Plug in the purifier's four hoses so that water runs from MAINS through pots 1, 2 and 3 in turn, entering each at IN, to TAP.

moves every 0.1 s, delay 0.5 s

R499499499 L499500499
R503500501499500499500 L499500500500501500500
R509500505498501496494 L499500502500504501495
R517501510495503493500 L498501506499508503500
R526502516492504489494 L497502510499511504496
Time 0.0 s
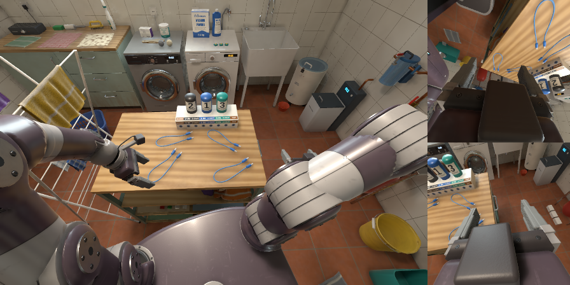C554 R585652346505548588600495497094e570556289 L443643319535593513460502591094e439540267

R531503522490505487500 L497503513499514505500
R532502526489505487495 L497503515499516505496
R528499528489506488500 L496503515499517506500
R523498529489506489494 L496503515499518506496
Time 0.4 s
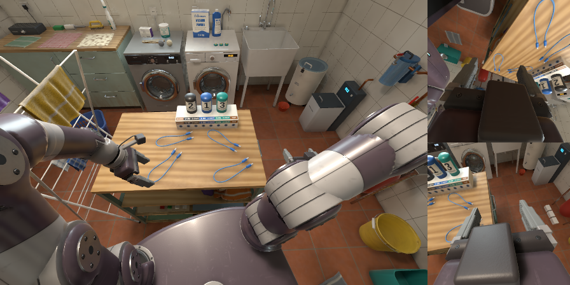C554 R587652347507550586600492497088e570556290 L442643320534593512463502593089e439540268

R514498530489505492500 L496503515500518506500
R507498531489504494495 L495503515501518506496
R497498533490503496500 L495503515501518506500
R488499533491502499494 L496503515501518506496
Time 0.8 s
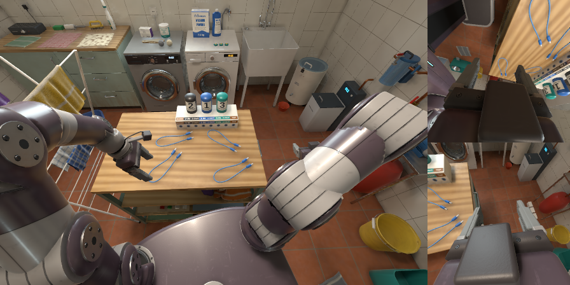C554 R600654357522559578596473493077e567555295 L441645326529596503484502599081e438542275

R477501533491501503500 L495503516502518506500
R467504531491499506496 L495503516503517506496
R458507528491497509500e485509515 L496502514503516505500e502503507
R451508524490497511495e484512512 L497502513503515505497e502501504
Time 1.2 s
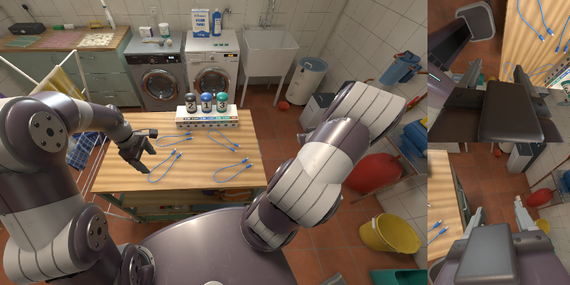C554 R606654370533568566592462493066e562556303 L440646332519598496511502599073e439545282

R446508519489497511500e484510514 L496502513503515505500
R442508516488496511495 L496502514503515505496
R442508512487496510500 L496502515503515504500
R442507508487497509495 L496503515503515504496
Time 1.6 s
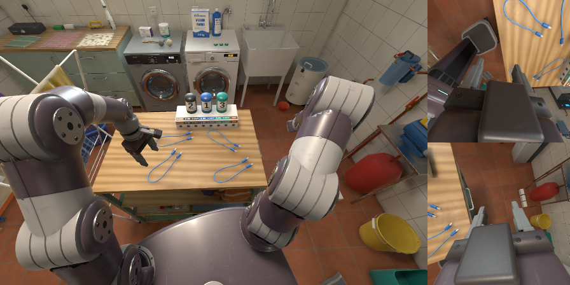C554 R595655384529578555594466498056e557558310 L438648340509599495536502593065e440548288

R442506505487497508500 L497502514504516504500
R443505502487497507500 L497502513504516504495
R444505504491497505500 L497501514505515503500
R445505510496498504500 L497501513504514503494
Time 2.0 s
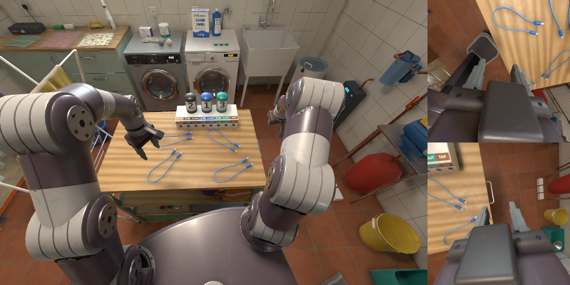C554 R573659393514590542598482507046e550561317 L437649346501600498556501583058e442550291

R446505517502498504500 L497502513504513503500
R449505522507498503500 L497502512504512503497
R449505525509499503500 L498501512505512502500
R449505526510499503500 L498501511504513502500
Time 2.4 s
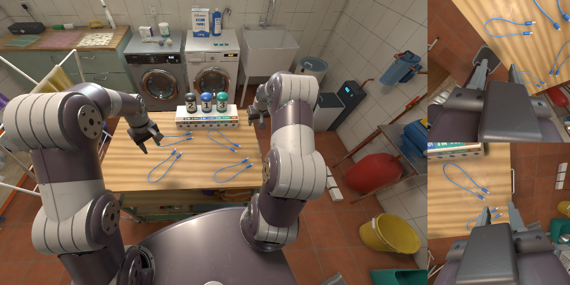C554 R548662395503597524599494513041e543564324 L436650352496600503573501568049e443552294

R450505526511499504500 L498501512504512502500
R449505527511499504500 L498501512505512501500
R452504525510499503500 L499501511505512501500
R455504523509499503500 L499501510504511501500
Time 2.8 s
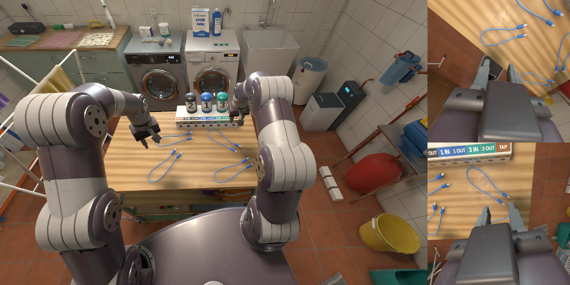C554 R526664403498596528599497516041e533568329 L435651358493599510585501553040e443554296

R468502517507499503500 L499501507503508501500
R486500507
hold
R502499499
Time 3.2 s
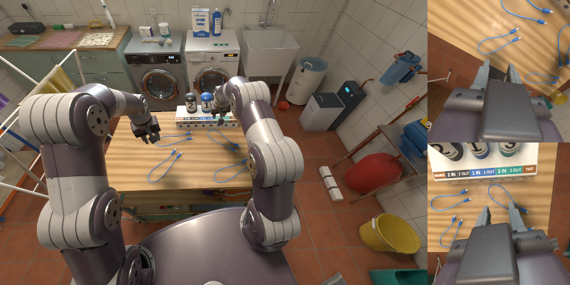C554 R504667414494591540599499517041e524575334 L434652364493598517593500536040e443555297

R502499499501500500500 L501498499
hold
R500500500 L500500499
R500503499e500507501 L500504499e500505502
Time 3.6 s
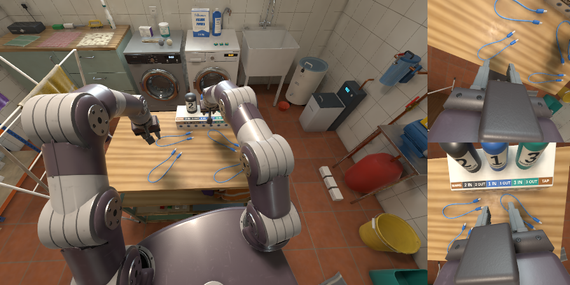C554 R494668420491588546598500518041e517581336 L434652367494598521596500527040e443556298

R500509499e500512500 L500509499e500511502
R500515498e500518500 L500515498e500518501
R500521499e500523501 L500521499e500523501
R500526499e499527502 L500526499e499526503
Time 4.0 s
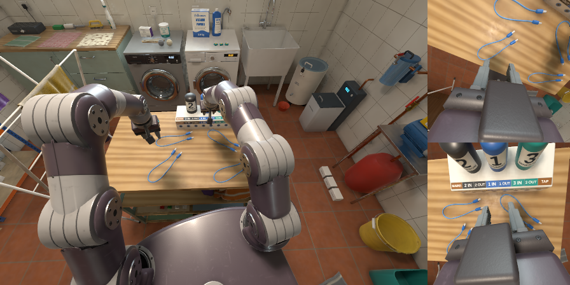C554 R494668420491588547598500518041e517581336 L434652367493598521596500528040e443556298

R500527499e499527502 L500527499e499526504
R500524499e500525501 L500524498e500524502
R500520499e500523501 L500521498e500523501
R501520498e500523501 L500521498e500523502
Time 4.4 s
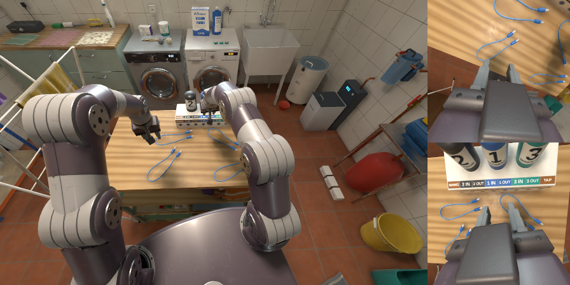C554 R494668420491588547598500518041e517580336 L434653367493598521596500528040e443555298

R501519498e500522501 L500520499e500523501
R500520499e500523501 L500520499e500523501
R500521499e499524501 L500521499e500523501
R500521499e499524501 L500521499e500523502
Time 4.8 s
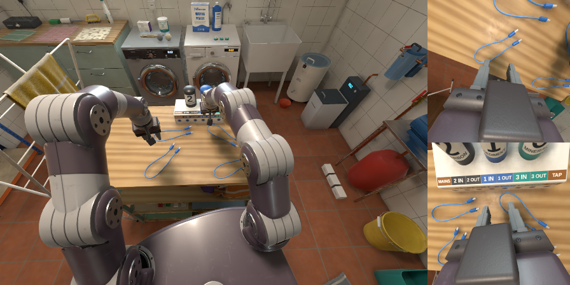C554 R494670420491588547598500518041e517581336 L434654367493598521596500528040e443555299

R500519499e500522501 L500519499e500522501
R500520499e499522501 L500520499e500523501
R500518499e500522500 L500518499e500522500
R500513499e500519499 L500513499e500519499
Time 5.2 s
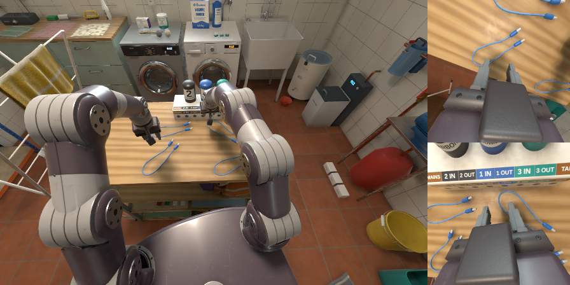C554 R494670420491588547598500518041e517581337 L434654367493598521596500528040e442555299

R500506499 L500507499e500512499
hold
hold
hold
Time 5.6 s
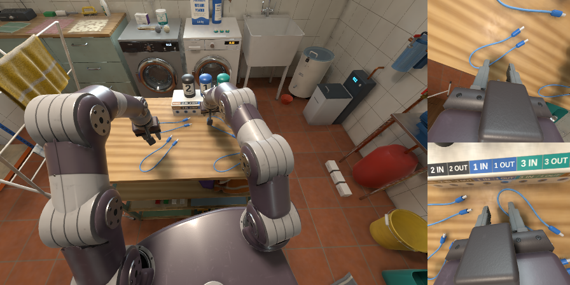C554 R494669420491588547598500518041e517582336 L434654367493598521596500528040e443556299

hold
R500500499
L500499501501502500500
R499499501 L500500504502505500500
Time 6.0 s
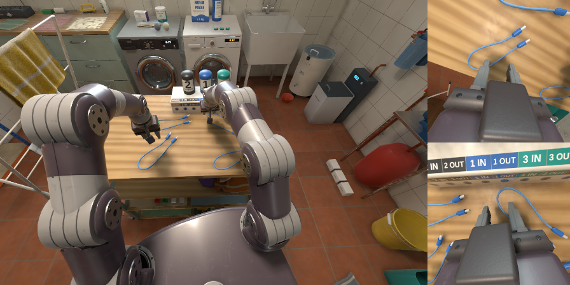C554 R494668420491588547598500518041e517581336 L434652367493597521596500528040e443556298

R499499503 L499501509503510501500
R498500505 L499502512504513501500
R498500506 L499502515505515501500
R498499506 L499502516506516500500
R498499506 L500501516506516500500
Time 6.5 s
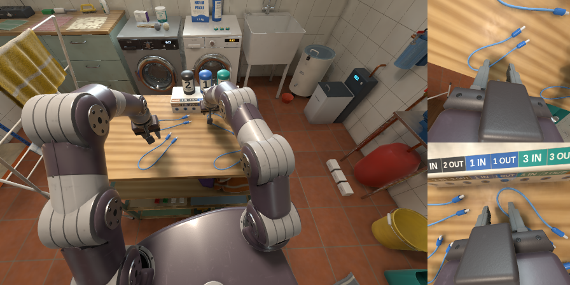C554 R494668420491588547598500518041e517581336 L434652368494597522597500526040e442556298

R498499506 L500501515506516500500
R498499506 L500502516506516499500
R498499506 L500501516506516499500
R498500506 L500502515506516498500
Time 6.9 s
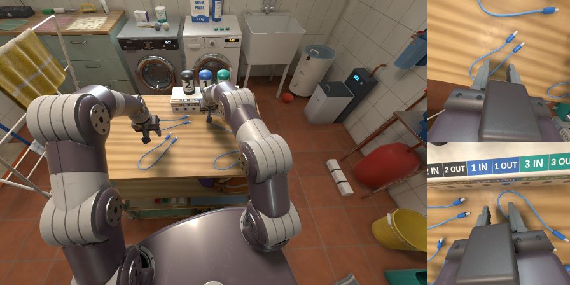C554 R493668423491588547598500518041e517583338 L434653373498596529600501506040e441558300

R498499506 L500501515506516498500
R498499505 L500501514506516498500
R498499505 L500501512505514498500
L501500507503508499500
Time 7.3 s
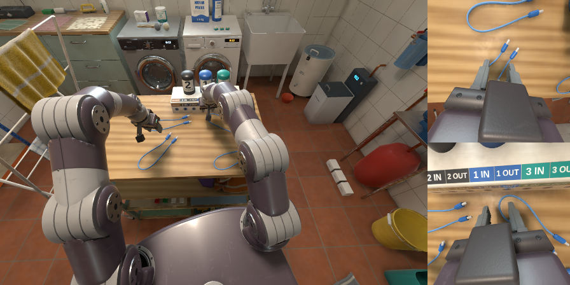C554 R492668426491588547598500518041e516585339 L434654381506593536598500483040e439561303

R500499500 L500499502
hold
hold
hold
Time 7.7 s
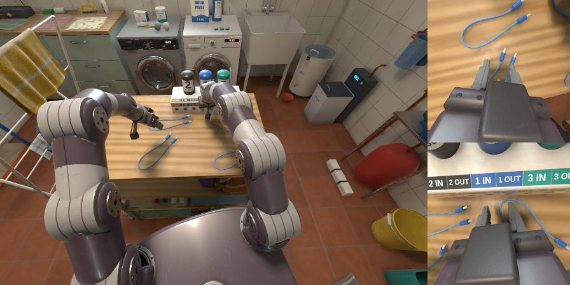C554 R491668429491588547598500518041e516588341 L434655387518590541592500460040e435565306

hold
hold
hold
R500498498 L500499497
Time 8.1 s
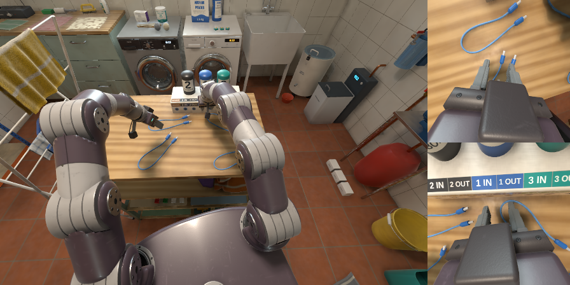C554 R491668429491588547598500518041e516589342 L434655389520589541590500456040e434567307

hold
R500498498
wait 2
R500509497500500500494
R500519495500499500489
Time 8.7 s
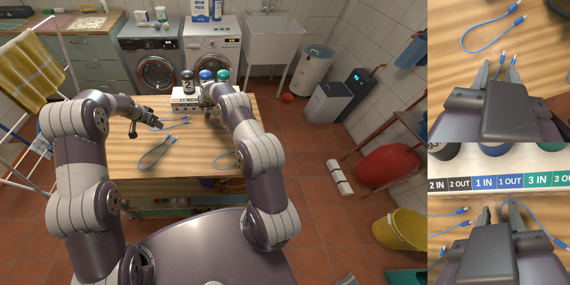C554 R491668429491588547598500518041e516589342 L434655388520589541590500457040e434566307

R500526494500498500500
R500527494500498500500
R501525495 L501499499
R500520497
R500513499
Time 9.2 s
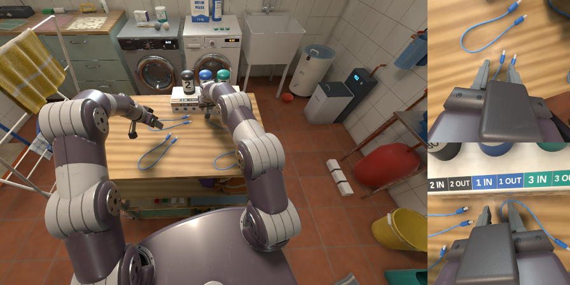C554 R491671429491588547598500518030e515590342 L434655388520589541590500457040e434566307

R500507499
R500503499
R500503499500499500470
hold
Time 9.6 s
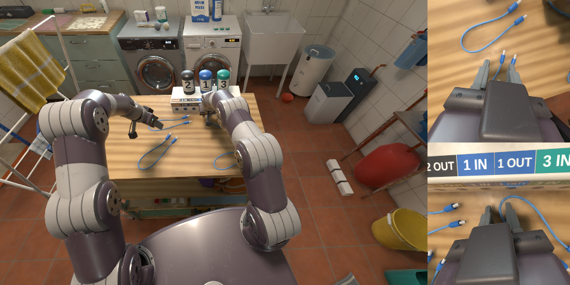C554 R491682427490588546598500520030e515596343 L434655388520589541590500457040e434566307

R500503499
hold
hold
hold
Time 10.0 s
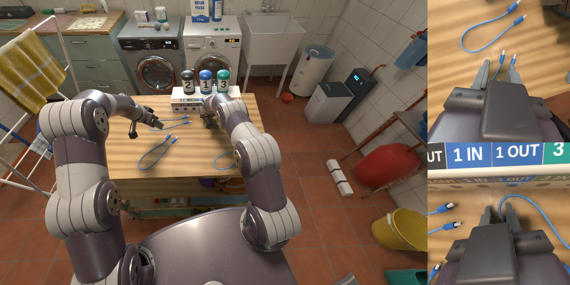C554 R491684427490588547598500520030e515597344 L434655389520589541590500457040e434566307

R495495495500498500500
R489486491500494500500
R483473486500490500500
R479469480500486499500
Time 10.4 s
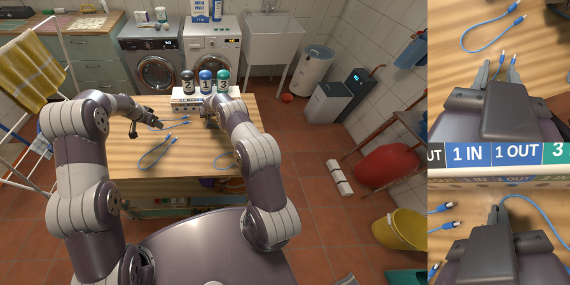C554 R491684427490588547598500521004e515597344 L434655389520589541590500457040e434567308

R475476476500484500500
R472487474500482500500
R472496472499481500500
R473499471499481500500
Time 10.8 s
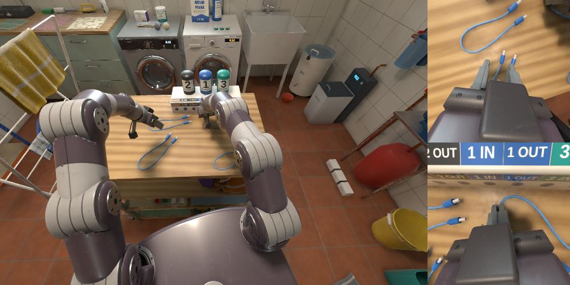C554 R488681424487588546596500527004e515594342 L434655388520589541590500457040e434566307

R476500468499482500500 L500499499
R479499466500481500500
R483499465500481500500
R486499464499481500500
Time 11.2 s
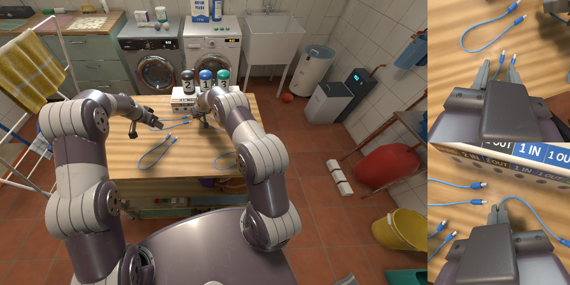C554 R477673415477588543587499549004e513585337 L434655388520589541590500457040e434566307

R489499463499481500500
R493499463500481500500
R496500462500481500500
R499500462499481500500
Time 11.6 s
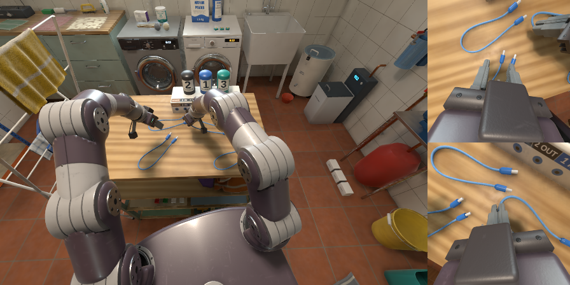C554 R468673402466588535571499570004e511582332 L434655388520589541590500457040e434566307

R501499462499481499500
R502499463499482499500
R504500464499483500500
R505501465499483500500
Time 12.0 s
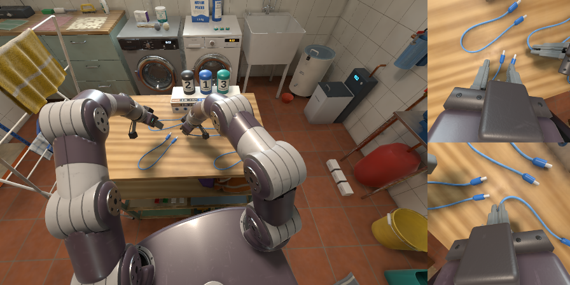C554 R464673387458588525550499587004e512579325 L434655388520589541590500457040e434566307

R506505467500484500500
R506510469500486500500
R507514471499487500500
R507516471499487500500
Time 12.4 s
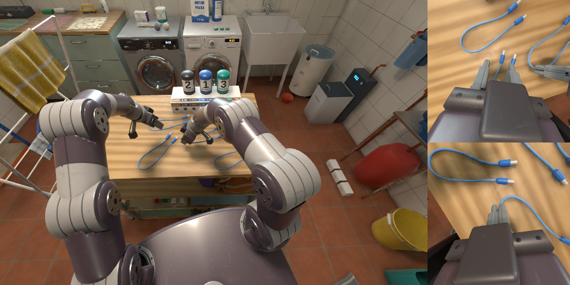C554 R464673372454588512525499597004e515577319 L434655388520589541590500457040e434566307

R507517473500488499500
R506515475500489499522
R504509485500493500500
R502502494
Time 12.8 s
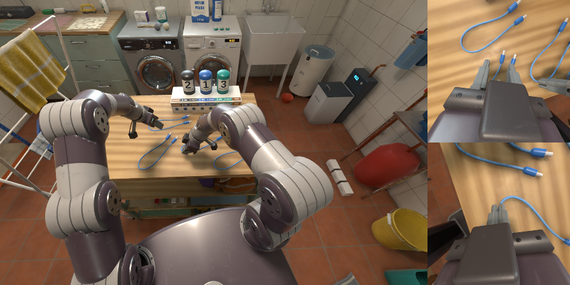C554 R466676358452588502503499600004e517576314 L434655389520589541590500457040e434566307

hold
hold
hold
R500494500
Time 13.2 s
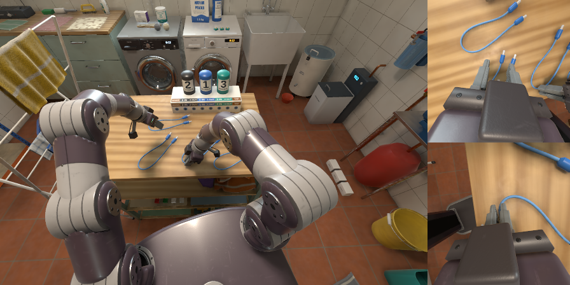C554 R469683348453588494487500599024e518579312 L434655389520589541590500457040e434567307

R500488500500500500504
R502481501500502500500 L502499499
R504477502500504499500 L504500499
R506476507500509499500 L508501500
R508478511500513498504 L512502501
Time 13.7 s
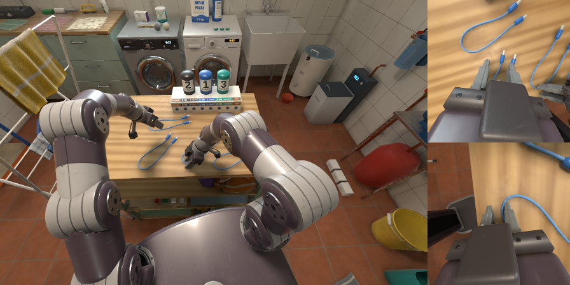C554 R469683347453588493486500599026e518579312 L434655389520589541590500457040e434567307

R510481514500516498500 L516503501501501500500
R512484514500517497500 L517504501501501500503
R513486513500518497500 L517504501
R512487512499519498503 L517504502
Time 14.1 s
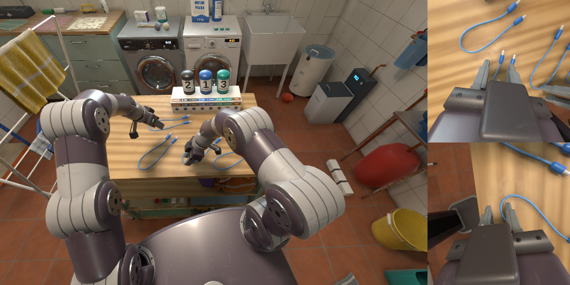C554 R470675349453588496490500600030e519574309 L435655389520589541590500457040e434567308

R513488512499519498500 L517504501
R513489511499518498500 L516503501501500499500
R513490510500518498500 L516503501
R513491508500518498504 L516503501
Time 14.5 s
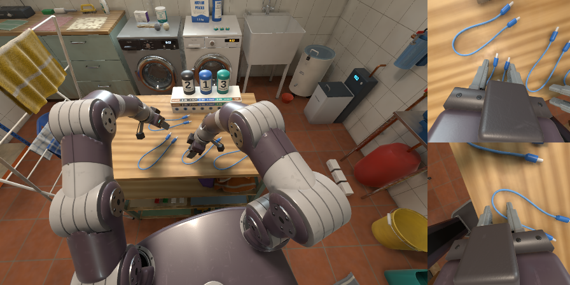C554 R474667355456590506514500599034e522568306 L441657389520589542590500456043e437567308

R513492508499519498500 L516503501
R513493507499519498500 L516503501501501500503
R513494507499518499500 L516503501
R513494506499518499503 L516503501
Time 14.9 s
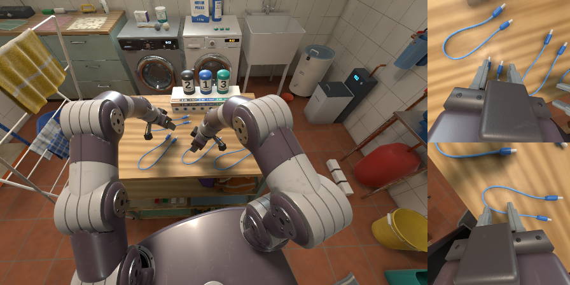C554 R480663360462591516540500591037e523563305 L448659390521588542590500456043e441568310

R513495505499519499500 L516503501
R514496504499519500500 L516503501
R514497504499519500500 L516503501
R514497504500519500500 L516503501
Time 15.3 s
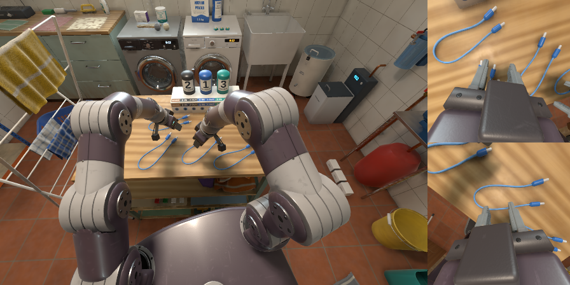C554 R486660364471592525566500575041e524558304 L456661391521588543589500455046e445570311

R514499502500519500500 L516502501501501499500
R515500501500519500500 L516502501
R515499502500519500500 L515502500
R515500501500519500500 L516503500
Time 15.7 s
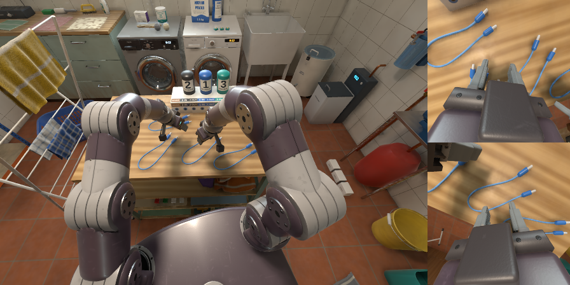C554 R491658366479593530582501557044e524555304 L462663392521588543589500455046e448571312

R516501501500519500500 L516503501
R516501500500519500500 L516503501501500500500
R516502500500519500500 L515503501
R516502499501519500500e500503500 L516503501
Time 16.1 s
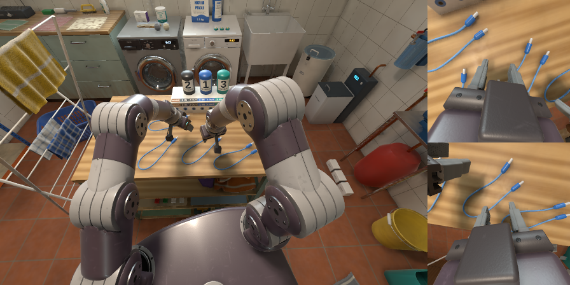C554 R498658368488593534595500532044e524554304 L469664393522588543589500455046e451572312

R516503499501519500500e499502502 L516503501
R516503499501519500500e499503503 L515504501
R516505498501519500500e499504503 L515505501501501499500
R516505497501519500500e499503504 L515505501
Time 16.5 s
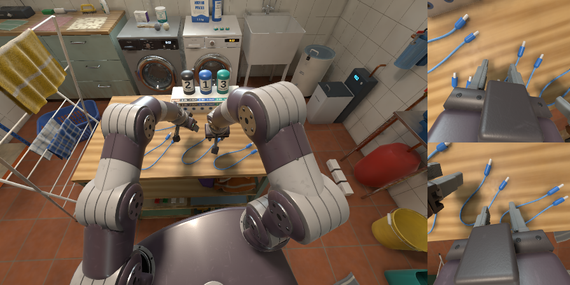C554 R504659368498593536600500505044e525555303 L475666394522587543589500455046e455574313

R516504497501518500500 L516506500
R516505497501518499500 L516506501
R517506497501519499500 L516507501
R517506497501519499500 L515509500
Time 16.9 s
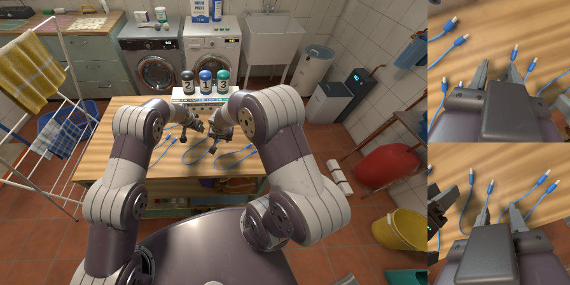C554 R511661368508593536597500477044e525557303 L482669395522587544589500455046e459577314

R516505496501518499500 L514509501
R513505496501515500500 L512508501501500500500
R508503498501509500500 L508504500
hold
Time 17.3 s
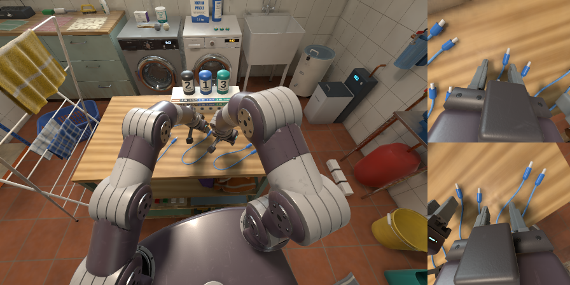C554 R518663368519592534588500452044e525558304 L489671395523587544589500454046e462580315

hold
hold
L499499499
hold
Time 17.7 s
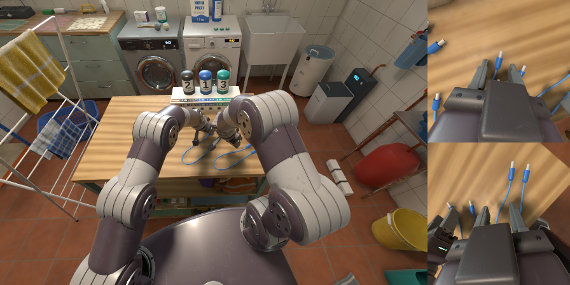C554 R525666367527592530574500432044e525561306 L495676396523587544589500454046e466584317

hold
hold
hold
L499498499
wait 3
L499501501500503499494
L500503503500505499490
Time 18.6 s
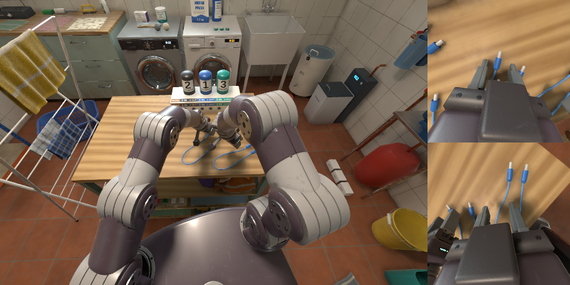C554 R525666367528592529573500432044e525562306 L495676396523587545589500454046e467584317

L500507503500505500500
L500511503501504500500
L499514501
L499514499500501500500
L500510499
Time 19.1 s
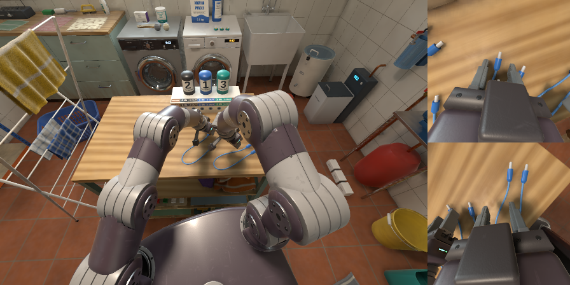C554 R525666367527592530573500432044e525562306 L495676397525586544588500452036e466585317

L500506499
hold
hold
L500504499500500500464
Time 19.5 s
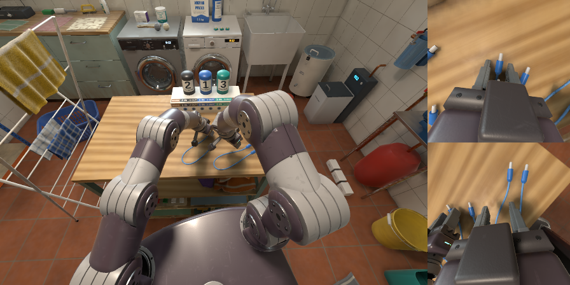C554 R525666367528592530573500432044e525562306 L495681398526586543585500448036e465589319

hold
hold
R499499499
hold
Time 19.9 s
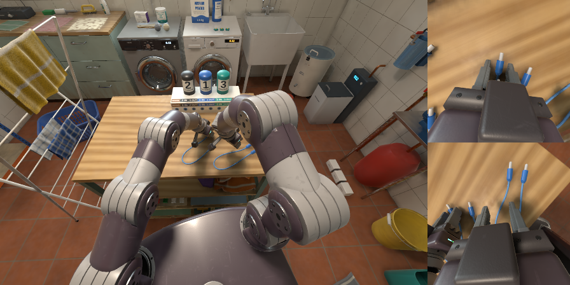C554 R525666367528591530573500432044e525562307 L495683399527586543585500447036e466592320

hold
hold
R497500501500501500500 L498501500
R493500504500502500500 L496499501499500500500
R484502509500505500500 L488496506497499497500
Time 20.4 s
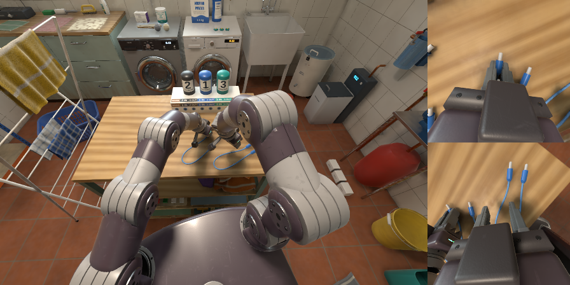C554 R525666367528591530573500432044e525562307 L495683399527586543585500447015e465591320

R474505513500508500500 L480494511496499494500
R465510516500510500500 L472494515495500490500
R461513518500511500500 L470497517494500489500
R462518517500511501500 L476498514496500492500
R467520513501510501500 L485499508498500495500
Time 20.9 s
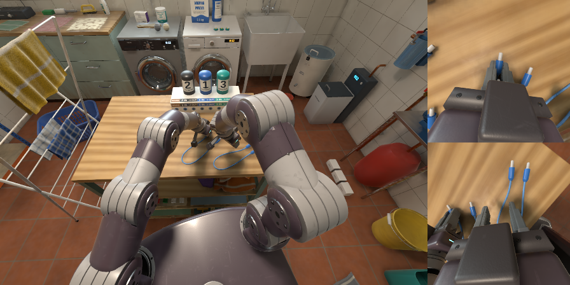C554 R523666368528591529572500430044e524562307 L494682399527586542585499447014e465591320

R480513506 L494498503
hold
R500499499
R501499499500500500500
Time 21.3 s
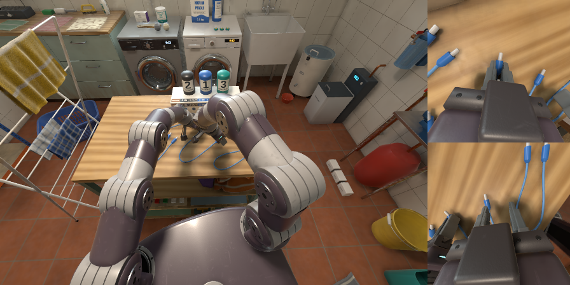C554 R509671375533591523560499420044e515569316 L483681405538585535584483449014e456598323

hold
hold
hold
hold
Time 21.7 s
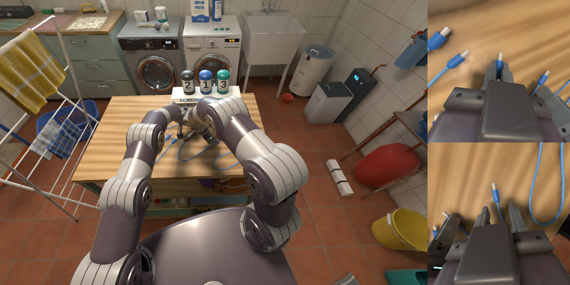C554 R502676378534591522554500416044e509577321 L481681407541584534584480449014e452602325

hold
hold
R506503505500499500496
R512506510500498500492
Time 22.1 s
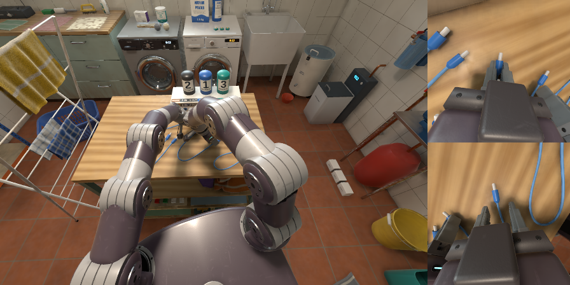C554 R502676378534591522554500416044e509577321 L481681407541584534584480449014e452602325

R514510511
R512513509500498500500
R507515504
R502514501
R500510499
R499505499
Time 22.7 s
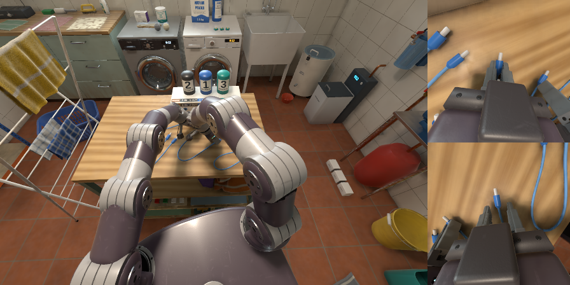C554 R505678381534592522556499417036e510578323 L481681407541584535584480449014e452602325

hold
R500503498500500501464
hold
hold
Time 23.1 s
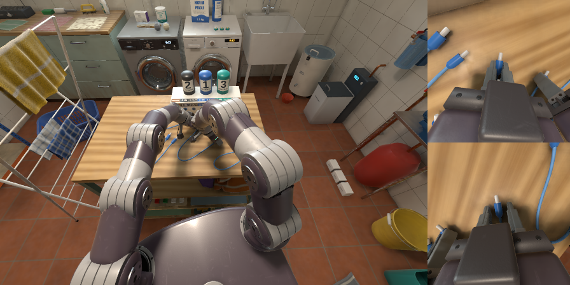C554 R507684383534592522557499418036e510582326 L481681407541584535584481449014e452602325

hold
hold
hold
R500498500 L500496499
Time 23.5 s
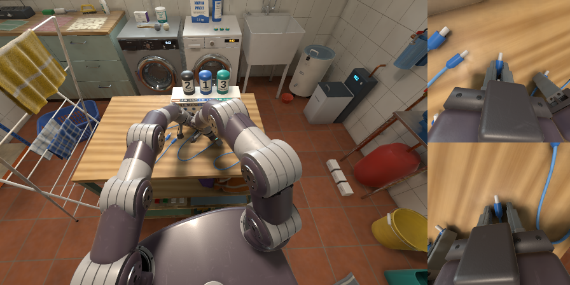C554 R508684383534592522557499418019e510583327 L481681407541584535584481449014e452602325

R500492500 L499492499
R499481500501497500500 L495485497499498501500
R498472499501494500500 L490479493499494502500
R496471499500489499500 L484479488499490503500
R494474500499485499500 L479484485499486505500
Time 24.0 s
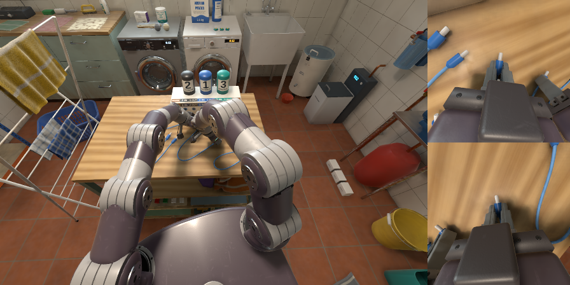C554 R507684383533592522557499418014e510582326 L481681407541584535584481449014e452602325

R491476503500482500500 L476491483499483505500
R489479505500481500500 L475497481498482506500
R488481506500480500500 L476500479497482506500
R486482506500480500500 L477500478497482505500
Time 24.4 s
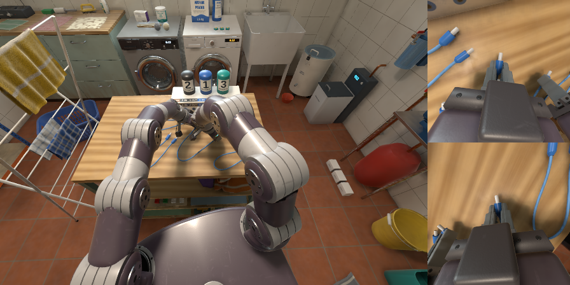C554 R507676383531592525562500422014e512578323 L478675405537585536587482454014e452596323

R486482505500481500500 L478499478497481505500
R485483504500481500500 L478498478496481505500
R483484503500481500500 L479499478496481505500
R482485503500481500500 L479502478496481505500
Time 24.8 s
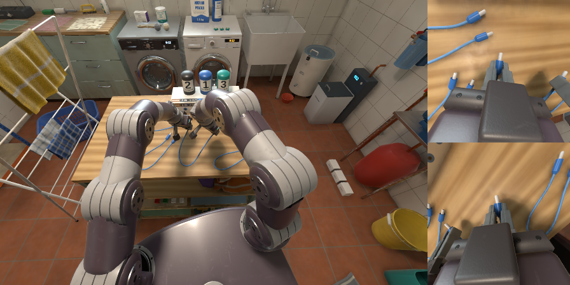C554 R503667385524592532581500441014e514571319 L468672398521588542597488477014e451582318

R481485503500481500500 L480506479495482504500
R482486502500484500500 L483509482496484504500
R489492501500490500500 L490507489498490503500
R496497500 L496502495499496501500
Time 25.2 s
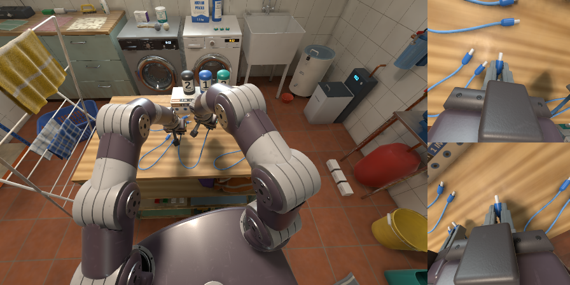C554 R495660388512592538595500470014e515565317 L457671389502591540600494507014e452573313

hold
hold
hold
hold
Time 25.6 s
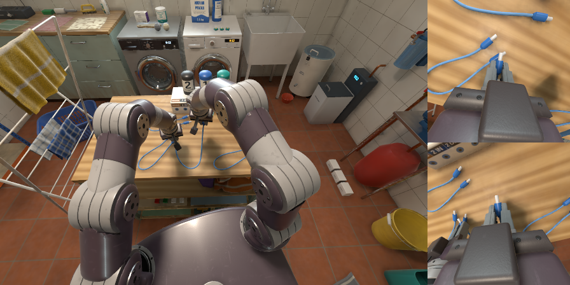C554 R489655389504592539600500491014e515563316 L451674382490593535596500528014e452572312

L501500499
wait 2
L501499499
hold
L500499499
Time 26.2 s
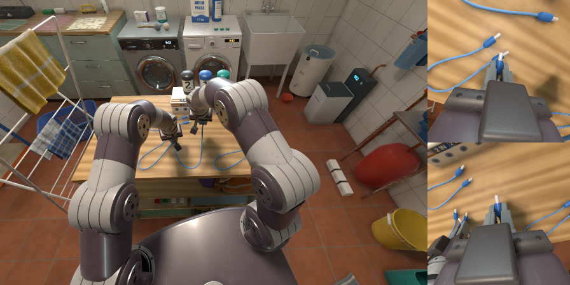C554 R489655389503592539600500492014e515563316 L451675381489593534596500530014e453572312

B502497497
B506487488
B512474475
B518461462
B523452454
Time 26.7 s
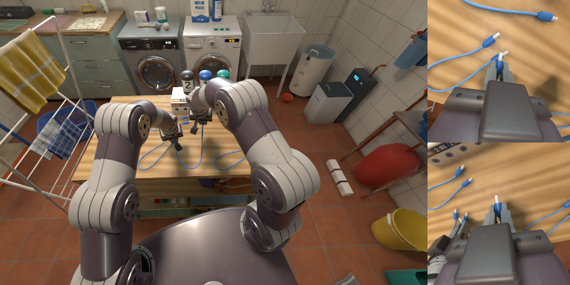C554 R489655389503592539600500492014e514563316 L451675382489593534596500530014e453573312

B525447449
B525446448
B523450451
B519457459
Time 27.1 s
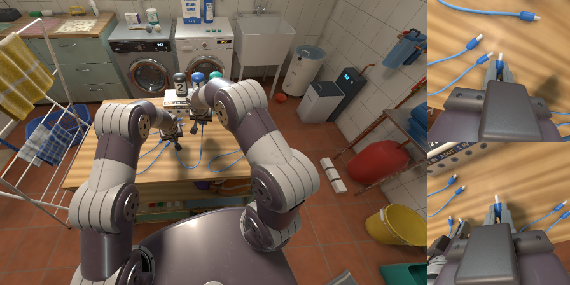C554 R490654390504592540600499492014e514563316 L452675383490593535596499530014e452573312

B514468469
B509482482
hold
hold
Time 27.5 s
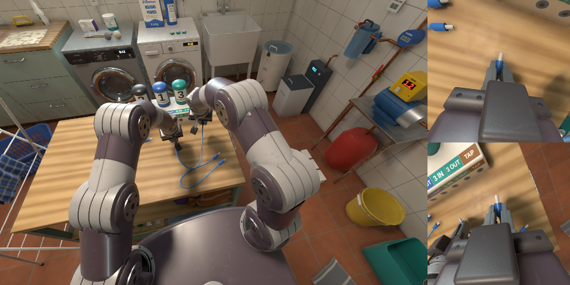C554 R489655389503592539600500492014e511563313 L451675381489593534595500530014e449573308

hold
hold
hold
hold
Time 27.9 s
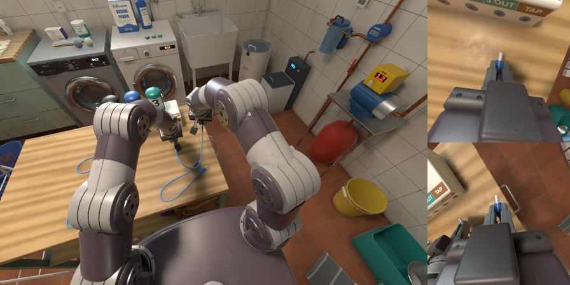C554 R487655388502592539600501492014e512562314 L450675381489593534595501530014e450572310

hold
hold
hold
hold
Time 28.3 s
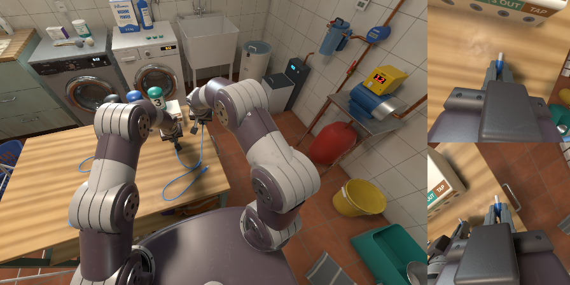C554 R489655389503592539600500492014e515563316 L451675382489593534596500530014e453573312

R498501500500498500500 L498498502
R495504500500494500500 L496496504
R491509499500490500500 L493494506
R488512499500487500500 L490493508
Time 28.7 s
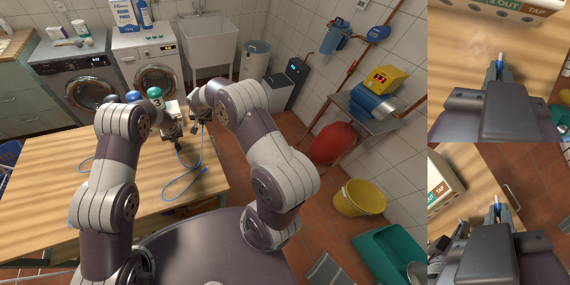C554 R489655389503592539600500492014e515563316 L451675382489593534596500530014e453573312

R485515499500484500500 L489496509501499500500
R483516499500483500500 L489500509
R482516499500484500500 L491504510
R483513499500486500500 L493506509
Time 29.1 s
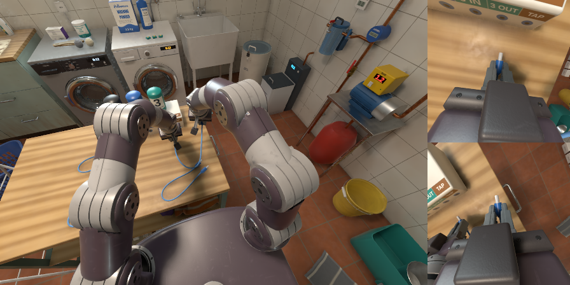C554 R487656389501592539600500498014e514563316 L450674383489593534596500530014e452573312

R489508499500491500500 L497504506
hold
hold
hold
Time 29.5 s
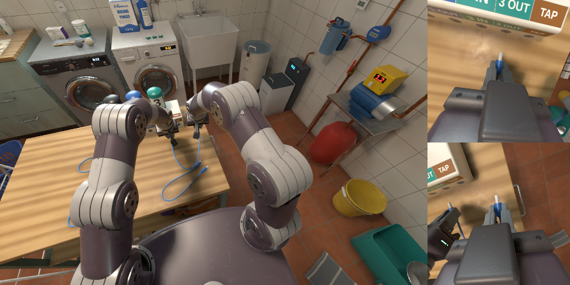C554 R480664390491592538597500523014e511567320 L445674388489593535595500530014e449575314

hold
hold
hold
L500500505
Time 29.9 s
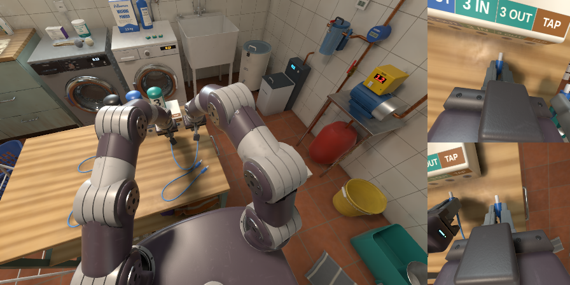C554 R477666389488592537595500531014e511569321 L444675389489593535595500530014e449577315

L500500511
L500501512499500500500
L500500509
L500500507
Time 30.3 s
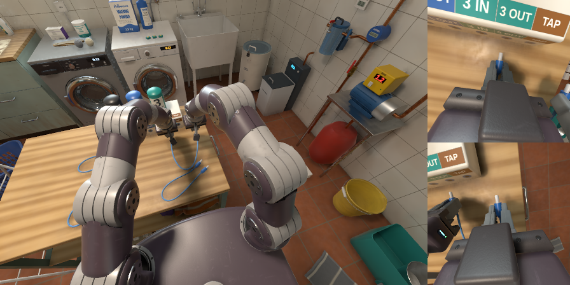C554 R477666389488592537595500531014e511569321 L444675389489593535595500530014e449577315

L499499505
L498499505
L498499505
L498499504
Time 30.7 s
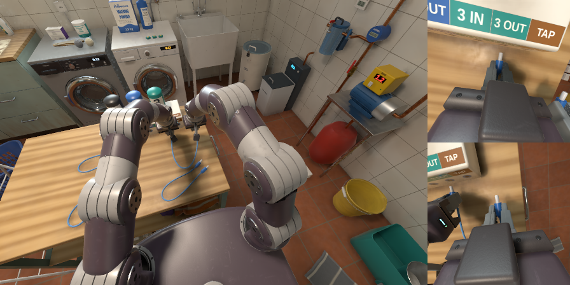C554 R477666389488592537595500531014e510568321 L444676394489594534595500531014e449581317

L498499504501500500500
hold
hold
hold
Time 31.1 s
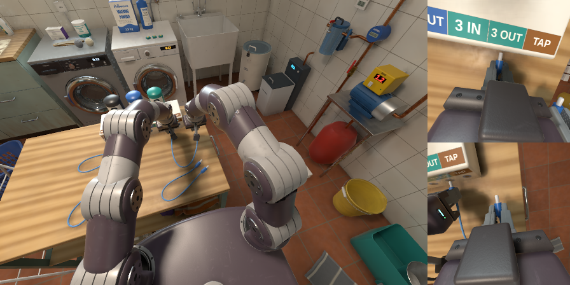C554 R477666389488592537595500531014e510568321 L444676397489593534595500530014e449583319

L499498503
L498498507
L497498510
L496498511502500500500
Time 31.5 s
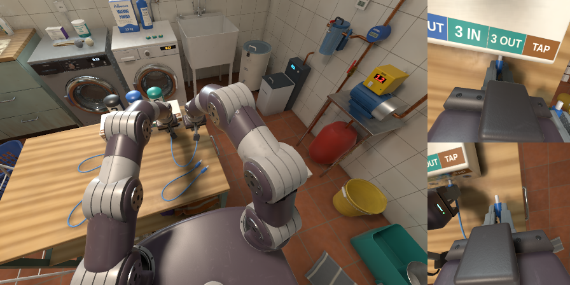C554 R477666389488592537595500531014e511568321 L443676398489593534595500531014e448585320

L496498512503500501500
L495498514504500501500
L496498512
hold
hold
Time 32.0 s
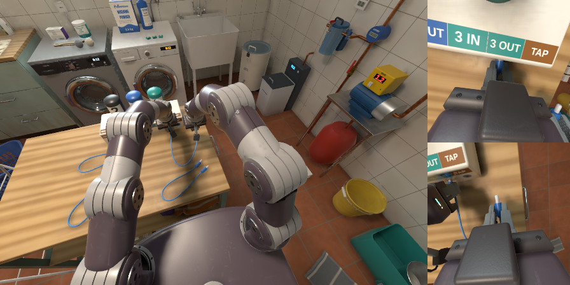C554 R477666390488592537595500531014e510569322 L443676400489594533595500531014e448587321

hold
hold
L498498507
L499498503502500500500
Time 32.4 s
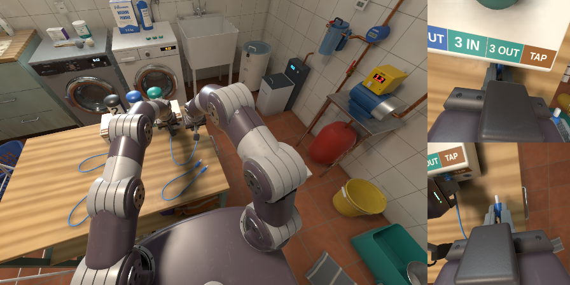C554 R477666390488592537595500531014e510569323 L442676402489594534595500531014e447589323

L500498500501500500500
L501498498
hold
L501498498
hold
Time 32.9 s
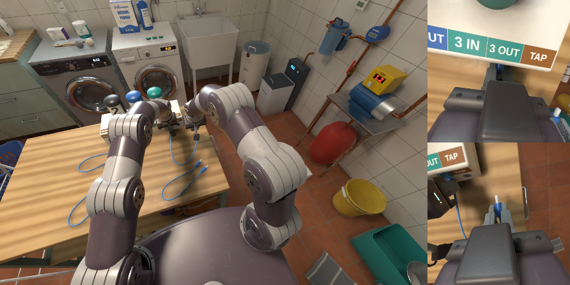C554 R477666390488592537595500531014e510569323 L442676402489593534595500530014e447589322

hold
L501498498500500500517
hold
hold
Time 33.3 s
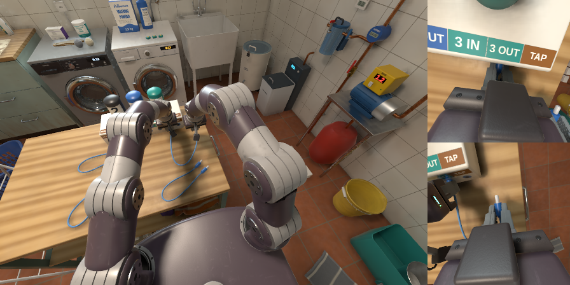C554 R477666389488592537595500531014e511569321 L442676401489593534595500531014e448587320

hold
L499499499
L500495498
L501489496
R499500498 L501481492500502500500
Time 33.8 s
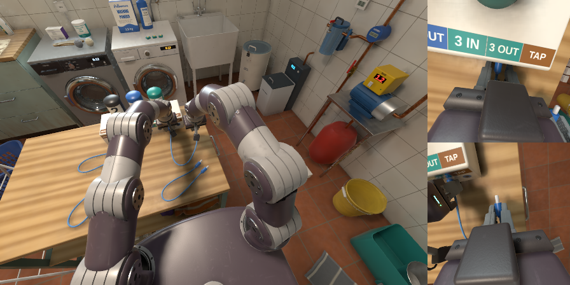C554 R477666389488592537595500531014e510568321 L443676401489593534595500531031e448587321

R498501498 L501475489501504500494
R496503499 L499473488503509501500
R494505500 L497475489504513501495
R491506501 L496479494504515501500
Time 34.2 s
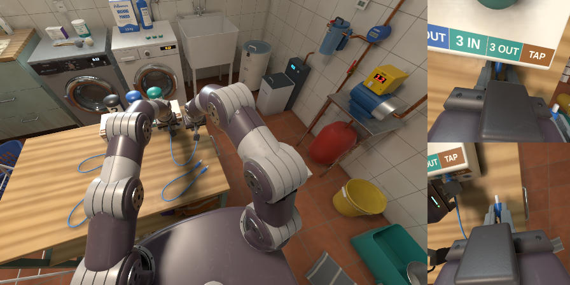C554 R477666389488592537595500531014e511568321 L443675400489593534595500531031e448587320

R489506501 L495481501505517500495
R487505502 L494485507505517500500
R486505502 L494487510505517500500
R485504503 L493489512505518500500
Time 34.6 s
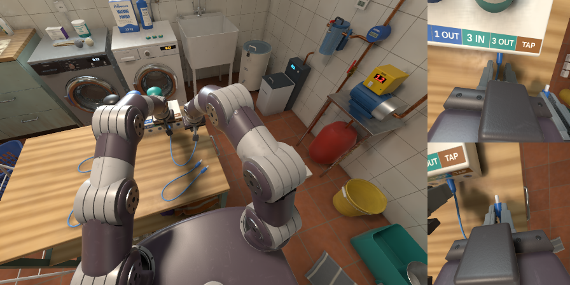C554 R476667390488592537595500531014e510569322 L442665396492592538598500521020e447577316

R486504503 L494491514505518499500
R486505502 L493493515505518499500
R485505502 L494496514505518499500
R485505503 L494498514506518498500
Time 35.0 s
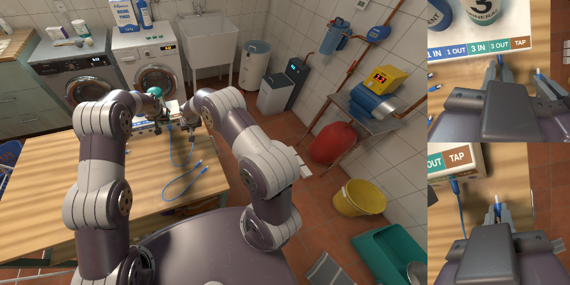C554 R471670391488592537595500531014e507572323 L440658398501589546600500497015e444571312

R486506503 L494501514506517497500
R487506504 L494504513505516497500
R488505504 L495506512504515498500
R493503502 L497504507503509499500
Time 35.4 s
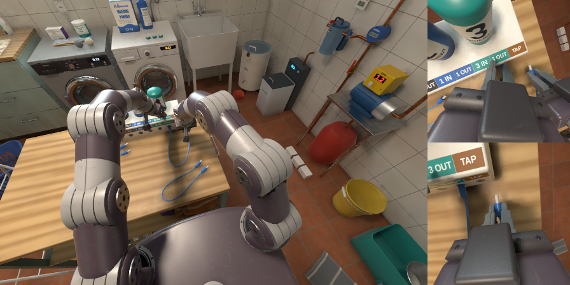C554 R465673392488592537595500531014e503576325 L437655404515586549596500472015e438574313

hold
hold
hold
hold
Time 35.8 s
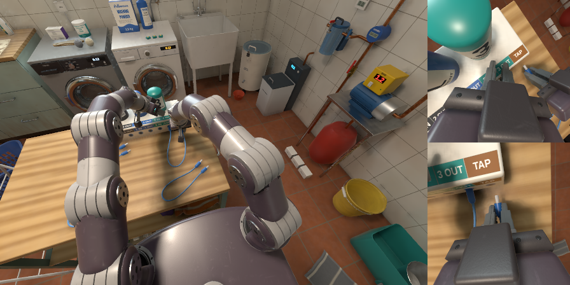C554 R459676394489592537595500531014e499581327 L435656410530581550586499449015e432583317

hold
hold
hold
hold
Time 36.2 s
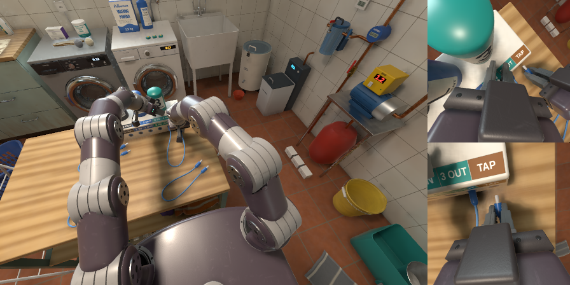C554 R457676394488592537595500531014e498583327 L434657411534580550583500444015e430587319

R502499499 L501498498
hold
hold
hold
R499501501 L501500499
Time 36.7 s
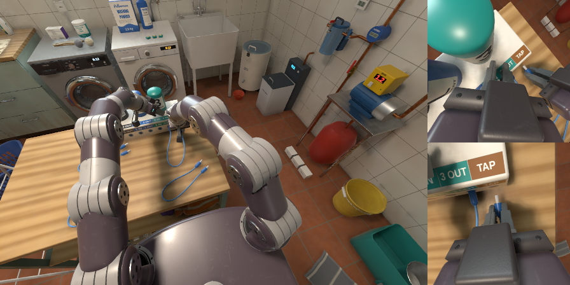C554 R457676394488592537595500531014e498583327 L434657411533580550583500445015e430587319

R498503503 L501502499
R497503504 L500503499
R498502503 L500503499
R498500504 L501502498
R499499505 L501502498
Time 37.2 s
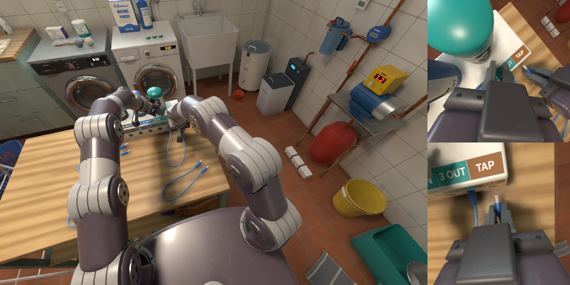C554 R458676395488592537595500531014e498583327 L435656411533580550583500445015e430587319

R499499505 L501502499
R499499505 L501502499
R499499504 L501502499
R499499503 L500502498
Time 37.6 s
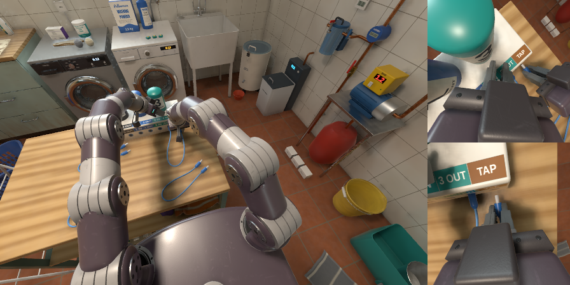C554 R457678396488592537595500531014e498585329 L434658411533580550583500445015e430588319

hold
R501499502 L501500499
hold
hold
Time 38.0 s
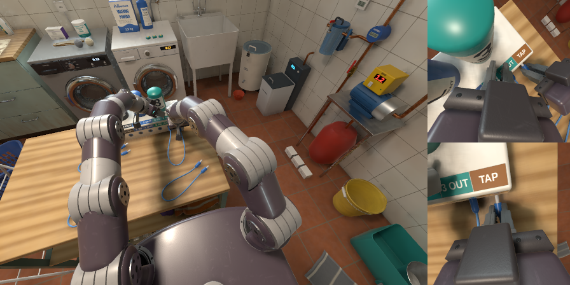C554 R456678399488592537595500531014e497587330 L435659411533580550583500445015e430589319

hold
hold
R501499503 L501505499
R500499505 L501511499
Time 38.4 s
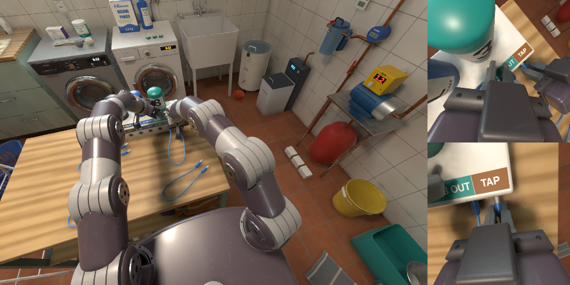C554 R455678400488592536595500531014e497588331 L435660411533580550583500445015e430589319

R499499507501500500500 L501511498
R499499510 L501513497
R498499512502500501500 L502514496
R498499511 L502514495
R498499513503501501500 L502514494
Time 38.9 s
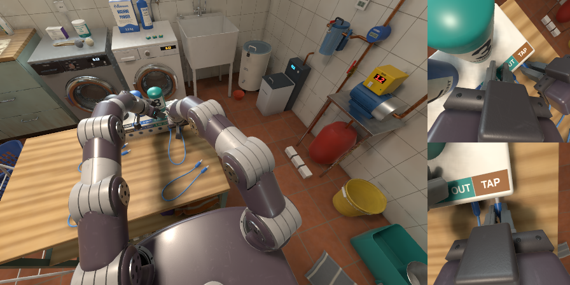C554 R455678401488592536595500531014e497588332 L435661412533580550583500445015e430590320

R497499515504501501500 L503514493
R498499513
hold
hold
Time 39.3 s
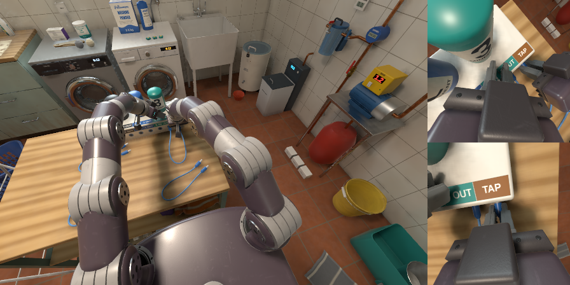C554 R454678403487592536595500532014e496590334 L434661413533579552584501445015e429590321

hold
hold
R499499508503500501500 L501514498
R501499504502500500500 L500513501
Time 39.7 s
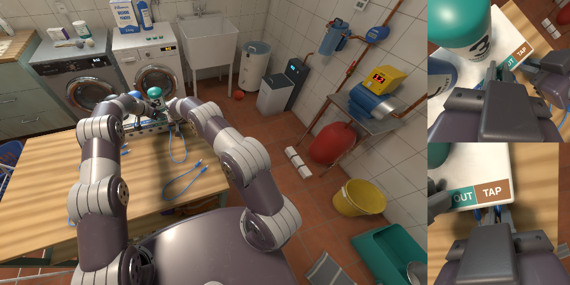C554 R453678405488592536595500532014e496592335 L434661412533578553584501445014e429589321

R502499500 L500511502
R502499498501501500500 L500508502
R502499497 L500507502
hold
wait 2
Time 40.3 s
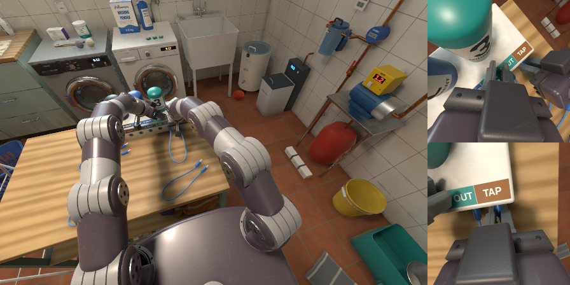C554 R454678404488592537595500532014e496591335 L434661412534579551583500445015e429589321

R503499498499500499518
hold
hold
R500500499
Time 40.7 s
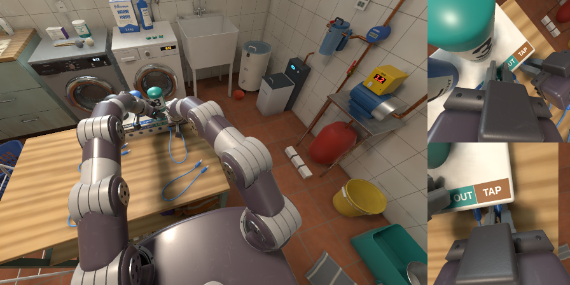C554 R454678403487592538595500531014e496590333 L434661411534580550583500445015e429590320

R500498499 L502505501
R501495499 L502501501
R502489497 L502493500
R504483494500501500500 L502484499
R508478490500504500506 L503479495500501500513
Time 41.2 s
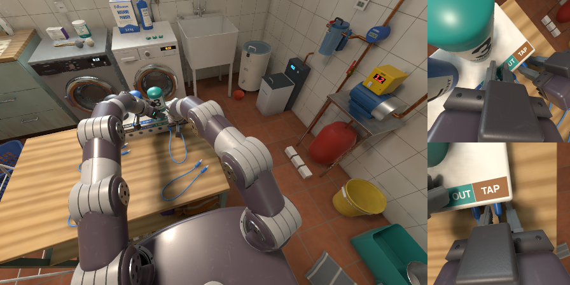C554 R455678403488592537595500531032e496590333 L434661412533580550583500445015e429590320

R513476487500508500500 L504482489500502500500
R516477489500511500508 L506490486499503501518
R517482493499514500500 L507497485499504501500
R517484498499517500500 L508500485499504501500
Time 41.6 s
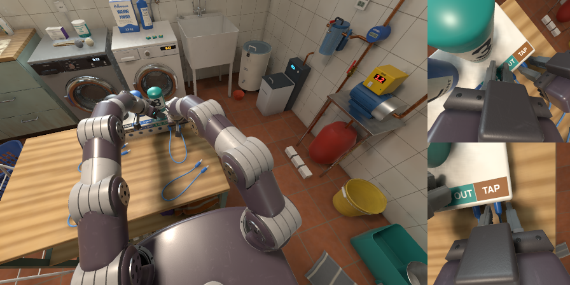C554 R455675401488592537595500531032e498586330 L435659411533580549583500445015e430588318

R515485501498517500500 L508500485499504501500
R513485502498516500500 L508500484498504501500
R511485503499515500500 L508501485498504501500
R508488502500512500500 L506500489
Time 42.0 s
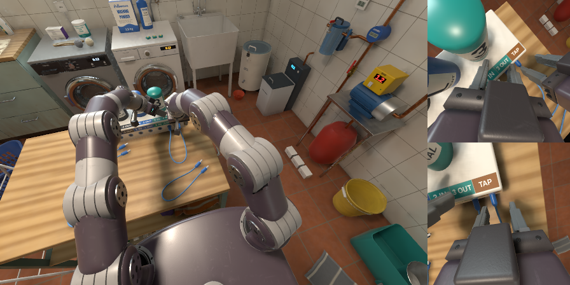C554 R459666398492592538598500522046e500579327 L436654408534581548582500443046e430583317

R504494501 L504499494500501500500
hold
hold
hold
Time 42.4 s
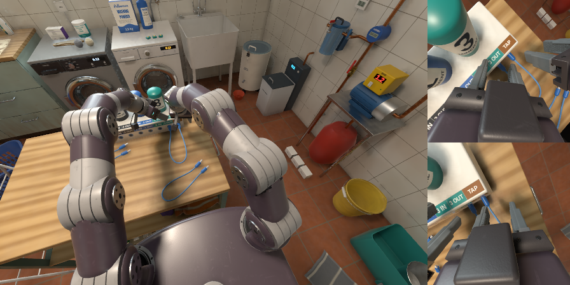C554 R466660398501593537600500498046e501575326 L439654402536582545578500438046e432578314

L500499499
hold
hold
R501499499 L500500500
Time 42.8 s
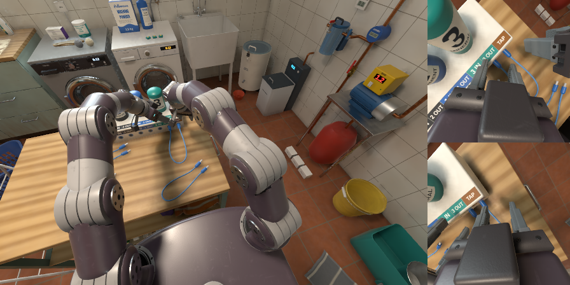C554 R467657399505593536599500487046e501575326 L440654399536582544577500436046e432576313

hold
L500499499
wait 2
B500505500
B500513500
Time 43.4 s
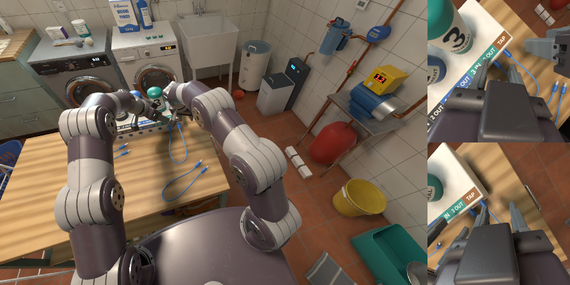C554 R467657399505593536599500487046e501575326 L440654399536582544577500436046e432576313

B500523500
B500533500
B500542500
B500549500
B500556501
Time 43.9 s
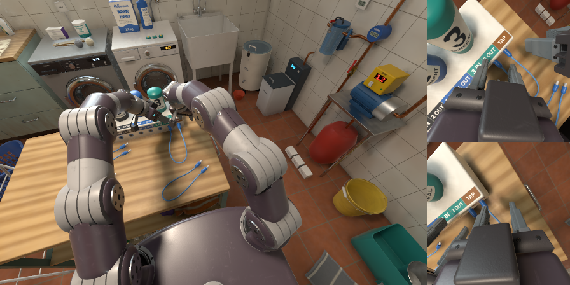C554 R467657399504593536599500487046e501575326 L440654399536583544577500436046e432576313

B500561501
B500566501
B501569500
B501569500
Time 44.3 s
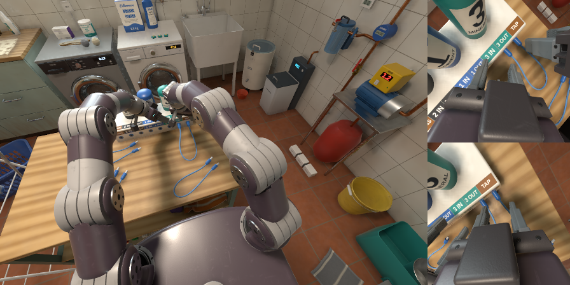C554 R467657399505593536599500487046e503575326 L440654399536582544577500436046e434576314

B500570501
B500570501
B500568500
B500564500
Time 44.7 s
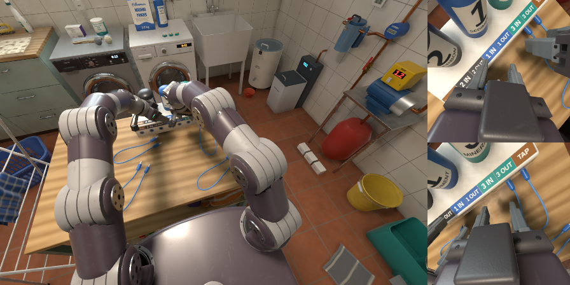C554 R467657399505593536599500487046e504575327 L440654399536582544577500436046e435576314

B500558501
B500551501
B500545500
B500537500
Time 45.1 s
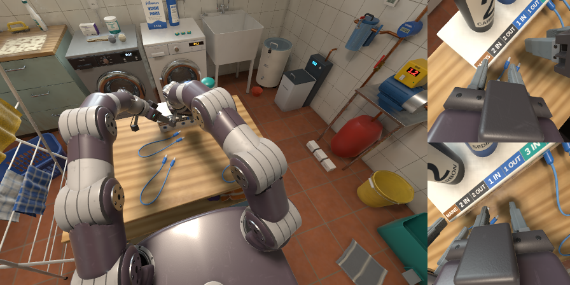C554 R468657399505593536599500487046e505575327 L440654399536582544577500436046e436576314

B500528500
B500518500
B500508500
hold
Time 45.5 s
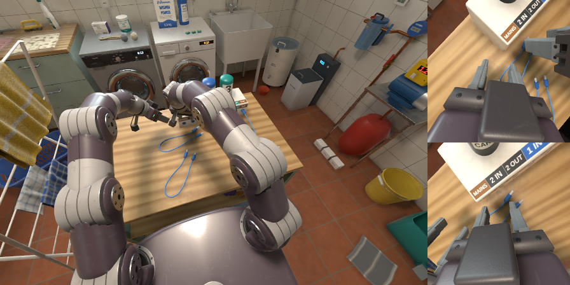C554 R468657399505593536599500487046e504575327 L441654399536582544577500436046e435576314

hold
hold
hold
R502501498500503500500 L500501496
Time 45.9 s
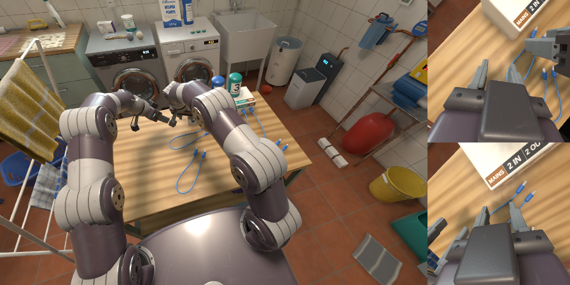C554 R468657399505593537599500487046e503575326 L441654400537582544577500436046e434576314

R507504498500506500500 L503504493500501500500
R513508498499510500500 L507507490499503501500
R518510498499514501500 L508510487499504501500
R521512498499517501500 L508513484499504501500
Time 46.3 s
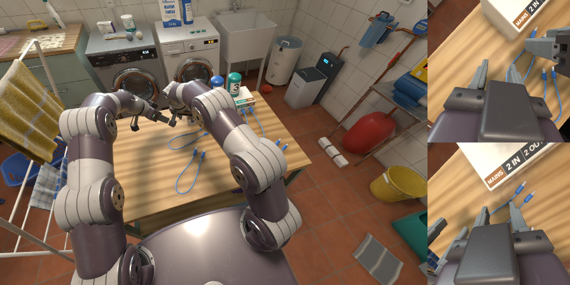C554 R467657399505593536599500487046e501575326 L440654399536582544577500436046e432576313

R521513498499518501500 L507514483499504501500
R520514498499518500500 L508513483499504501500
R521514497499518500500 L508513483499504501500
R520514497499518501500 L509513483498505502500
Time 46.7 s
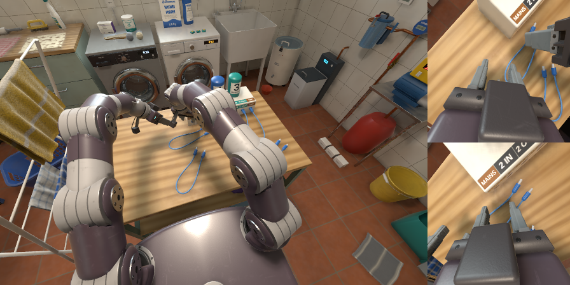C554 R471660399509593535597500477046e502576326 L442657397537583542575500434046e433576313

R518513497499518501500 L510513484498505502500
R517513496499518501500 L512515483499504501500
R515513496500518501500 L512514482499504501500
R514513496500517501500 L511514481499504501500
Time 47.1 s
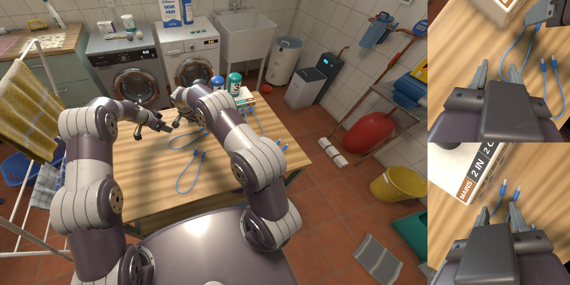C554 R480666398517594530588500452046e503578329 L445663390538584539571500430046e434575312

R512511497499515500500 L510513482499503501500
R507506497499509500500 L507507489
L503502495
R500499499
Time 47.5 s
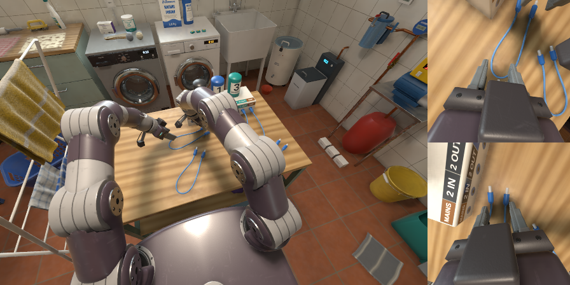C554 R487672397523595523572500430046e504582331 L449670383539585535567500426046e435575311

hold
hold
L500499500500501500500
hold
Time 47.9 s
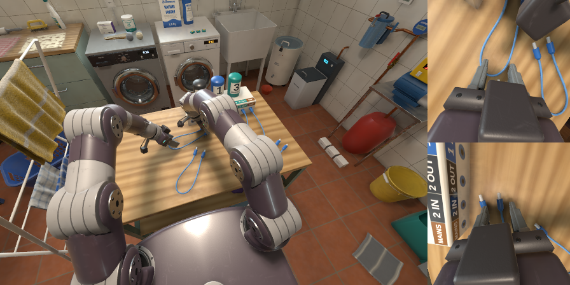C554 R491676396526595518558499419046e505585333 L452674378539586533564500423046e437575311

L500499499500500500500
R501500499500500500494
R501503498501501500500
R501506497501503500496
R501510497
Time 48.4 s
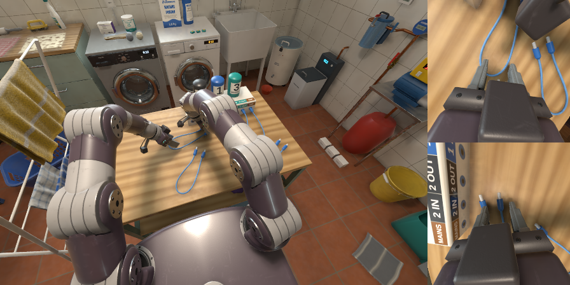C554 R491676396526595518558499419046e505585333 L452674378539586532564500423046e437575311

R501514498500502500500
R500515498
R500514499
R500510499
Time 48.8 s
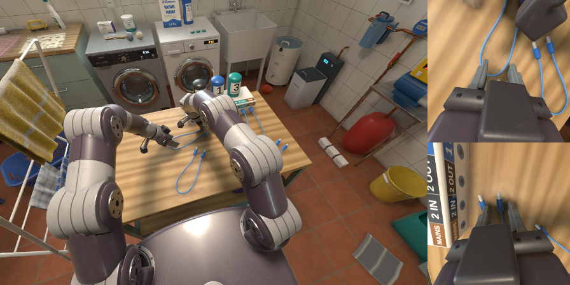C554 R491677396526595519557500418036e505586334 L452674378539586532564500423046e437575311

R501505499
hold
hold
R501502499500500500464
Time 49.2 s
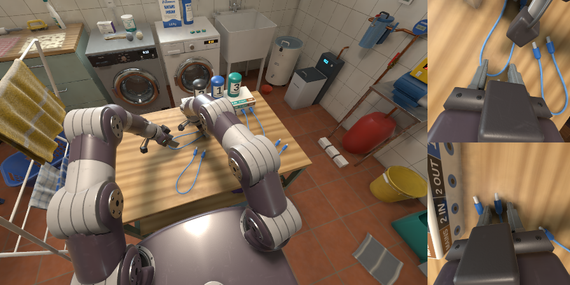C554 R491684395527595518555500417036e504590335 L452674378539586532564500423046e437575311

hold
hold
hold
hold
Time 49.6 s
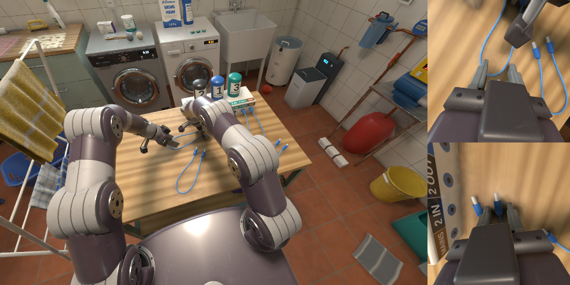C554 R491685396527595518555500417036e503591335 L452674378539586532564500423046e437575311

R500501500
hold
hold
R501498499 L500500501
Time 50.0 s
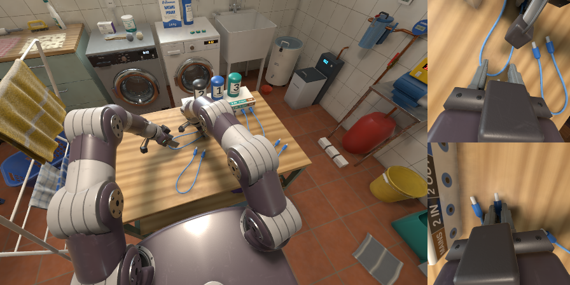C554 R491685396527595518555500417015e503591336 L452674378539586532564500423046e437575312

R502495497 L499501504500499500500
R506493491502500502500 L499501512500496500500
R511492482505500503500 L503501519499494501500
R518494472507500504500 L514500523499492501500
R522497466507500505500 L525498524500490502500
R522499467507500505500 L535497522500489502500
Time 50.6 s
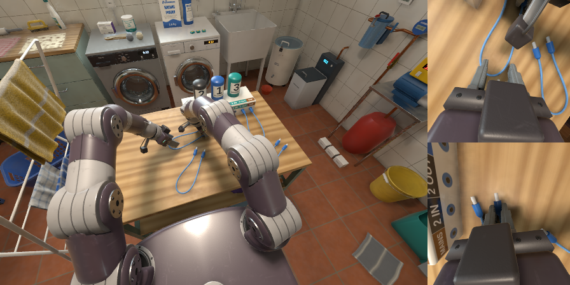C554 R491685395527595518555500417015e503591335 L452674378539586532564500423046e437575311

R518499472506500504500 L541496519500489501500
R512499480504500503500 L544496518500490500500
R507500488 L544498518500490500500
R503500494500500501500 L541499520500491501500
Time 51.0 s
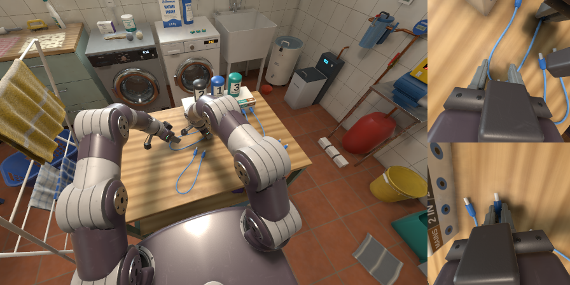C554 R496682388523594524555508417015e508582328 L454675386536587534570499428046e439579314

L534500519500493501500
L520500512500496500500
hold
hold
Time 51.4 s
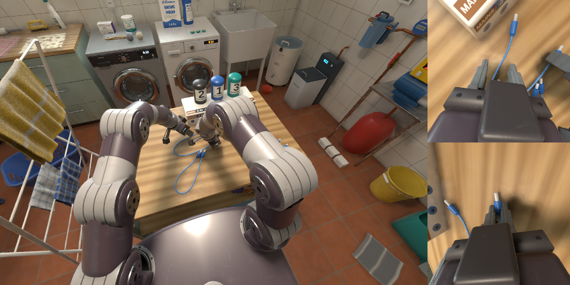C554 R503682378517593533555519418015e513575319 L470674395529588538580500440046e450581317

hold
hold
L500499499
hold
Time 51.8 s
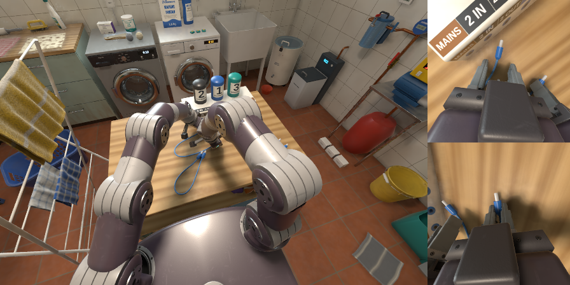C554 R504682376516593533554520418015e514574318 L484674402524589539586500448046e459588320

hold
hold
hold
hold
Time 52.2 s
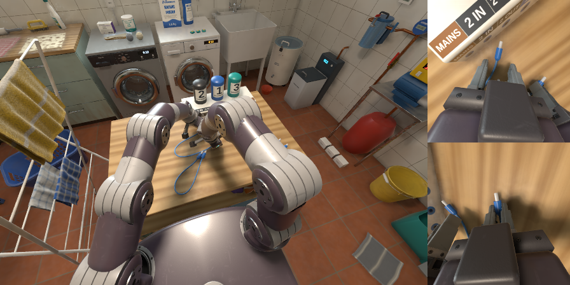C554 R504682376516593533554519418015e514574318 L484674402524589540586500448046e460588320

R499499498
hold
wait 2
L503502506502501499494
L506506513503503498490
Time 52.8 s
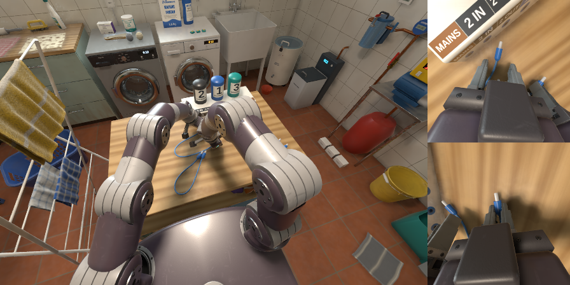C554 R504682376516593533554519418015e514575318 L484674402524589540586500448046e460588320

L507510515503503498500
L505513512502503499500
L503514506
L501514501
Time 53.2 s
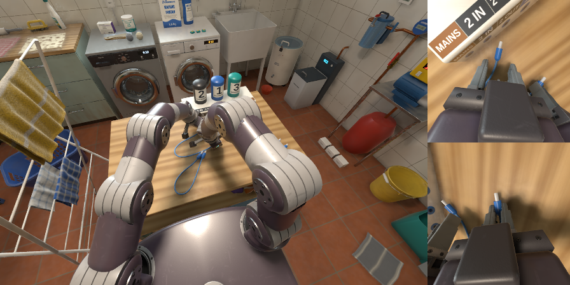C554 R504682376516593533554519418015e514574318 L484674402524588540586500448046e460588320

L500510498501500499500
L500505498
L499502499
hold
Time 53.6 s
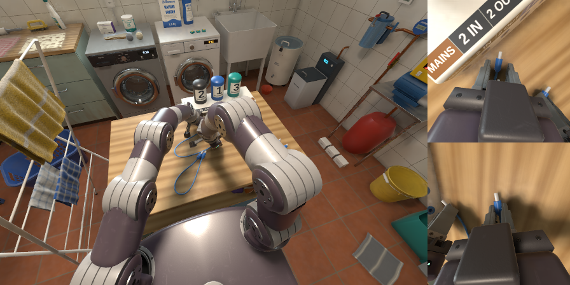C554 R504682376516593533554519418015e514574318 L487679408528587541583500444036e460597322

hold
L499502499500500500464
hold
hold
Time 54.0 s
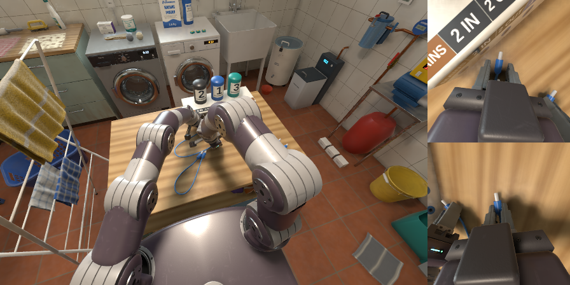C554 R504682376516593533554519418015e514575318 L487683409529586542583500444036e460601324

hold
hold
hold
R500496500 L500497499
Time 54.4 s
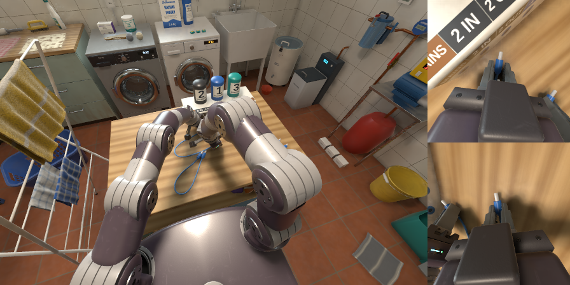C554 R504682376516593533554519418015e514575318 L487683409529586542583500444015e460601324

R500493499 L499492498
R501488497500498500500 L495484494499498501500
R502483496500495499500 L489478487499495501500
R502480496499490499500 L481481478498491501500
R501481497498486499500 L474487473498488501500
R497484502498484498500 L471493473497485502500
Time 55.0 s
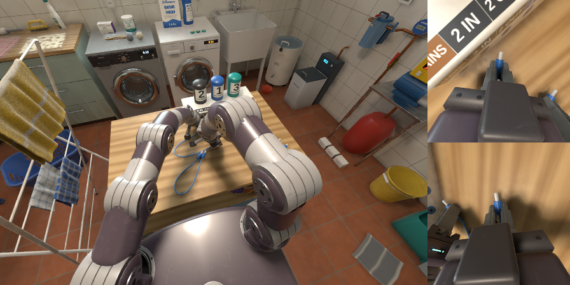C554 R504682376516593533554519418015e514574318 L487682408529586542583500444014e460600323

R493487507498483498500 L471497476496483502500
R490490511498483498500 L472499480497483501500
R488491513498483498500 L473501482497483501500
R486492514498482498500 L474501484497482501500
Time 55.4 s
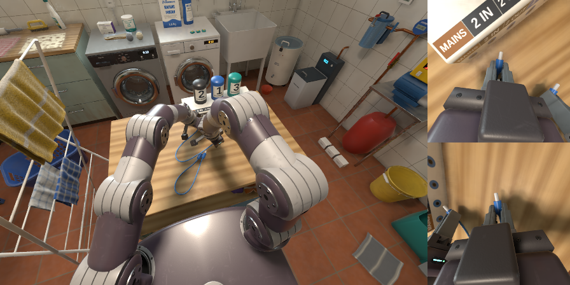C554 R505675375513593534563518424015e516569315 L481675402524587543588500452014e459589320

R485492514499482498500 L475501486497482501500
R484491515499483498500 L475500487497482501500
R483490515499483497500 L475500487497482500500
R483490514499483497500 L476499488497482500500
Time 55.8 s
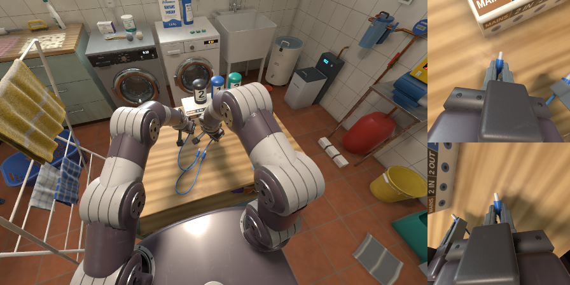C554 R501670379507594533580514442015e517565316 L470674393512589544597500474014e456579316

R483489514500483498500 L476499487497482500500
R485489513500484498500 L478499487497483500500
R488490511500486498500 L481499488498485500500
R493494506500491499500 L488499492499491500500
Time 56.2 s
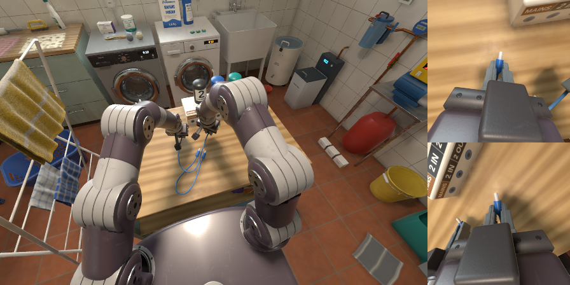C554 R495667385502595531592510463015e516564321 L459675388500591542600500500014e454575313

hold
R500499499
hold
hold
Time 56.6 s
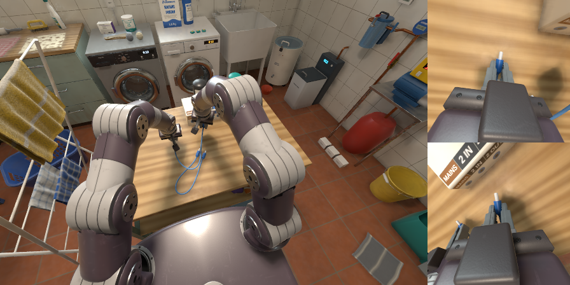C554 R488663391498595530599507487015e514565324 L449675383491593537597500525014e452573312

hold
B500497500
B500488500
B500475501
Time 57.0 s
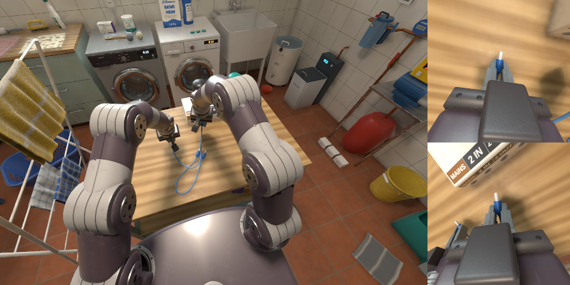C554 R487662392496595530599506492015e513565325 L447675382489593536595500530014e451572311

R504499500500500500500 B500462501
L505499501 B499452501
B499443501
B499438502
R499499499 B500435502
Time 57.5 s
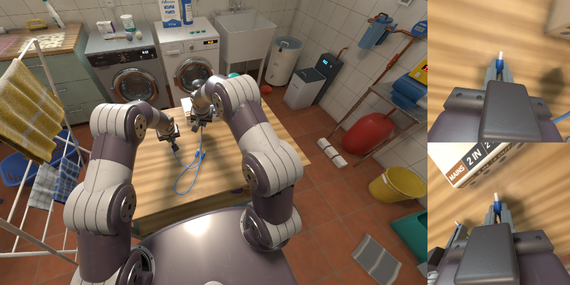C554 R488662393497595530600506492015e514566325 L448675382489593536595499530014e452573312

B500437502
B500440501
B499446501
L499499498500500500500 B499455501
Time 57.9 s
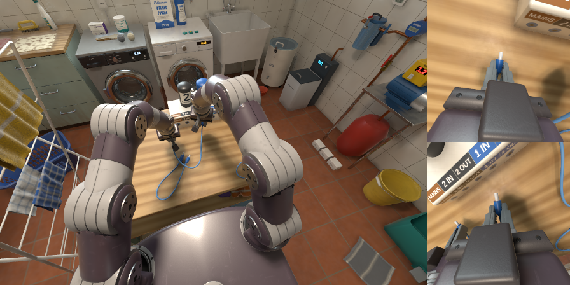C554 R487662393497595530600506492015e510565324 L448675382489593536595500530014e448573311

B499466501
B500479501
B500492500
hold
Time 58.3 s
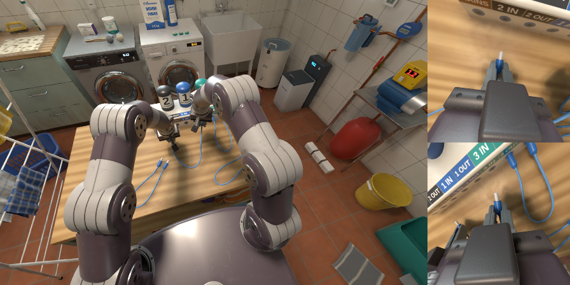C554 R487662392497595530600506492015e510566323 L447675382489593536595500530014e447573310

hold
hold
hold
hold
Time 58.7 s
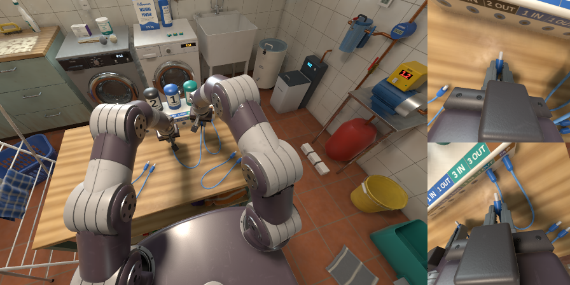C554 R486662392496595530599506492015e511566324 L446675381488593535595501530014e449573311

L500499499
hold
hold
hold
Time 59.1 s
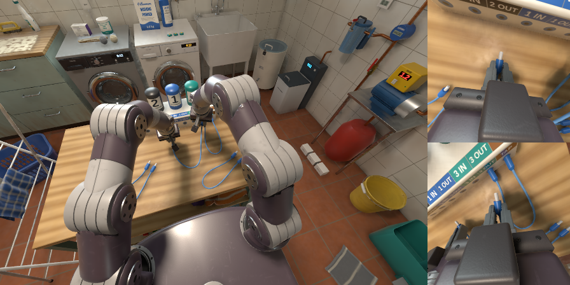C554 R487662393497595530600506492015e513566325 L448675382489593536595500530014e451573312

R500499499
R498502500500498500500 L499499501
R495505501500494499500 L497499503
R490509503500490498500 L493499506
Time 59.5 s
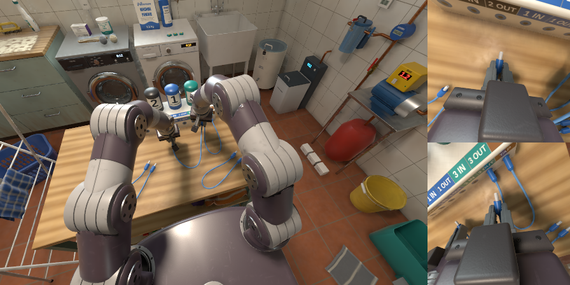C554 R487662392497595530600506492015e513566325 L447675382489593535595500530014e451573312

R486512504500486498500 L491499509
R484516505500484498500 L489499511
R485519506500483498500 L489499511
R488521509500484498500 L493499511
R492521511501486498500 L497499511501499500500
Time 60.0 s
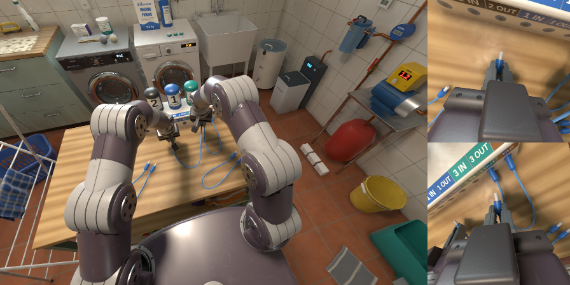C554 R486663393496595530600505496015e512567326 L447675383489593535595500530014e450573312

R496514507501491499500 L499499506
R499504502
hold
L500499498
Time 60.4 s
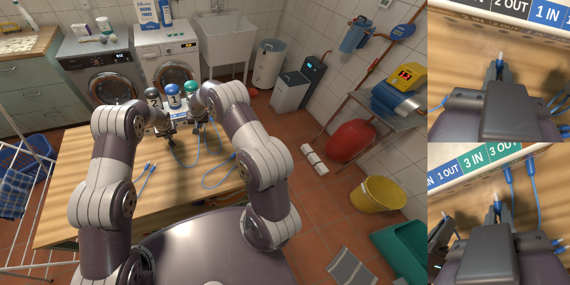C554 R480670395493596528598502518015e509573330 L443675387489593535595500530014e448576314

hold
hold
hold
hold
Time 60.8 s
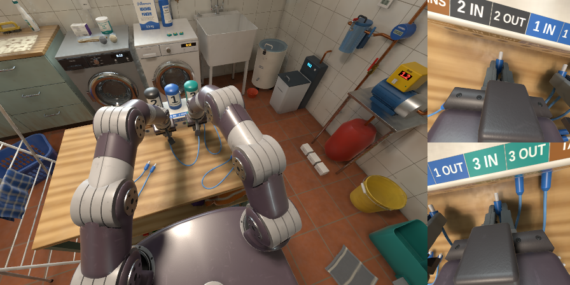C554 R477677399490596527595501531015e508579333 L442675390489593536595500531014e448578315

L498501505499501500500
L496502511499502500500
L496502511500502500500
L497500507
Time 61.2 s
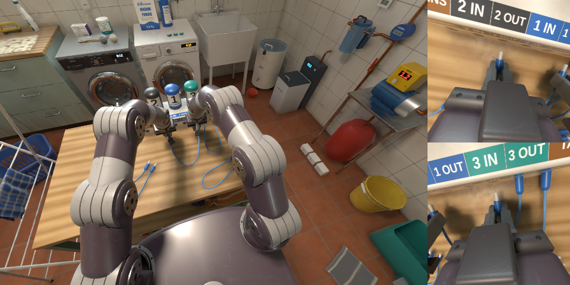C554 R478677399490596527595501531015e508579333 L442675390489593536595500531014e448578315

L498499505
L498498504
L498498504
L499499504
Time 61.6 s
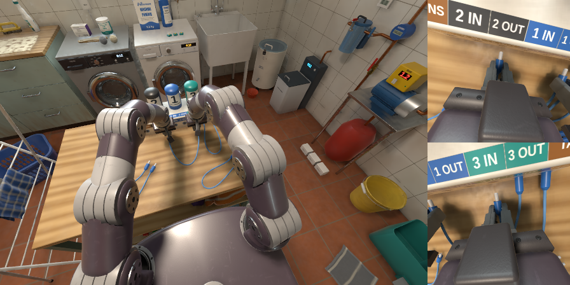C554 R478677399490596527595501531015e508579334 L441676393489593535596500530014e447580317

hold
hold
hold
L499499504
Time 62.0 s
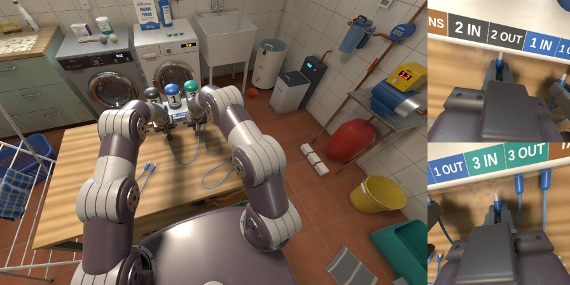C554 R478677399490596527595501531015e508579334 L440676396489593535596500529014e446583318

L498499508
L497499510
L497499511502500501500
L496499514504500501500
L495499515
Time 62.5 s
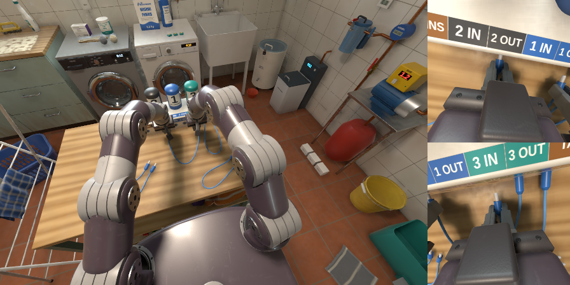C554 R478677399490596527595501531015e508579334 L439676397489593535596500529014e446584319

L496498513
hold
hold
hold
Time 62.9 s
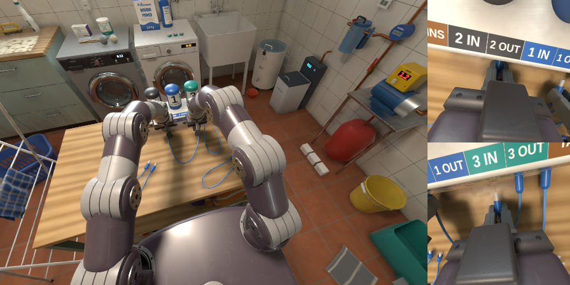C554 R477676399490596527595501531015e507579335 L438676400489593534596501529014e446587321

hold
hold
L498499508
L499499504503500500500
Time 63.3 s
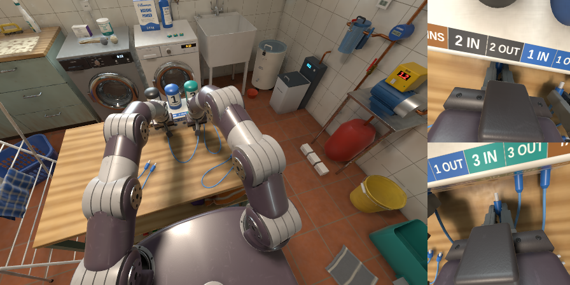C554 R477676400490596528595501531015e507579336 L438676401489593534596501529014e445588323

L500499501502500500500
L501499498
L501499498501500500500
hold
hold
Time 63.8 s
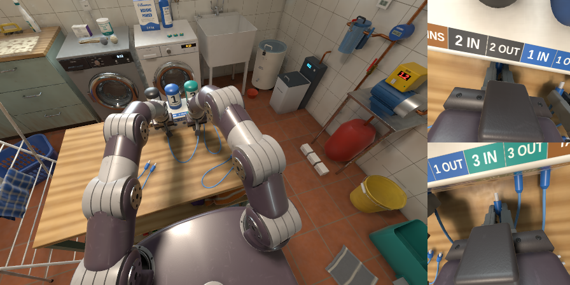C554 R477676400490596528595501531015e507579335 L438676401489593534596501529014e445588322

hold
L501499498500500500517
hold
hold
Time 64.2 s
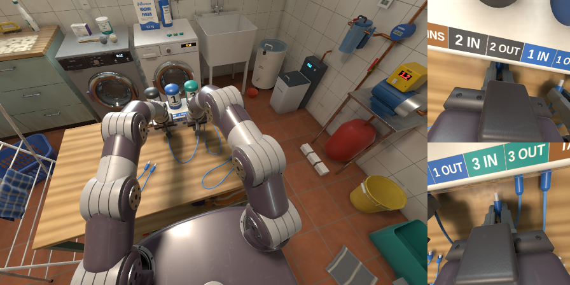C554 R478677399490596527595501531015e508579334 L439676399489593535596500529014e446586320

hold
L500498499
L500495498
L501489497
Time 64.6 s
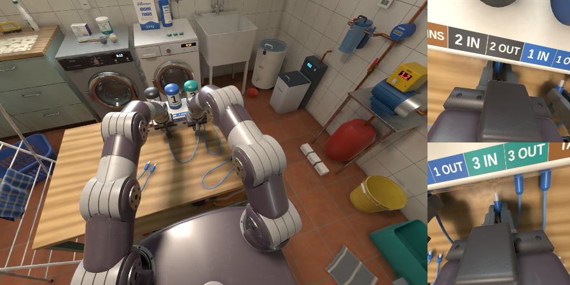C554 R478677399490596527595501531015e508579333 L439676399489593535596500529032e446586320

L504481494501502500500
L506475491501504500492
R500498499 L509472492502508500500
R499498499 L511472497502511501493
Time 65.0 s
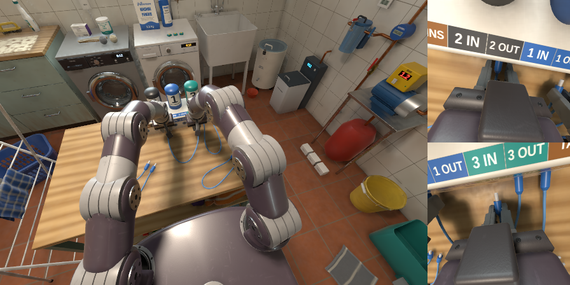C554 R478677399490596527595501531015e508579333 L439676399489593535596500529031e446586320

R499498499500501499500 L511474505503514501500
L509478512503516500497
L507482518504517500500
L505487521504517500500
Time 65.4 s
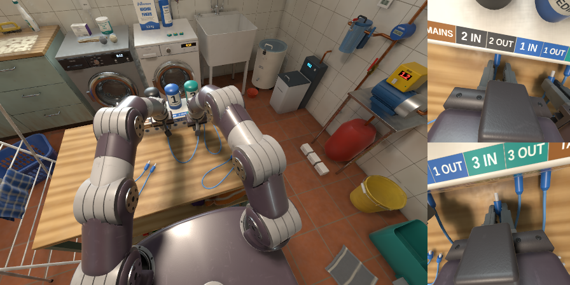C554 R478677399490596527595501531015e508579333 L440668397491593537597500525023e446579317

R500499500500501500500 L504492522504517499500
L504497521504516499500
R500500500 L504502519504515499500
L503506515504513499500
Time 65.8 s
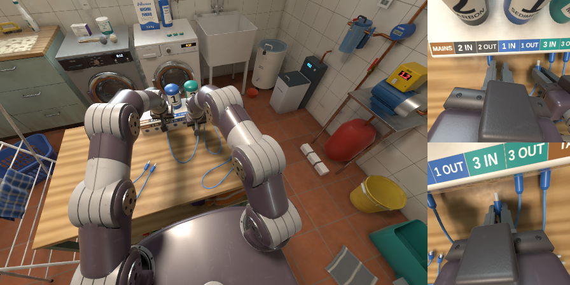C554 R477676399492596527595500530015e507579334 L445658400498591542600500504014e446574314

L502505509503509499500
hold
hold
hold
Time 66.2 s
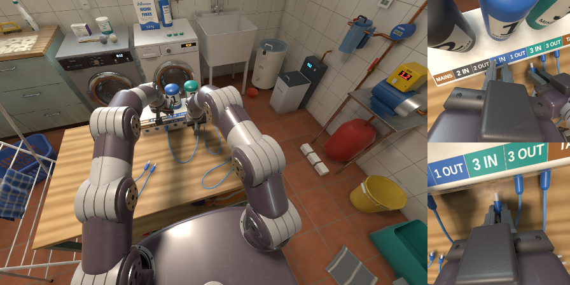C554 R477676399492596527596500529015e507579334 L447655410509588546598500480014e444579317

hold
hold
R499501502 L500501499
R498503505 L500502499
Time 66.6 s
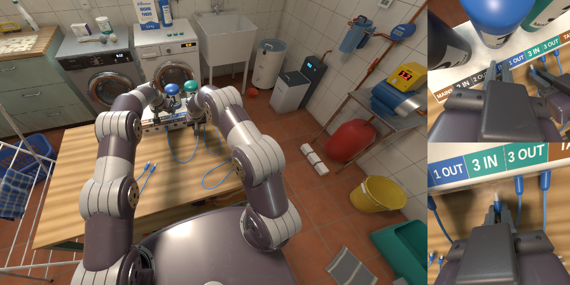C554 R477677399492596527596500529015e507579333 L447657413515587547595500470014e442585320

R497503505 L500502498
R498502504 L500502498
R498500504 L500502498
R498499505 L500502499
R498498505 L500502499
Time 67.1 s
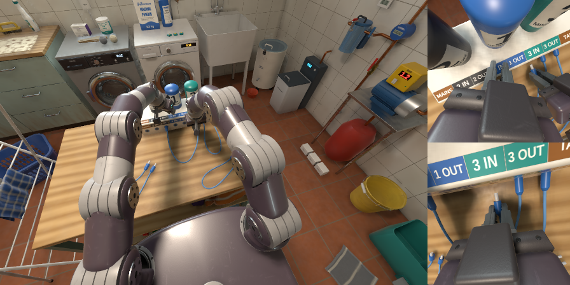C554 R477677400492596527596500529015e507580334 L447657413515587547595500470014e442585320

R499499504 L500503499
R499499504 L500503498
R499499504 L500502498
hold
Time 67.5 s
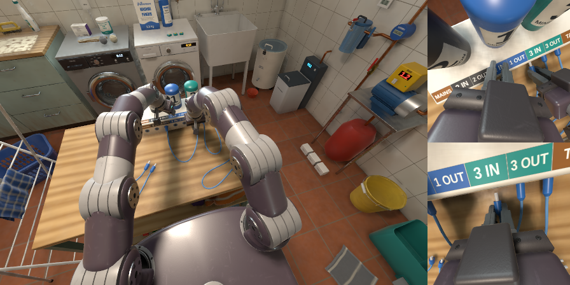C554 R476678402492596527596500529015e506582336 L447659413515587547595500470014e442586320

R500500501
hold
hold
R499500503 L500506500
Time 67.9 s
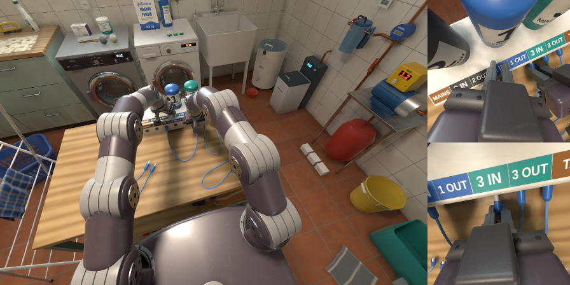C554 R475678404492596527595500530015e506584337 L447660413515587547595500470014e442587320

R499500506 L500511499
R498500508501500501500 L501511498
R497500511502500501500 L501513497
R497500511 L501514496
R497500513502500501500 L502514494
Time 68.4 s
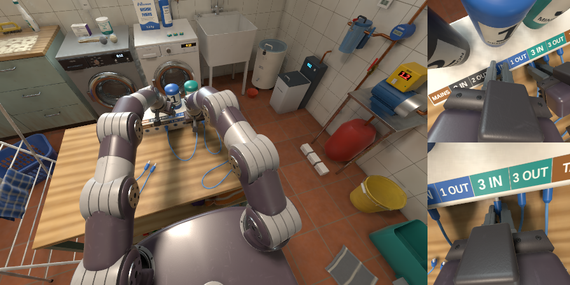C554 R475678405492596527595500530015e506585337 L447660413515587547595500470014e442587321

R496500515503500501500 L502514493
R496499515504500501500 L502514493
R496499514
R502507487496500499500 L500507499498500500500
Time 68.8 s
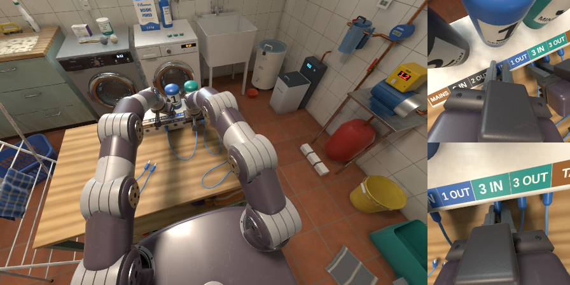C554 R474678408491596527595500530015e505587340 L447661414515586549595500470014e442588322

L499484502
hold
hold
hold
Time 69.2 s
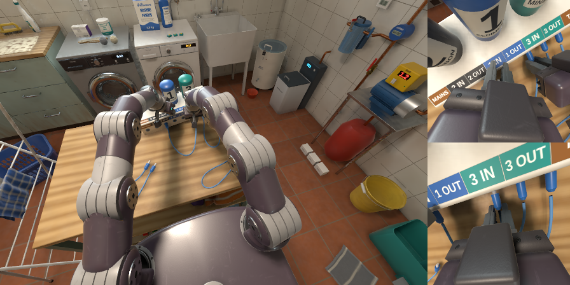C554 R473677412491595530595500530015e505589341 L447660414515584552596501471014e442585320

hold
hold
hold
R500500492 L500495492
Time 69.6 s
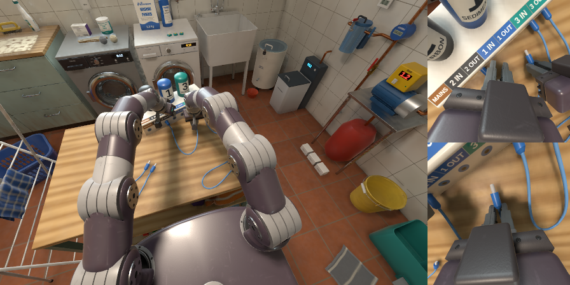C554 R474678408491596527595500530014e506587339 L447661413515585551596500471014e442586320

R499502486 L499492486
R497504478 L498487478
R496505473 L497483472
R497506472 L497481469
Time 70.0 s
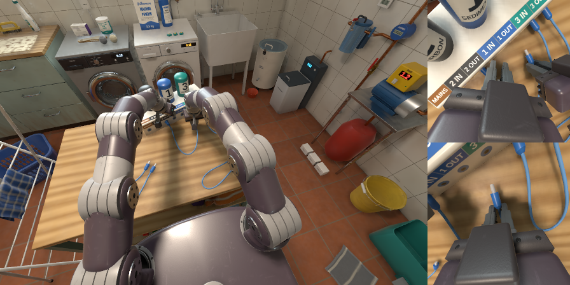C554 R474679408491596526595500530014e506588339 L447662413515585550596500471014e442586320

R497507475 L497482470
R497508480 L498485475
R498508485499500500518 L498489481
R499505492 L499494489
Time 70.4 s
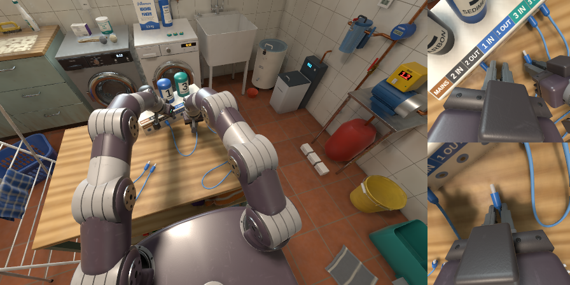C554 R473680403491596527595500530014e505585336 L447659408515585551596500471014e442579316

R500502497
hold
hold
hold
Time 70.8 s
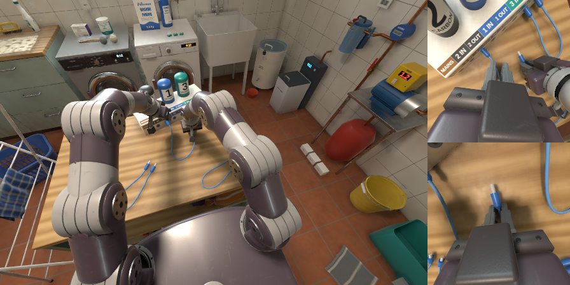C554 R472683393492596527596500530014e503582333 L446652397515585551596500471014e442567308

L500499499
hold
R501499499
hold
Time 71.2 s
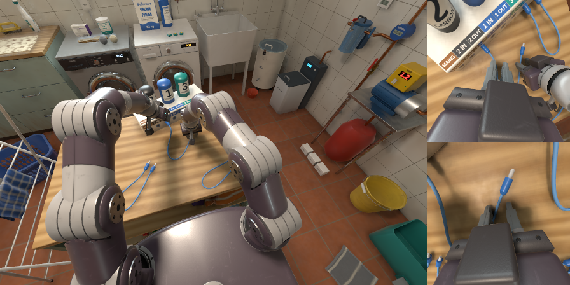C554 R472685391492596526596500530032e503582332 L445650394515585551596500471014e442565306

R501499499
hold
hold
R500494499
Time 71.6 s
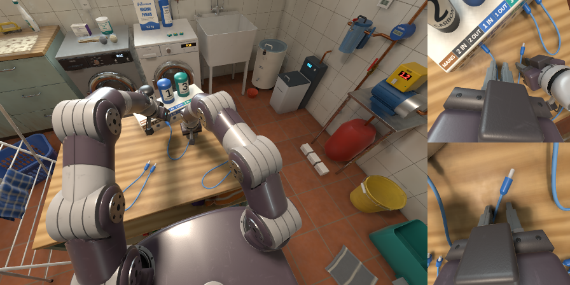C554 R472684391492596526596500530032e503582332 L445650395515585550596500471014e442565306

R500488499
R500478499
R501471499501500500468 L500499499500500500516
R501465499
R500464499
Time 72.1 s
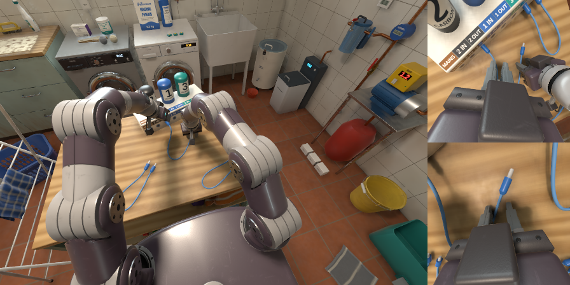C554 R472684391492596526596500530032e503581332 L445650395515585550596500471014e442565306

R500477499
R501491499
hold
hold
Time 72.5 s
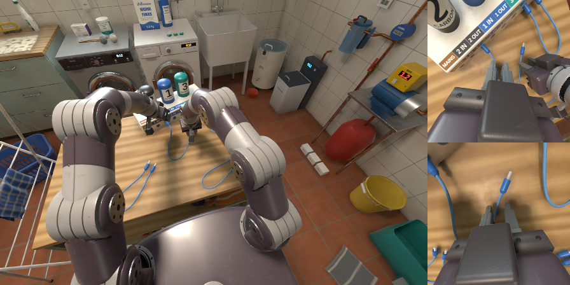C554 R472677391492596526596500530012e504577330 L445650395515585550596500471016e442565306

hold
hold
hold
hold
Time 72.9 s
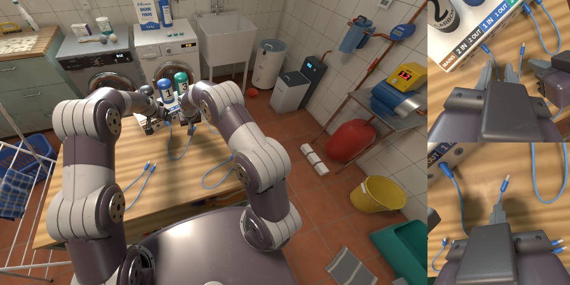C554 R472667391492596527595500530000e506571327 L445650395515585550596500471030e441565307

B498496502
B496489505
B493481510
B490473514
B486465517
R502499499 B484458520
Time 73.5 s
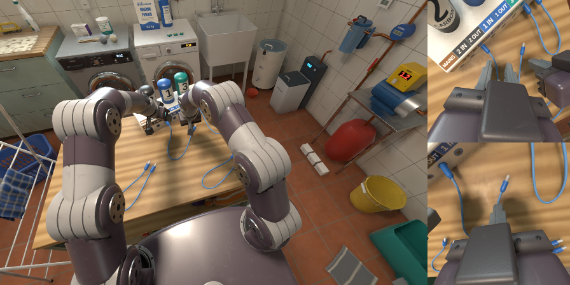C554 R472667391492596527596500530000e506571327 L445650395515585550596500471030e442565306

B482452524
B480447527
B478441529
L502499499 B478438530
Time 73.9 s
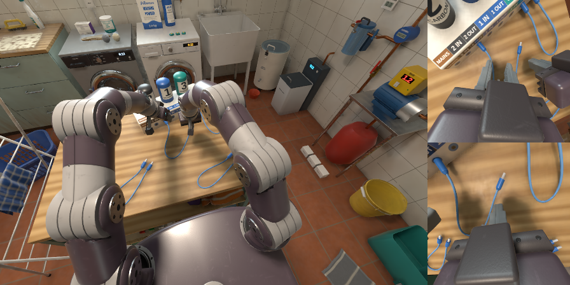C554 R473667391492596527596500530000e506571327 L446650394516585550596500471030e441565307

B477436532
B476433534
B475431534
B475432533
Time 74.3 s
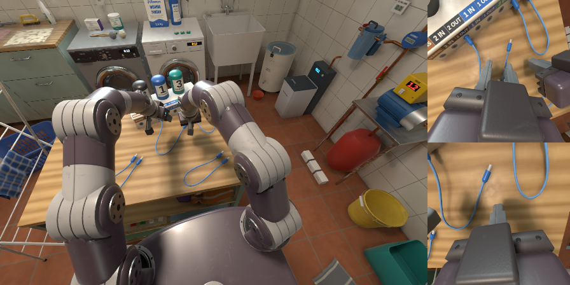C554 R472667391492596527596500530000e504571327 L446650395516585550596500471030e440565307

B475433533
B477435532
B478437531
B479443529
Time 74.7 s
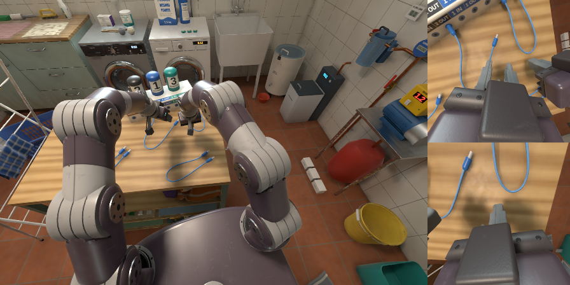C554 R472667391492596527596500530000e503571327 L445650395515585550596500471030e439565307

B480447527
B483453523
B485459520
B487466517
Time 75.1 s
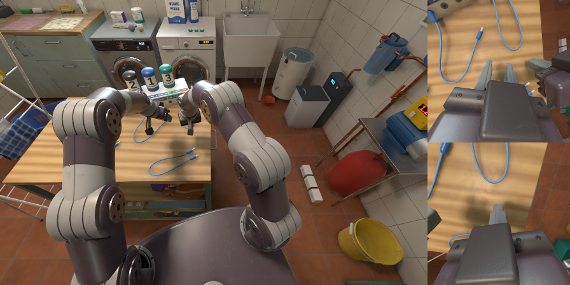C554 R472667392492596527596500530000e503571328 L445650395515585550596500471030e438565308

B490473514
B493481510
B495489505
B498496502
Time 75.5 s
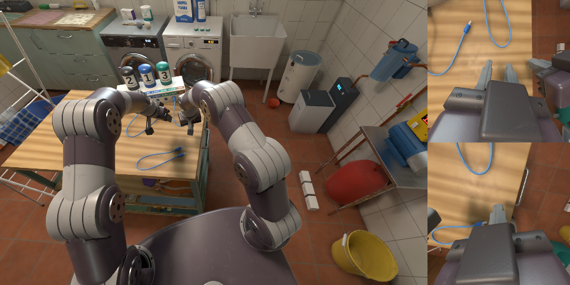C554 R472667392491596527596500530000e503571328 L445650395515585550596500471030e439565307

B501496504
B504491509
B506484515
B507478520
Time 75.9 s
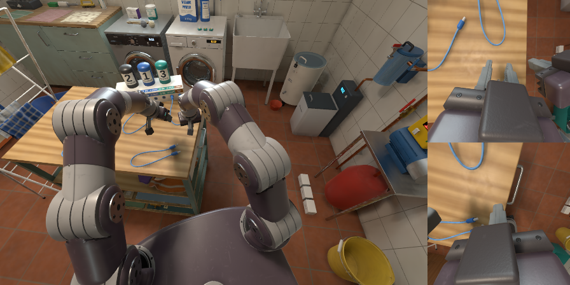C554 R471667391491596527596500530000e504571327 L445650395515585550596500471030e440565307

B509472525
B511468530
B514463535
B516457540
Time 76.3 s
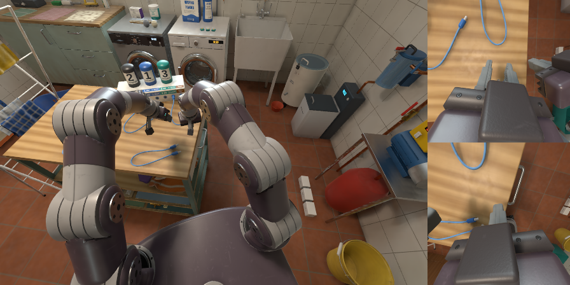C554 R473667392492596527596500530000e507571327 L446650395516585550596500471030e442565307

B517452544
B519449548
B520446552
B522442556
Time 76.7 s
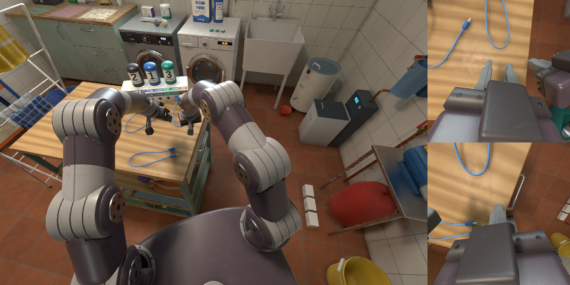C554 R472667392492596527596500530000e506571328 L445650395515585550596500471030e442565307

B523438558
B525436560
B526434562
B526432564
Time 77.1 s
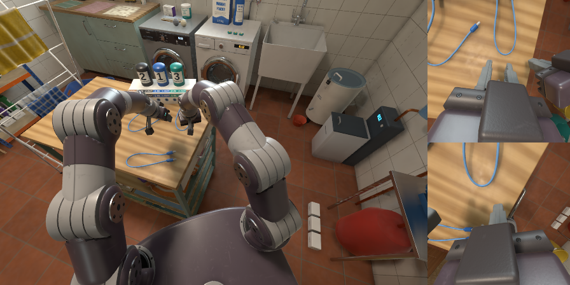C554 R472667392492596527596500530000e505571326 L445650395515585550596500471030e440565306

B526431565
B528430567
B528430567
B527431566
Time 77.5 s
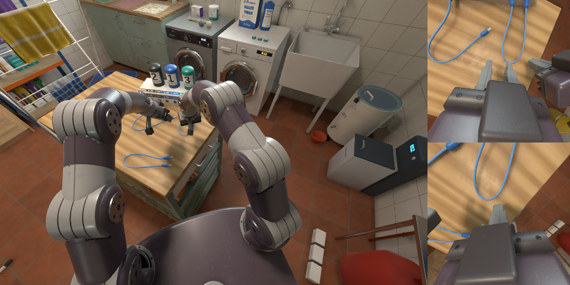C554 R472667392492596527596500530000e505571325 L445650395515585550596500471030e440565306

B527430566
B526432564
B526433563
B525436561
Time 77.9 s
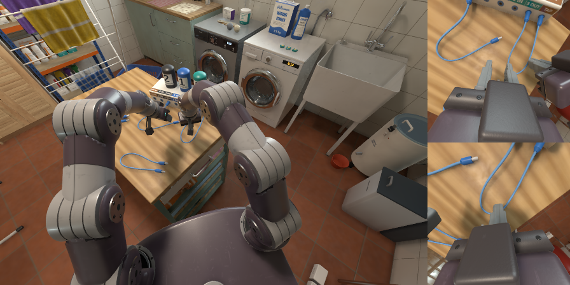C554 R472667392492596527596500530000e504571325 L445650395515585550596500471030e439565306

B523438558
B522441556
B521445552
B520447549
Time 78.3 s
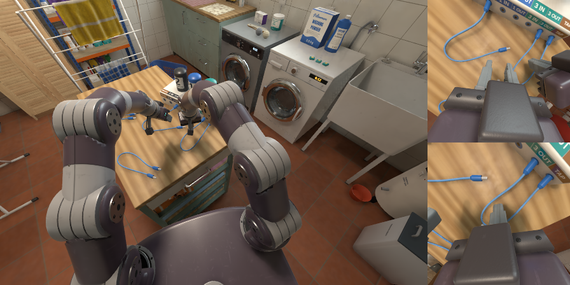C554 R472667391492596527596500530000e504571325 L445650395515585550596500471030e439565306

B518451545
B516456541
B514461537
B511467531
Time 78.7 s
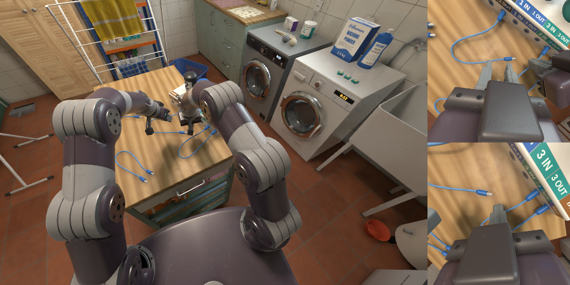C554 R472667391492596527596500530000e504571325 L445650395515585550596500471030e440565306

B510472527
B508478521
B506483516
B504489511
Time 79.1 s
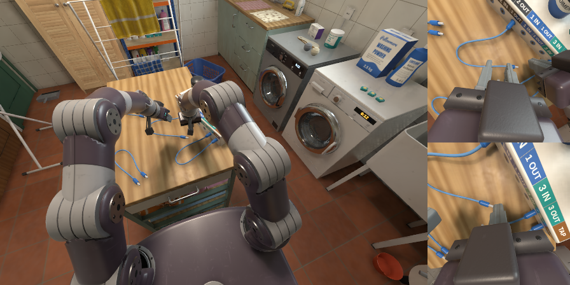C554 R472667391492596526596500530000e505571325 L445650394515585550596500471030e440565305

B502494506
hold
hold
hold
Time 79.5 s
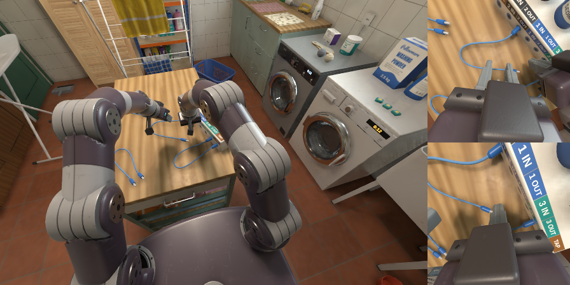C554 R472667391492596526596500530000e505571326 L445650394515585550596500471030e441565306

hold
hold
hold
hold
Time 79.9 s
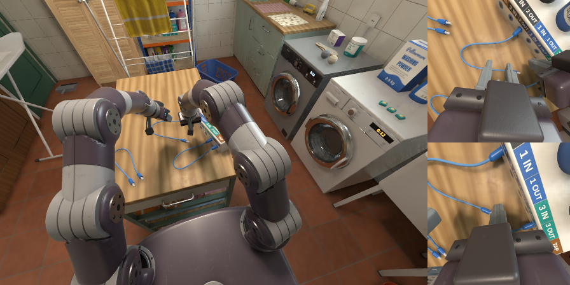C554 R472667391492596527596500530000e506571327 L445650394515585550596500471030e441565306

R505494496500499501500 L498498495500498500500
R512489493500498501500 L496497490500496500500
R523482489501497502500 L493495482500494500500
R532479484501496503500 L490493476499491500500
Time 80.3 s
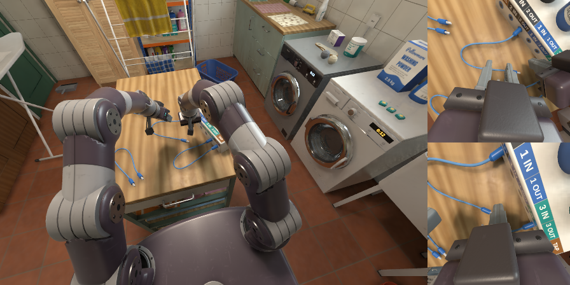C554 R472667391492596527596500530000e506571327 L445650395515585550596500471030e441565306

R541480482501495503500 L488493473499490500500
R545485483500495503500 L488494473499489501500
R549489487500495503500 L487495472499489501500
R550492490500495503500 L486495472498489500500
R551494495500495503500 L486495471498489500500
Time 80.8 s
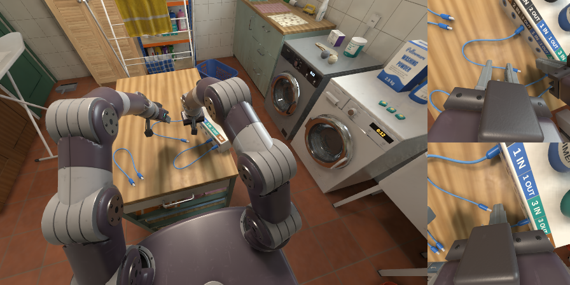C554 R477663389489596527595502532000e510566324 L444650391513585551597500476030e442562303

R551494502500494503500 L486494469498488500500
R549495510500494503500 L486494468499488500500
R547494517500495503500 L486494468499488500500
R544493524500495503500 L485494469498488500500
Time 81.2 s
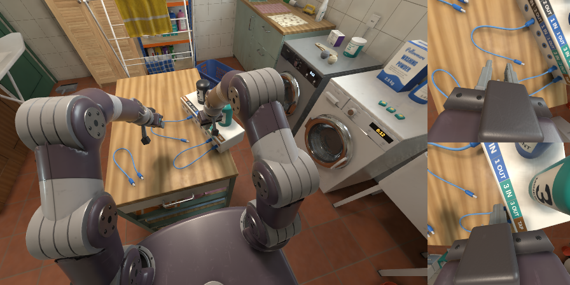C554 R495656383482595527592507539000e523557317 L438647380504586552600500491030e441555296

R541493529501495504500 L485493470498488500500
R536493530501495503500 L486493472498489500500
R530493528501496502500 L488493475499490500500
R517495517500497501500 L493495485499494500500
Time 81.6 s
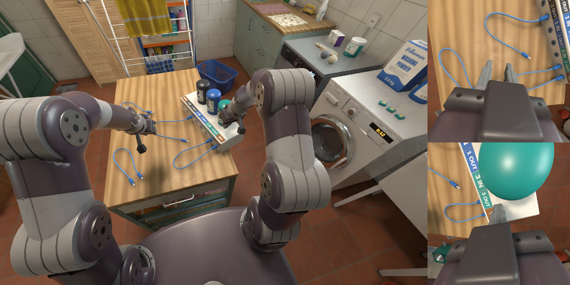C554 R515654384474593526588512547000e534556316 L432645368496586550600500508030e441549287

R506498506 L497498494
hold
R499499499501501500500
hold
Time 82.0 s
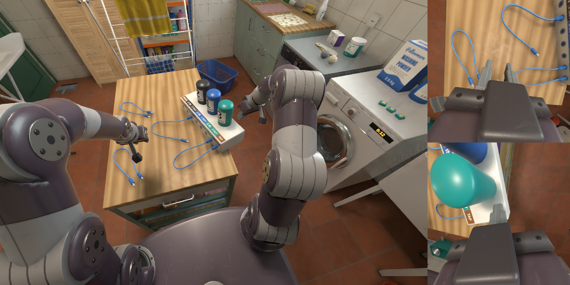C554 R532651396466591524583517553000e544561324 L426643355488587547597500525030e441544278

hold
hold
hold
hold
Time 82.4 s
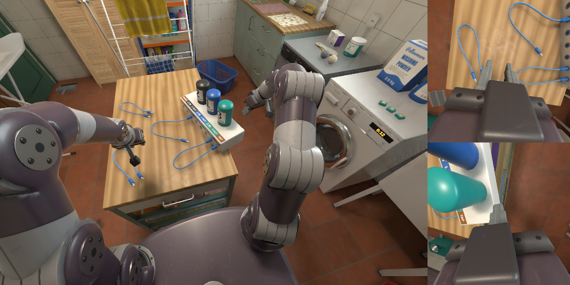C554 R537650400464591522581518556000e547564328 L424642351486588546595500530030e441543275

hold
R498498499
hold
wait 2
R500507499
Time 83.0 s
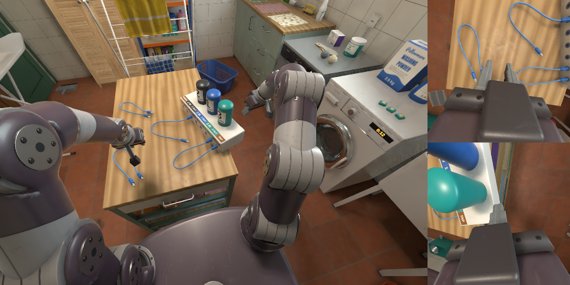C554 R537650400464591523582518555000e547564327 L424642351486588546595500530030e441543275

R500516499
R500527499
R500533499
R500536499
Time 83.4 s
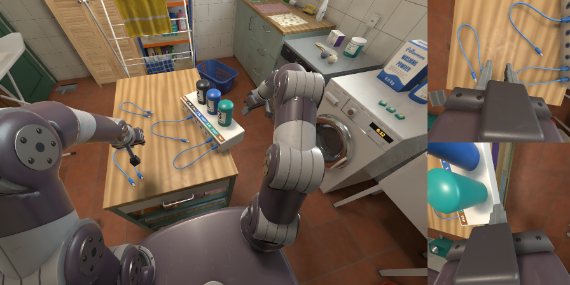C554 R537650400464591523582518555000e547564327 L424642351486588546595500530030e441543275

R499536499
R498532497
R496526496
R492515494
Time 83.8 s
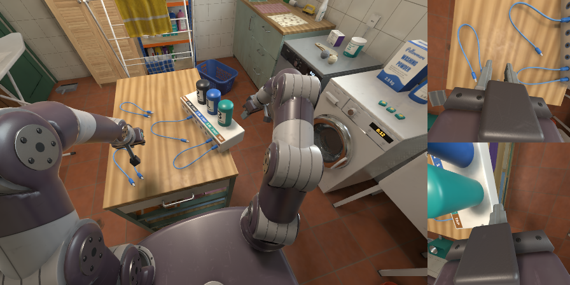C554 R537659401464591523582518555000e547567330 L424642352486588546595500530030e441543275

R489505491
R488499490500501500500
R488498490500502500500
R486499487499504501500
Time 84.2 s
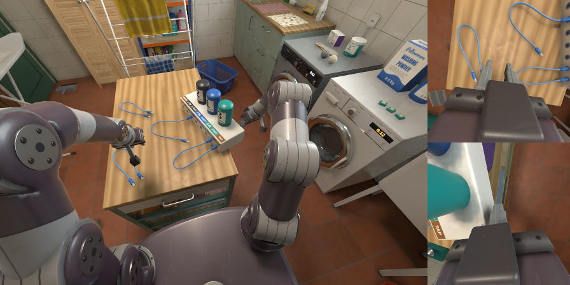C554 R536673400464591523582518555000e548575334 L424642351486588546595500530030e441543275

R483499484499505501500
R480499481499505501500
R479499480499505501500
R479499483499505501500
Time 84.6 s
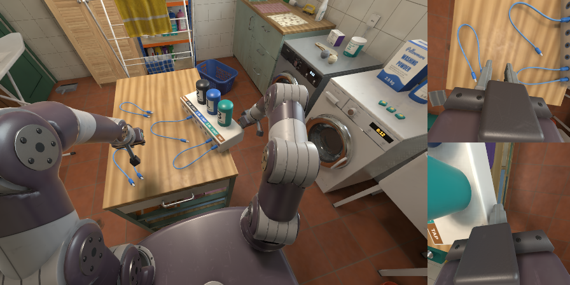C554 R533676397465591524582517554000e546576334 L424642351486588546595500530030e441543275

R480499483498506501500 L497499498
R479499485498506501500
R478499485498506501500
R478500485499506501500
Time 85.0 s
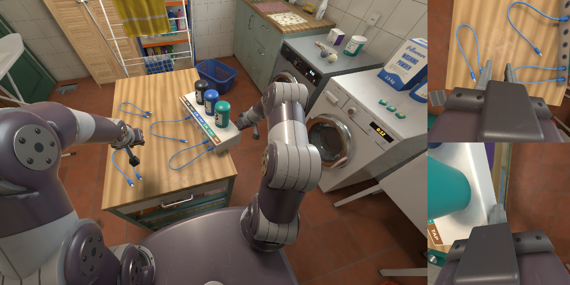C554 R529676393467590527585517549000e542573330 L423642351485588546595500530030e439543274

R478499485499507501500
R477499485499506502500
R477499485499506502500
R478499486499507501500
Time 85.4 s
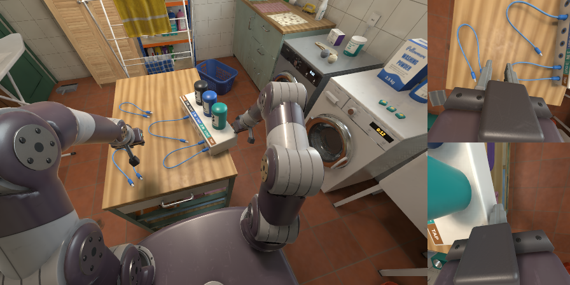C554 R525676390469591529589516543000e539571327 L423641351485588546595500530030e439543275

R477499487498507501500
R477498487498506501500
R498499500500500500510
R499499501501500500505
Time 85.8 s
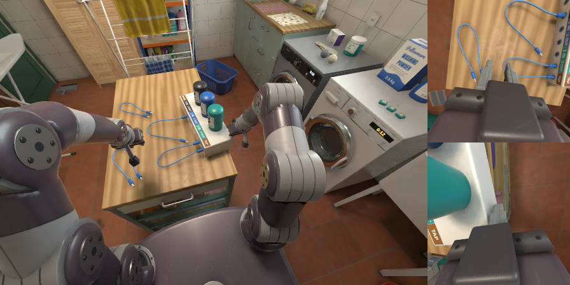C554 R520676386471590532592517536000e536569324 L423641351485588546595500530030e439543275

hold
hold
hold
R500499499
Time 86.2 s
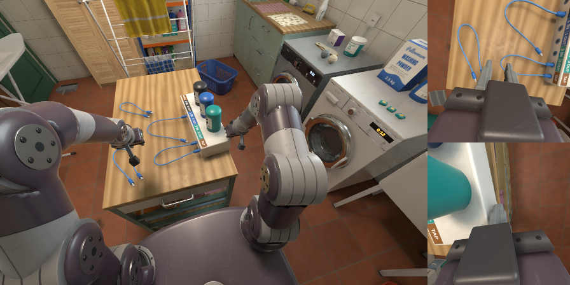C554 R518676384473591532593517533000e535568323 L424642351486588546595500530030e440543275

R504497500
R510493502
R512485501
R510475497
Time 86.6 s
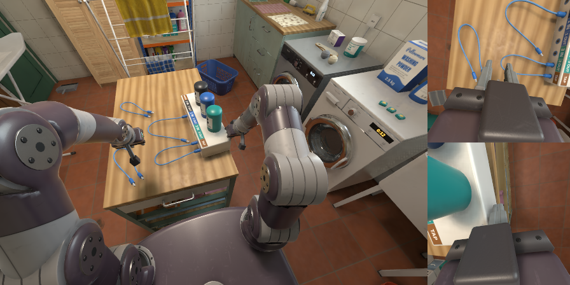C554 R519676384473590533593516533000e536569323 L424642352486588546595500530030e441543276

R508466493
R506463491
R505462490
R505462490
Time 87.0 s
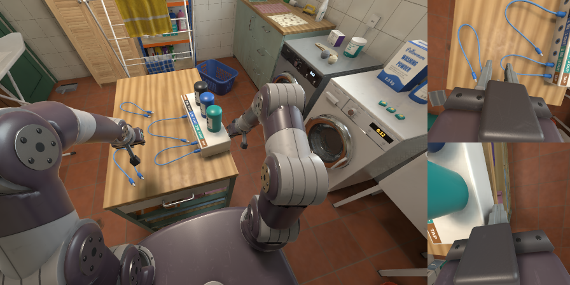C554 R522675385473590533593516533000e537568323 L425642352486588546595500530030e442543275

R504471492
R502485495
hold
hold
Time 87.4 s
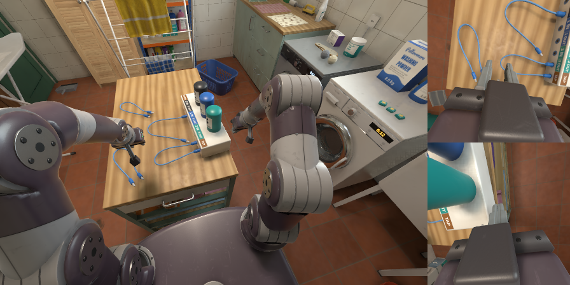C554 R525661383473590534593516533000e539559317 L424641352486588546595500530030e441543275

hold
B500501499
B498504496
R499499499 B496509491
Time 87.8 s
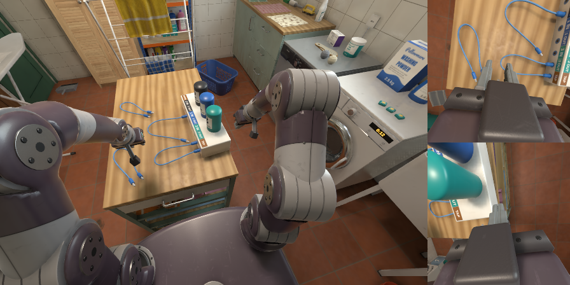C554 R527651380473590533593516533000e539552310 L424641352486588546595500530030e441543276

B495514487
B493518482
B491522478
B489528473
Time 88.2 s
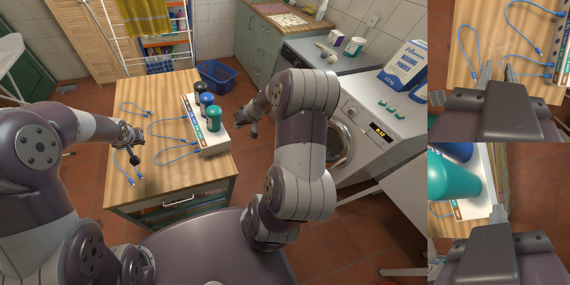C554 R526651380473590533593516533000e539552310 L424641352486588546595500530030e441543275

B488532468
B487536464
B486540461
B484544457
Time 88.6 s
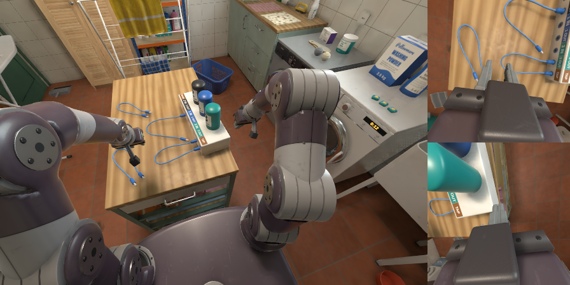C554 R526651380473590533593516533000e539552311 L424642351486588546595500530030e442543275

B483548453
B482551450
B481555446
B480558443
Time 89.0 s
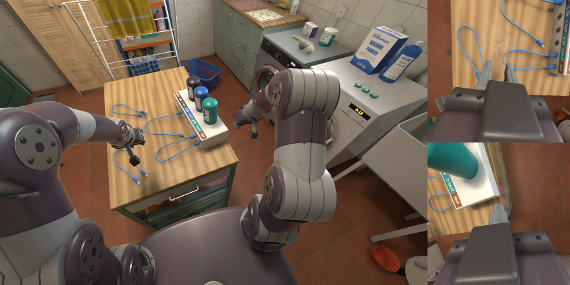C554 R526651380472590533593516533000e539552310 L424641351486588546595500530030e441543275

B479560441
B478563439
B477566436
B477568434
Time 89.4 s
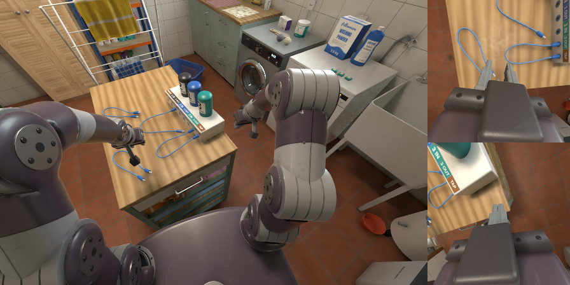C554 R526651380472590533593517533000e540552313 L424641351486588546595500530030e443543276

B477569433
B477570432
B476572430
B476572430
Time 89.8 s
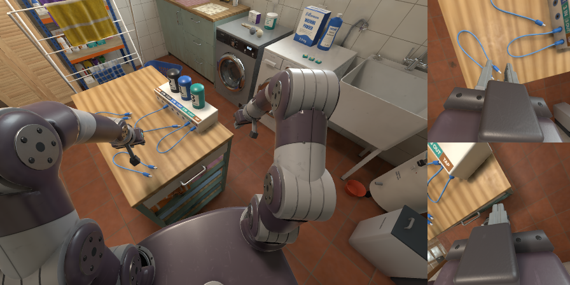C554 R526651380472590533593517533000e540552313 L424641352486588546595500530030e443543277

B476572430
B476572429
B475572429
B476572429
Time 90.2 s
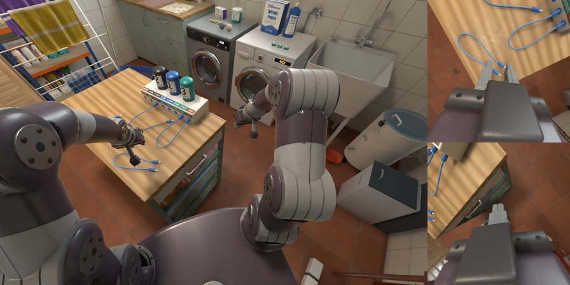C554 R526651380472590533593517533000e540552314 L424641352486588546595500530030e443543277

B476571431
B476571431
B477568434
B478566436
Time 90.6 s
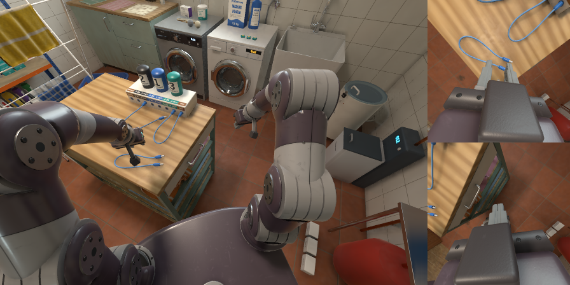C554 R526651381472590533593516533000e540552314 L424641352486588546595500530030e443543277

B478565437
B479562440
B480559442
B480556444
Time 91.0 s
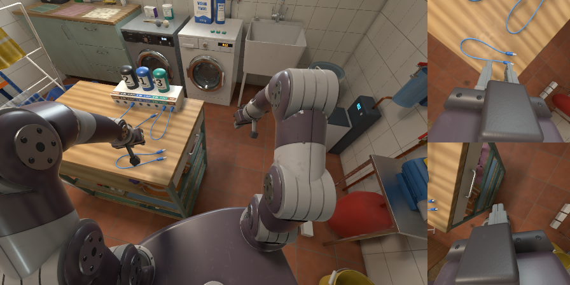C554 R526651381472590533593516533000e541552314 L424641352486588546595500530030e444543277

B481553448
B482550451
B484546455
B485542458
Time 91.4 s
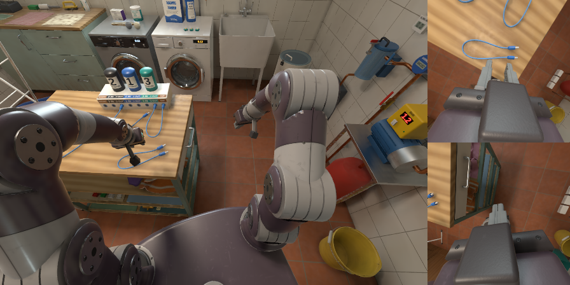C554 R526651381472590533593516533000e540552313 L424641352486588546595500530030e443543277

B486539462
B487534467
B489530471
B490525475
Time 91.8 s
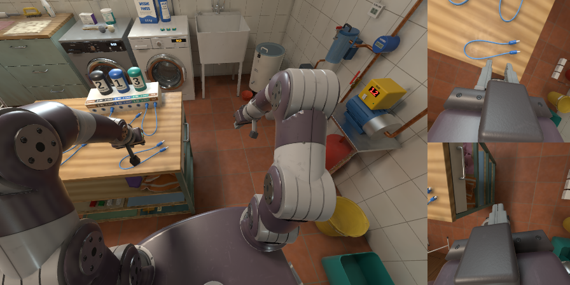C554 R526651381473590533593516533000e540552313 L425641352486588546595500530030e443543277

B492521479
B494516484
B496511489
B497507493
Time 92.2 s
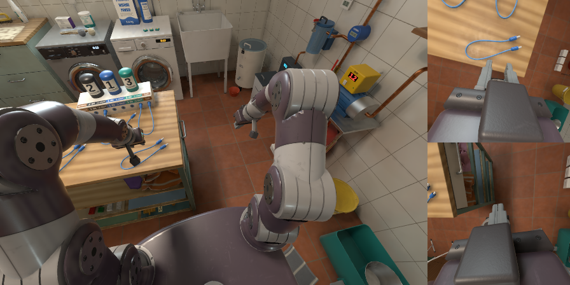C554 R527651381473590533593516533000e540552312 L425642352486588546595500530030e443543276

B499504497
B503506500
B507513500
B512522500
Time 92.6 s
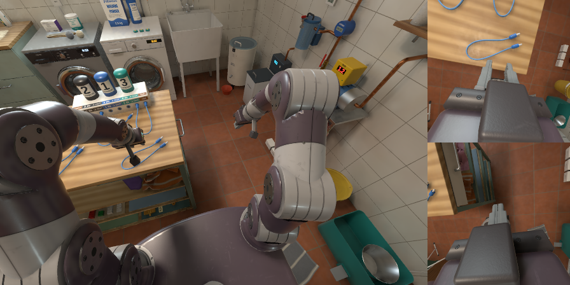C554 R527651381473590533593516533000e540552311 L425641352486588546595500530030e442543276

B517531500
B522539500
B525545500
B528551500
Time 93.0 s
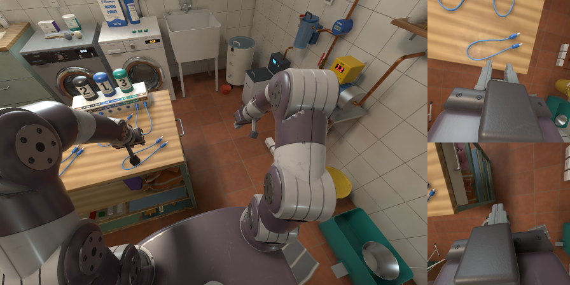C554 R526651381472590533593517533000e539552310 L424641352485588546595500530030e441543276

B530555500
B532559499
B533561499
B533561500
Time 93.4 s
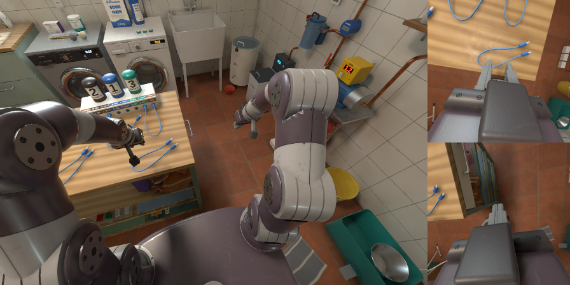C554 R526651380472590533593516533000e541552310 L424641352486588546595500530030e443543275

B533561500
B533559500
B531556500
B529552500
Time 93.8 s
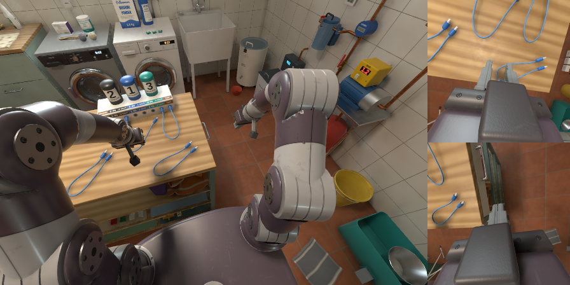C554 R526651380472590533593516533000e542552309 L424641352486588546595500530030e445543275

B526547500
B522541500
B518533500
B513524499
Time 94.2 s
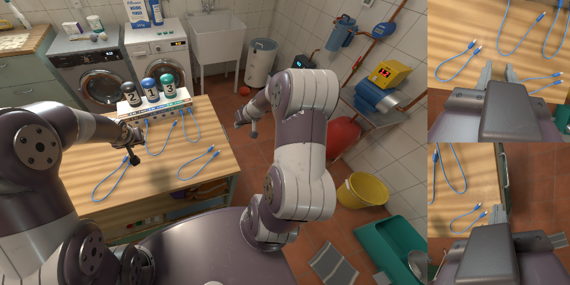C554 R527651380473590533593516533000e543552309 L425642352486588546595500530030e445543275

B509516499
B504508500
hold
hold
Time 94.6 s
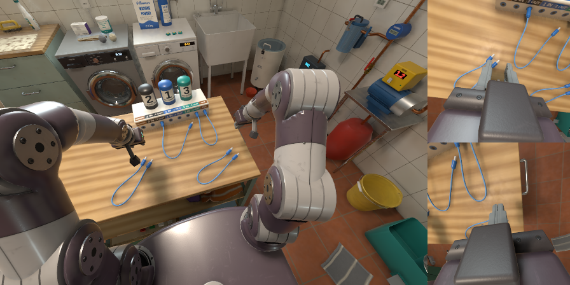C554 R527651380473590533593516533000e542552309 L425642351486588546595500530030e445543275

hold
hold
hold
hold
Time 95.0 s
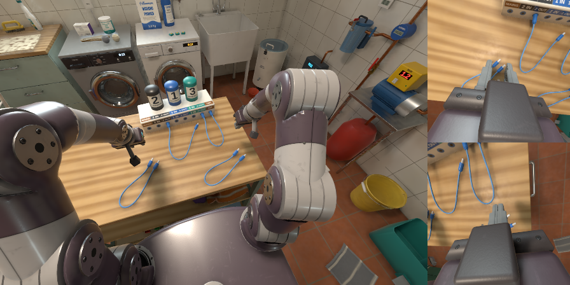C554 R527651380473590533593516533000e540552309 L425642351486588546596500530030e443543275

hold
hold
hold
hold
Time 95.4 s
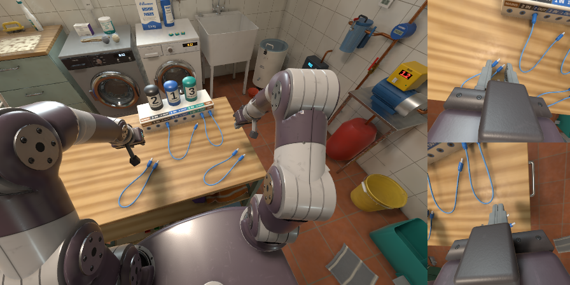C554 R526651380473590533593516533000e539552310 L424642352486588546595500530030e441543275

R493501502500502500507 L501501502500501500500
R485504505500505499520 L503504505500502500500
R474508510501508498500 L504508510500504500500
R465511513501511497515 L506511514500506500500
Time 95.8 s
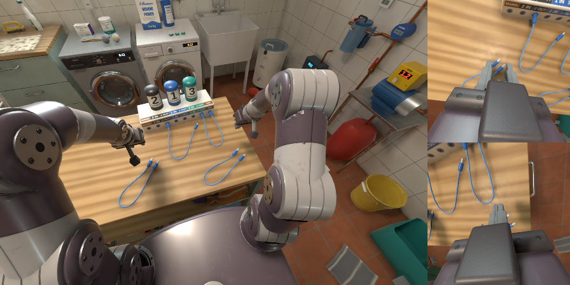C554 R526651380473590533593516533000e539552310 L424641352486588546595500530030e441543275

R459512515500513497500 L507513518500507500500
R455512517500514497511 L508513519501507500500
R454511517500514497500 L509513518501507500500
R455511516500514497500 L509513516500507500500
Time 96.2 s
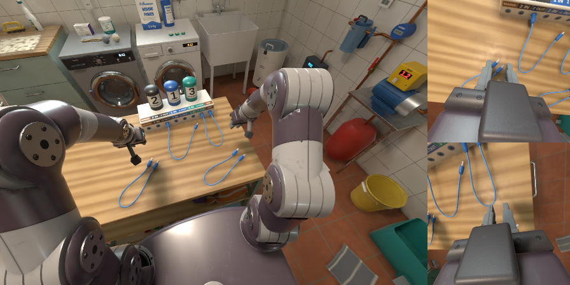C554 R522653382475591534595515528020e538553311 L425643354487588546596500528030e441544277

R457512514500514497500 L509513517500507500500
R458515514500514497500 L508513517501507500500
R459519515500514498500 L508514516501506499500
R460522514500514498500 L508514515501506499500
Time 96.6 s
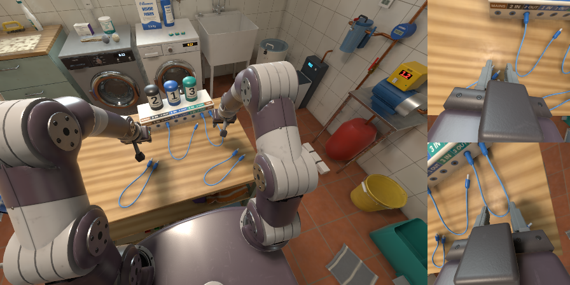C554 R506659389488592537599510509046e527555319 L428649361491588547598500518030e441548285

R464525512500512497500 L508512514500505500500
R470525509500510498500 L507510511500504500500
R482517505500507499500 L504505507501503500500
hold
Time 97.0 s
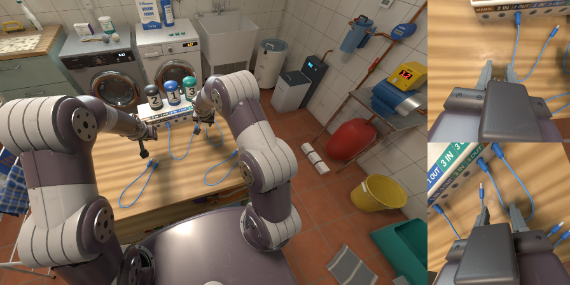C554 R485666396502593537599504486046e509567328 L432656370497588548600500507030e440555295

R500499499
hold
L501499499
hold
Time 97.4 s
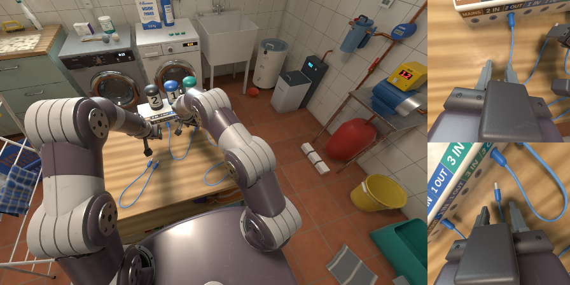C554 R474675400510593535596500472046e500580332 L435660374500588548600500501030e441559299

hold
hold
hold
hold
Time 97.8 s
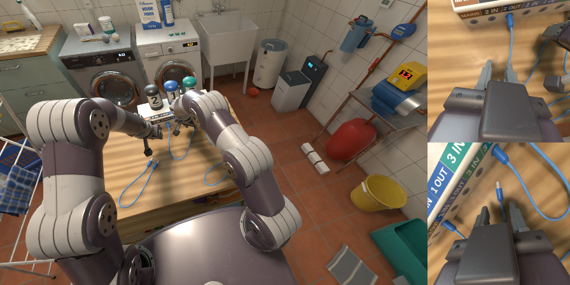C554 R473676401511593536596500471046e498582333 L435660375500588548600500501030e441559299

hold
R501499500
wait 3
R505502506499500500494
R508507512497500501490
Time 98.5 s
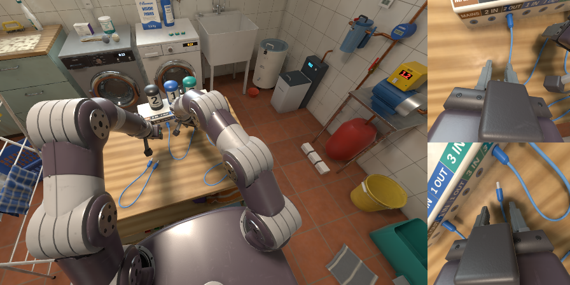C554 R473676401511593536596500471046e498582333 L435660375500588548600500501030e441559299

R509512514497500501500
R507514511498500501500
R504514506
R502513501
R501510499
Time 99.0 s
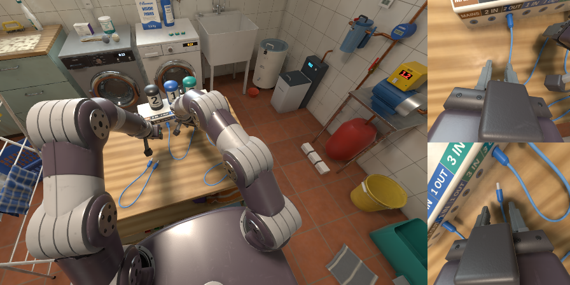C554 R474676402511593535596500471040e499583334 L435660375500588548600500501030e441559299

R500505499
hold
hold
hold
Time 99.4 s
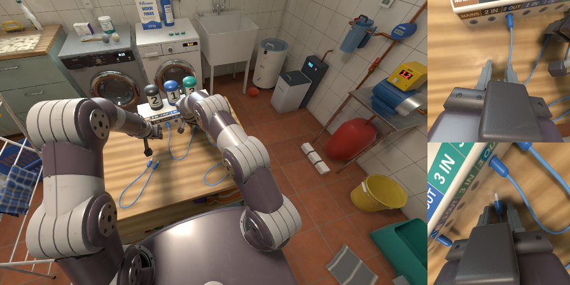C554 R476682406510594531596500471036e500589338 L435660375500588548600500501030e441559299

R500501499500500500464
hold
hold
hold
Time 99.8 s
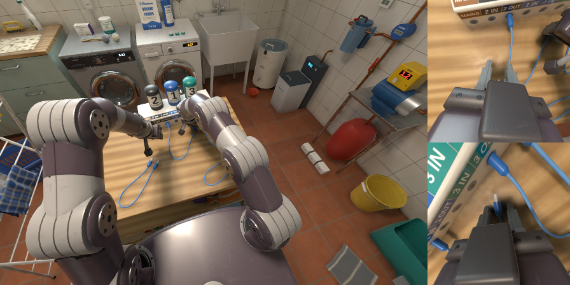C554 R476685407510594532596500471036e500591339 L435660375500588548600500501030e441559299

R500501499
hold
hold
R500497499
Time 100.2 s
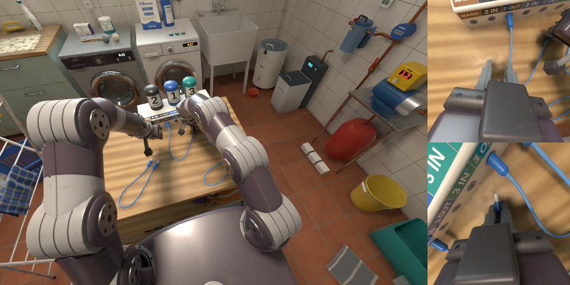C554 R476685407510594532596500471014e499591339 L435660375500588548600500501030e440559299

R500493499500499500500
R501486499500495500500
R502482499501492500500
R503482498501488500500
R503484498501485499500
R503485498501483499500
R502487498501483500500
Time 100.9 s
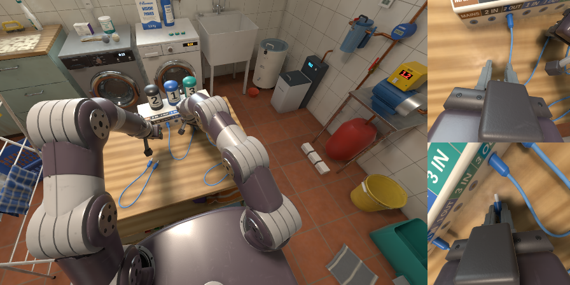C554 R476683406509594532596500472014e500591338 L435660375500588548600500501030e441559299

R502489499501483500500
R501493500501483500500
R501498502501484500500
R500503505501484500500
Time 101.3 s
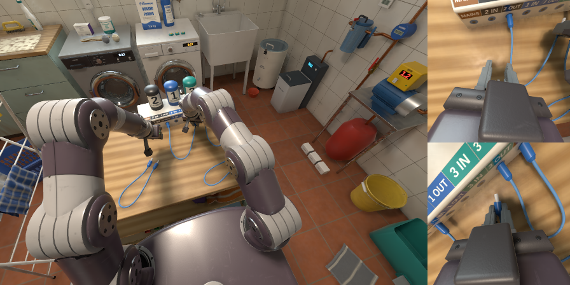C554 R477676406502594535600500494014e503582336 L435660375500588548600500501030e441559299

R499508507501484500500
R499510508501486500500
R500506505501491500500
hold
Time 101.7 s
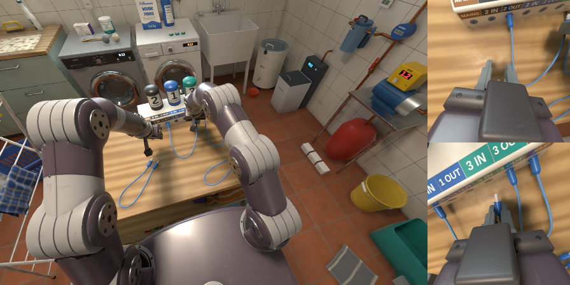C554 R478673407494593536599500516014e506578336 L435660375500588548600500501030e441559299

hold
hold
hold
hold
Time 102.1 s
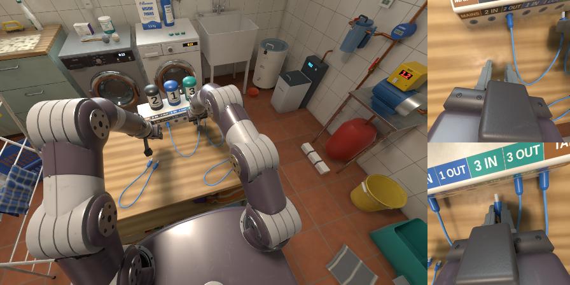C554 R477677410486593534593500536014e508581338 L435660375500588548600500501030e441559299

R498502503
R496505506
R496504507
R497500506
R498499505
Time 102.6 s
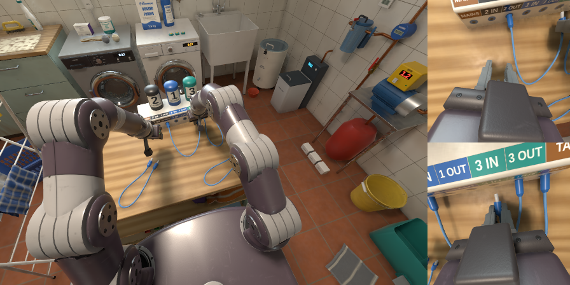C554 R477677410486593534593500538014e508582339 L435660375500588548600500501030e441559299

R499499504
R499499504
R498498504
hold
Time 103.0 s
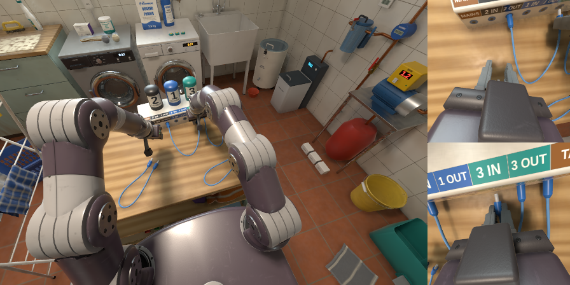C554 R476678413486593534593500538014e508585340 L435660375500588548600500501030e441559299

hold
R498499504
R497499507
R496499509
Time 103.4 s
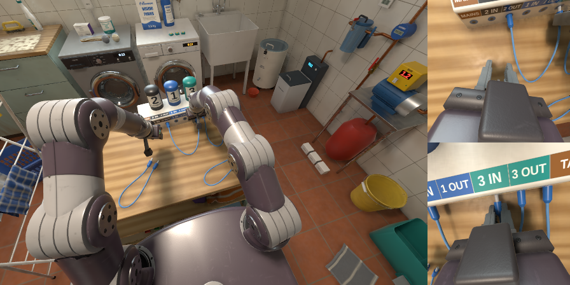C554 R475678415486593534593500538014e507587341 L435660375500588548600500501030e441559299

R495498512503500501500
R494498514
R494498516504500502500
R494499514
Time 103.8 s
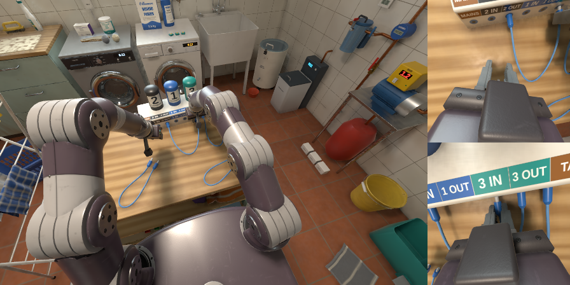C554 R474678416486593534593500538014e507588342 L435660375500588548600500501030e440559300

hold
hold
hold
hold
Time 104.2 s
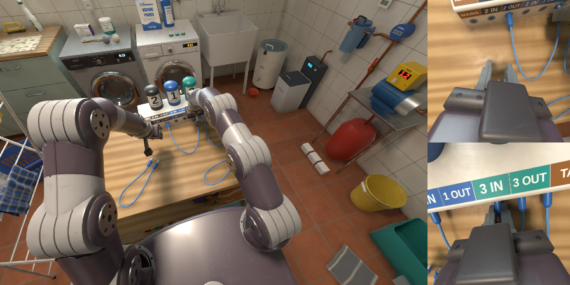C554 R473678419486593533593500538014e506592345 L435660376500587548600500501030e440560301

R497499506503500501500
R499499503502500501500
R500499500
R500499498501500500500
R500499498
hold
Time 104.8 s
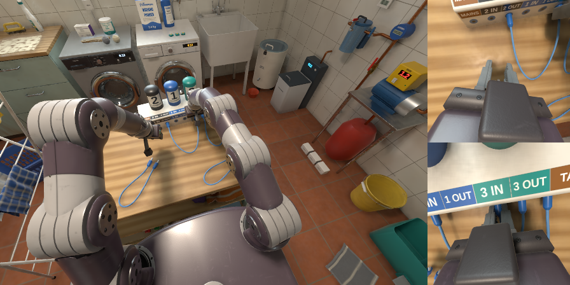C554 R473678420486593534593500538014e506592345 L435660376500587548600500501030e440560301

hold
hold
R500499498500499500518
hold
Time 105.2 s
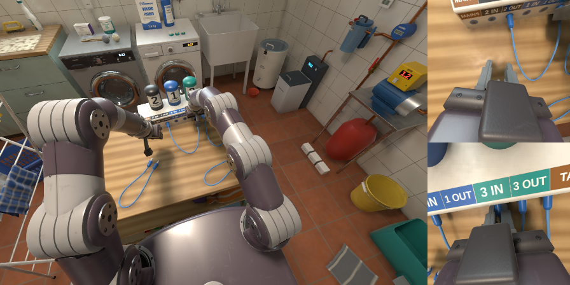C554 R474678418486593535593500537014e507590343 L435660375500588548600500501030e440560299

hold
hold
R501498499
R501495498
R502490496500501500500
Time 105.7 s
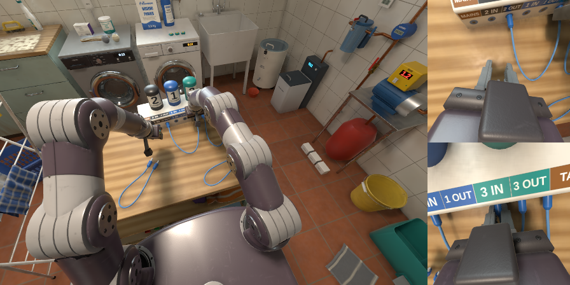C554 R473678418486593535593500538020e507590342 L435660375500588548600500501030e441559299

R505481493500502500500 L503500500500501500500
R508476489500504500507 L507500501500502500509
R514477484500508500500 L515501503500503500500
R520482480500512500512 L522502505500505500511
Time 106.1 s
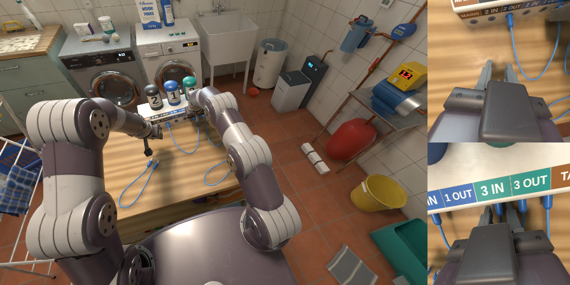C554 R474678418486593534592500538032e507590343 L435660375500588548600500501030e441559299

R524490479500515501500 L526503507500507500500
R525496478500517501500 L528503508499507500500
R526499476500518500500 L530503509500507500500
R526500475500517500500 L530503508500507500500
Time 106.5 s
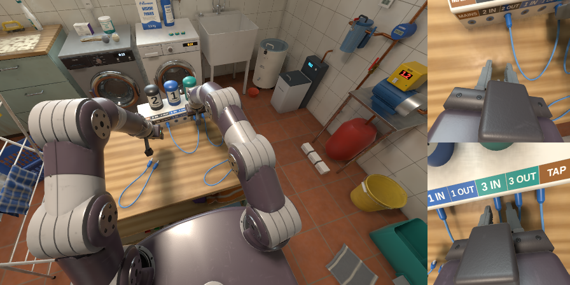C554 R476672415487593535594500535034e508583340 L436661375501588548600500499035e441560299

R525501475500516500500 L528502508500507500500
R522503477500515500500 L524502506500507500500
R513502486500510499500 L515501503
R505501494500504499500
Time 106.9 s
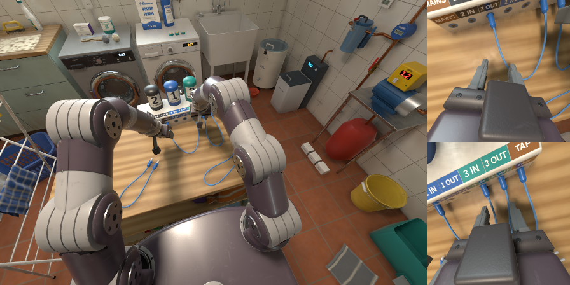C554 R485667407494592538599501515046e511572334 L446662378505588547600500490046e445562302

hold
hold
hold
B497506500
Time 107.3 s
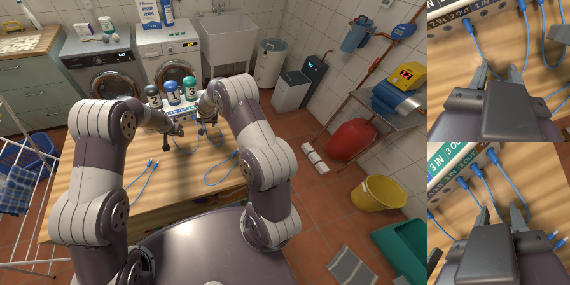C554 R495668397502592539600501492046e514567328 L458664382509588546598500480046e450565305

B493517500
B487530500
B483540500
B479549500
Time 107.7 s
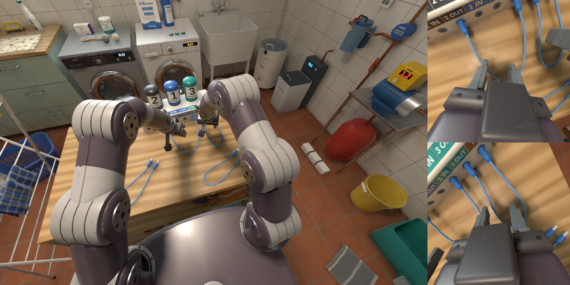C554 R496668396505592539599500488046e514567327 L459664382510588546598500479046e451565305

B476555500
B474558500
L501499500 B474559500
B475558500
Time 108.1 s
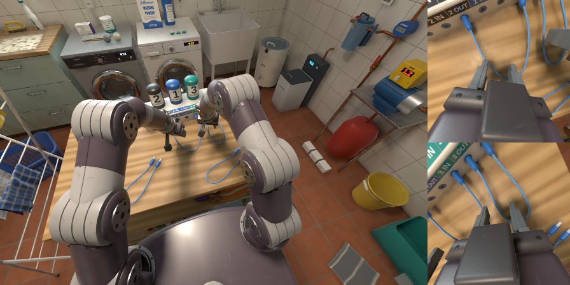C554 R495668395504592538599500488046e512566325 L458664381509588546598500480046e449565303

B478552500
B481544500
B485535500
B489525500
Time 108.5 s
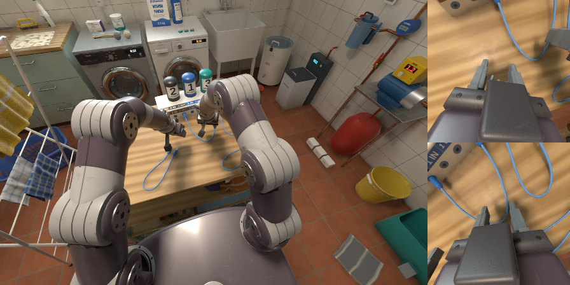C554 R496668396505592539599500488046e514567327 L459664382510588546598500479046e451565305

B495513500
hold
hold
hold
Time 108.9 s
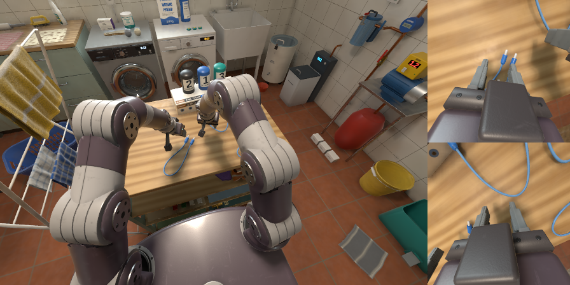C554 R497668396505592539599500488046e515567328 L460664383510588546598500479046e452565306

hold
hold
hold
hold
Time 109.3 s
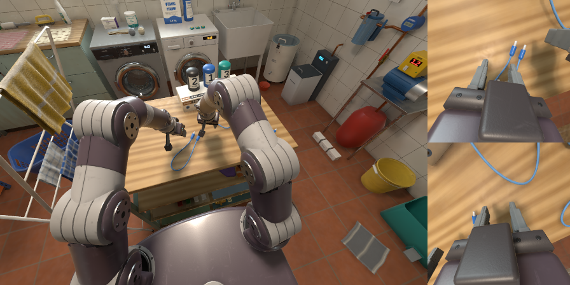C554 R497668397505592539599500488046e515567329 L460664383510588546598500479046e452565307

hold
R503501496500502500500 L504502501500501500500
R507504493500504500500 L508507502500502500500
R512508489501507500500 L515513504500503500500
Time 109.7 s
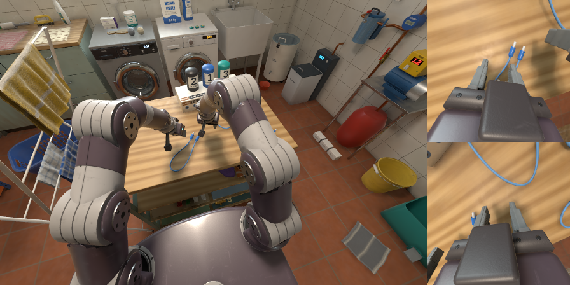C554 R496668396505592539599500488046e514567327 L460664382510588546598500479046e451565305

R517512485501511500500 L520518507500505500500
R519515484500512500500 L522519508500505500500
R518515486500511500500 L520517507500505500500
R512509492500507500500 L513510505
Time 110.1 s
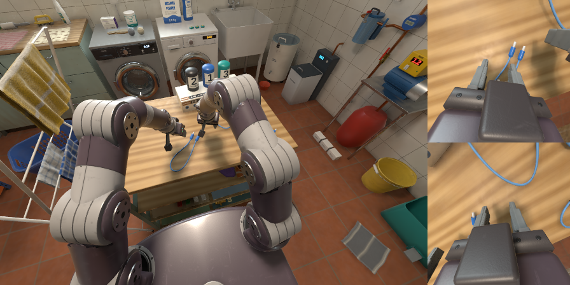C554 R497668395505592539599500487046e514567327 L460664382510588546598500479046e451565306

R504502496
hold
hold
hold
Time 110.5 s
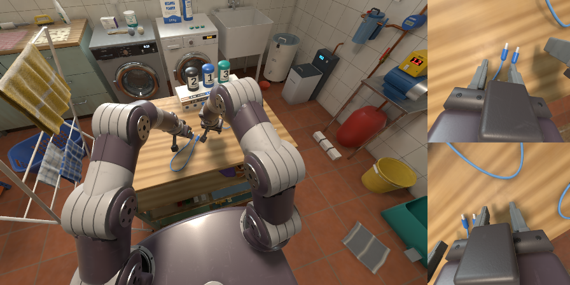C554 R503673390510592538596500474046e515568326 L468671385512589545596500473046e454572310

hold
L501502504502501499494
L501505509503502499490
L501510510503502499500
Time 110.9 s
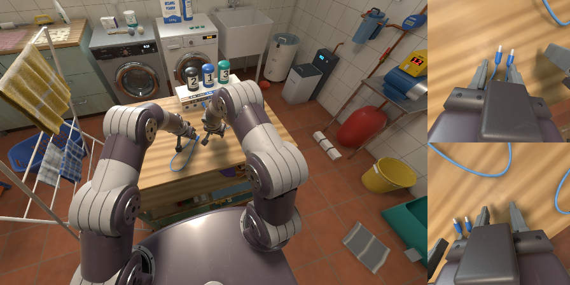C554 R506676388513592538595500468046e516569325 L471674387514589544596500471046e456575312

L502513508
L501515503
L501513500501500500500
L500512497
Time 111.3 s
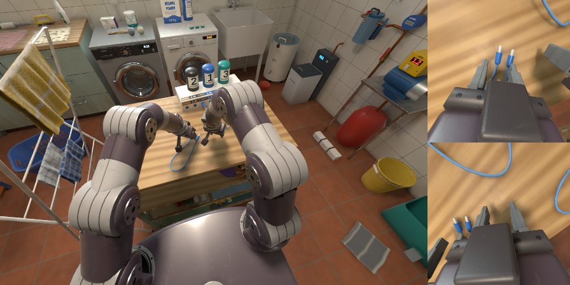C554 R506676388513592538595500468046e516569325 L471675388514588545595500470046e456575312

L501513497500501500464
hold
L502505500500500501500
L501500499500500500506
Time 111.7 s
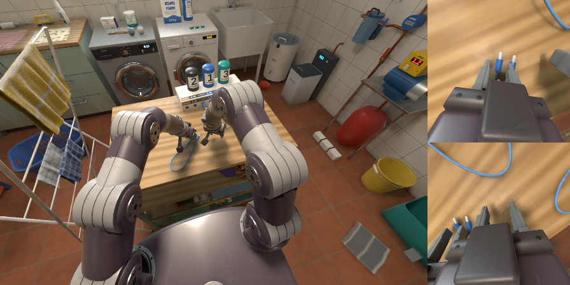C554 R506676388513592538595500468046e516569325 L472679392516587548595500469036e456581315

hold
hold
hold
hold
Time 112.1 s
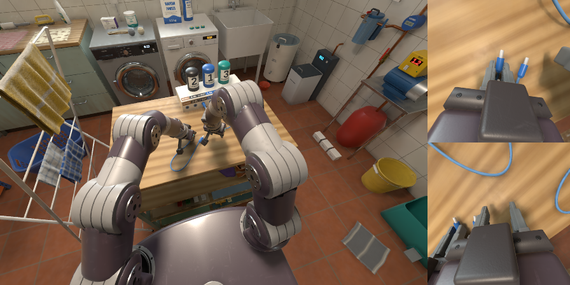C554 R506676389513592538595500468046e516569326 L472682391517586548595500468014e456583315

L500499499500500500480
hold
hold
hold
hold
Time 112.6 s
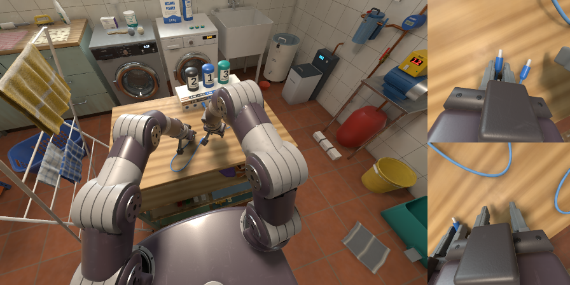C554 R506676388513592538595500468046e516569326 L471683391516586548595500468020e456583315

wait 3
L499499499
hold
hold
R499498499500501500500 L499497499
R497497499500502500500 L498494499500500499500
R492493498500505500500 L493492501499500497500
R486490498500509500500 L487493503499500495500
R477491497500513500500 L477498505498500493500
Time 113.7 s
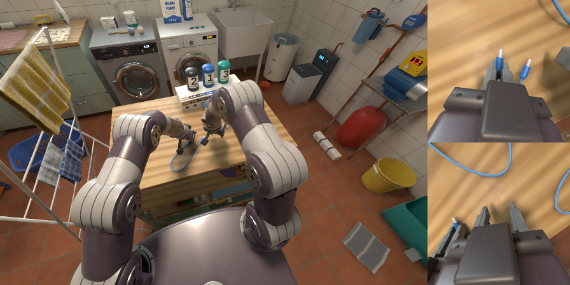C554 R506676388513592538595500468046e516569325 L471683391516586548595500468014e455583315

R470496496499516501500 L471501508497500491500
R468501494499517501500 L471502509497500490500
R470505492500516500500 L475502508498500492500
R473507489500515500500 L484500505499500495500
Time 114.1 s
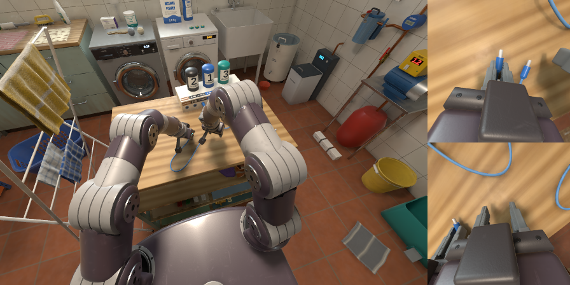C554 R504674388515592537593500463046e514569325 L469681392519586547595497468014e454583314

R477508489500513500500 L492499501499500497500
R487505493501508501500
hold
R501499499500500500500
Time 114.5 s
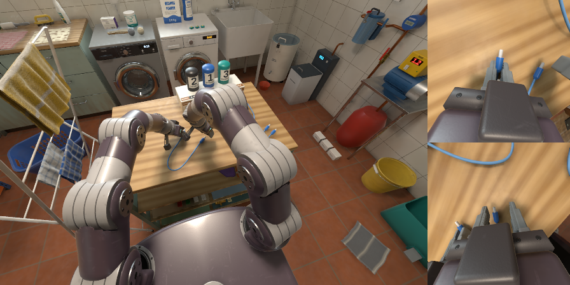C554 R492673387522592532582500442046e507571325 L459681395530585543593483468014e445587316

R501499499
hold
hold
R502503499500497500494
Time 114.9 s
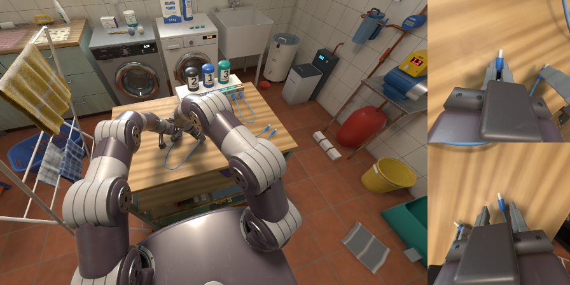C554 R484676383527592528572500430046e500577325 L455681396533584542593479469014e441590317

R505507498501494500490
R505510497501493500500
R504513497500494500500
R502515498
R501514499
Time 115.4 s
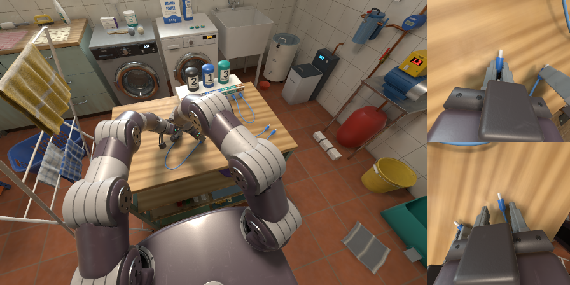C554 R484676383528592528572500431046e499577325 L455681396533584542593479469014e441590317

R500510499
R500505499501500500500
R500503499501500500464
hold
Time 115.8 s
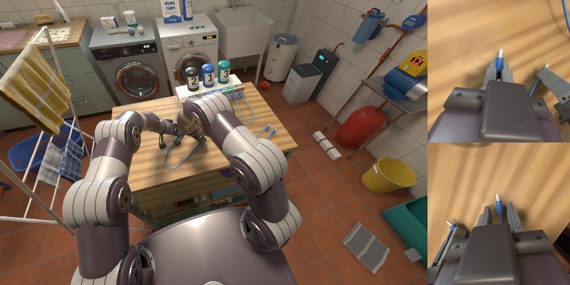C554 R486680383525592531578500437036e500578325 L455681396533584542593480469014e441590317

hold
hold
hold
hold
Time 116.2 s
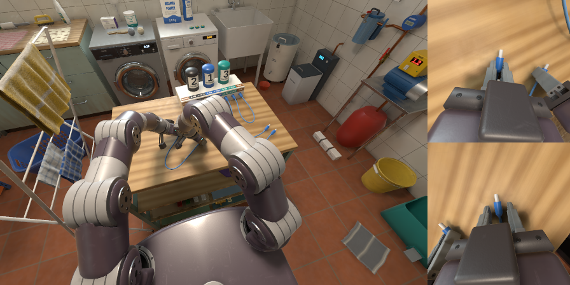C554 R486684383525592531578500438036e499581327 L455681396533584542593480469014e441590317

R500497501 L500496500
R500492502501499501500 L499492500
R501482502500497500500 L498486498500498501500
R502475502500494500500 L496481495500496502500
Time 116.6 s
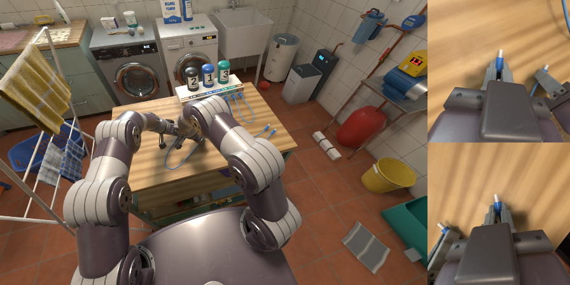C554 R486684383526592531578499437015e499581327 L455681397533584542593479469014e440590318

R502476505500489500500 L494480492499493503500
R502482509500484500500 L492482491498491503500
R501488513499482500500 L493484490498489504500
R500492515499481500500 L495485489498488504500
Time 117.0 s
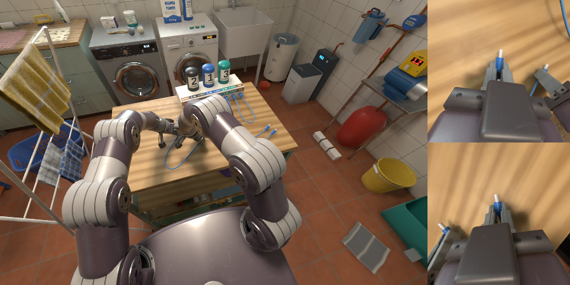C554 R486683383525592532579500438015e500580325 L455680396533584542593479469014e441589317

R498494516500481500500 L498486487498487504500
R497494516501481500500 L499485486497487504500
R496494514500480500500 L500485487497487504500
R495494513500480500500 L502485488497487504500
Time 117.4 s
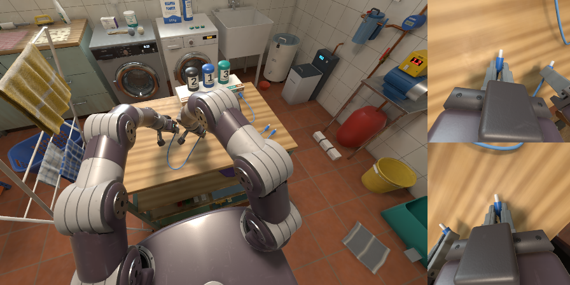C554 R486674387518592535589500454015e503574324 L452672394525586544596483480014e441581314

R494495511500482500500 L503486489497488504500
R494497508501484500500 L504488491497489503500
R496498504501490500500 L502492494498493502500
hold
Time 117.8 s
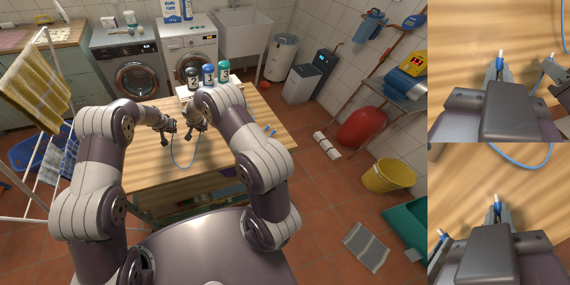C554 R485672393508592538598500480015e506572326 L451666389511589545599488499014e445572309

R499499499
hold
R500499499
hold
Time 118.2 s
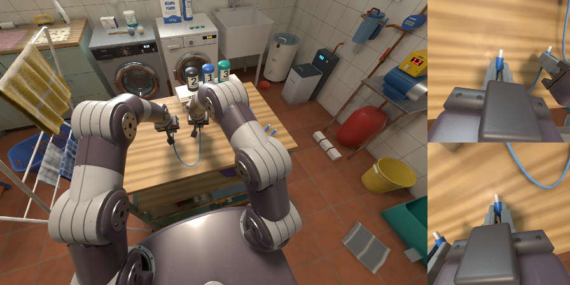C554 R483671398498592539600500505015e508571329 L452661385500591542599493516014e449566306

B502497500
B507489501
B515478501
B522466501
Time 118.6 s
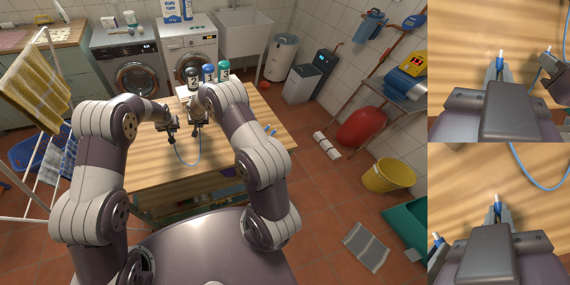C554 R483671398497592539600500506015e509571329 L452661385499591542598494516014e450565305

B528457502
B532451502
B535448502
B535448502
B532452502
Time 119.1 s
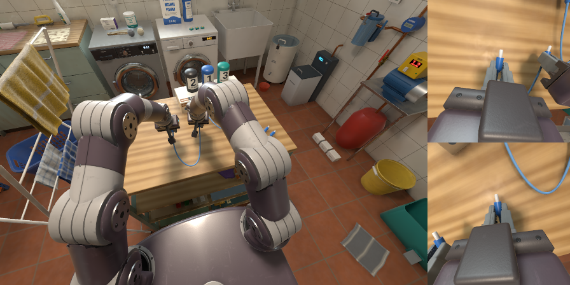C554 R483670399498592539600500506015e510572331 L453660386499591542598493516014e451566308

B528458502
B522466501
B515477501
B507489500
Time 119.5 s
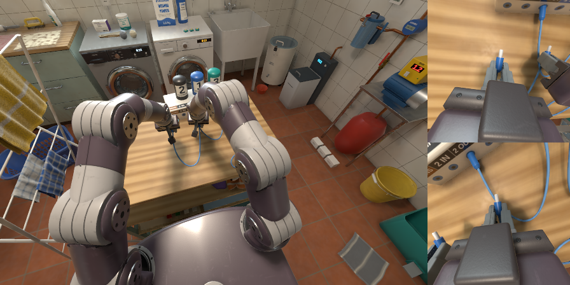C554 R483671398497592539600500506015e508572329 L452661385499591542598494516014e450566306

hold
hold
hold
hold
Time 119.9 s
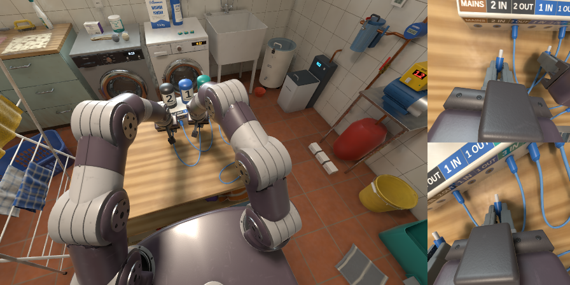C554 R482671397497592539600501506015e508571328 L452661384499591542598494517014e449565304

hold
hold
hold
hold
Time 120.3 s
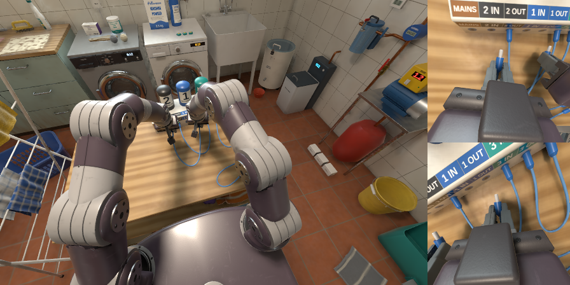C554 R482670398497592539600500506015e509571329 L452660384499591542598493516014e450565305

hold
hold
R500497502500498500500 L499502500500499500500
R499495504500495500500 L497506500499497501500
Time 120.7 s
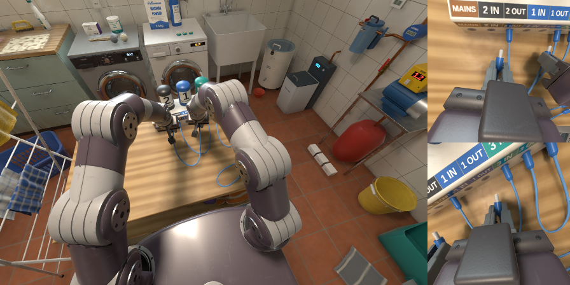C554 R483671398497592539600500506015e508571329 L452661384499591542598494517014e450565305

R499494505499492500500 L494511501499495502500
R499496506499489500500 L493516502498493502500
R498502505500487500500 L492519505498491502500
R499510503500487499500 L492519508498491502500
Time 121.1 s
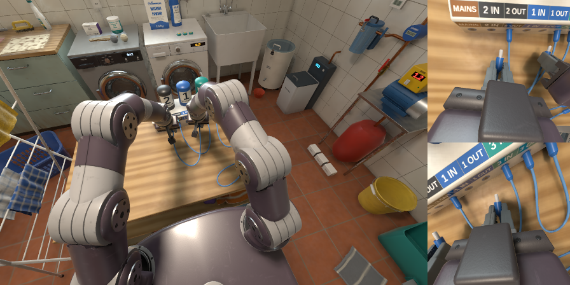C554 R483671398497592539600500506015e508571329 L452661385499591542598494517014e450565306

R499515504501487499500 L493520512498491502500
R498517505501488500500 L495518514498492502500
R498511503 L498511510
R500504500
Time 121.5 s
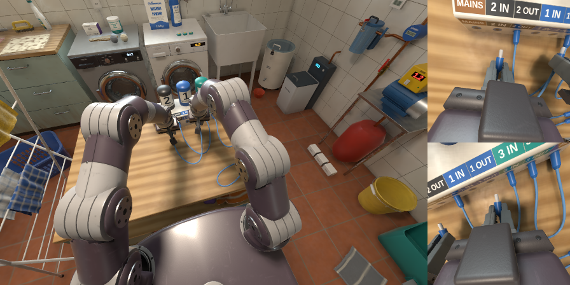C554 R482669401492593537598501520015e510571331 L449666386494592539597496525014e450569308

R500499498500499500500
hold
hold
hold
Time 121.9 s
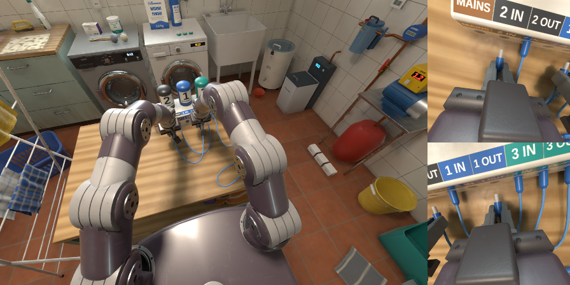C554 R481676403486593535593500537015e510575334 L447675391487593534593500537014e451579315

hold
hold
hold
R500499498 L501498499
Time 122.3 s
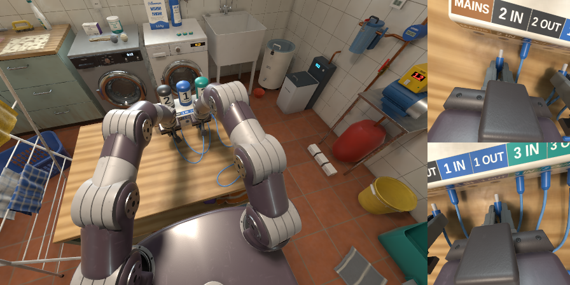C554 R481676403485592535593500538015e510576335 L447675392486593535593500537014e451580316

hold
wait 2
R498501503
R497503507500501500500
R497503507
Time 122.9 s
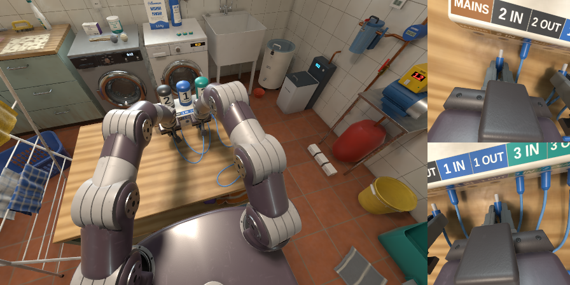C554 R481676403486592535593500538015e511576335 L447675392486593535593500537014e451580315

R498502506
R498500505
R498499505
R498499504
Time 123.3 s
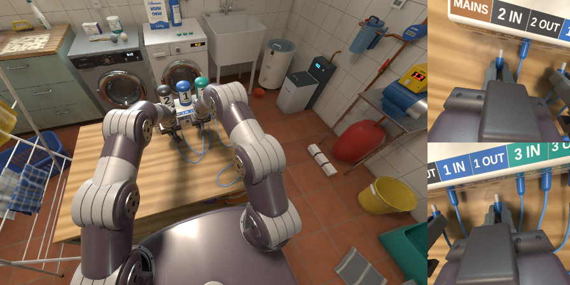C554 R480677404486593535593500537015e510577335 L447675392486593535593500537014e451580316

R498499504
R498499504
R498499504
hold
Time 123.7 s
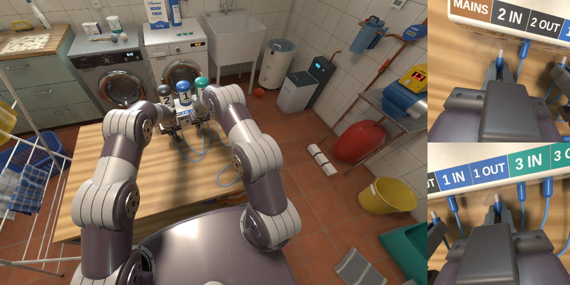C554 R479678407486593535593500537015e510580337 L447675392486593535593500537014e451580315

hold
L500500500
hold
R499498502
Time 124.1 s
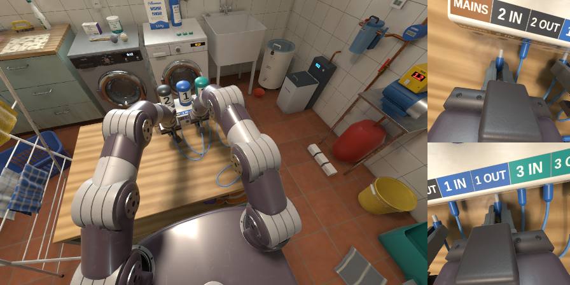C554 R479678409486593535593500537015e509582338 L447675392486593535593500537014e451580315

R500498498
R502498494
R502497494
R502496496
R500497499
hold
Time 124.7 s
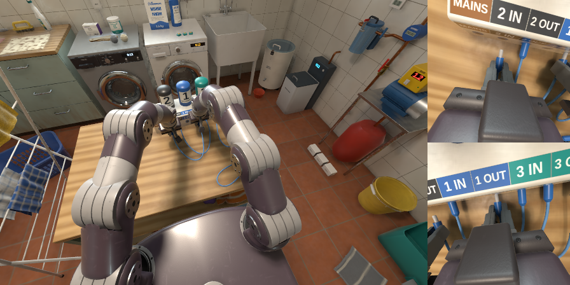C554 R479678409486593534593500537015e509582339 L447675392486593535593500537014e451580316

R499499502
R498499504
R498499504
R498499503501500500500
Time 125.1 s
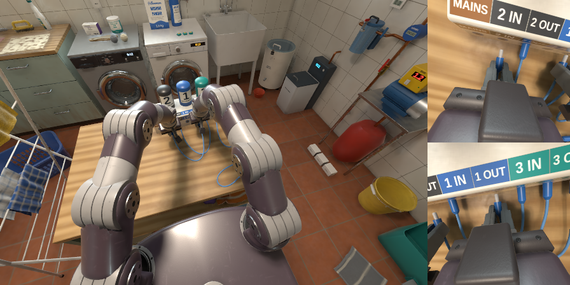C554 R479677407486592535593500537015e510580337 L447675392486593535593500537014e451580315

R498498502
hold
R499498500
hold
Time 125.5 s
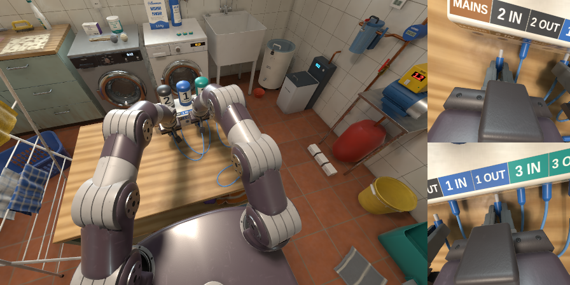C554 R479677409486593535593500537015e509581338 L447675392486593535593500537014e451580315

hold
R497498503
R496498507
R495498509
R495498510502500501500
R494498512503500502500
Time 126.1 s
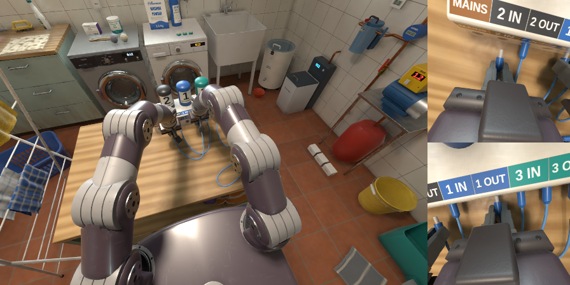C554 R479678410486593535593500537015e509582339 L447675392486593535593500537014e451580315

R493498514504499502500
hold
R495497510
hold
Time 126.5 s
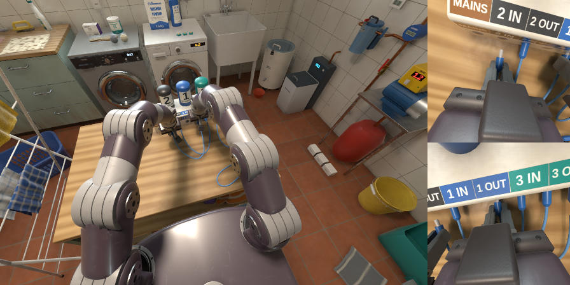C554 R478678412487593535593500537015e508584340 L447675392486593535593500537014e451580316

hold
hold
R496497506503500501500
R498498503502500501500
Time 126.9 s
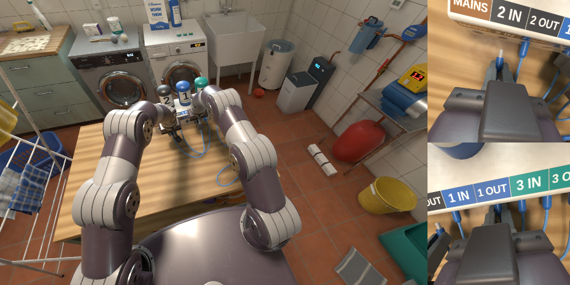C554 R477678414486593535593500537015e508586342 L447675393486593535593500537014e451581317

R499498500
R499498498
R499498497501500500500
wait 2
R499498497500499500517
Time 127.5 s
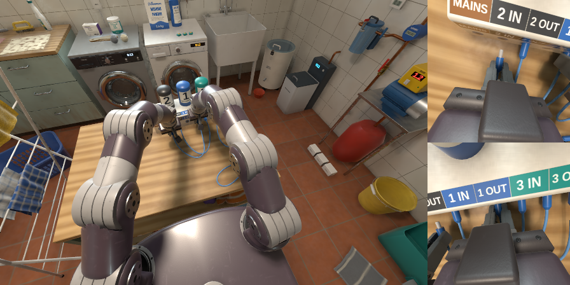C554 R477678413486593535593500536015e508585341 L447675392486593535593500537014e451581316

hold
R500498498
hold
R501498499
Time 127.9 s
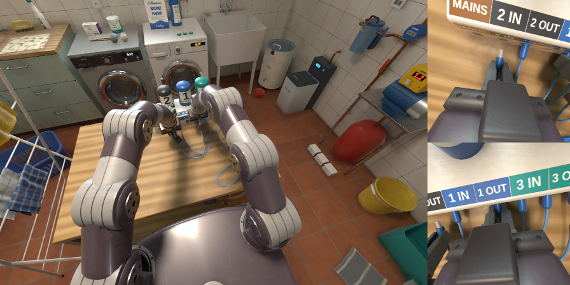C554 R478678412486592536593500536015e508584339 L447675391486593535593500537014e451580315

R501494498
R501489496
R503481490 L499499499
R505475483 L499498500
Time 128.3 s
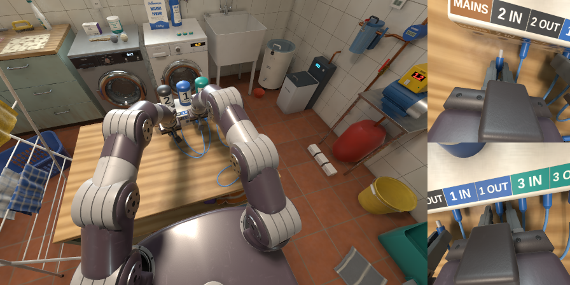C554 R478677412486592535593500537032e509584340 L447675392486593535593500537014e452580316

R507475475 L500498501
R509479470 L500499502
R506487479 L500500502
hold
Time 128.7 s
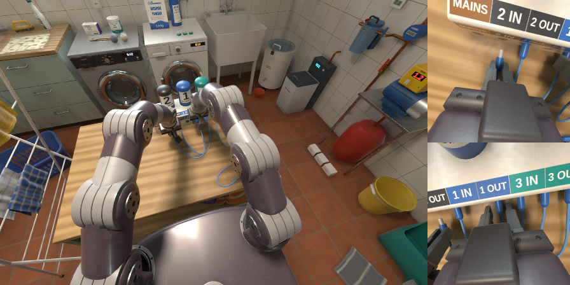C554 R478675411486592535593500537032e509582338 L447675392486593535593500537014e451580315

hold
hold
hold
hold
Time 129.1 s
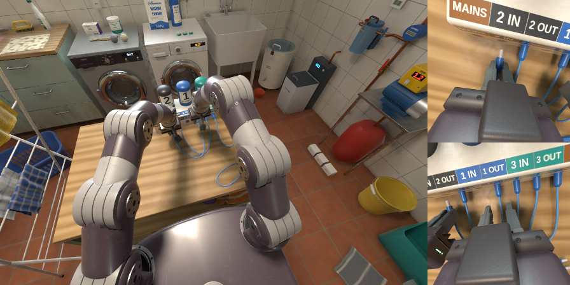C554 R481665401486592536593500537032e512570331 L447675393486593535593500537014e451581316

hold
hold
L498500501
L496501504500501500500
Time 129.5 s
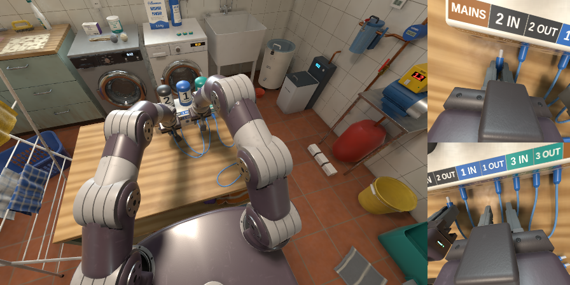C554 R481665400486593535593500537032e512569330 L447675393486593535593500537014e451581316

L496501505
L497500505
L497499505
L497499505
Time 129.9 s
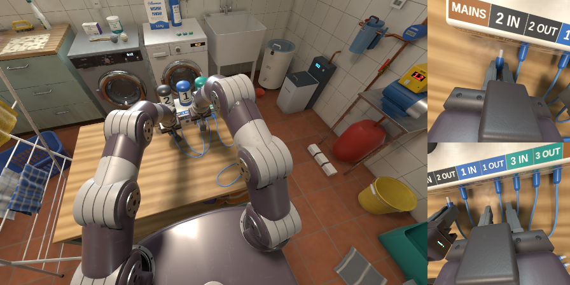C554 R481665401486593535593500537032e512569330 L447675393486593535593500537014e451582316

L498499504
L498499504
hold
hold
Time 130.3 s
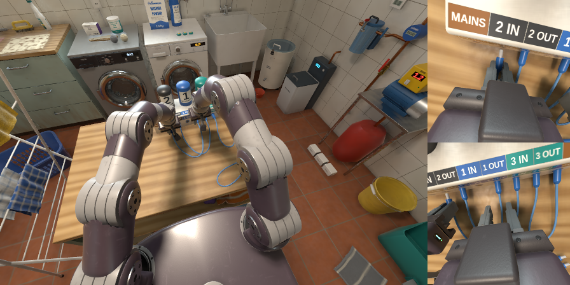C554 R481665401486592535593500537032e512569330 L445676396487593535593500536014e450584318

hold
L499498504
L497498507
L496498510
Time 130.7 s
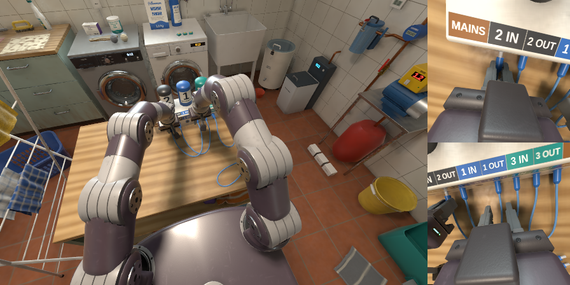C554 R481665401486592535593500537032e512569330 L445676398487593535593500536014e450585319

L495499512503500501500
L495498513
L494498515504500501500
L494498515
hold
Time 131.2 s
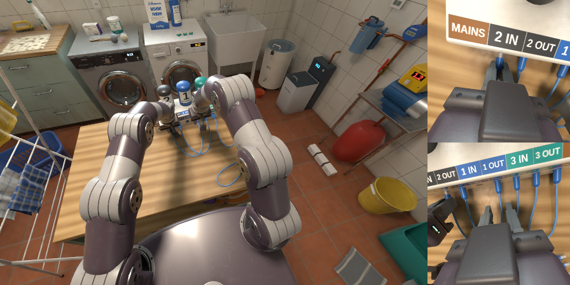C554 R481665401486592535593500537032e512569331 L444676399487593534593500536014e449587320

hold
hold
hold
L496498512504501501500
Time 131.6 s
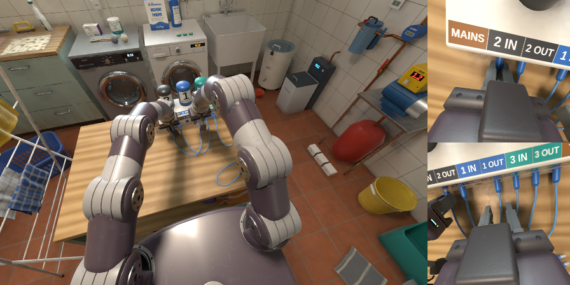C554 R481665402486592536593500537032e511569332 L443676402487593534593500536015e448590322

L494498514504502501500
L494498514
hold
hold
hold
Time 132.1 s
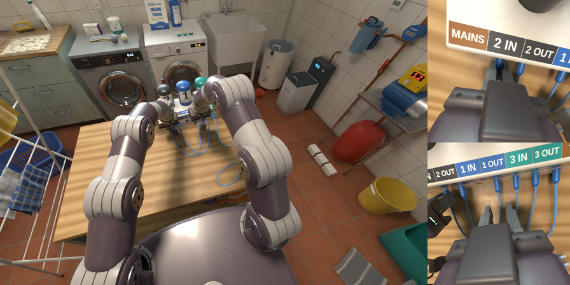C554 R481665401486592536593500537032e512569332 L443676402486593534593500536014e448590322

hold
R497498504501498501500
R493495509501494501490
R488491514502489501500
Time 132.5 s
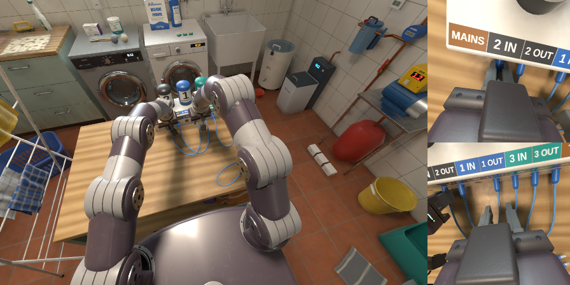C554 R481665401486592536593500537032e512569332 L442676404487593535594500535015e448591323

R483488518502485501491
R480485521503483501500
R479485522503482501500
R478488522503482502500
R477492523503482503500
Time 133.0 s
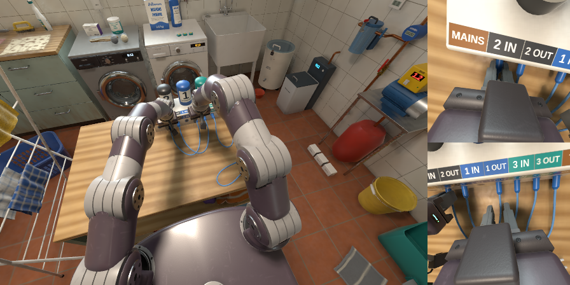C554 R479663404483592536591500542022e512569332 L442676404487593535594501535014e448591323

R476499524504483504500
R477506522503485504500
R486511514502491502500
R495514506
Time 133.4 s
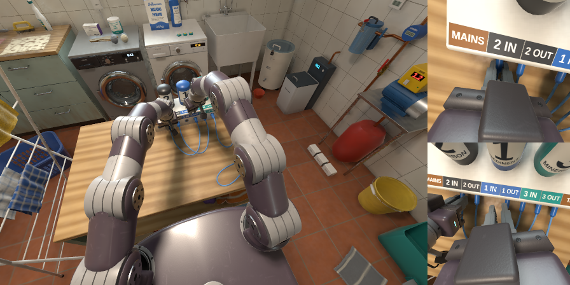C554 R471657412472590533577500564014e511573336 L442676404487593535594501535014e448591323

R499515501
R499514501
R499514501
R500513501
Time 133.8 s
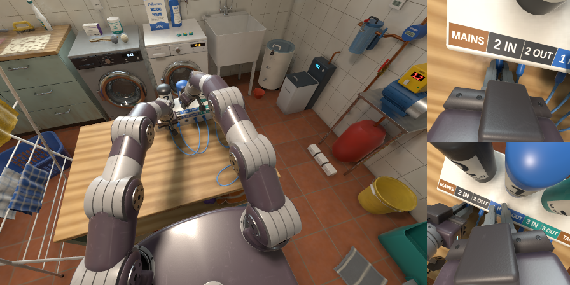C554 R461657421461587529560501580014e509585343 L442676404487593535594501535014e448591322

R500511500500500500500
R500512500
hold
hold
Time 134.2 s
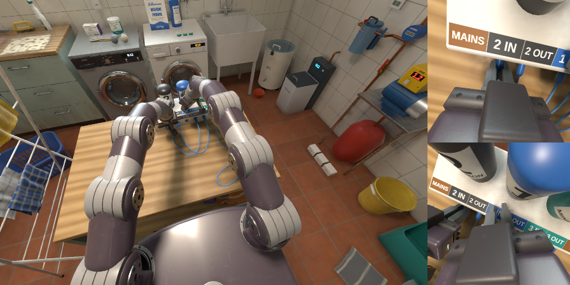C554 R461663422460587529559500580014e509590345 L442676404487593535594501535014e448591323

R501512497 L496496512503501500500
R502512494 L494494515503502501500
R503512493 L495493515
L496494514
L497498514
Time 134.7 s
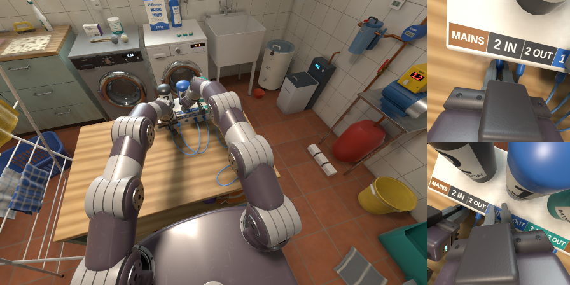C554 R461663423459586530559500580014e509590346 L441676404487593535594500535014e448592323

L497501514
L496502513
L495501512
L495500512
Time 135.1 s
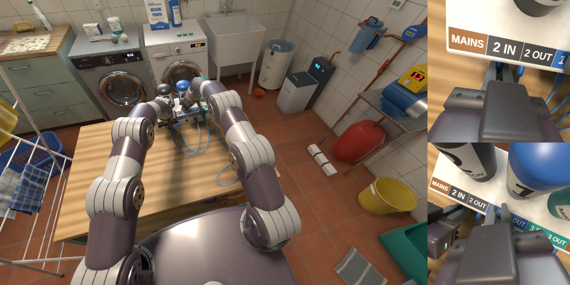C554 R461663422459585532560499580014e509589344 L441676404488593533594501533015e447593323

L496499512
L496498512
hold
hold
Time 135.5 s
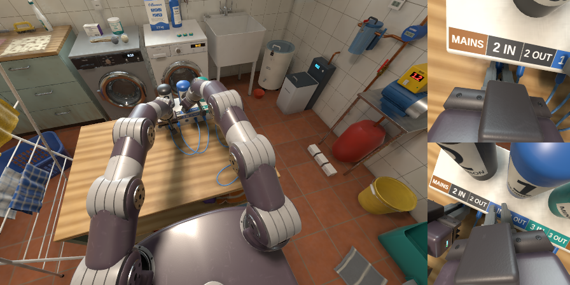C554 R461663422459585532560499580014e509588345 L441676406487593534594501533015e447593324

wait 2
R500512500 L498498508503500500500
R499512503 L499498503
R499509504 L500498500502500500500
R498506504 L501498498
L502498497
R499505502
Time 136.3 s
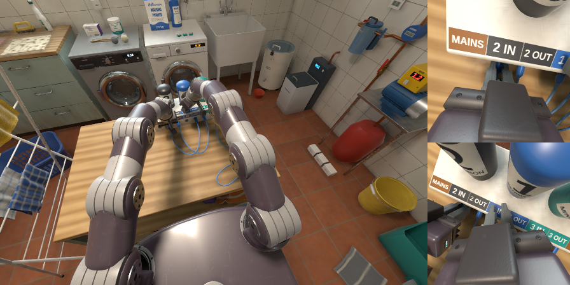C554 R461663421459585531560499580014e509588345 L441676405487593534595501533014e447593324

hold
hold
R499505500 L501498497499500499517
hold
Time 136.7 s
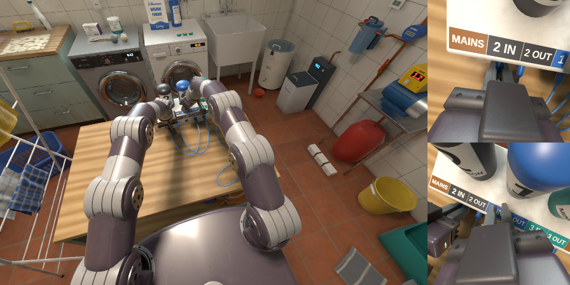C554 R461663421460587529559501581015e509589344 L441676404487593536595500533014e448591322

L500499498500500500500
hold
L500500500
R499500500 L500496499
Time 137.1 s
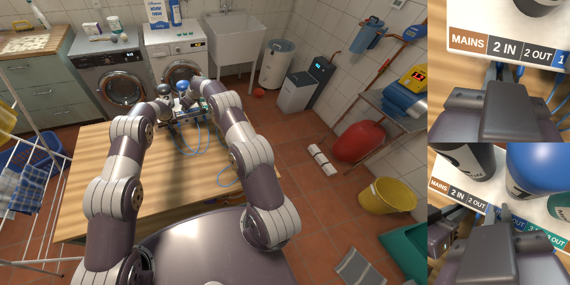C554 R461663421460587529559501581015e509589344 L442676403487592536594500533014e448590321

R499494499 L501491497
R502485498500502500500 L502485494
R507476495500504500511 L503479491501501500505
R514479490500509500500 L505479489501502500500
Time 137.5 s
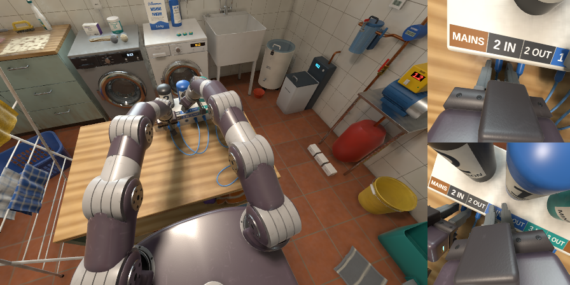C554 R461663421460587529559500581015e509590344 L442675403488593535594500533031e448590321

R521488487500513499513 L506482490501503501506
R527496485499516499500 L508486492501504501500
R529501484498518499510 L509490494501504500504
R530504483498520499500 L510491497501504500500
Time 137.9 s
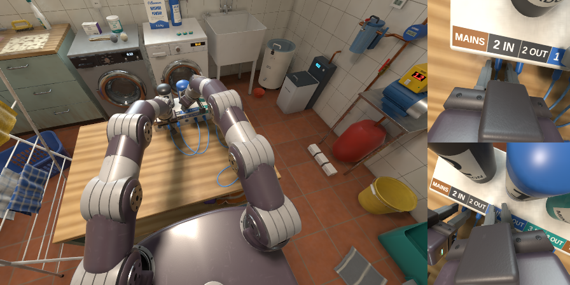C554 R461661420460587529560501580014e510587342 L442672401488593535594500533031e449587319

R529505482498520499500 L511491499501504500500
R529506482498519499500 L511490500501505500500
R529508482498519499500 L512489501501505500500
R529509482498519499500 L512489502501504500500
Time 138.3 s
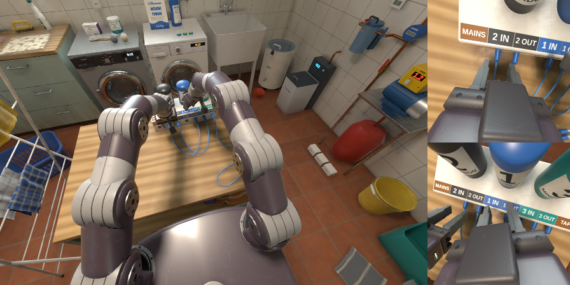C554 R470655417466587535573500568036e513576337 L445665398488592538596500529041e449579316

R528508483498519499500 L512489503501504500500
R527508483498519499500 L510489503501504500500
R524507485499517499500 L508490503501503500500
R515504490499510500500 L505493502500502500500
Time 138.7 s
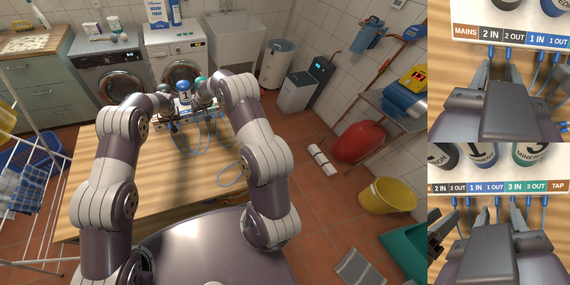C554 R482657409478589541589501545046e516568331 L449661398491591540597500523045e451576314

hold
hold
R499500499500500499500
hold
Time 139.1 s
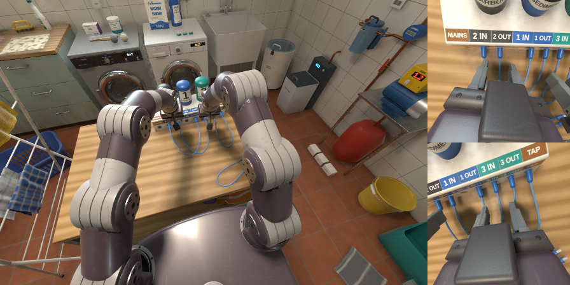C554 R494661402491590543598501519046e518564327 L454657399493591541599500516045e453575313

hold
R500498499
hold
R500499499 B499501497
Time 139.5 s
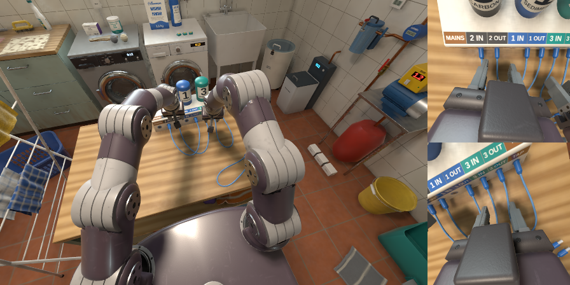C554 R498662400495590543600501510046e518564326 L455655400494591541599500515045e453575313

B496503486
B491507471
B487511457
B483514446
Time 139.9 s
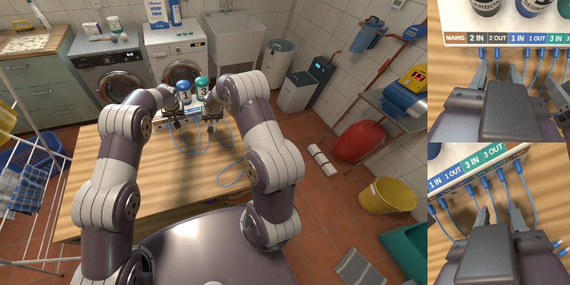C554 R498662400496590543600500510046e518564326 L455655400494591541599500515045e453575313

B480516435
B479518429
B478519425
B478518426
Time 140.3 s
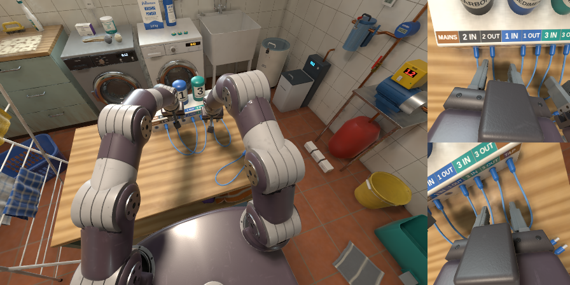C554 R498663400496590543600500510046e518564325 L456656400494591541599500515045e453574312

B479517431
L500499499 B482516438
B485513449
B488509461
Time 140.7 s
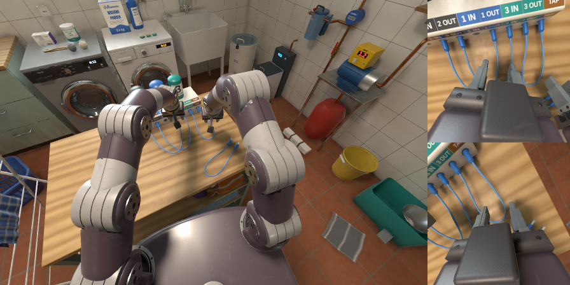C554 R498662400496590543600500510046e518564326 L455655400494591541599500515045e453574313

B492506475
hold
hold
hold
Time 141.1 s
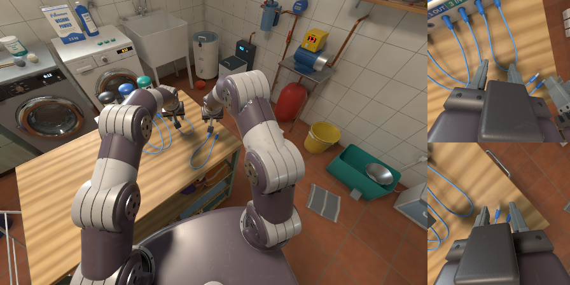C554 R498662400495590543600500510046e518564327 L455655400494591541599500515045e453575314

hold
hold
hold
hold
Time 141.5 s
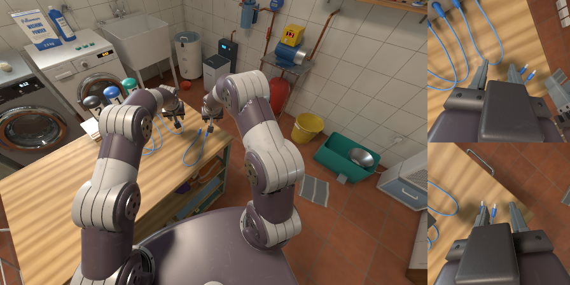C554 R498662401496590543600500510046e518564327 L455655401494591541599500515045e453575314

hold
R503500497500502500500 L505503499501502500500
R508501494500505500500 L512508498502505500500
R516502490499509500500 L522515497502509500500
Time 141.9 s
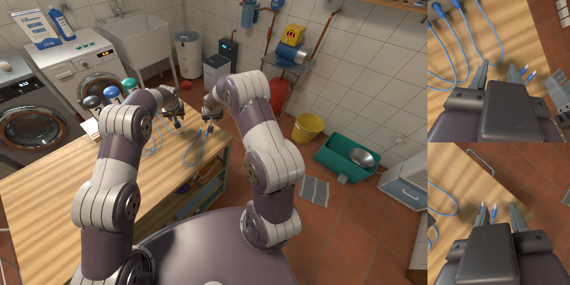C554 R498663400496590543600500510046e518564326 L456655400494591541599500515045e453575313

R521503487499513500500 L529520497503512500500
R524503486499515500500 L535525496504514500500
R525503486498515500500 L536527496505515500500
R523503486498515500500 L535526497505514499500
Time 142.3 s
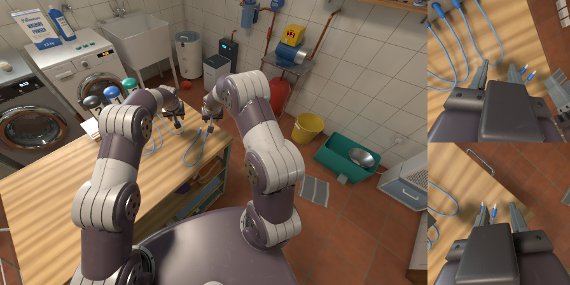C554 R499663400496590543600500509046e518564326 L456656400494591542599500514045e454575313

R519503488499513500500 L530524498504512499500
R511502492499508500500 L518514498502508499500
hold
hold
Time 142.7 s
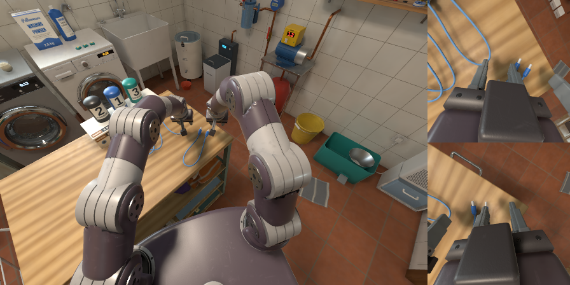C554 R507664395503591542600500492046e520563324 L468664399501589546600500498045e458578314

hold
L500499499
hold
hold
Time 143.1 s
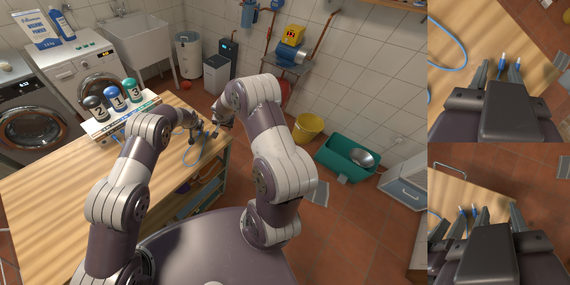C554 R514666391510592539597500474046e522563322 L480674399509587549598500481045e462583316

hold
L502501499500501500494
L504505499500501500490
L505510499500501500500
L504513499
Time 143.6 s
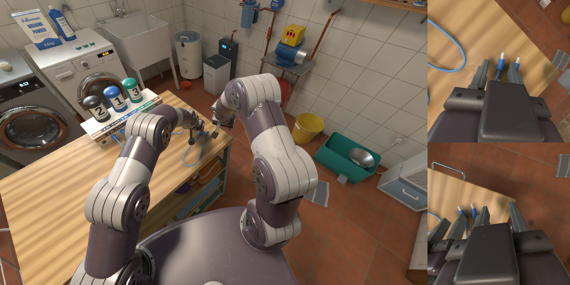C554 R515666391510592538596500474046e523563322 L480674399510586549598500480045e462583316

L502514499501501500500
L500514499
L499510498
L500504499
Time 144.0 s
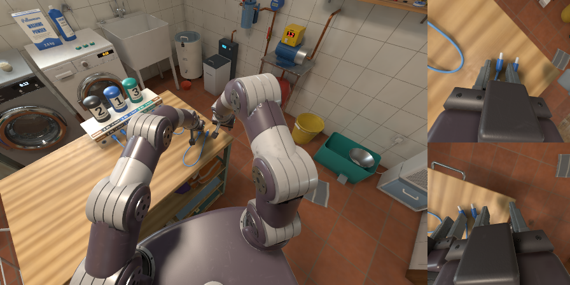C554 R515666391510592538596500474046e523563322 L481676399511586549598500479035e462584316

L500501499
hold
hold
L500501499500500500465
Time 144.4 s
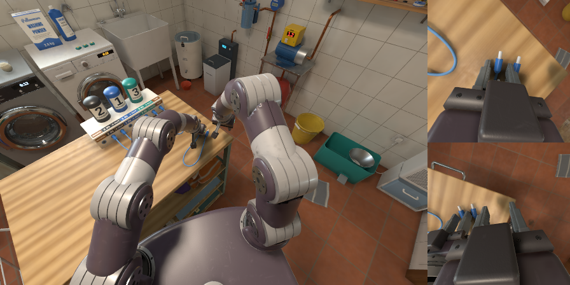C554 R515666391510592538596500474046e523563322 L482683399511586549598500478035e463589318

hold
hold
hold
hold
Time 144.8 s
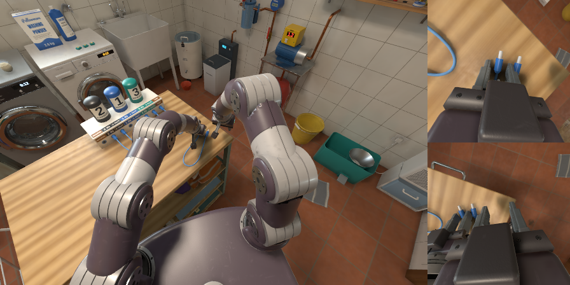C554 R515666391510592539596500474046e523563322 L482683399511586550598500478035e463590318

hold
R498499500 L498498499
R495499501500502500500 L495496500
R488500503500506500500 L489493502499500498500
R481501505500509500500 L481492503499500495500
R475504505500511500500 L470495505498500492500
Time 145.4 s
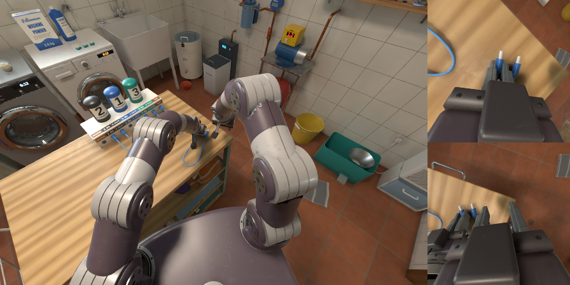C554 R515666391510592538596500474046e522563322 L483683399511586550598500478014e463590318

R471506505500512500500 L462500506498500491500
R469510504500513500500 L461502507498500490500
R469513502500513500500 L466501507499500491500
R469516500501513501500 L477499504499500494500
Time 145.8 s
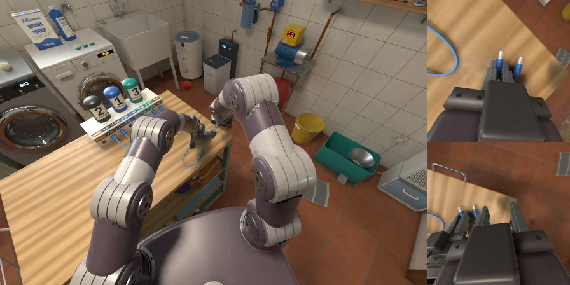C554 R512666392512592538595500470046e521564323 L480682400512586549598499478014e462589318

R472517499501512501500 L487499501
R483512498501508500500
hold
R500499499500500501500 L500499499
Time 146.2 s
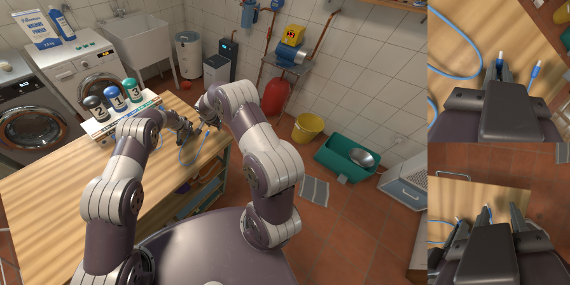C554 R501669395519592535589499454046e513571327 L466681403523586546597486479014e450591319

hold
hold
hold
hold
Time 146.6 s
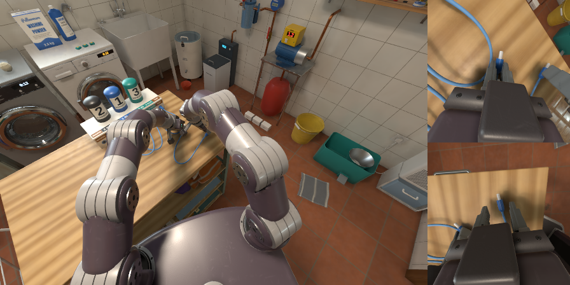C554 R491676394525592532579499439046e504579329 L460681404528585545596480479014e445593320

R501502499499498500494
R502506498498495501490
R503510498498495502500
R503513498499496502500
R501515498
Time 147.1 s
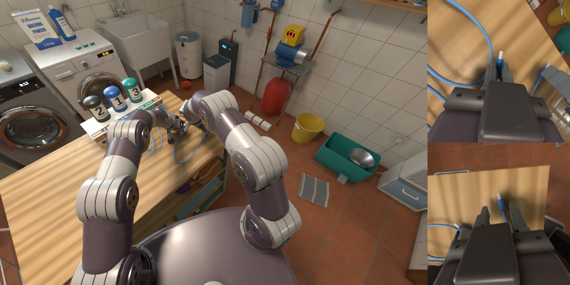C554 R490676395524592531579500439046e504579330 L460681404527585546596481479014e445593320

R500515498500499500500
R500510499 L500499499500500499500
R500505499
R500501499500500500500
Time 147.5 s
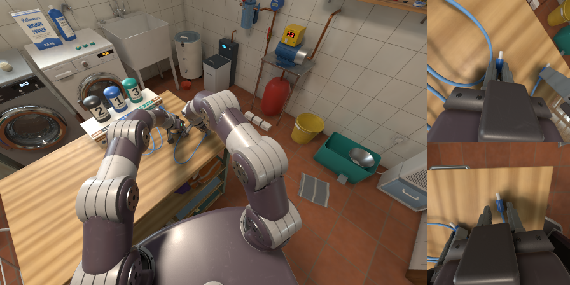C554 R491679394521593531583500444036e505580330 L460681404527585546596481479014e445593320

hold
hold
R500500499500500500464
hold
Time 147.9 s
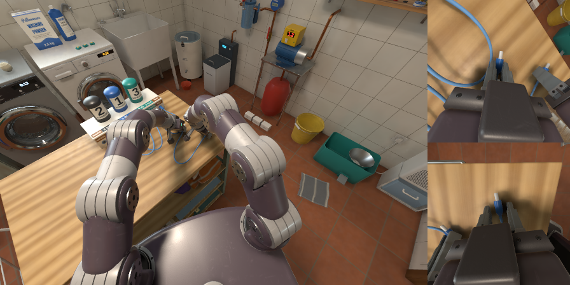C554 R491685394520593530583500445036e505583332 L460681404528585545596480479014e445593320

hold
hold
hold
hold
R500496499 L499496499
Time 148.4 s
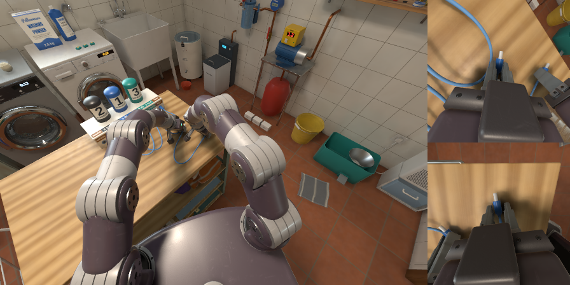C554 R492685394521593530584499445015e505584332 L460681404528585545596480479014e445594320

R500490499 L499492499
R499481500500498500500 L496484497500498501500
R497476500500495500500 L491476494499496502500
R493475501500490500500 L485470490498493504500
R490477502500487500500 L480470485497490505500
R487480503500485500500 L477474481497487506500
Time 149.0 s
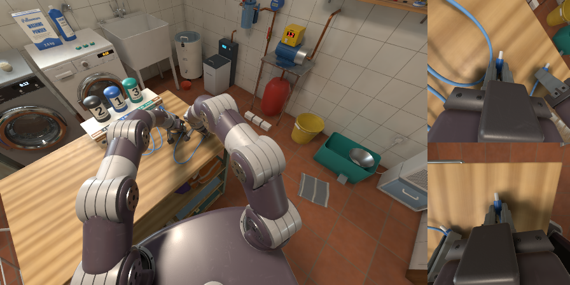C554 R491684394520593530584500445015e505583332 L460681404528585545596480479014e445593320

R485484503500483500500 L477479478496486506500
R483486503500483500500 L478485477496486506500
R483486502501483500500 L479490475495485506500
R483487501501483499500 L479492474495485505500
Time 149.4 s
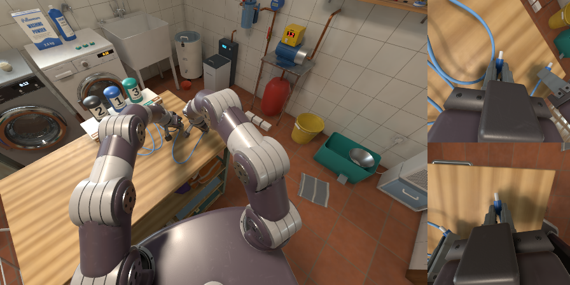C554 R490676395518593532588500452015e506578329 L456672402523586546597482485014e444585317

R483486501500483500500 L479493473495485505500
R484487502500484500500 L480494475494485505500
R487489503500486500500 L483494479494487504500
R492493501500492500500 L489496487496492503500
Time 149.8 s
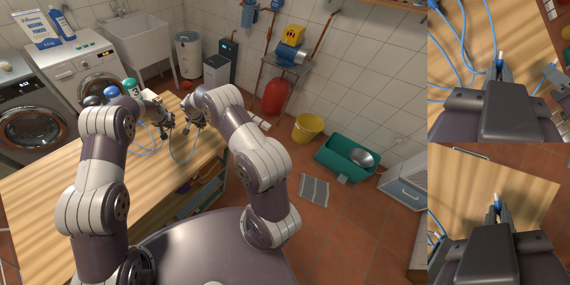C554 R484669396510593535596500474015e506574328 L447664394508589545599489504014e444573311

R497497500500497500500 L496498494
hold
hold
L500499499
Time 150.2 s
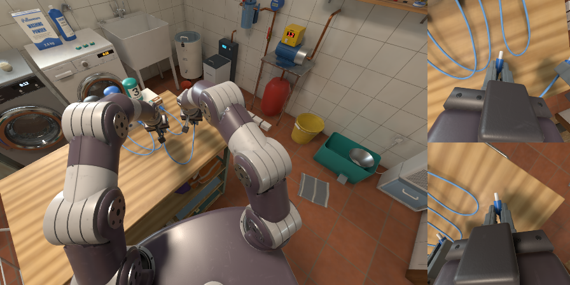C554 R477664398501593536600500498015e506571327 L438661384493592538596497526014e445566306

hold
R501499499
hold
R501499499
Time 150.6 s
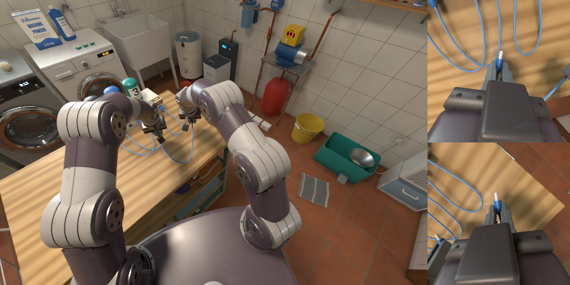C554 R474662398498593536600500506015e506571327 L435660380488593534594500533014e445565305

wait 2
B501499503
B505497514
B509493529
B514490543
B519487555
B522485565
B524483572
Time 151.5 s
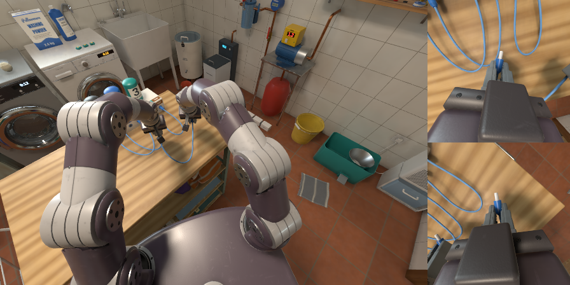C554 R474662398498593536600500506015e506571327 L435660380488593534594500533014e445565305

B525483574
B525484573
B523485569
B520486561
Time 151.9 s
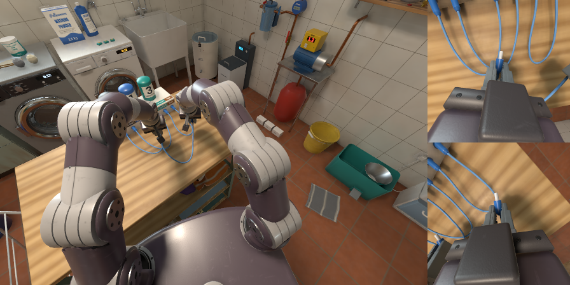C554 R474662399498593536600500506015e506571328 L435660381488593534594500533014e445565305

B517488551
B512491537
B507495524
hold
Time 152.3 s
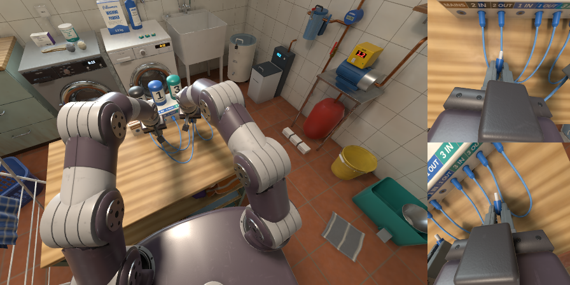C554 R474662398498593536600500506015e505571327 L435660380488593534594500533014e444565305

hold
hold
hold
hold
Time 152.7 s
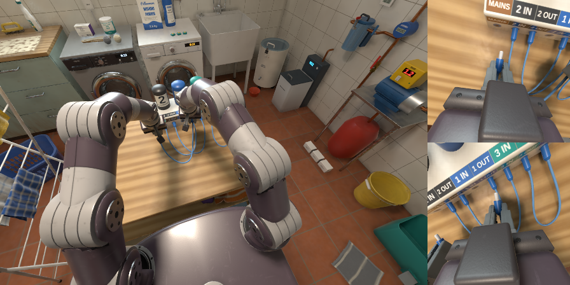C554 R474662398498593536600500506015e505571326 L435660380488593534594500533014e444565304

R498503500500497500500 L499504502
R494507500500494500500 L498510504
R490515500500490500500 L496519509
R487522500500487500500 L495527513
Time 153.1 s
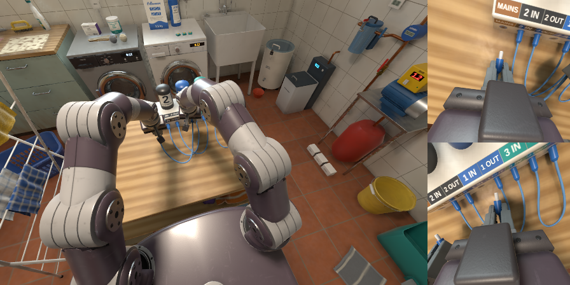C554 R475662398498593536600500506015e506571327 L435660380488593534594500533014e445565305

R487528499500485500500 L495529516500501500500
R489528498500486501500 L496525515
R493518497501491501500 L498515509
hold
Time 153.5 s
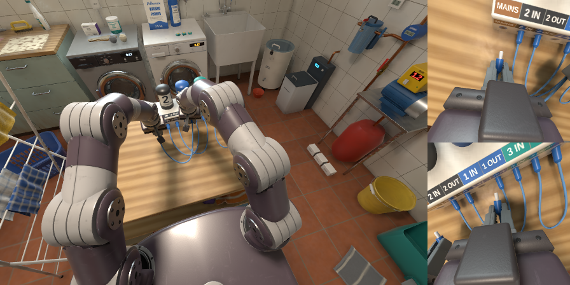C554 R473664398497593536600500510015e505572328 L435662381488593534594500533014e444567306

L501498498501500500500
L501498498
hold
hold
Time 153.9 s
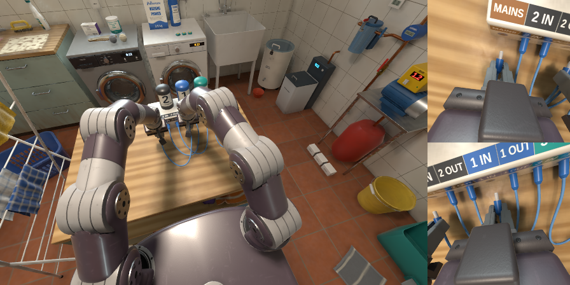C554 R468675398490593534596500529015e503579331 L433674388488593533595501532014e443577313

hold
hold
hold
hold
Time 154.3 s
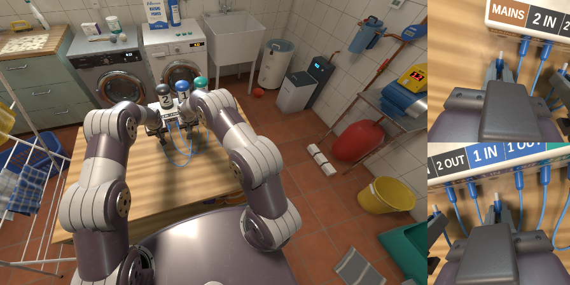C554 R467676398488593535595500532015e503579331 L433675389488593534595500532014e443578314

R499501505
R497503510500499500500
R496503510
R497502508500499500500
R498500506
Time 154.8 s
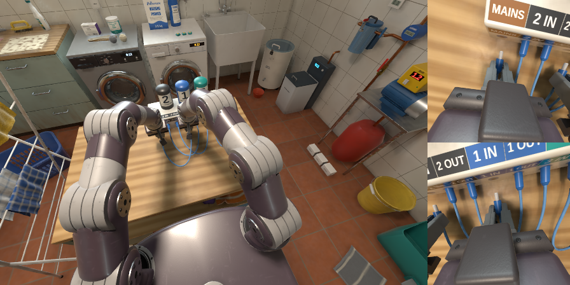C554 R467677398488593535595500532015e503579331 L433675389488593534595500532014e443578314

R499499505
R499498504
R498499505
R498499504
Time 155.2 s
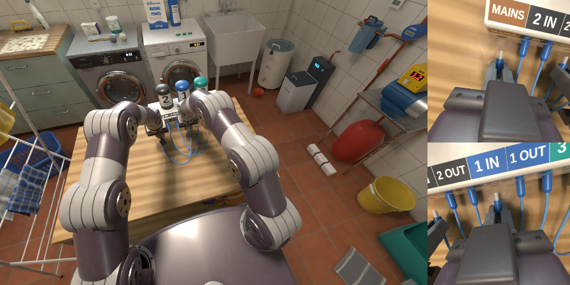C554 R466678401488593534594500533015e502583333 L433675389488593534595500532014e443578314

R499499504
hold
hold
hold
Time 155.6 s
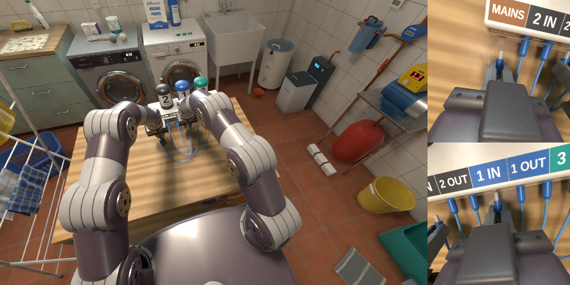C554 R465678404488593534594500534015e502585335 L433675389488593534595500532014e443578314

R499499503
R498499506
R498499508
R497499509
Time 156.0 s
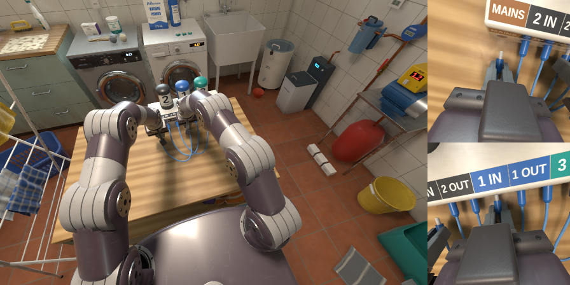C554 R465678406488593534594500534015e502586336 L433675389488593534595500532014e443578314

R497499509502500501500
R496499512503500501500
R495498514504500501500
R495498516
R495498515
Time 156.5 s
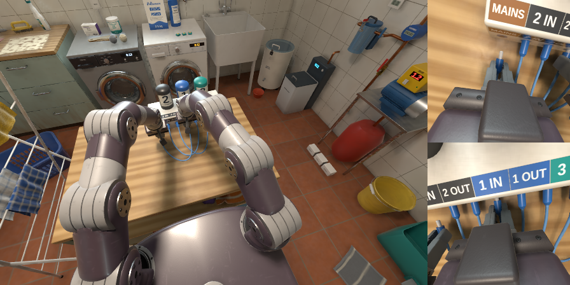C554 R464678407488594533594500534015e501588337 L433675389488593534595500532014e443579315

hold
hold
hold
hold
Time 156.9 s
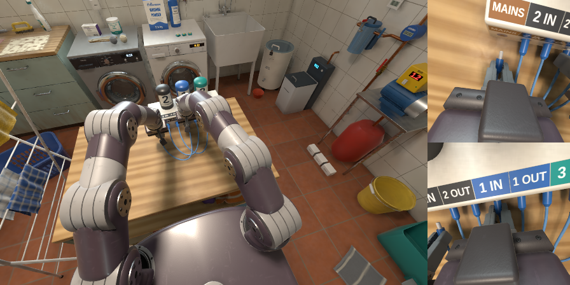C554 R463678409488594533594500534015e500590340 L433675390488593535595500532014e442579316

R497499508
R499499504503500502500
R500499500502500501500
R501499498
hold
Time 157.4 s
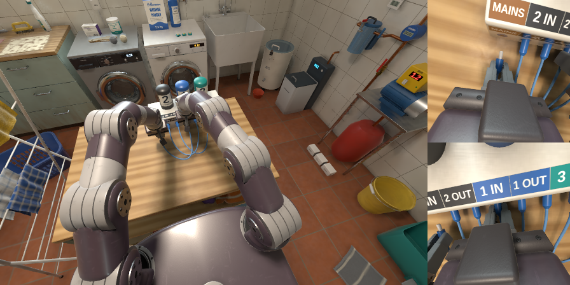C554 R463678410489594532594500534015e500591340 L433675390488593535595500532014e442579316

R501499498
hold
hold
R501499498500500500517
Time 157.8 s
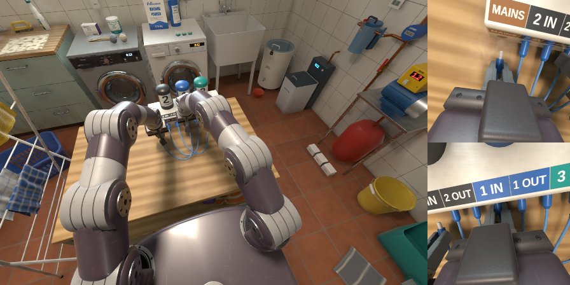C554 R464678409488594533594500534015e501589338 L433675389488593534595500532014e443579315

hold
hold
hold
R500498499
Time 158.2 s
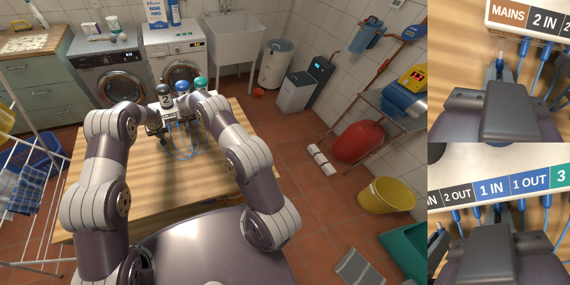C554 R464678408488593534594500534015e501588337 L433675388488593534595500532014e443578314

R500495498
R501490496
R501482493501499500500
R501476490501496500492 L500498499
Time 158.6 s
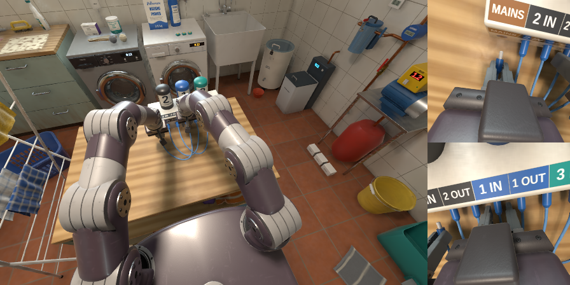C554 R464678408488593534594500534032e501588337 L433675389488593534595500532014e443578314

R498473489502492501500 L499498499
R495474490502488501493 L498498500
R491476496503486501500 L499498500
R488478502503484502500 L499498500500499500500
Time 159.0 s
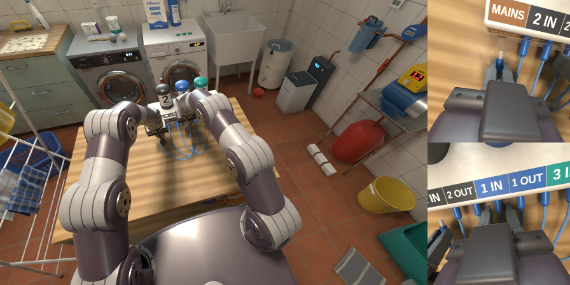C554 R464675407488593534594500534032e501586336 L433675388488593534595500532014e443578314

R485481508503484502500 L500498501
R482484512504484502500 L500498502
R481490514503483502500 L501499502
R481494516503483503497 L501500502500499500500
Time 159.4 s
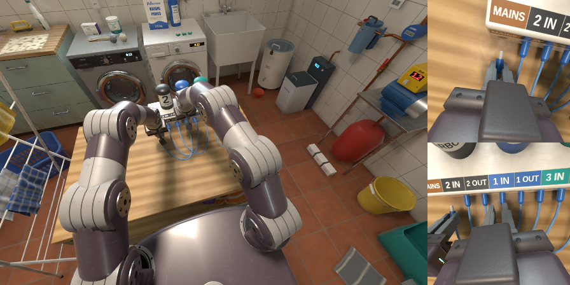C554 R463665404482592535589500546017e504577332 L432675389488593534595500532014e443578314

R483500515503485503500
R485504513503486503500 L501501501
R491504507502491502500
hold
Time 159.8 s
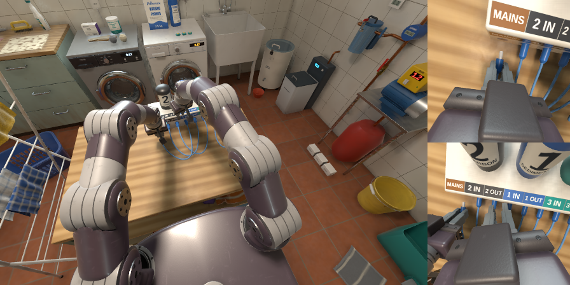C554 R455658408471589534575500566017e504577332 L432674390488593534594500533014e443579314

hold
hold
hold
L500499499
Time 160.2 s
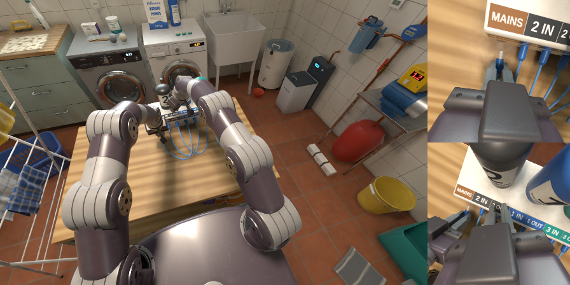C554 R448658414460587529559500581014e503586338 L432675391487593534594500534014e443580315

hold
hold
R500501499 L497500503501501500500
R500502499 L493502507
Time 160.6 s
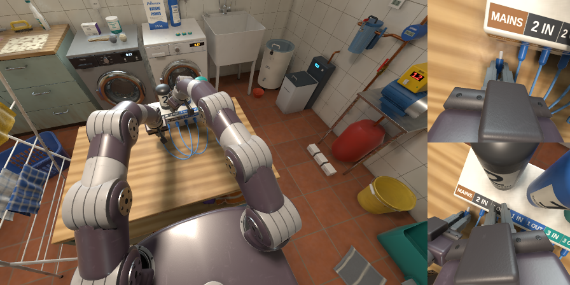C554 R448659414460587529558500581014e503587339 L432675391487593534594500534014e443580315

R500503499 L494502508500501500500
R500503499 L497500506
R501503499 L498498505
R501503499 L498499504
R501503499 L498499504
R500503498 L498499504
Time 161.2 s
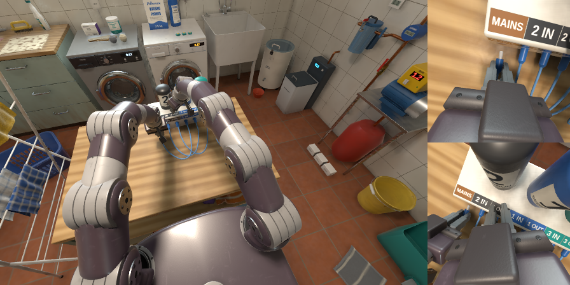C554 R448659414460587529558500581014e503588339 L431676392488593535594500533014e442581316

R500502499
hold
hold
hold
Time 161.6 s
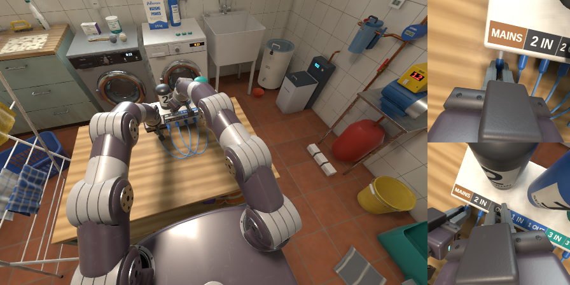C554 R448661414460587529558500581014e503589339 L430676395488593534595500533014e441584317

R500505499 L499499503
R501511499 L498499506
R501511498 L497499508501500500500
R501512497 L497499510502500500500
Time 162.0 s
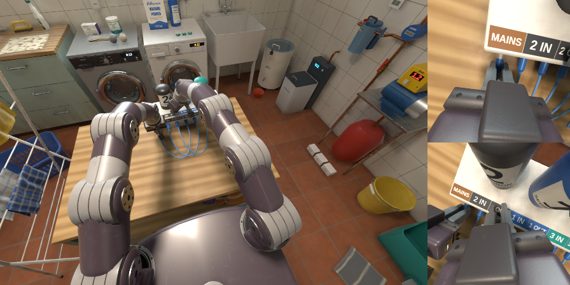C554 R448662415460587529558500581014e503590340 L429676396488593534595500533014e441585318

R502513496 L497499510502500501500
R502513495 L496499512503500501500
R502513494 L495499515504500501500
R503513493 L495499514
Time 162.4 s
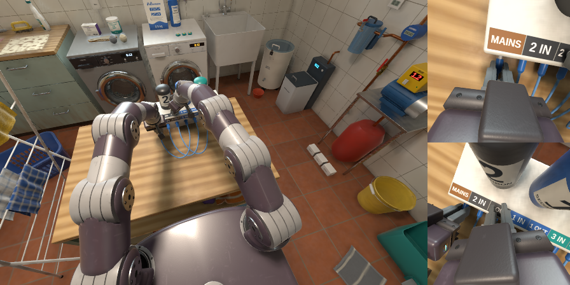C554 R448663415459586530559500581014e502590341 L429676398488593534595500533014e441586319

L495499514
R502513495
hold
hold
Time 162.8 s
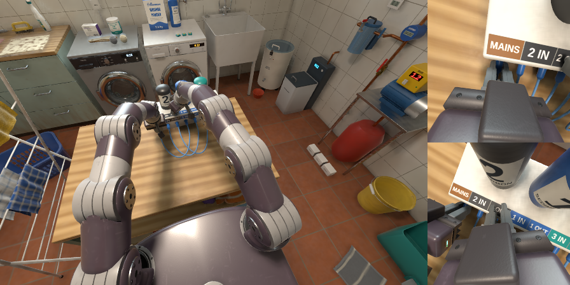C554 R448663416458585531559499581013e502590341 L428676400488593534595500533015e440588321

hold
R500513500 L497499508
R500512502 L499499504503500501500
R499510503 L500499500
R499507503 L501499497501500500500
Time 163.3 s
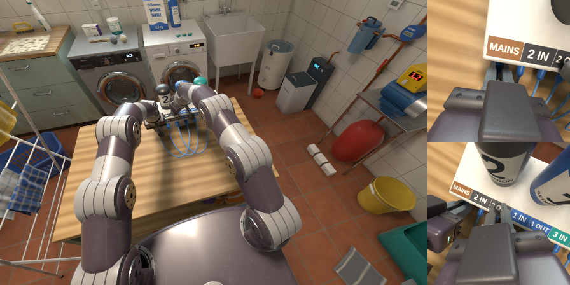C554 R448663415458585532559499581013e502589341 L428676401488594533595500533014e440590322

R499506503
hold
L501499497499500500500
hold
hold
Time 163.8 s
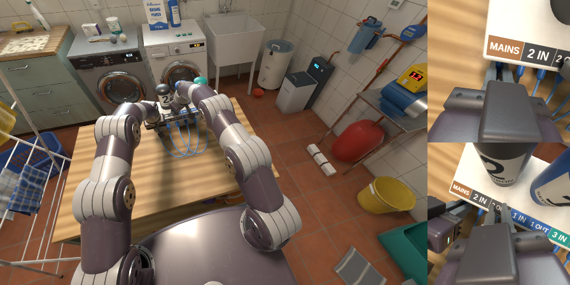C554 R448663415459586529558500581014e502590341 L428676400488593535595500533014e440588321

L501499497499500500517
hold
hold
hold
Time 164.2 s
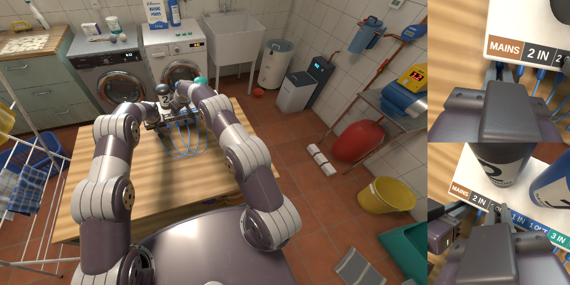C554 R448663414459587529558501581014e503590340 L428676399488593535595500533014e440587319

R499505500
R499501500 L500496499
R500496500 L501492498
R502487500500501500500 L503485495
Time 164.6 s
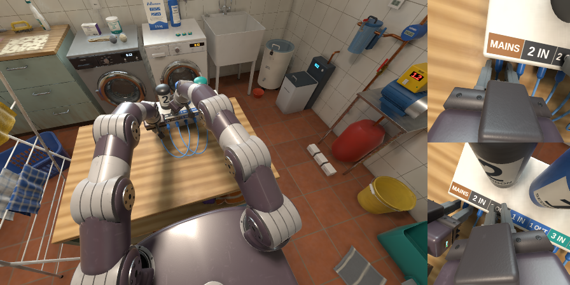C554 R448663415459587529558500581014e502590341 L428676399488593534595501533031e440587320

R506478499500503500512 L505479493501500500506
R518479499500507500500 L509477491
R529485500500510499517 L513479492501500500506
R538493501499514499500 L517483496502500501500
R544499500498516499507 L520487500502500501503
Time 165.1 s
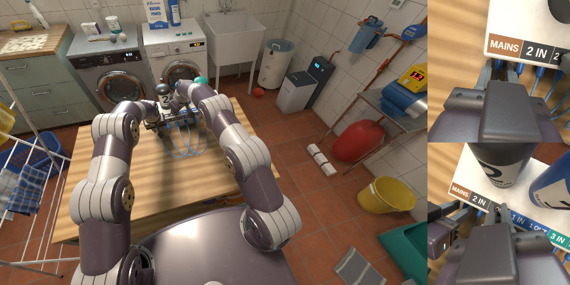C554 R448663414460587529559500581014e503590340 L429674398488593534595501533031e441586318

R548501499499517499500 L520490502502500501500
R549502497499517498500 L520490504503500501500
R548503496498517498500 L520490504503500501500
R547503496498517499500 L519489505
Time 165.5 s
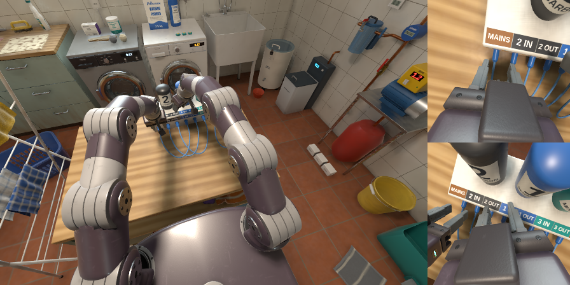C554 R457655415464587533567500574039e506582338 L433665395488592536595500533043e443578315

R545504496498517499500 L517489506502500500500
R540503496499515499500 L515490505502500500500
R524501498499509499500 L509494503
R509500498 L503497500
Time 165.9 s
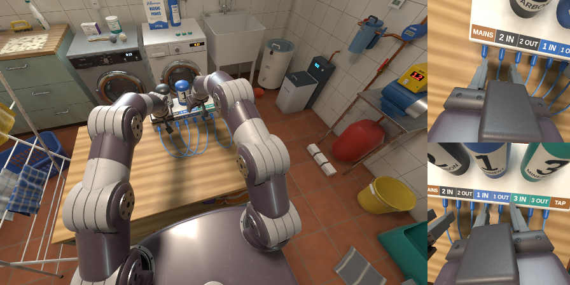C554 R477656414474588539584500555046e513574334 L442661396486591539594500533046e448575313

hold
hold
hold
R500499499
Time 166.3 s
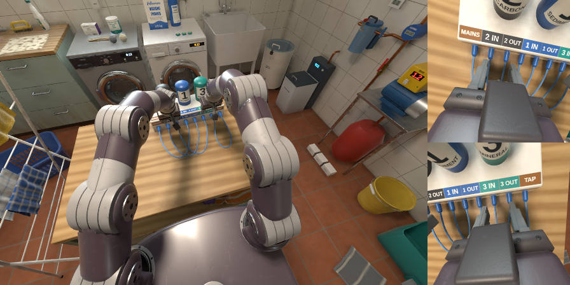C554 R494658413484589542594501535046e520569332 L449657399485590542594500533046e452574312

hold
hold
hold
hold
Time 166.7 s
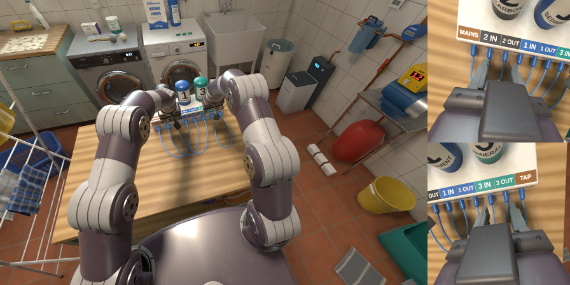C554 R495658413485590541594500534046e520569332 L449656399486590542594500533046e452575313

L499500498
R499499499
hold
hold
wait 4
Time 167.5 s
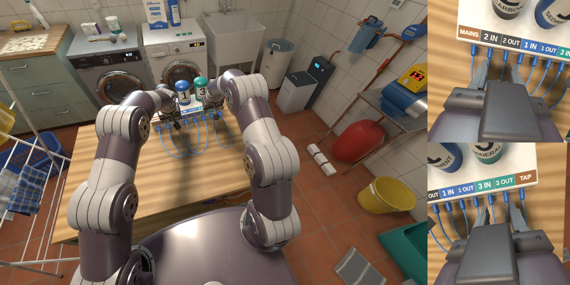C554 R495658413485590541594500534046e520569333 L449657399486590542594500533046e452575313

hold
hold
hold
hold
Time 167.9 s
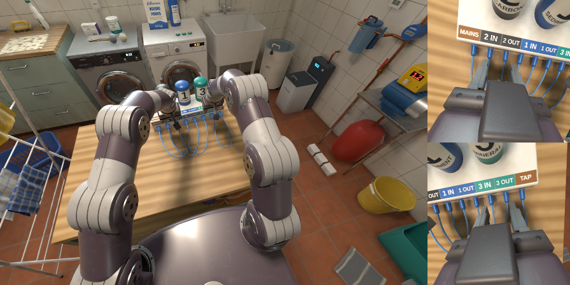C554 R495658414485590541594500534046e520569333 L449657399486590542594500533046e452574313

hold
hold
hold
hold
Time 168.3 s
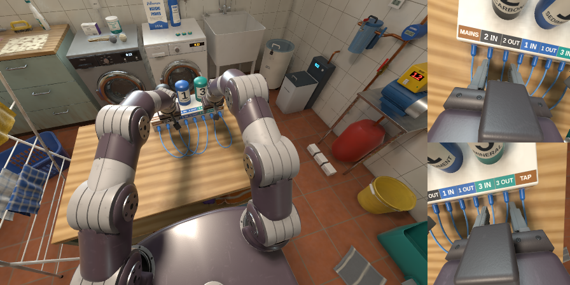C554 R495658414485590541594500534046e520569333 L449657399486590542594500533046e452574313

done
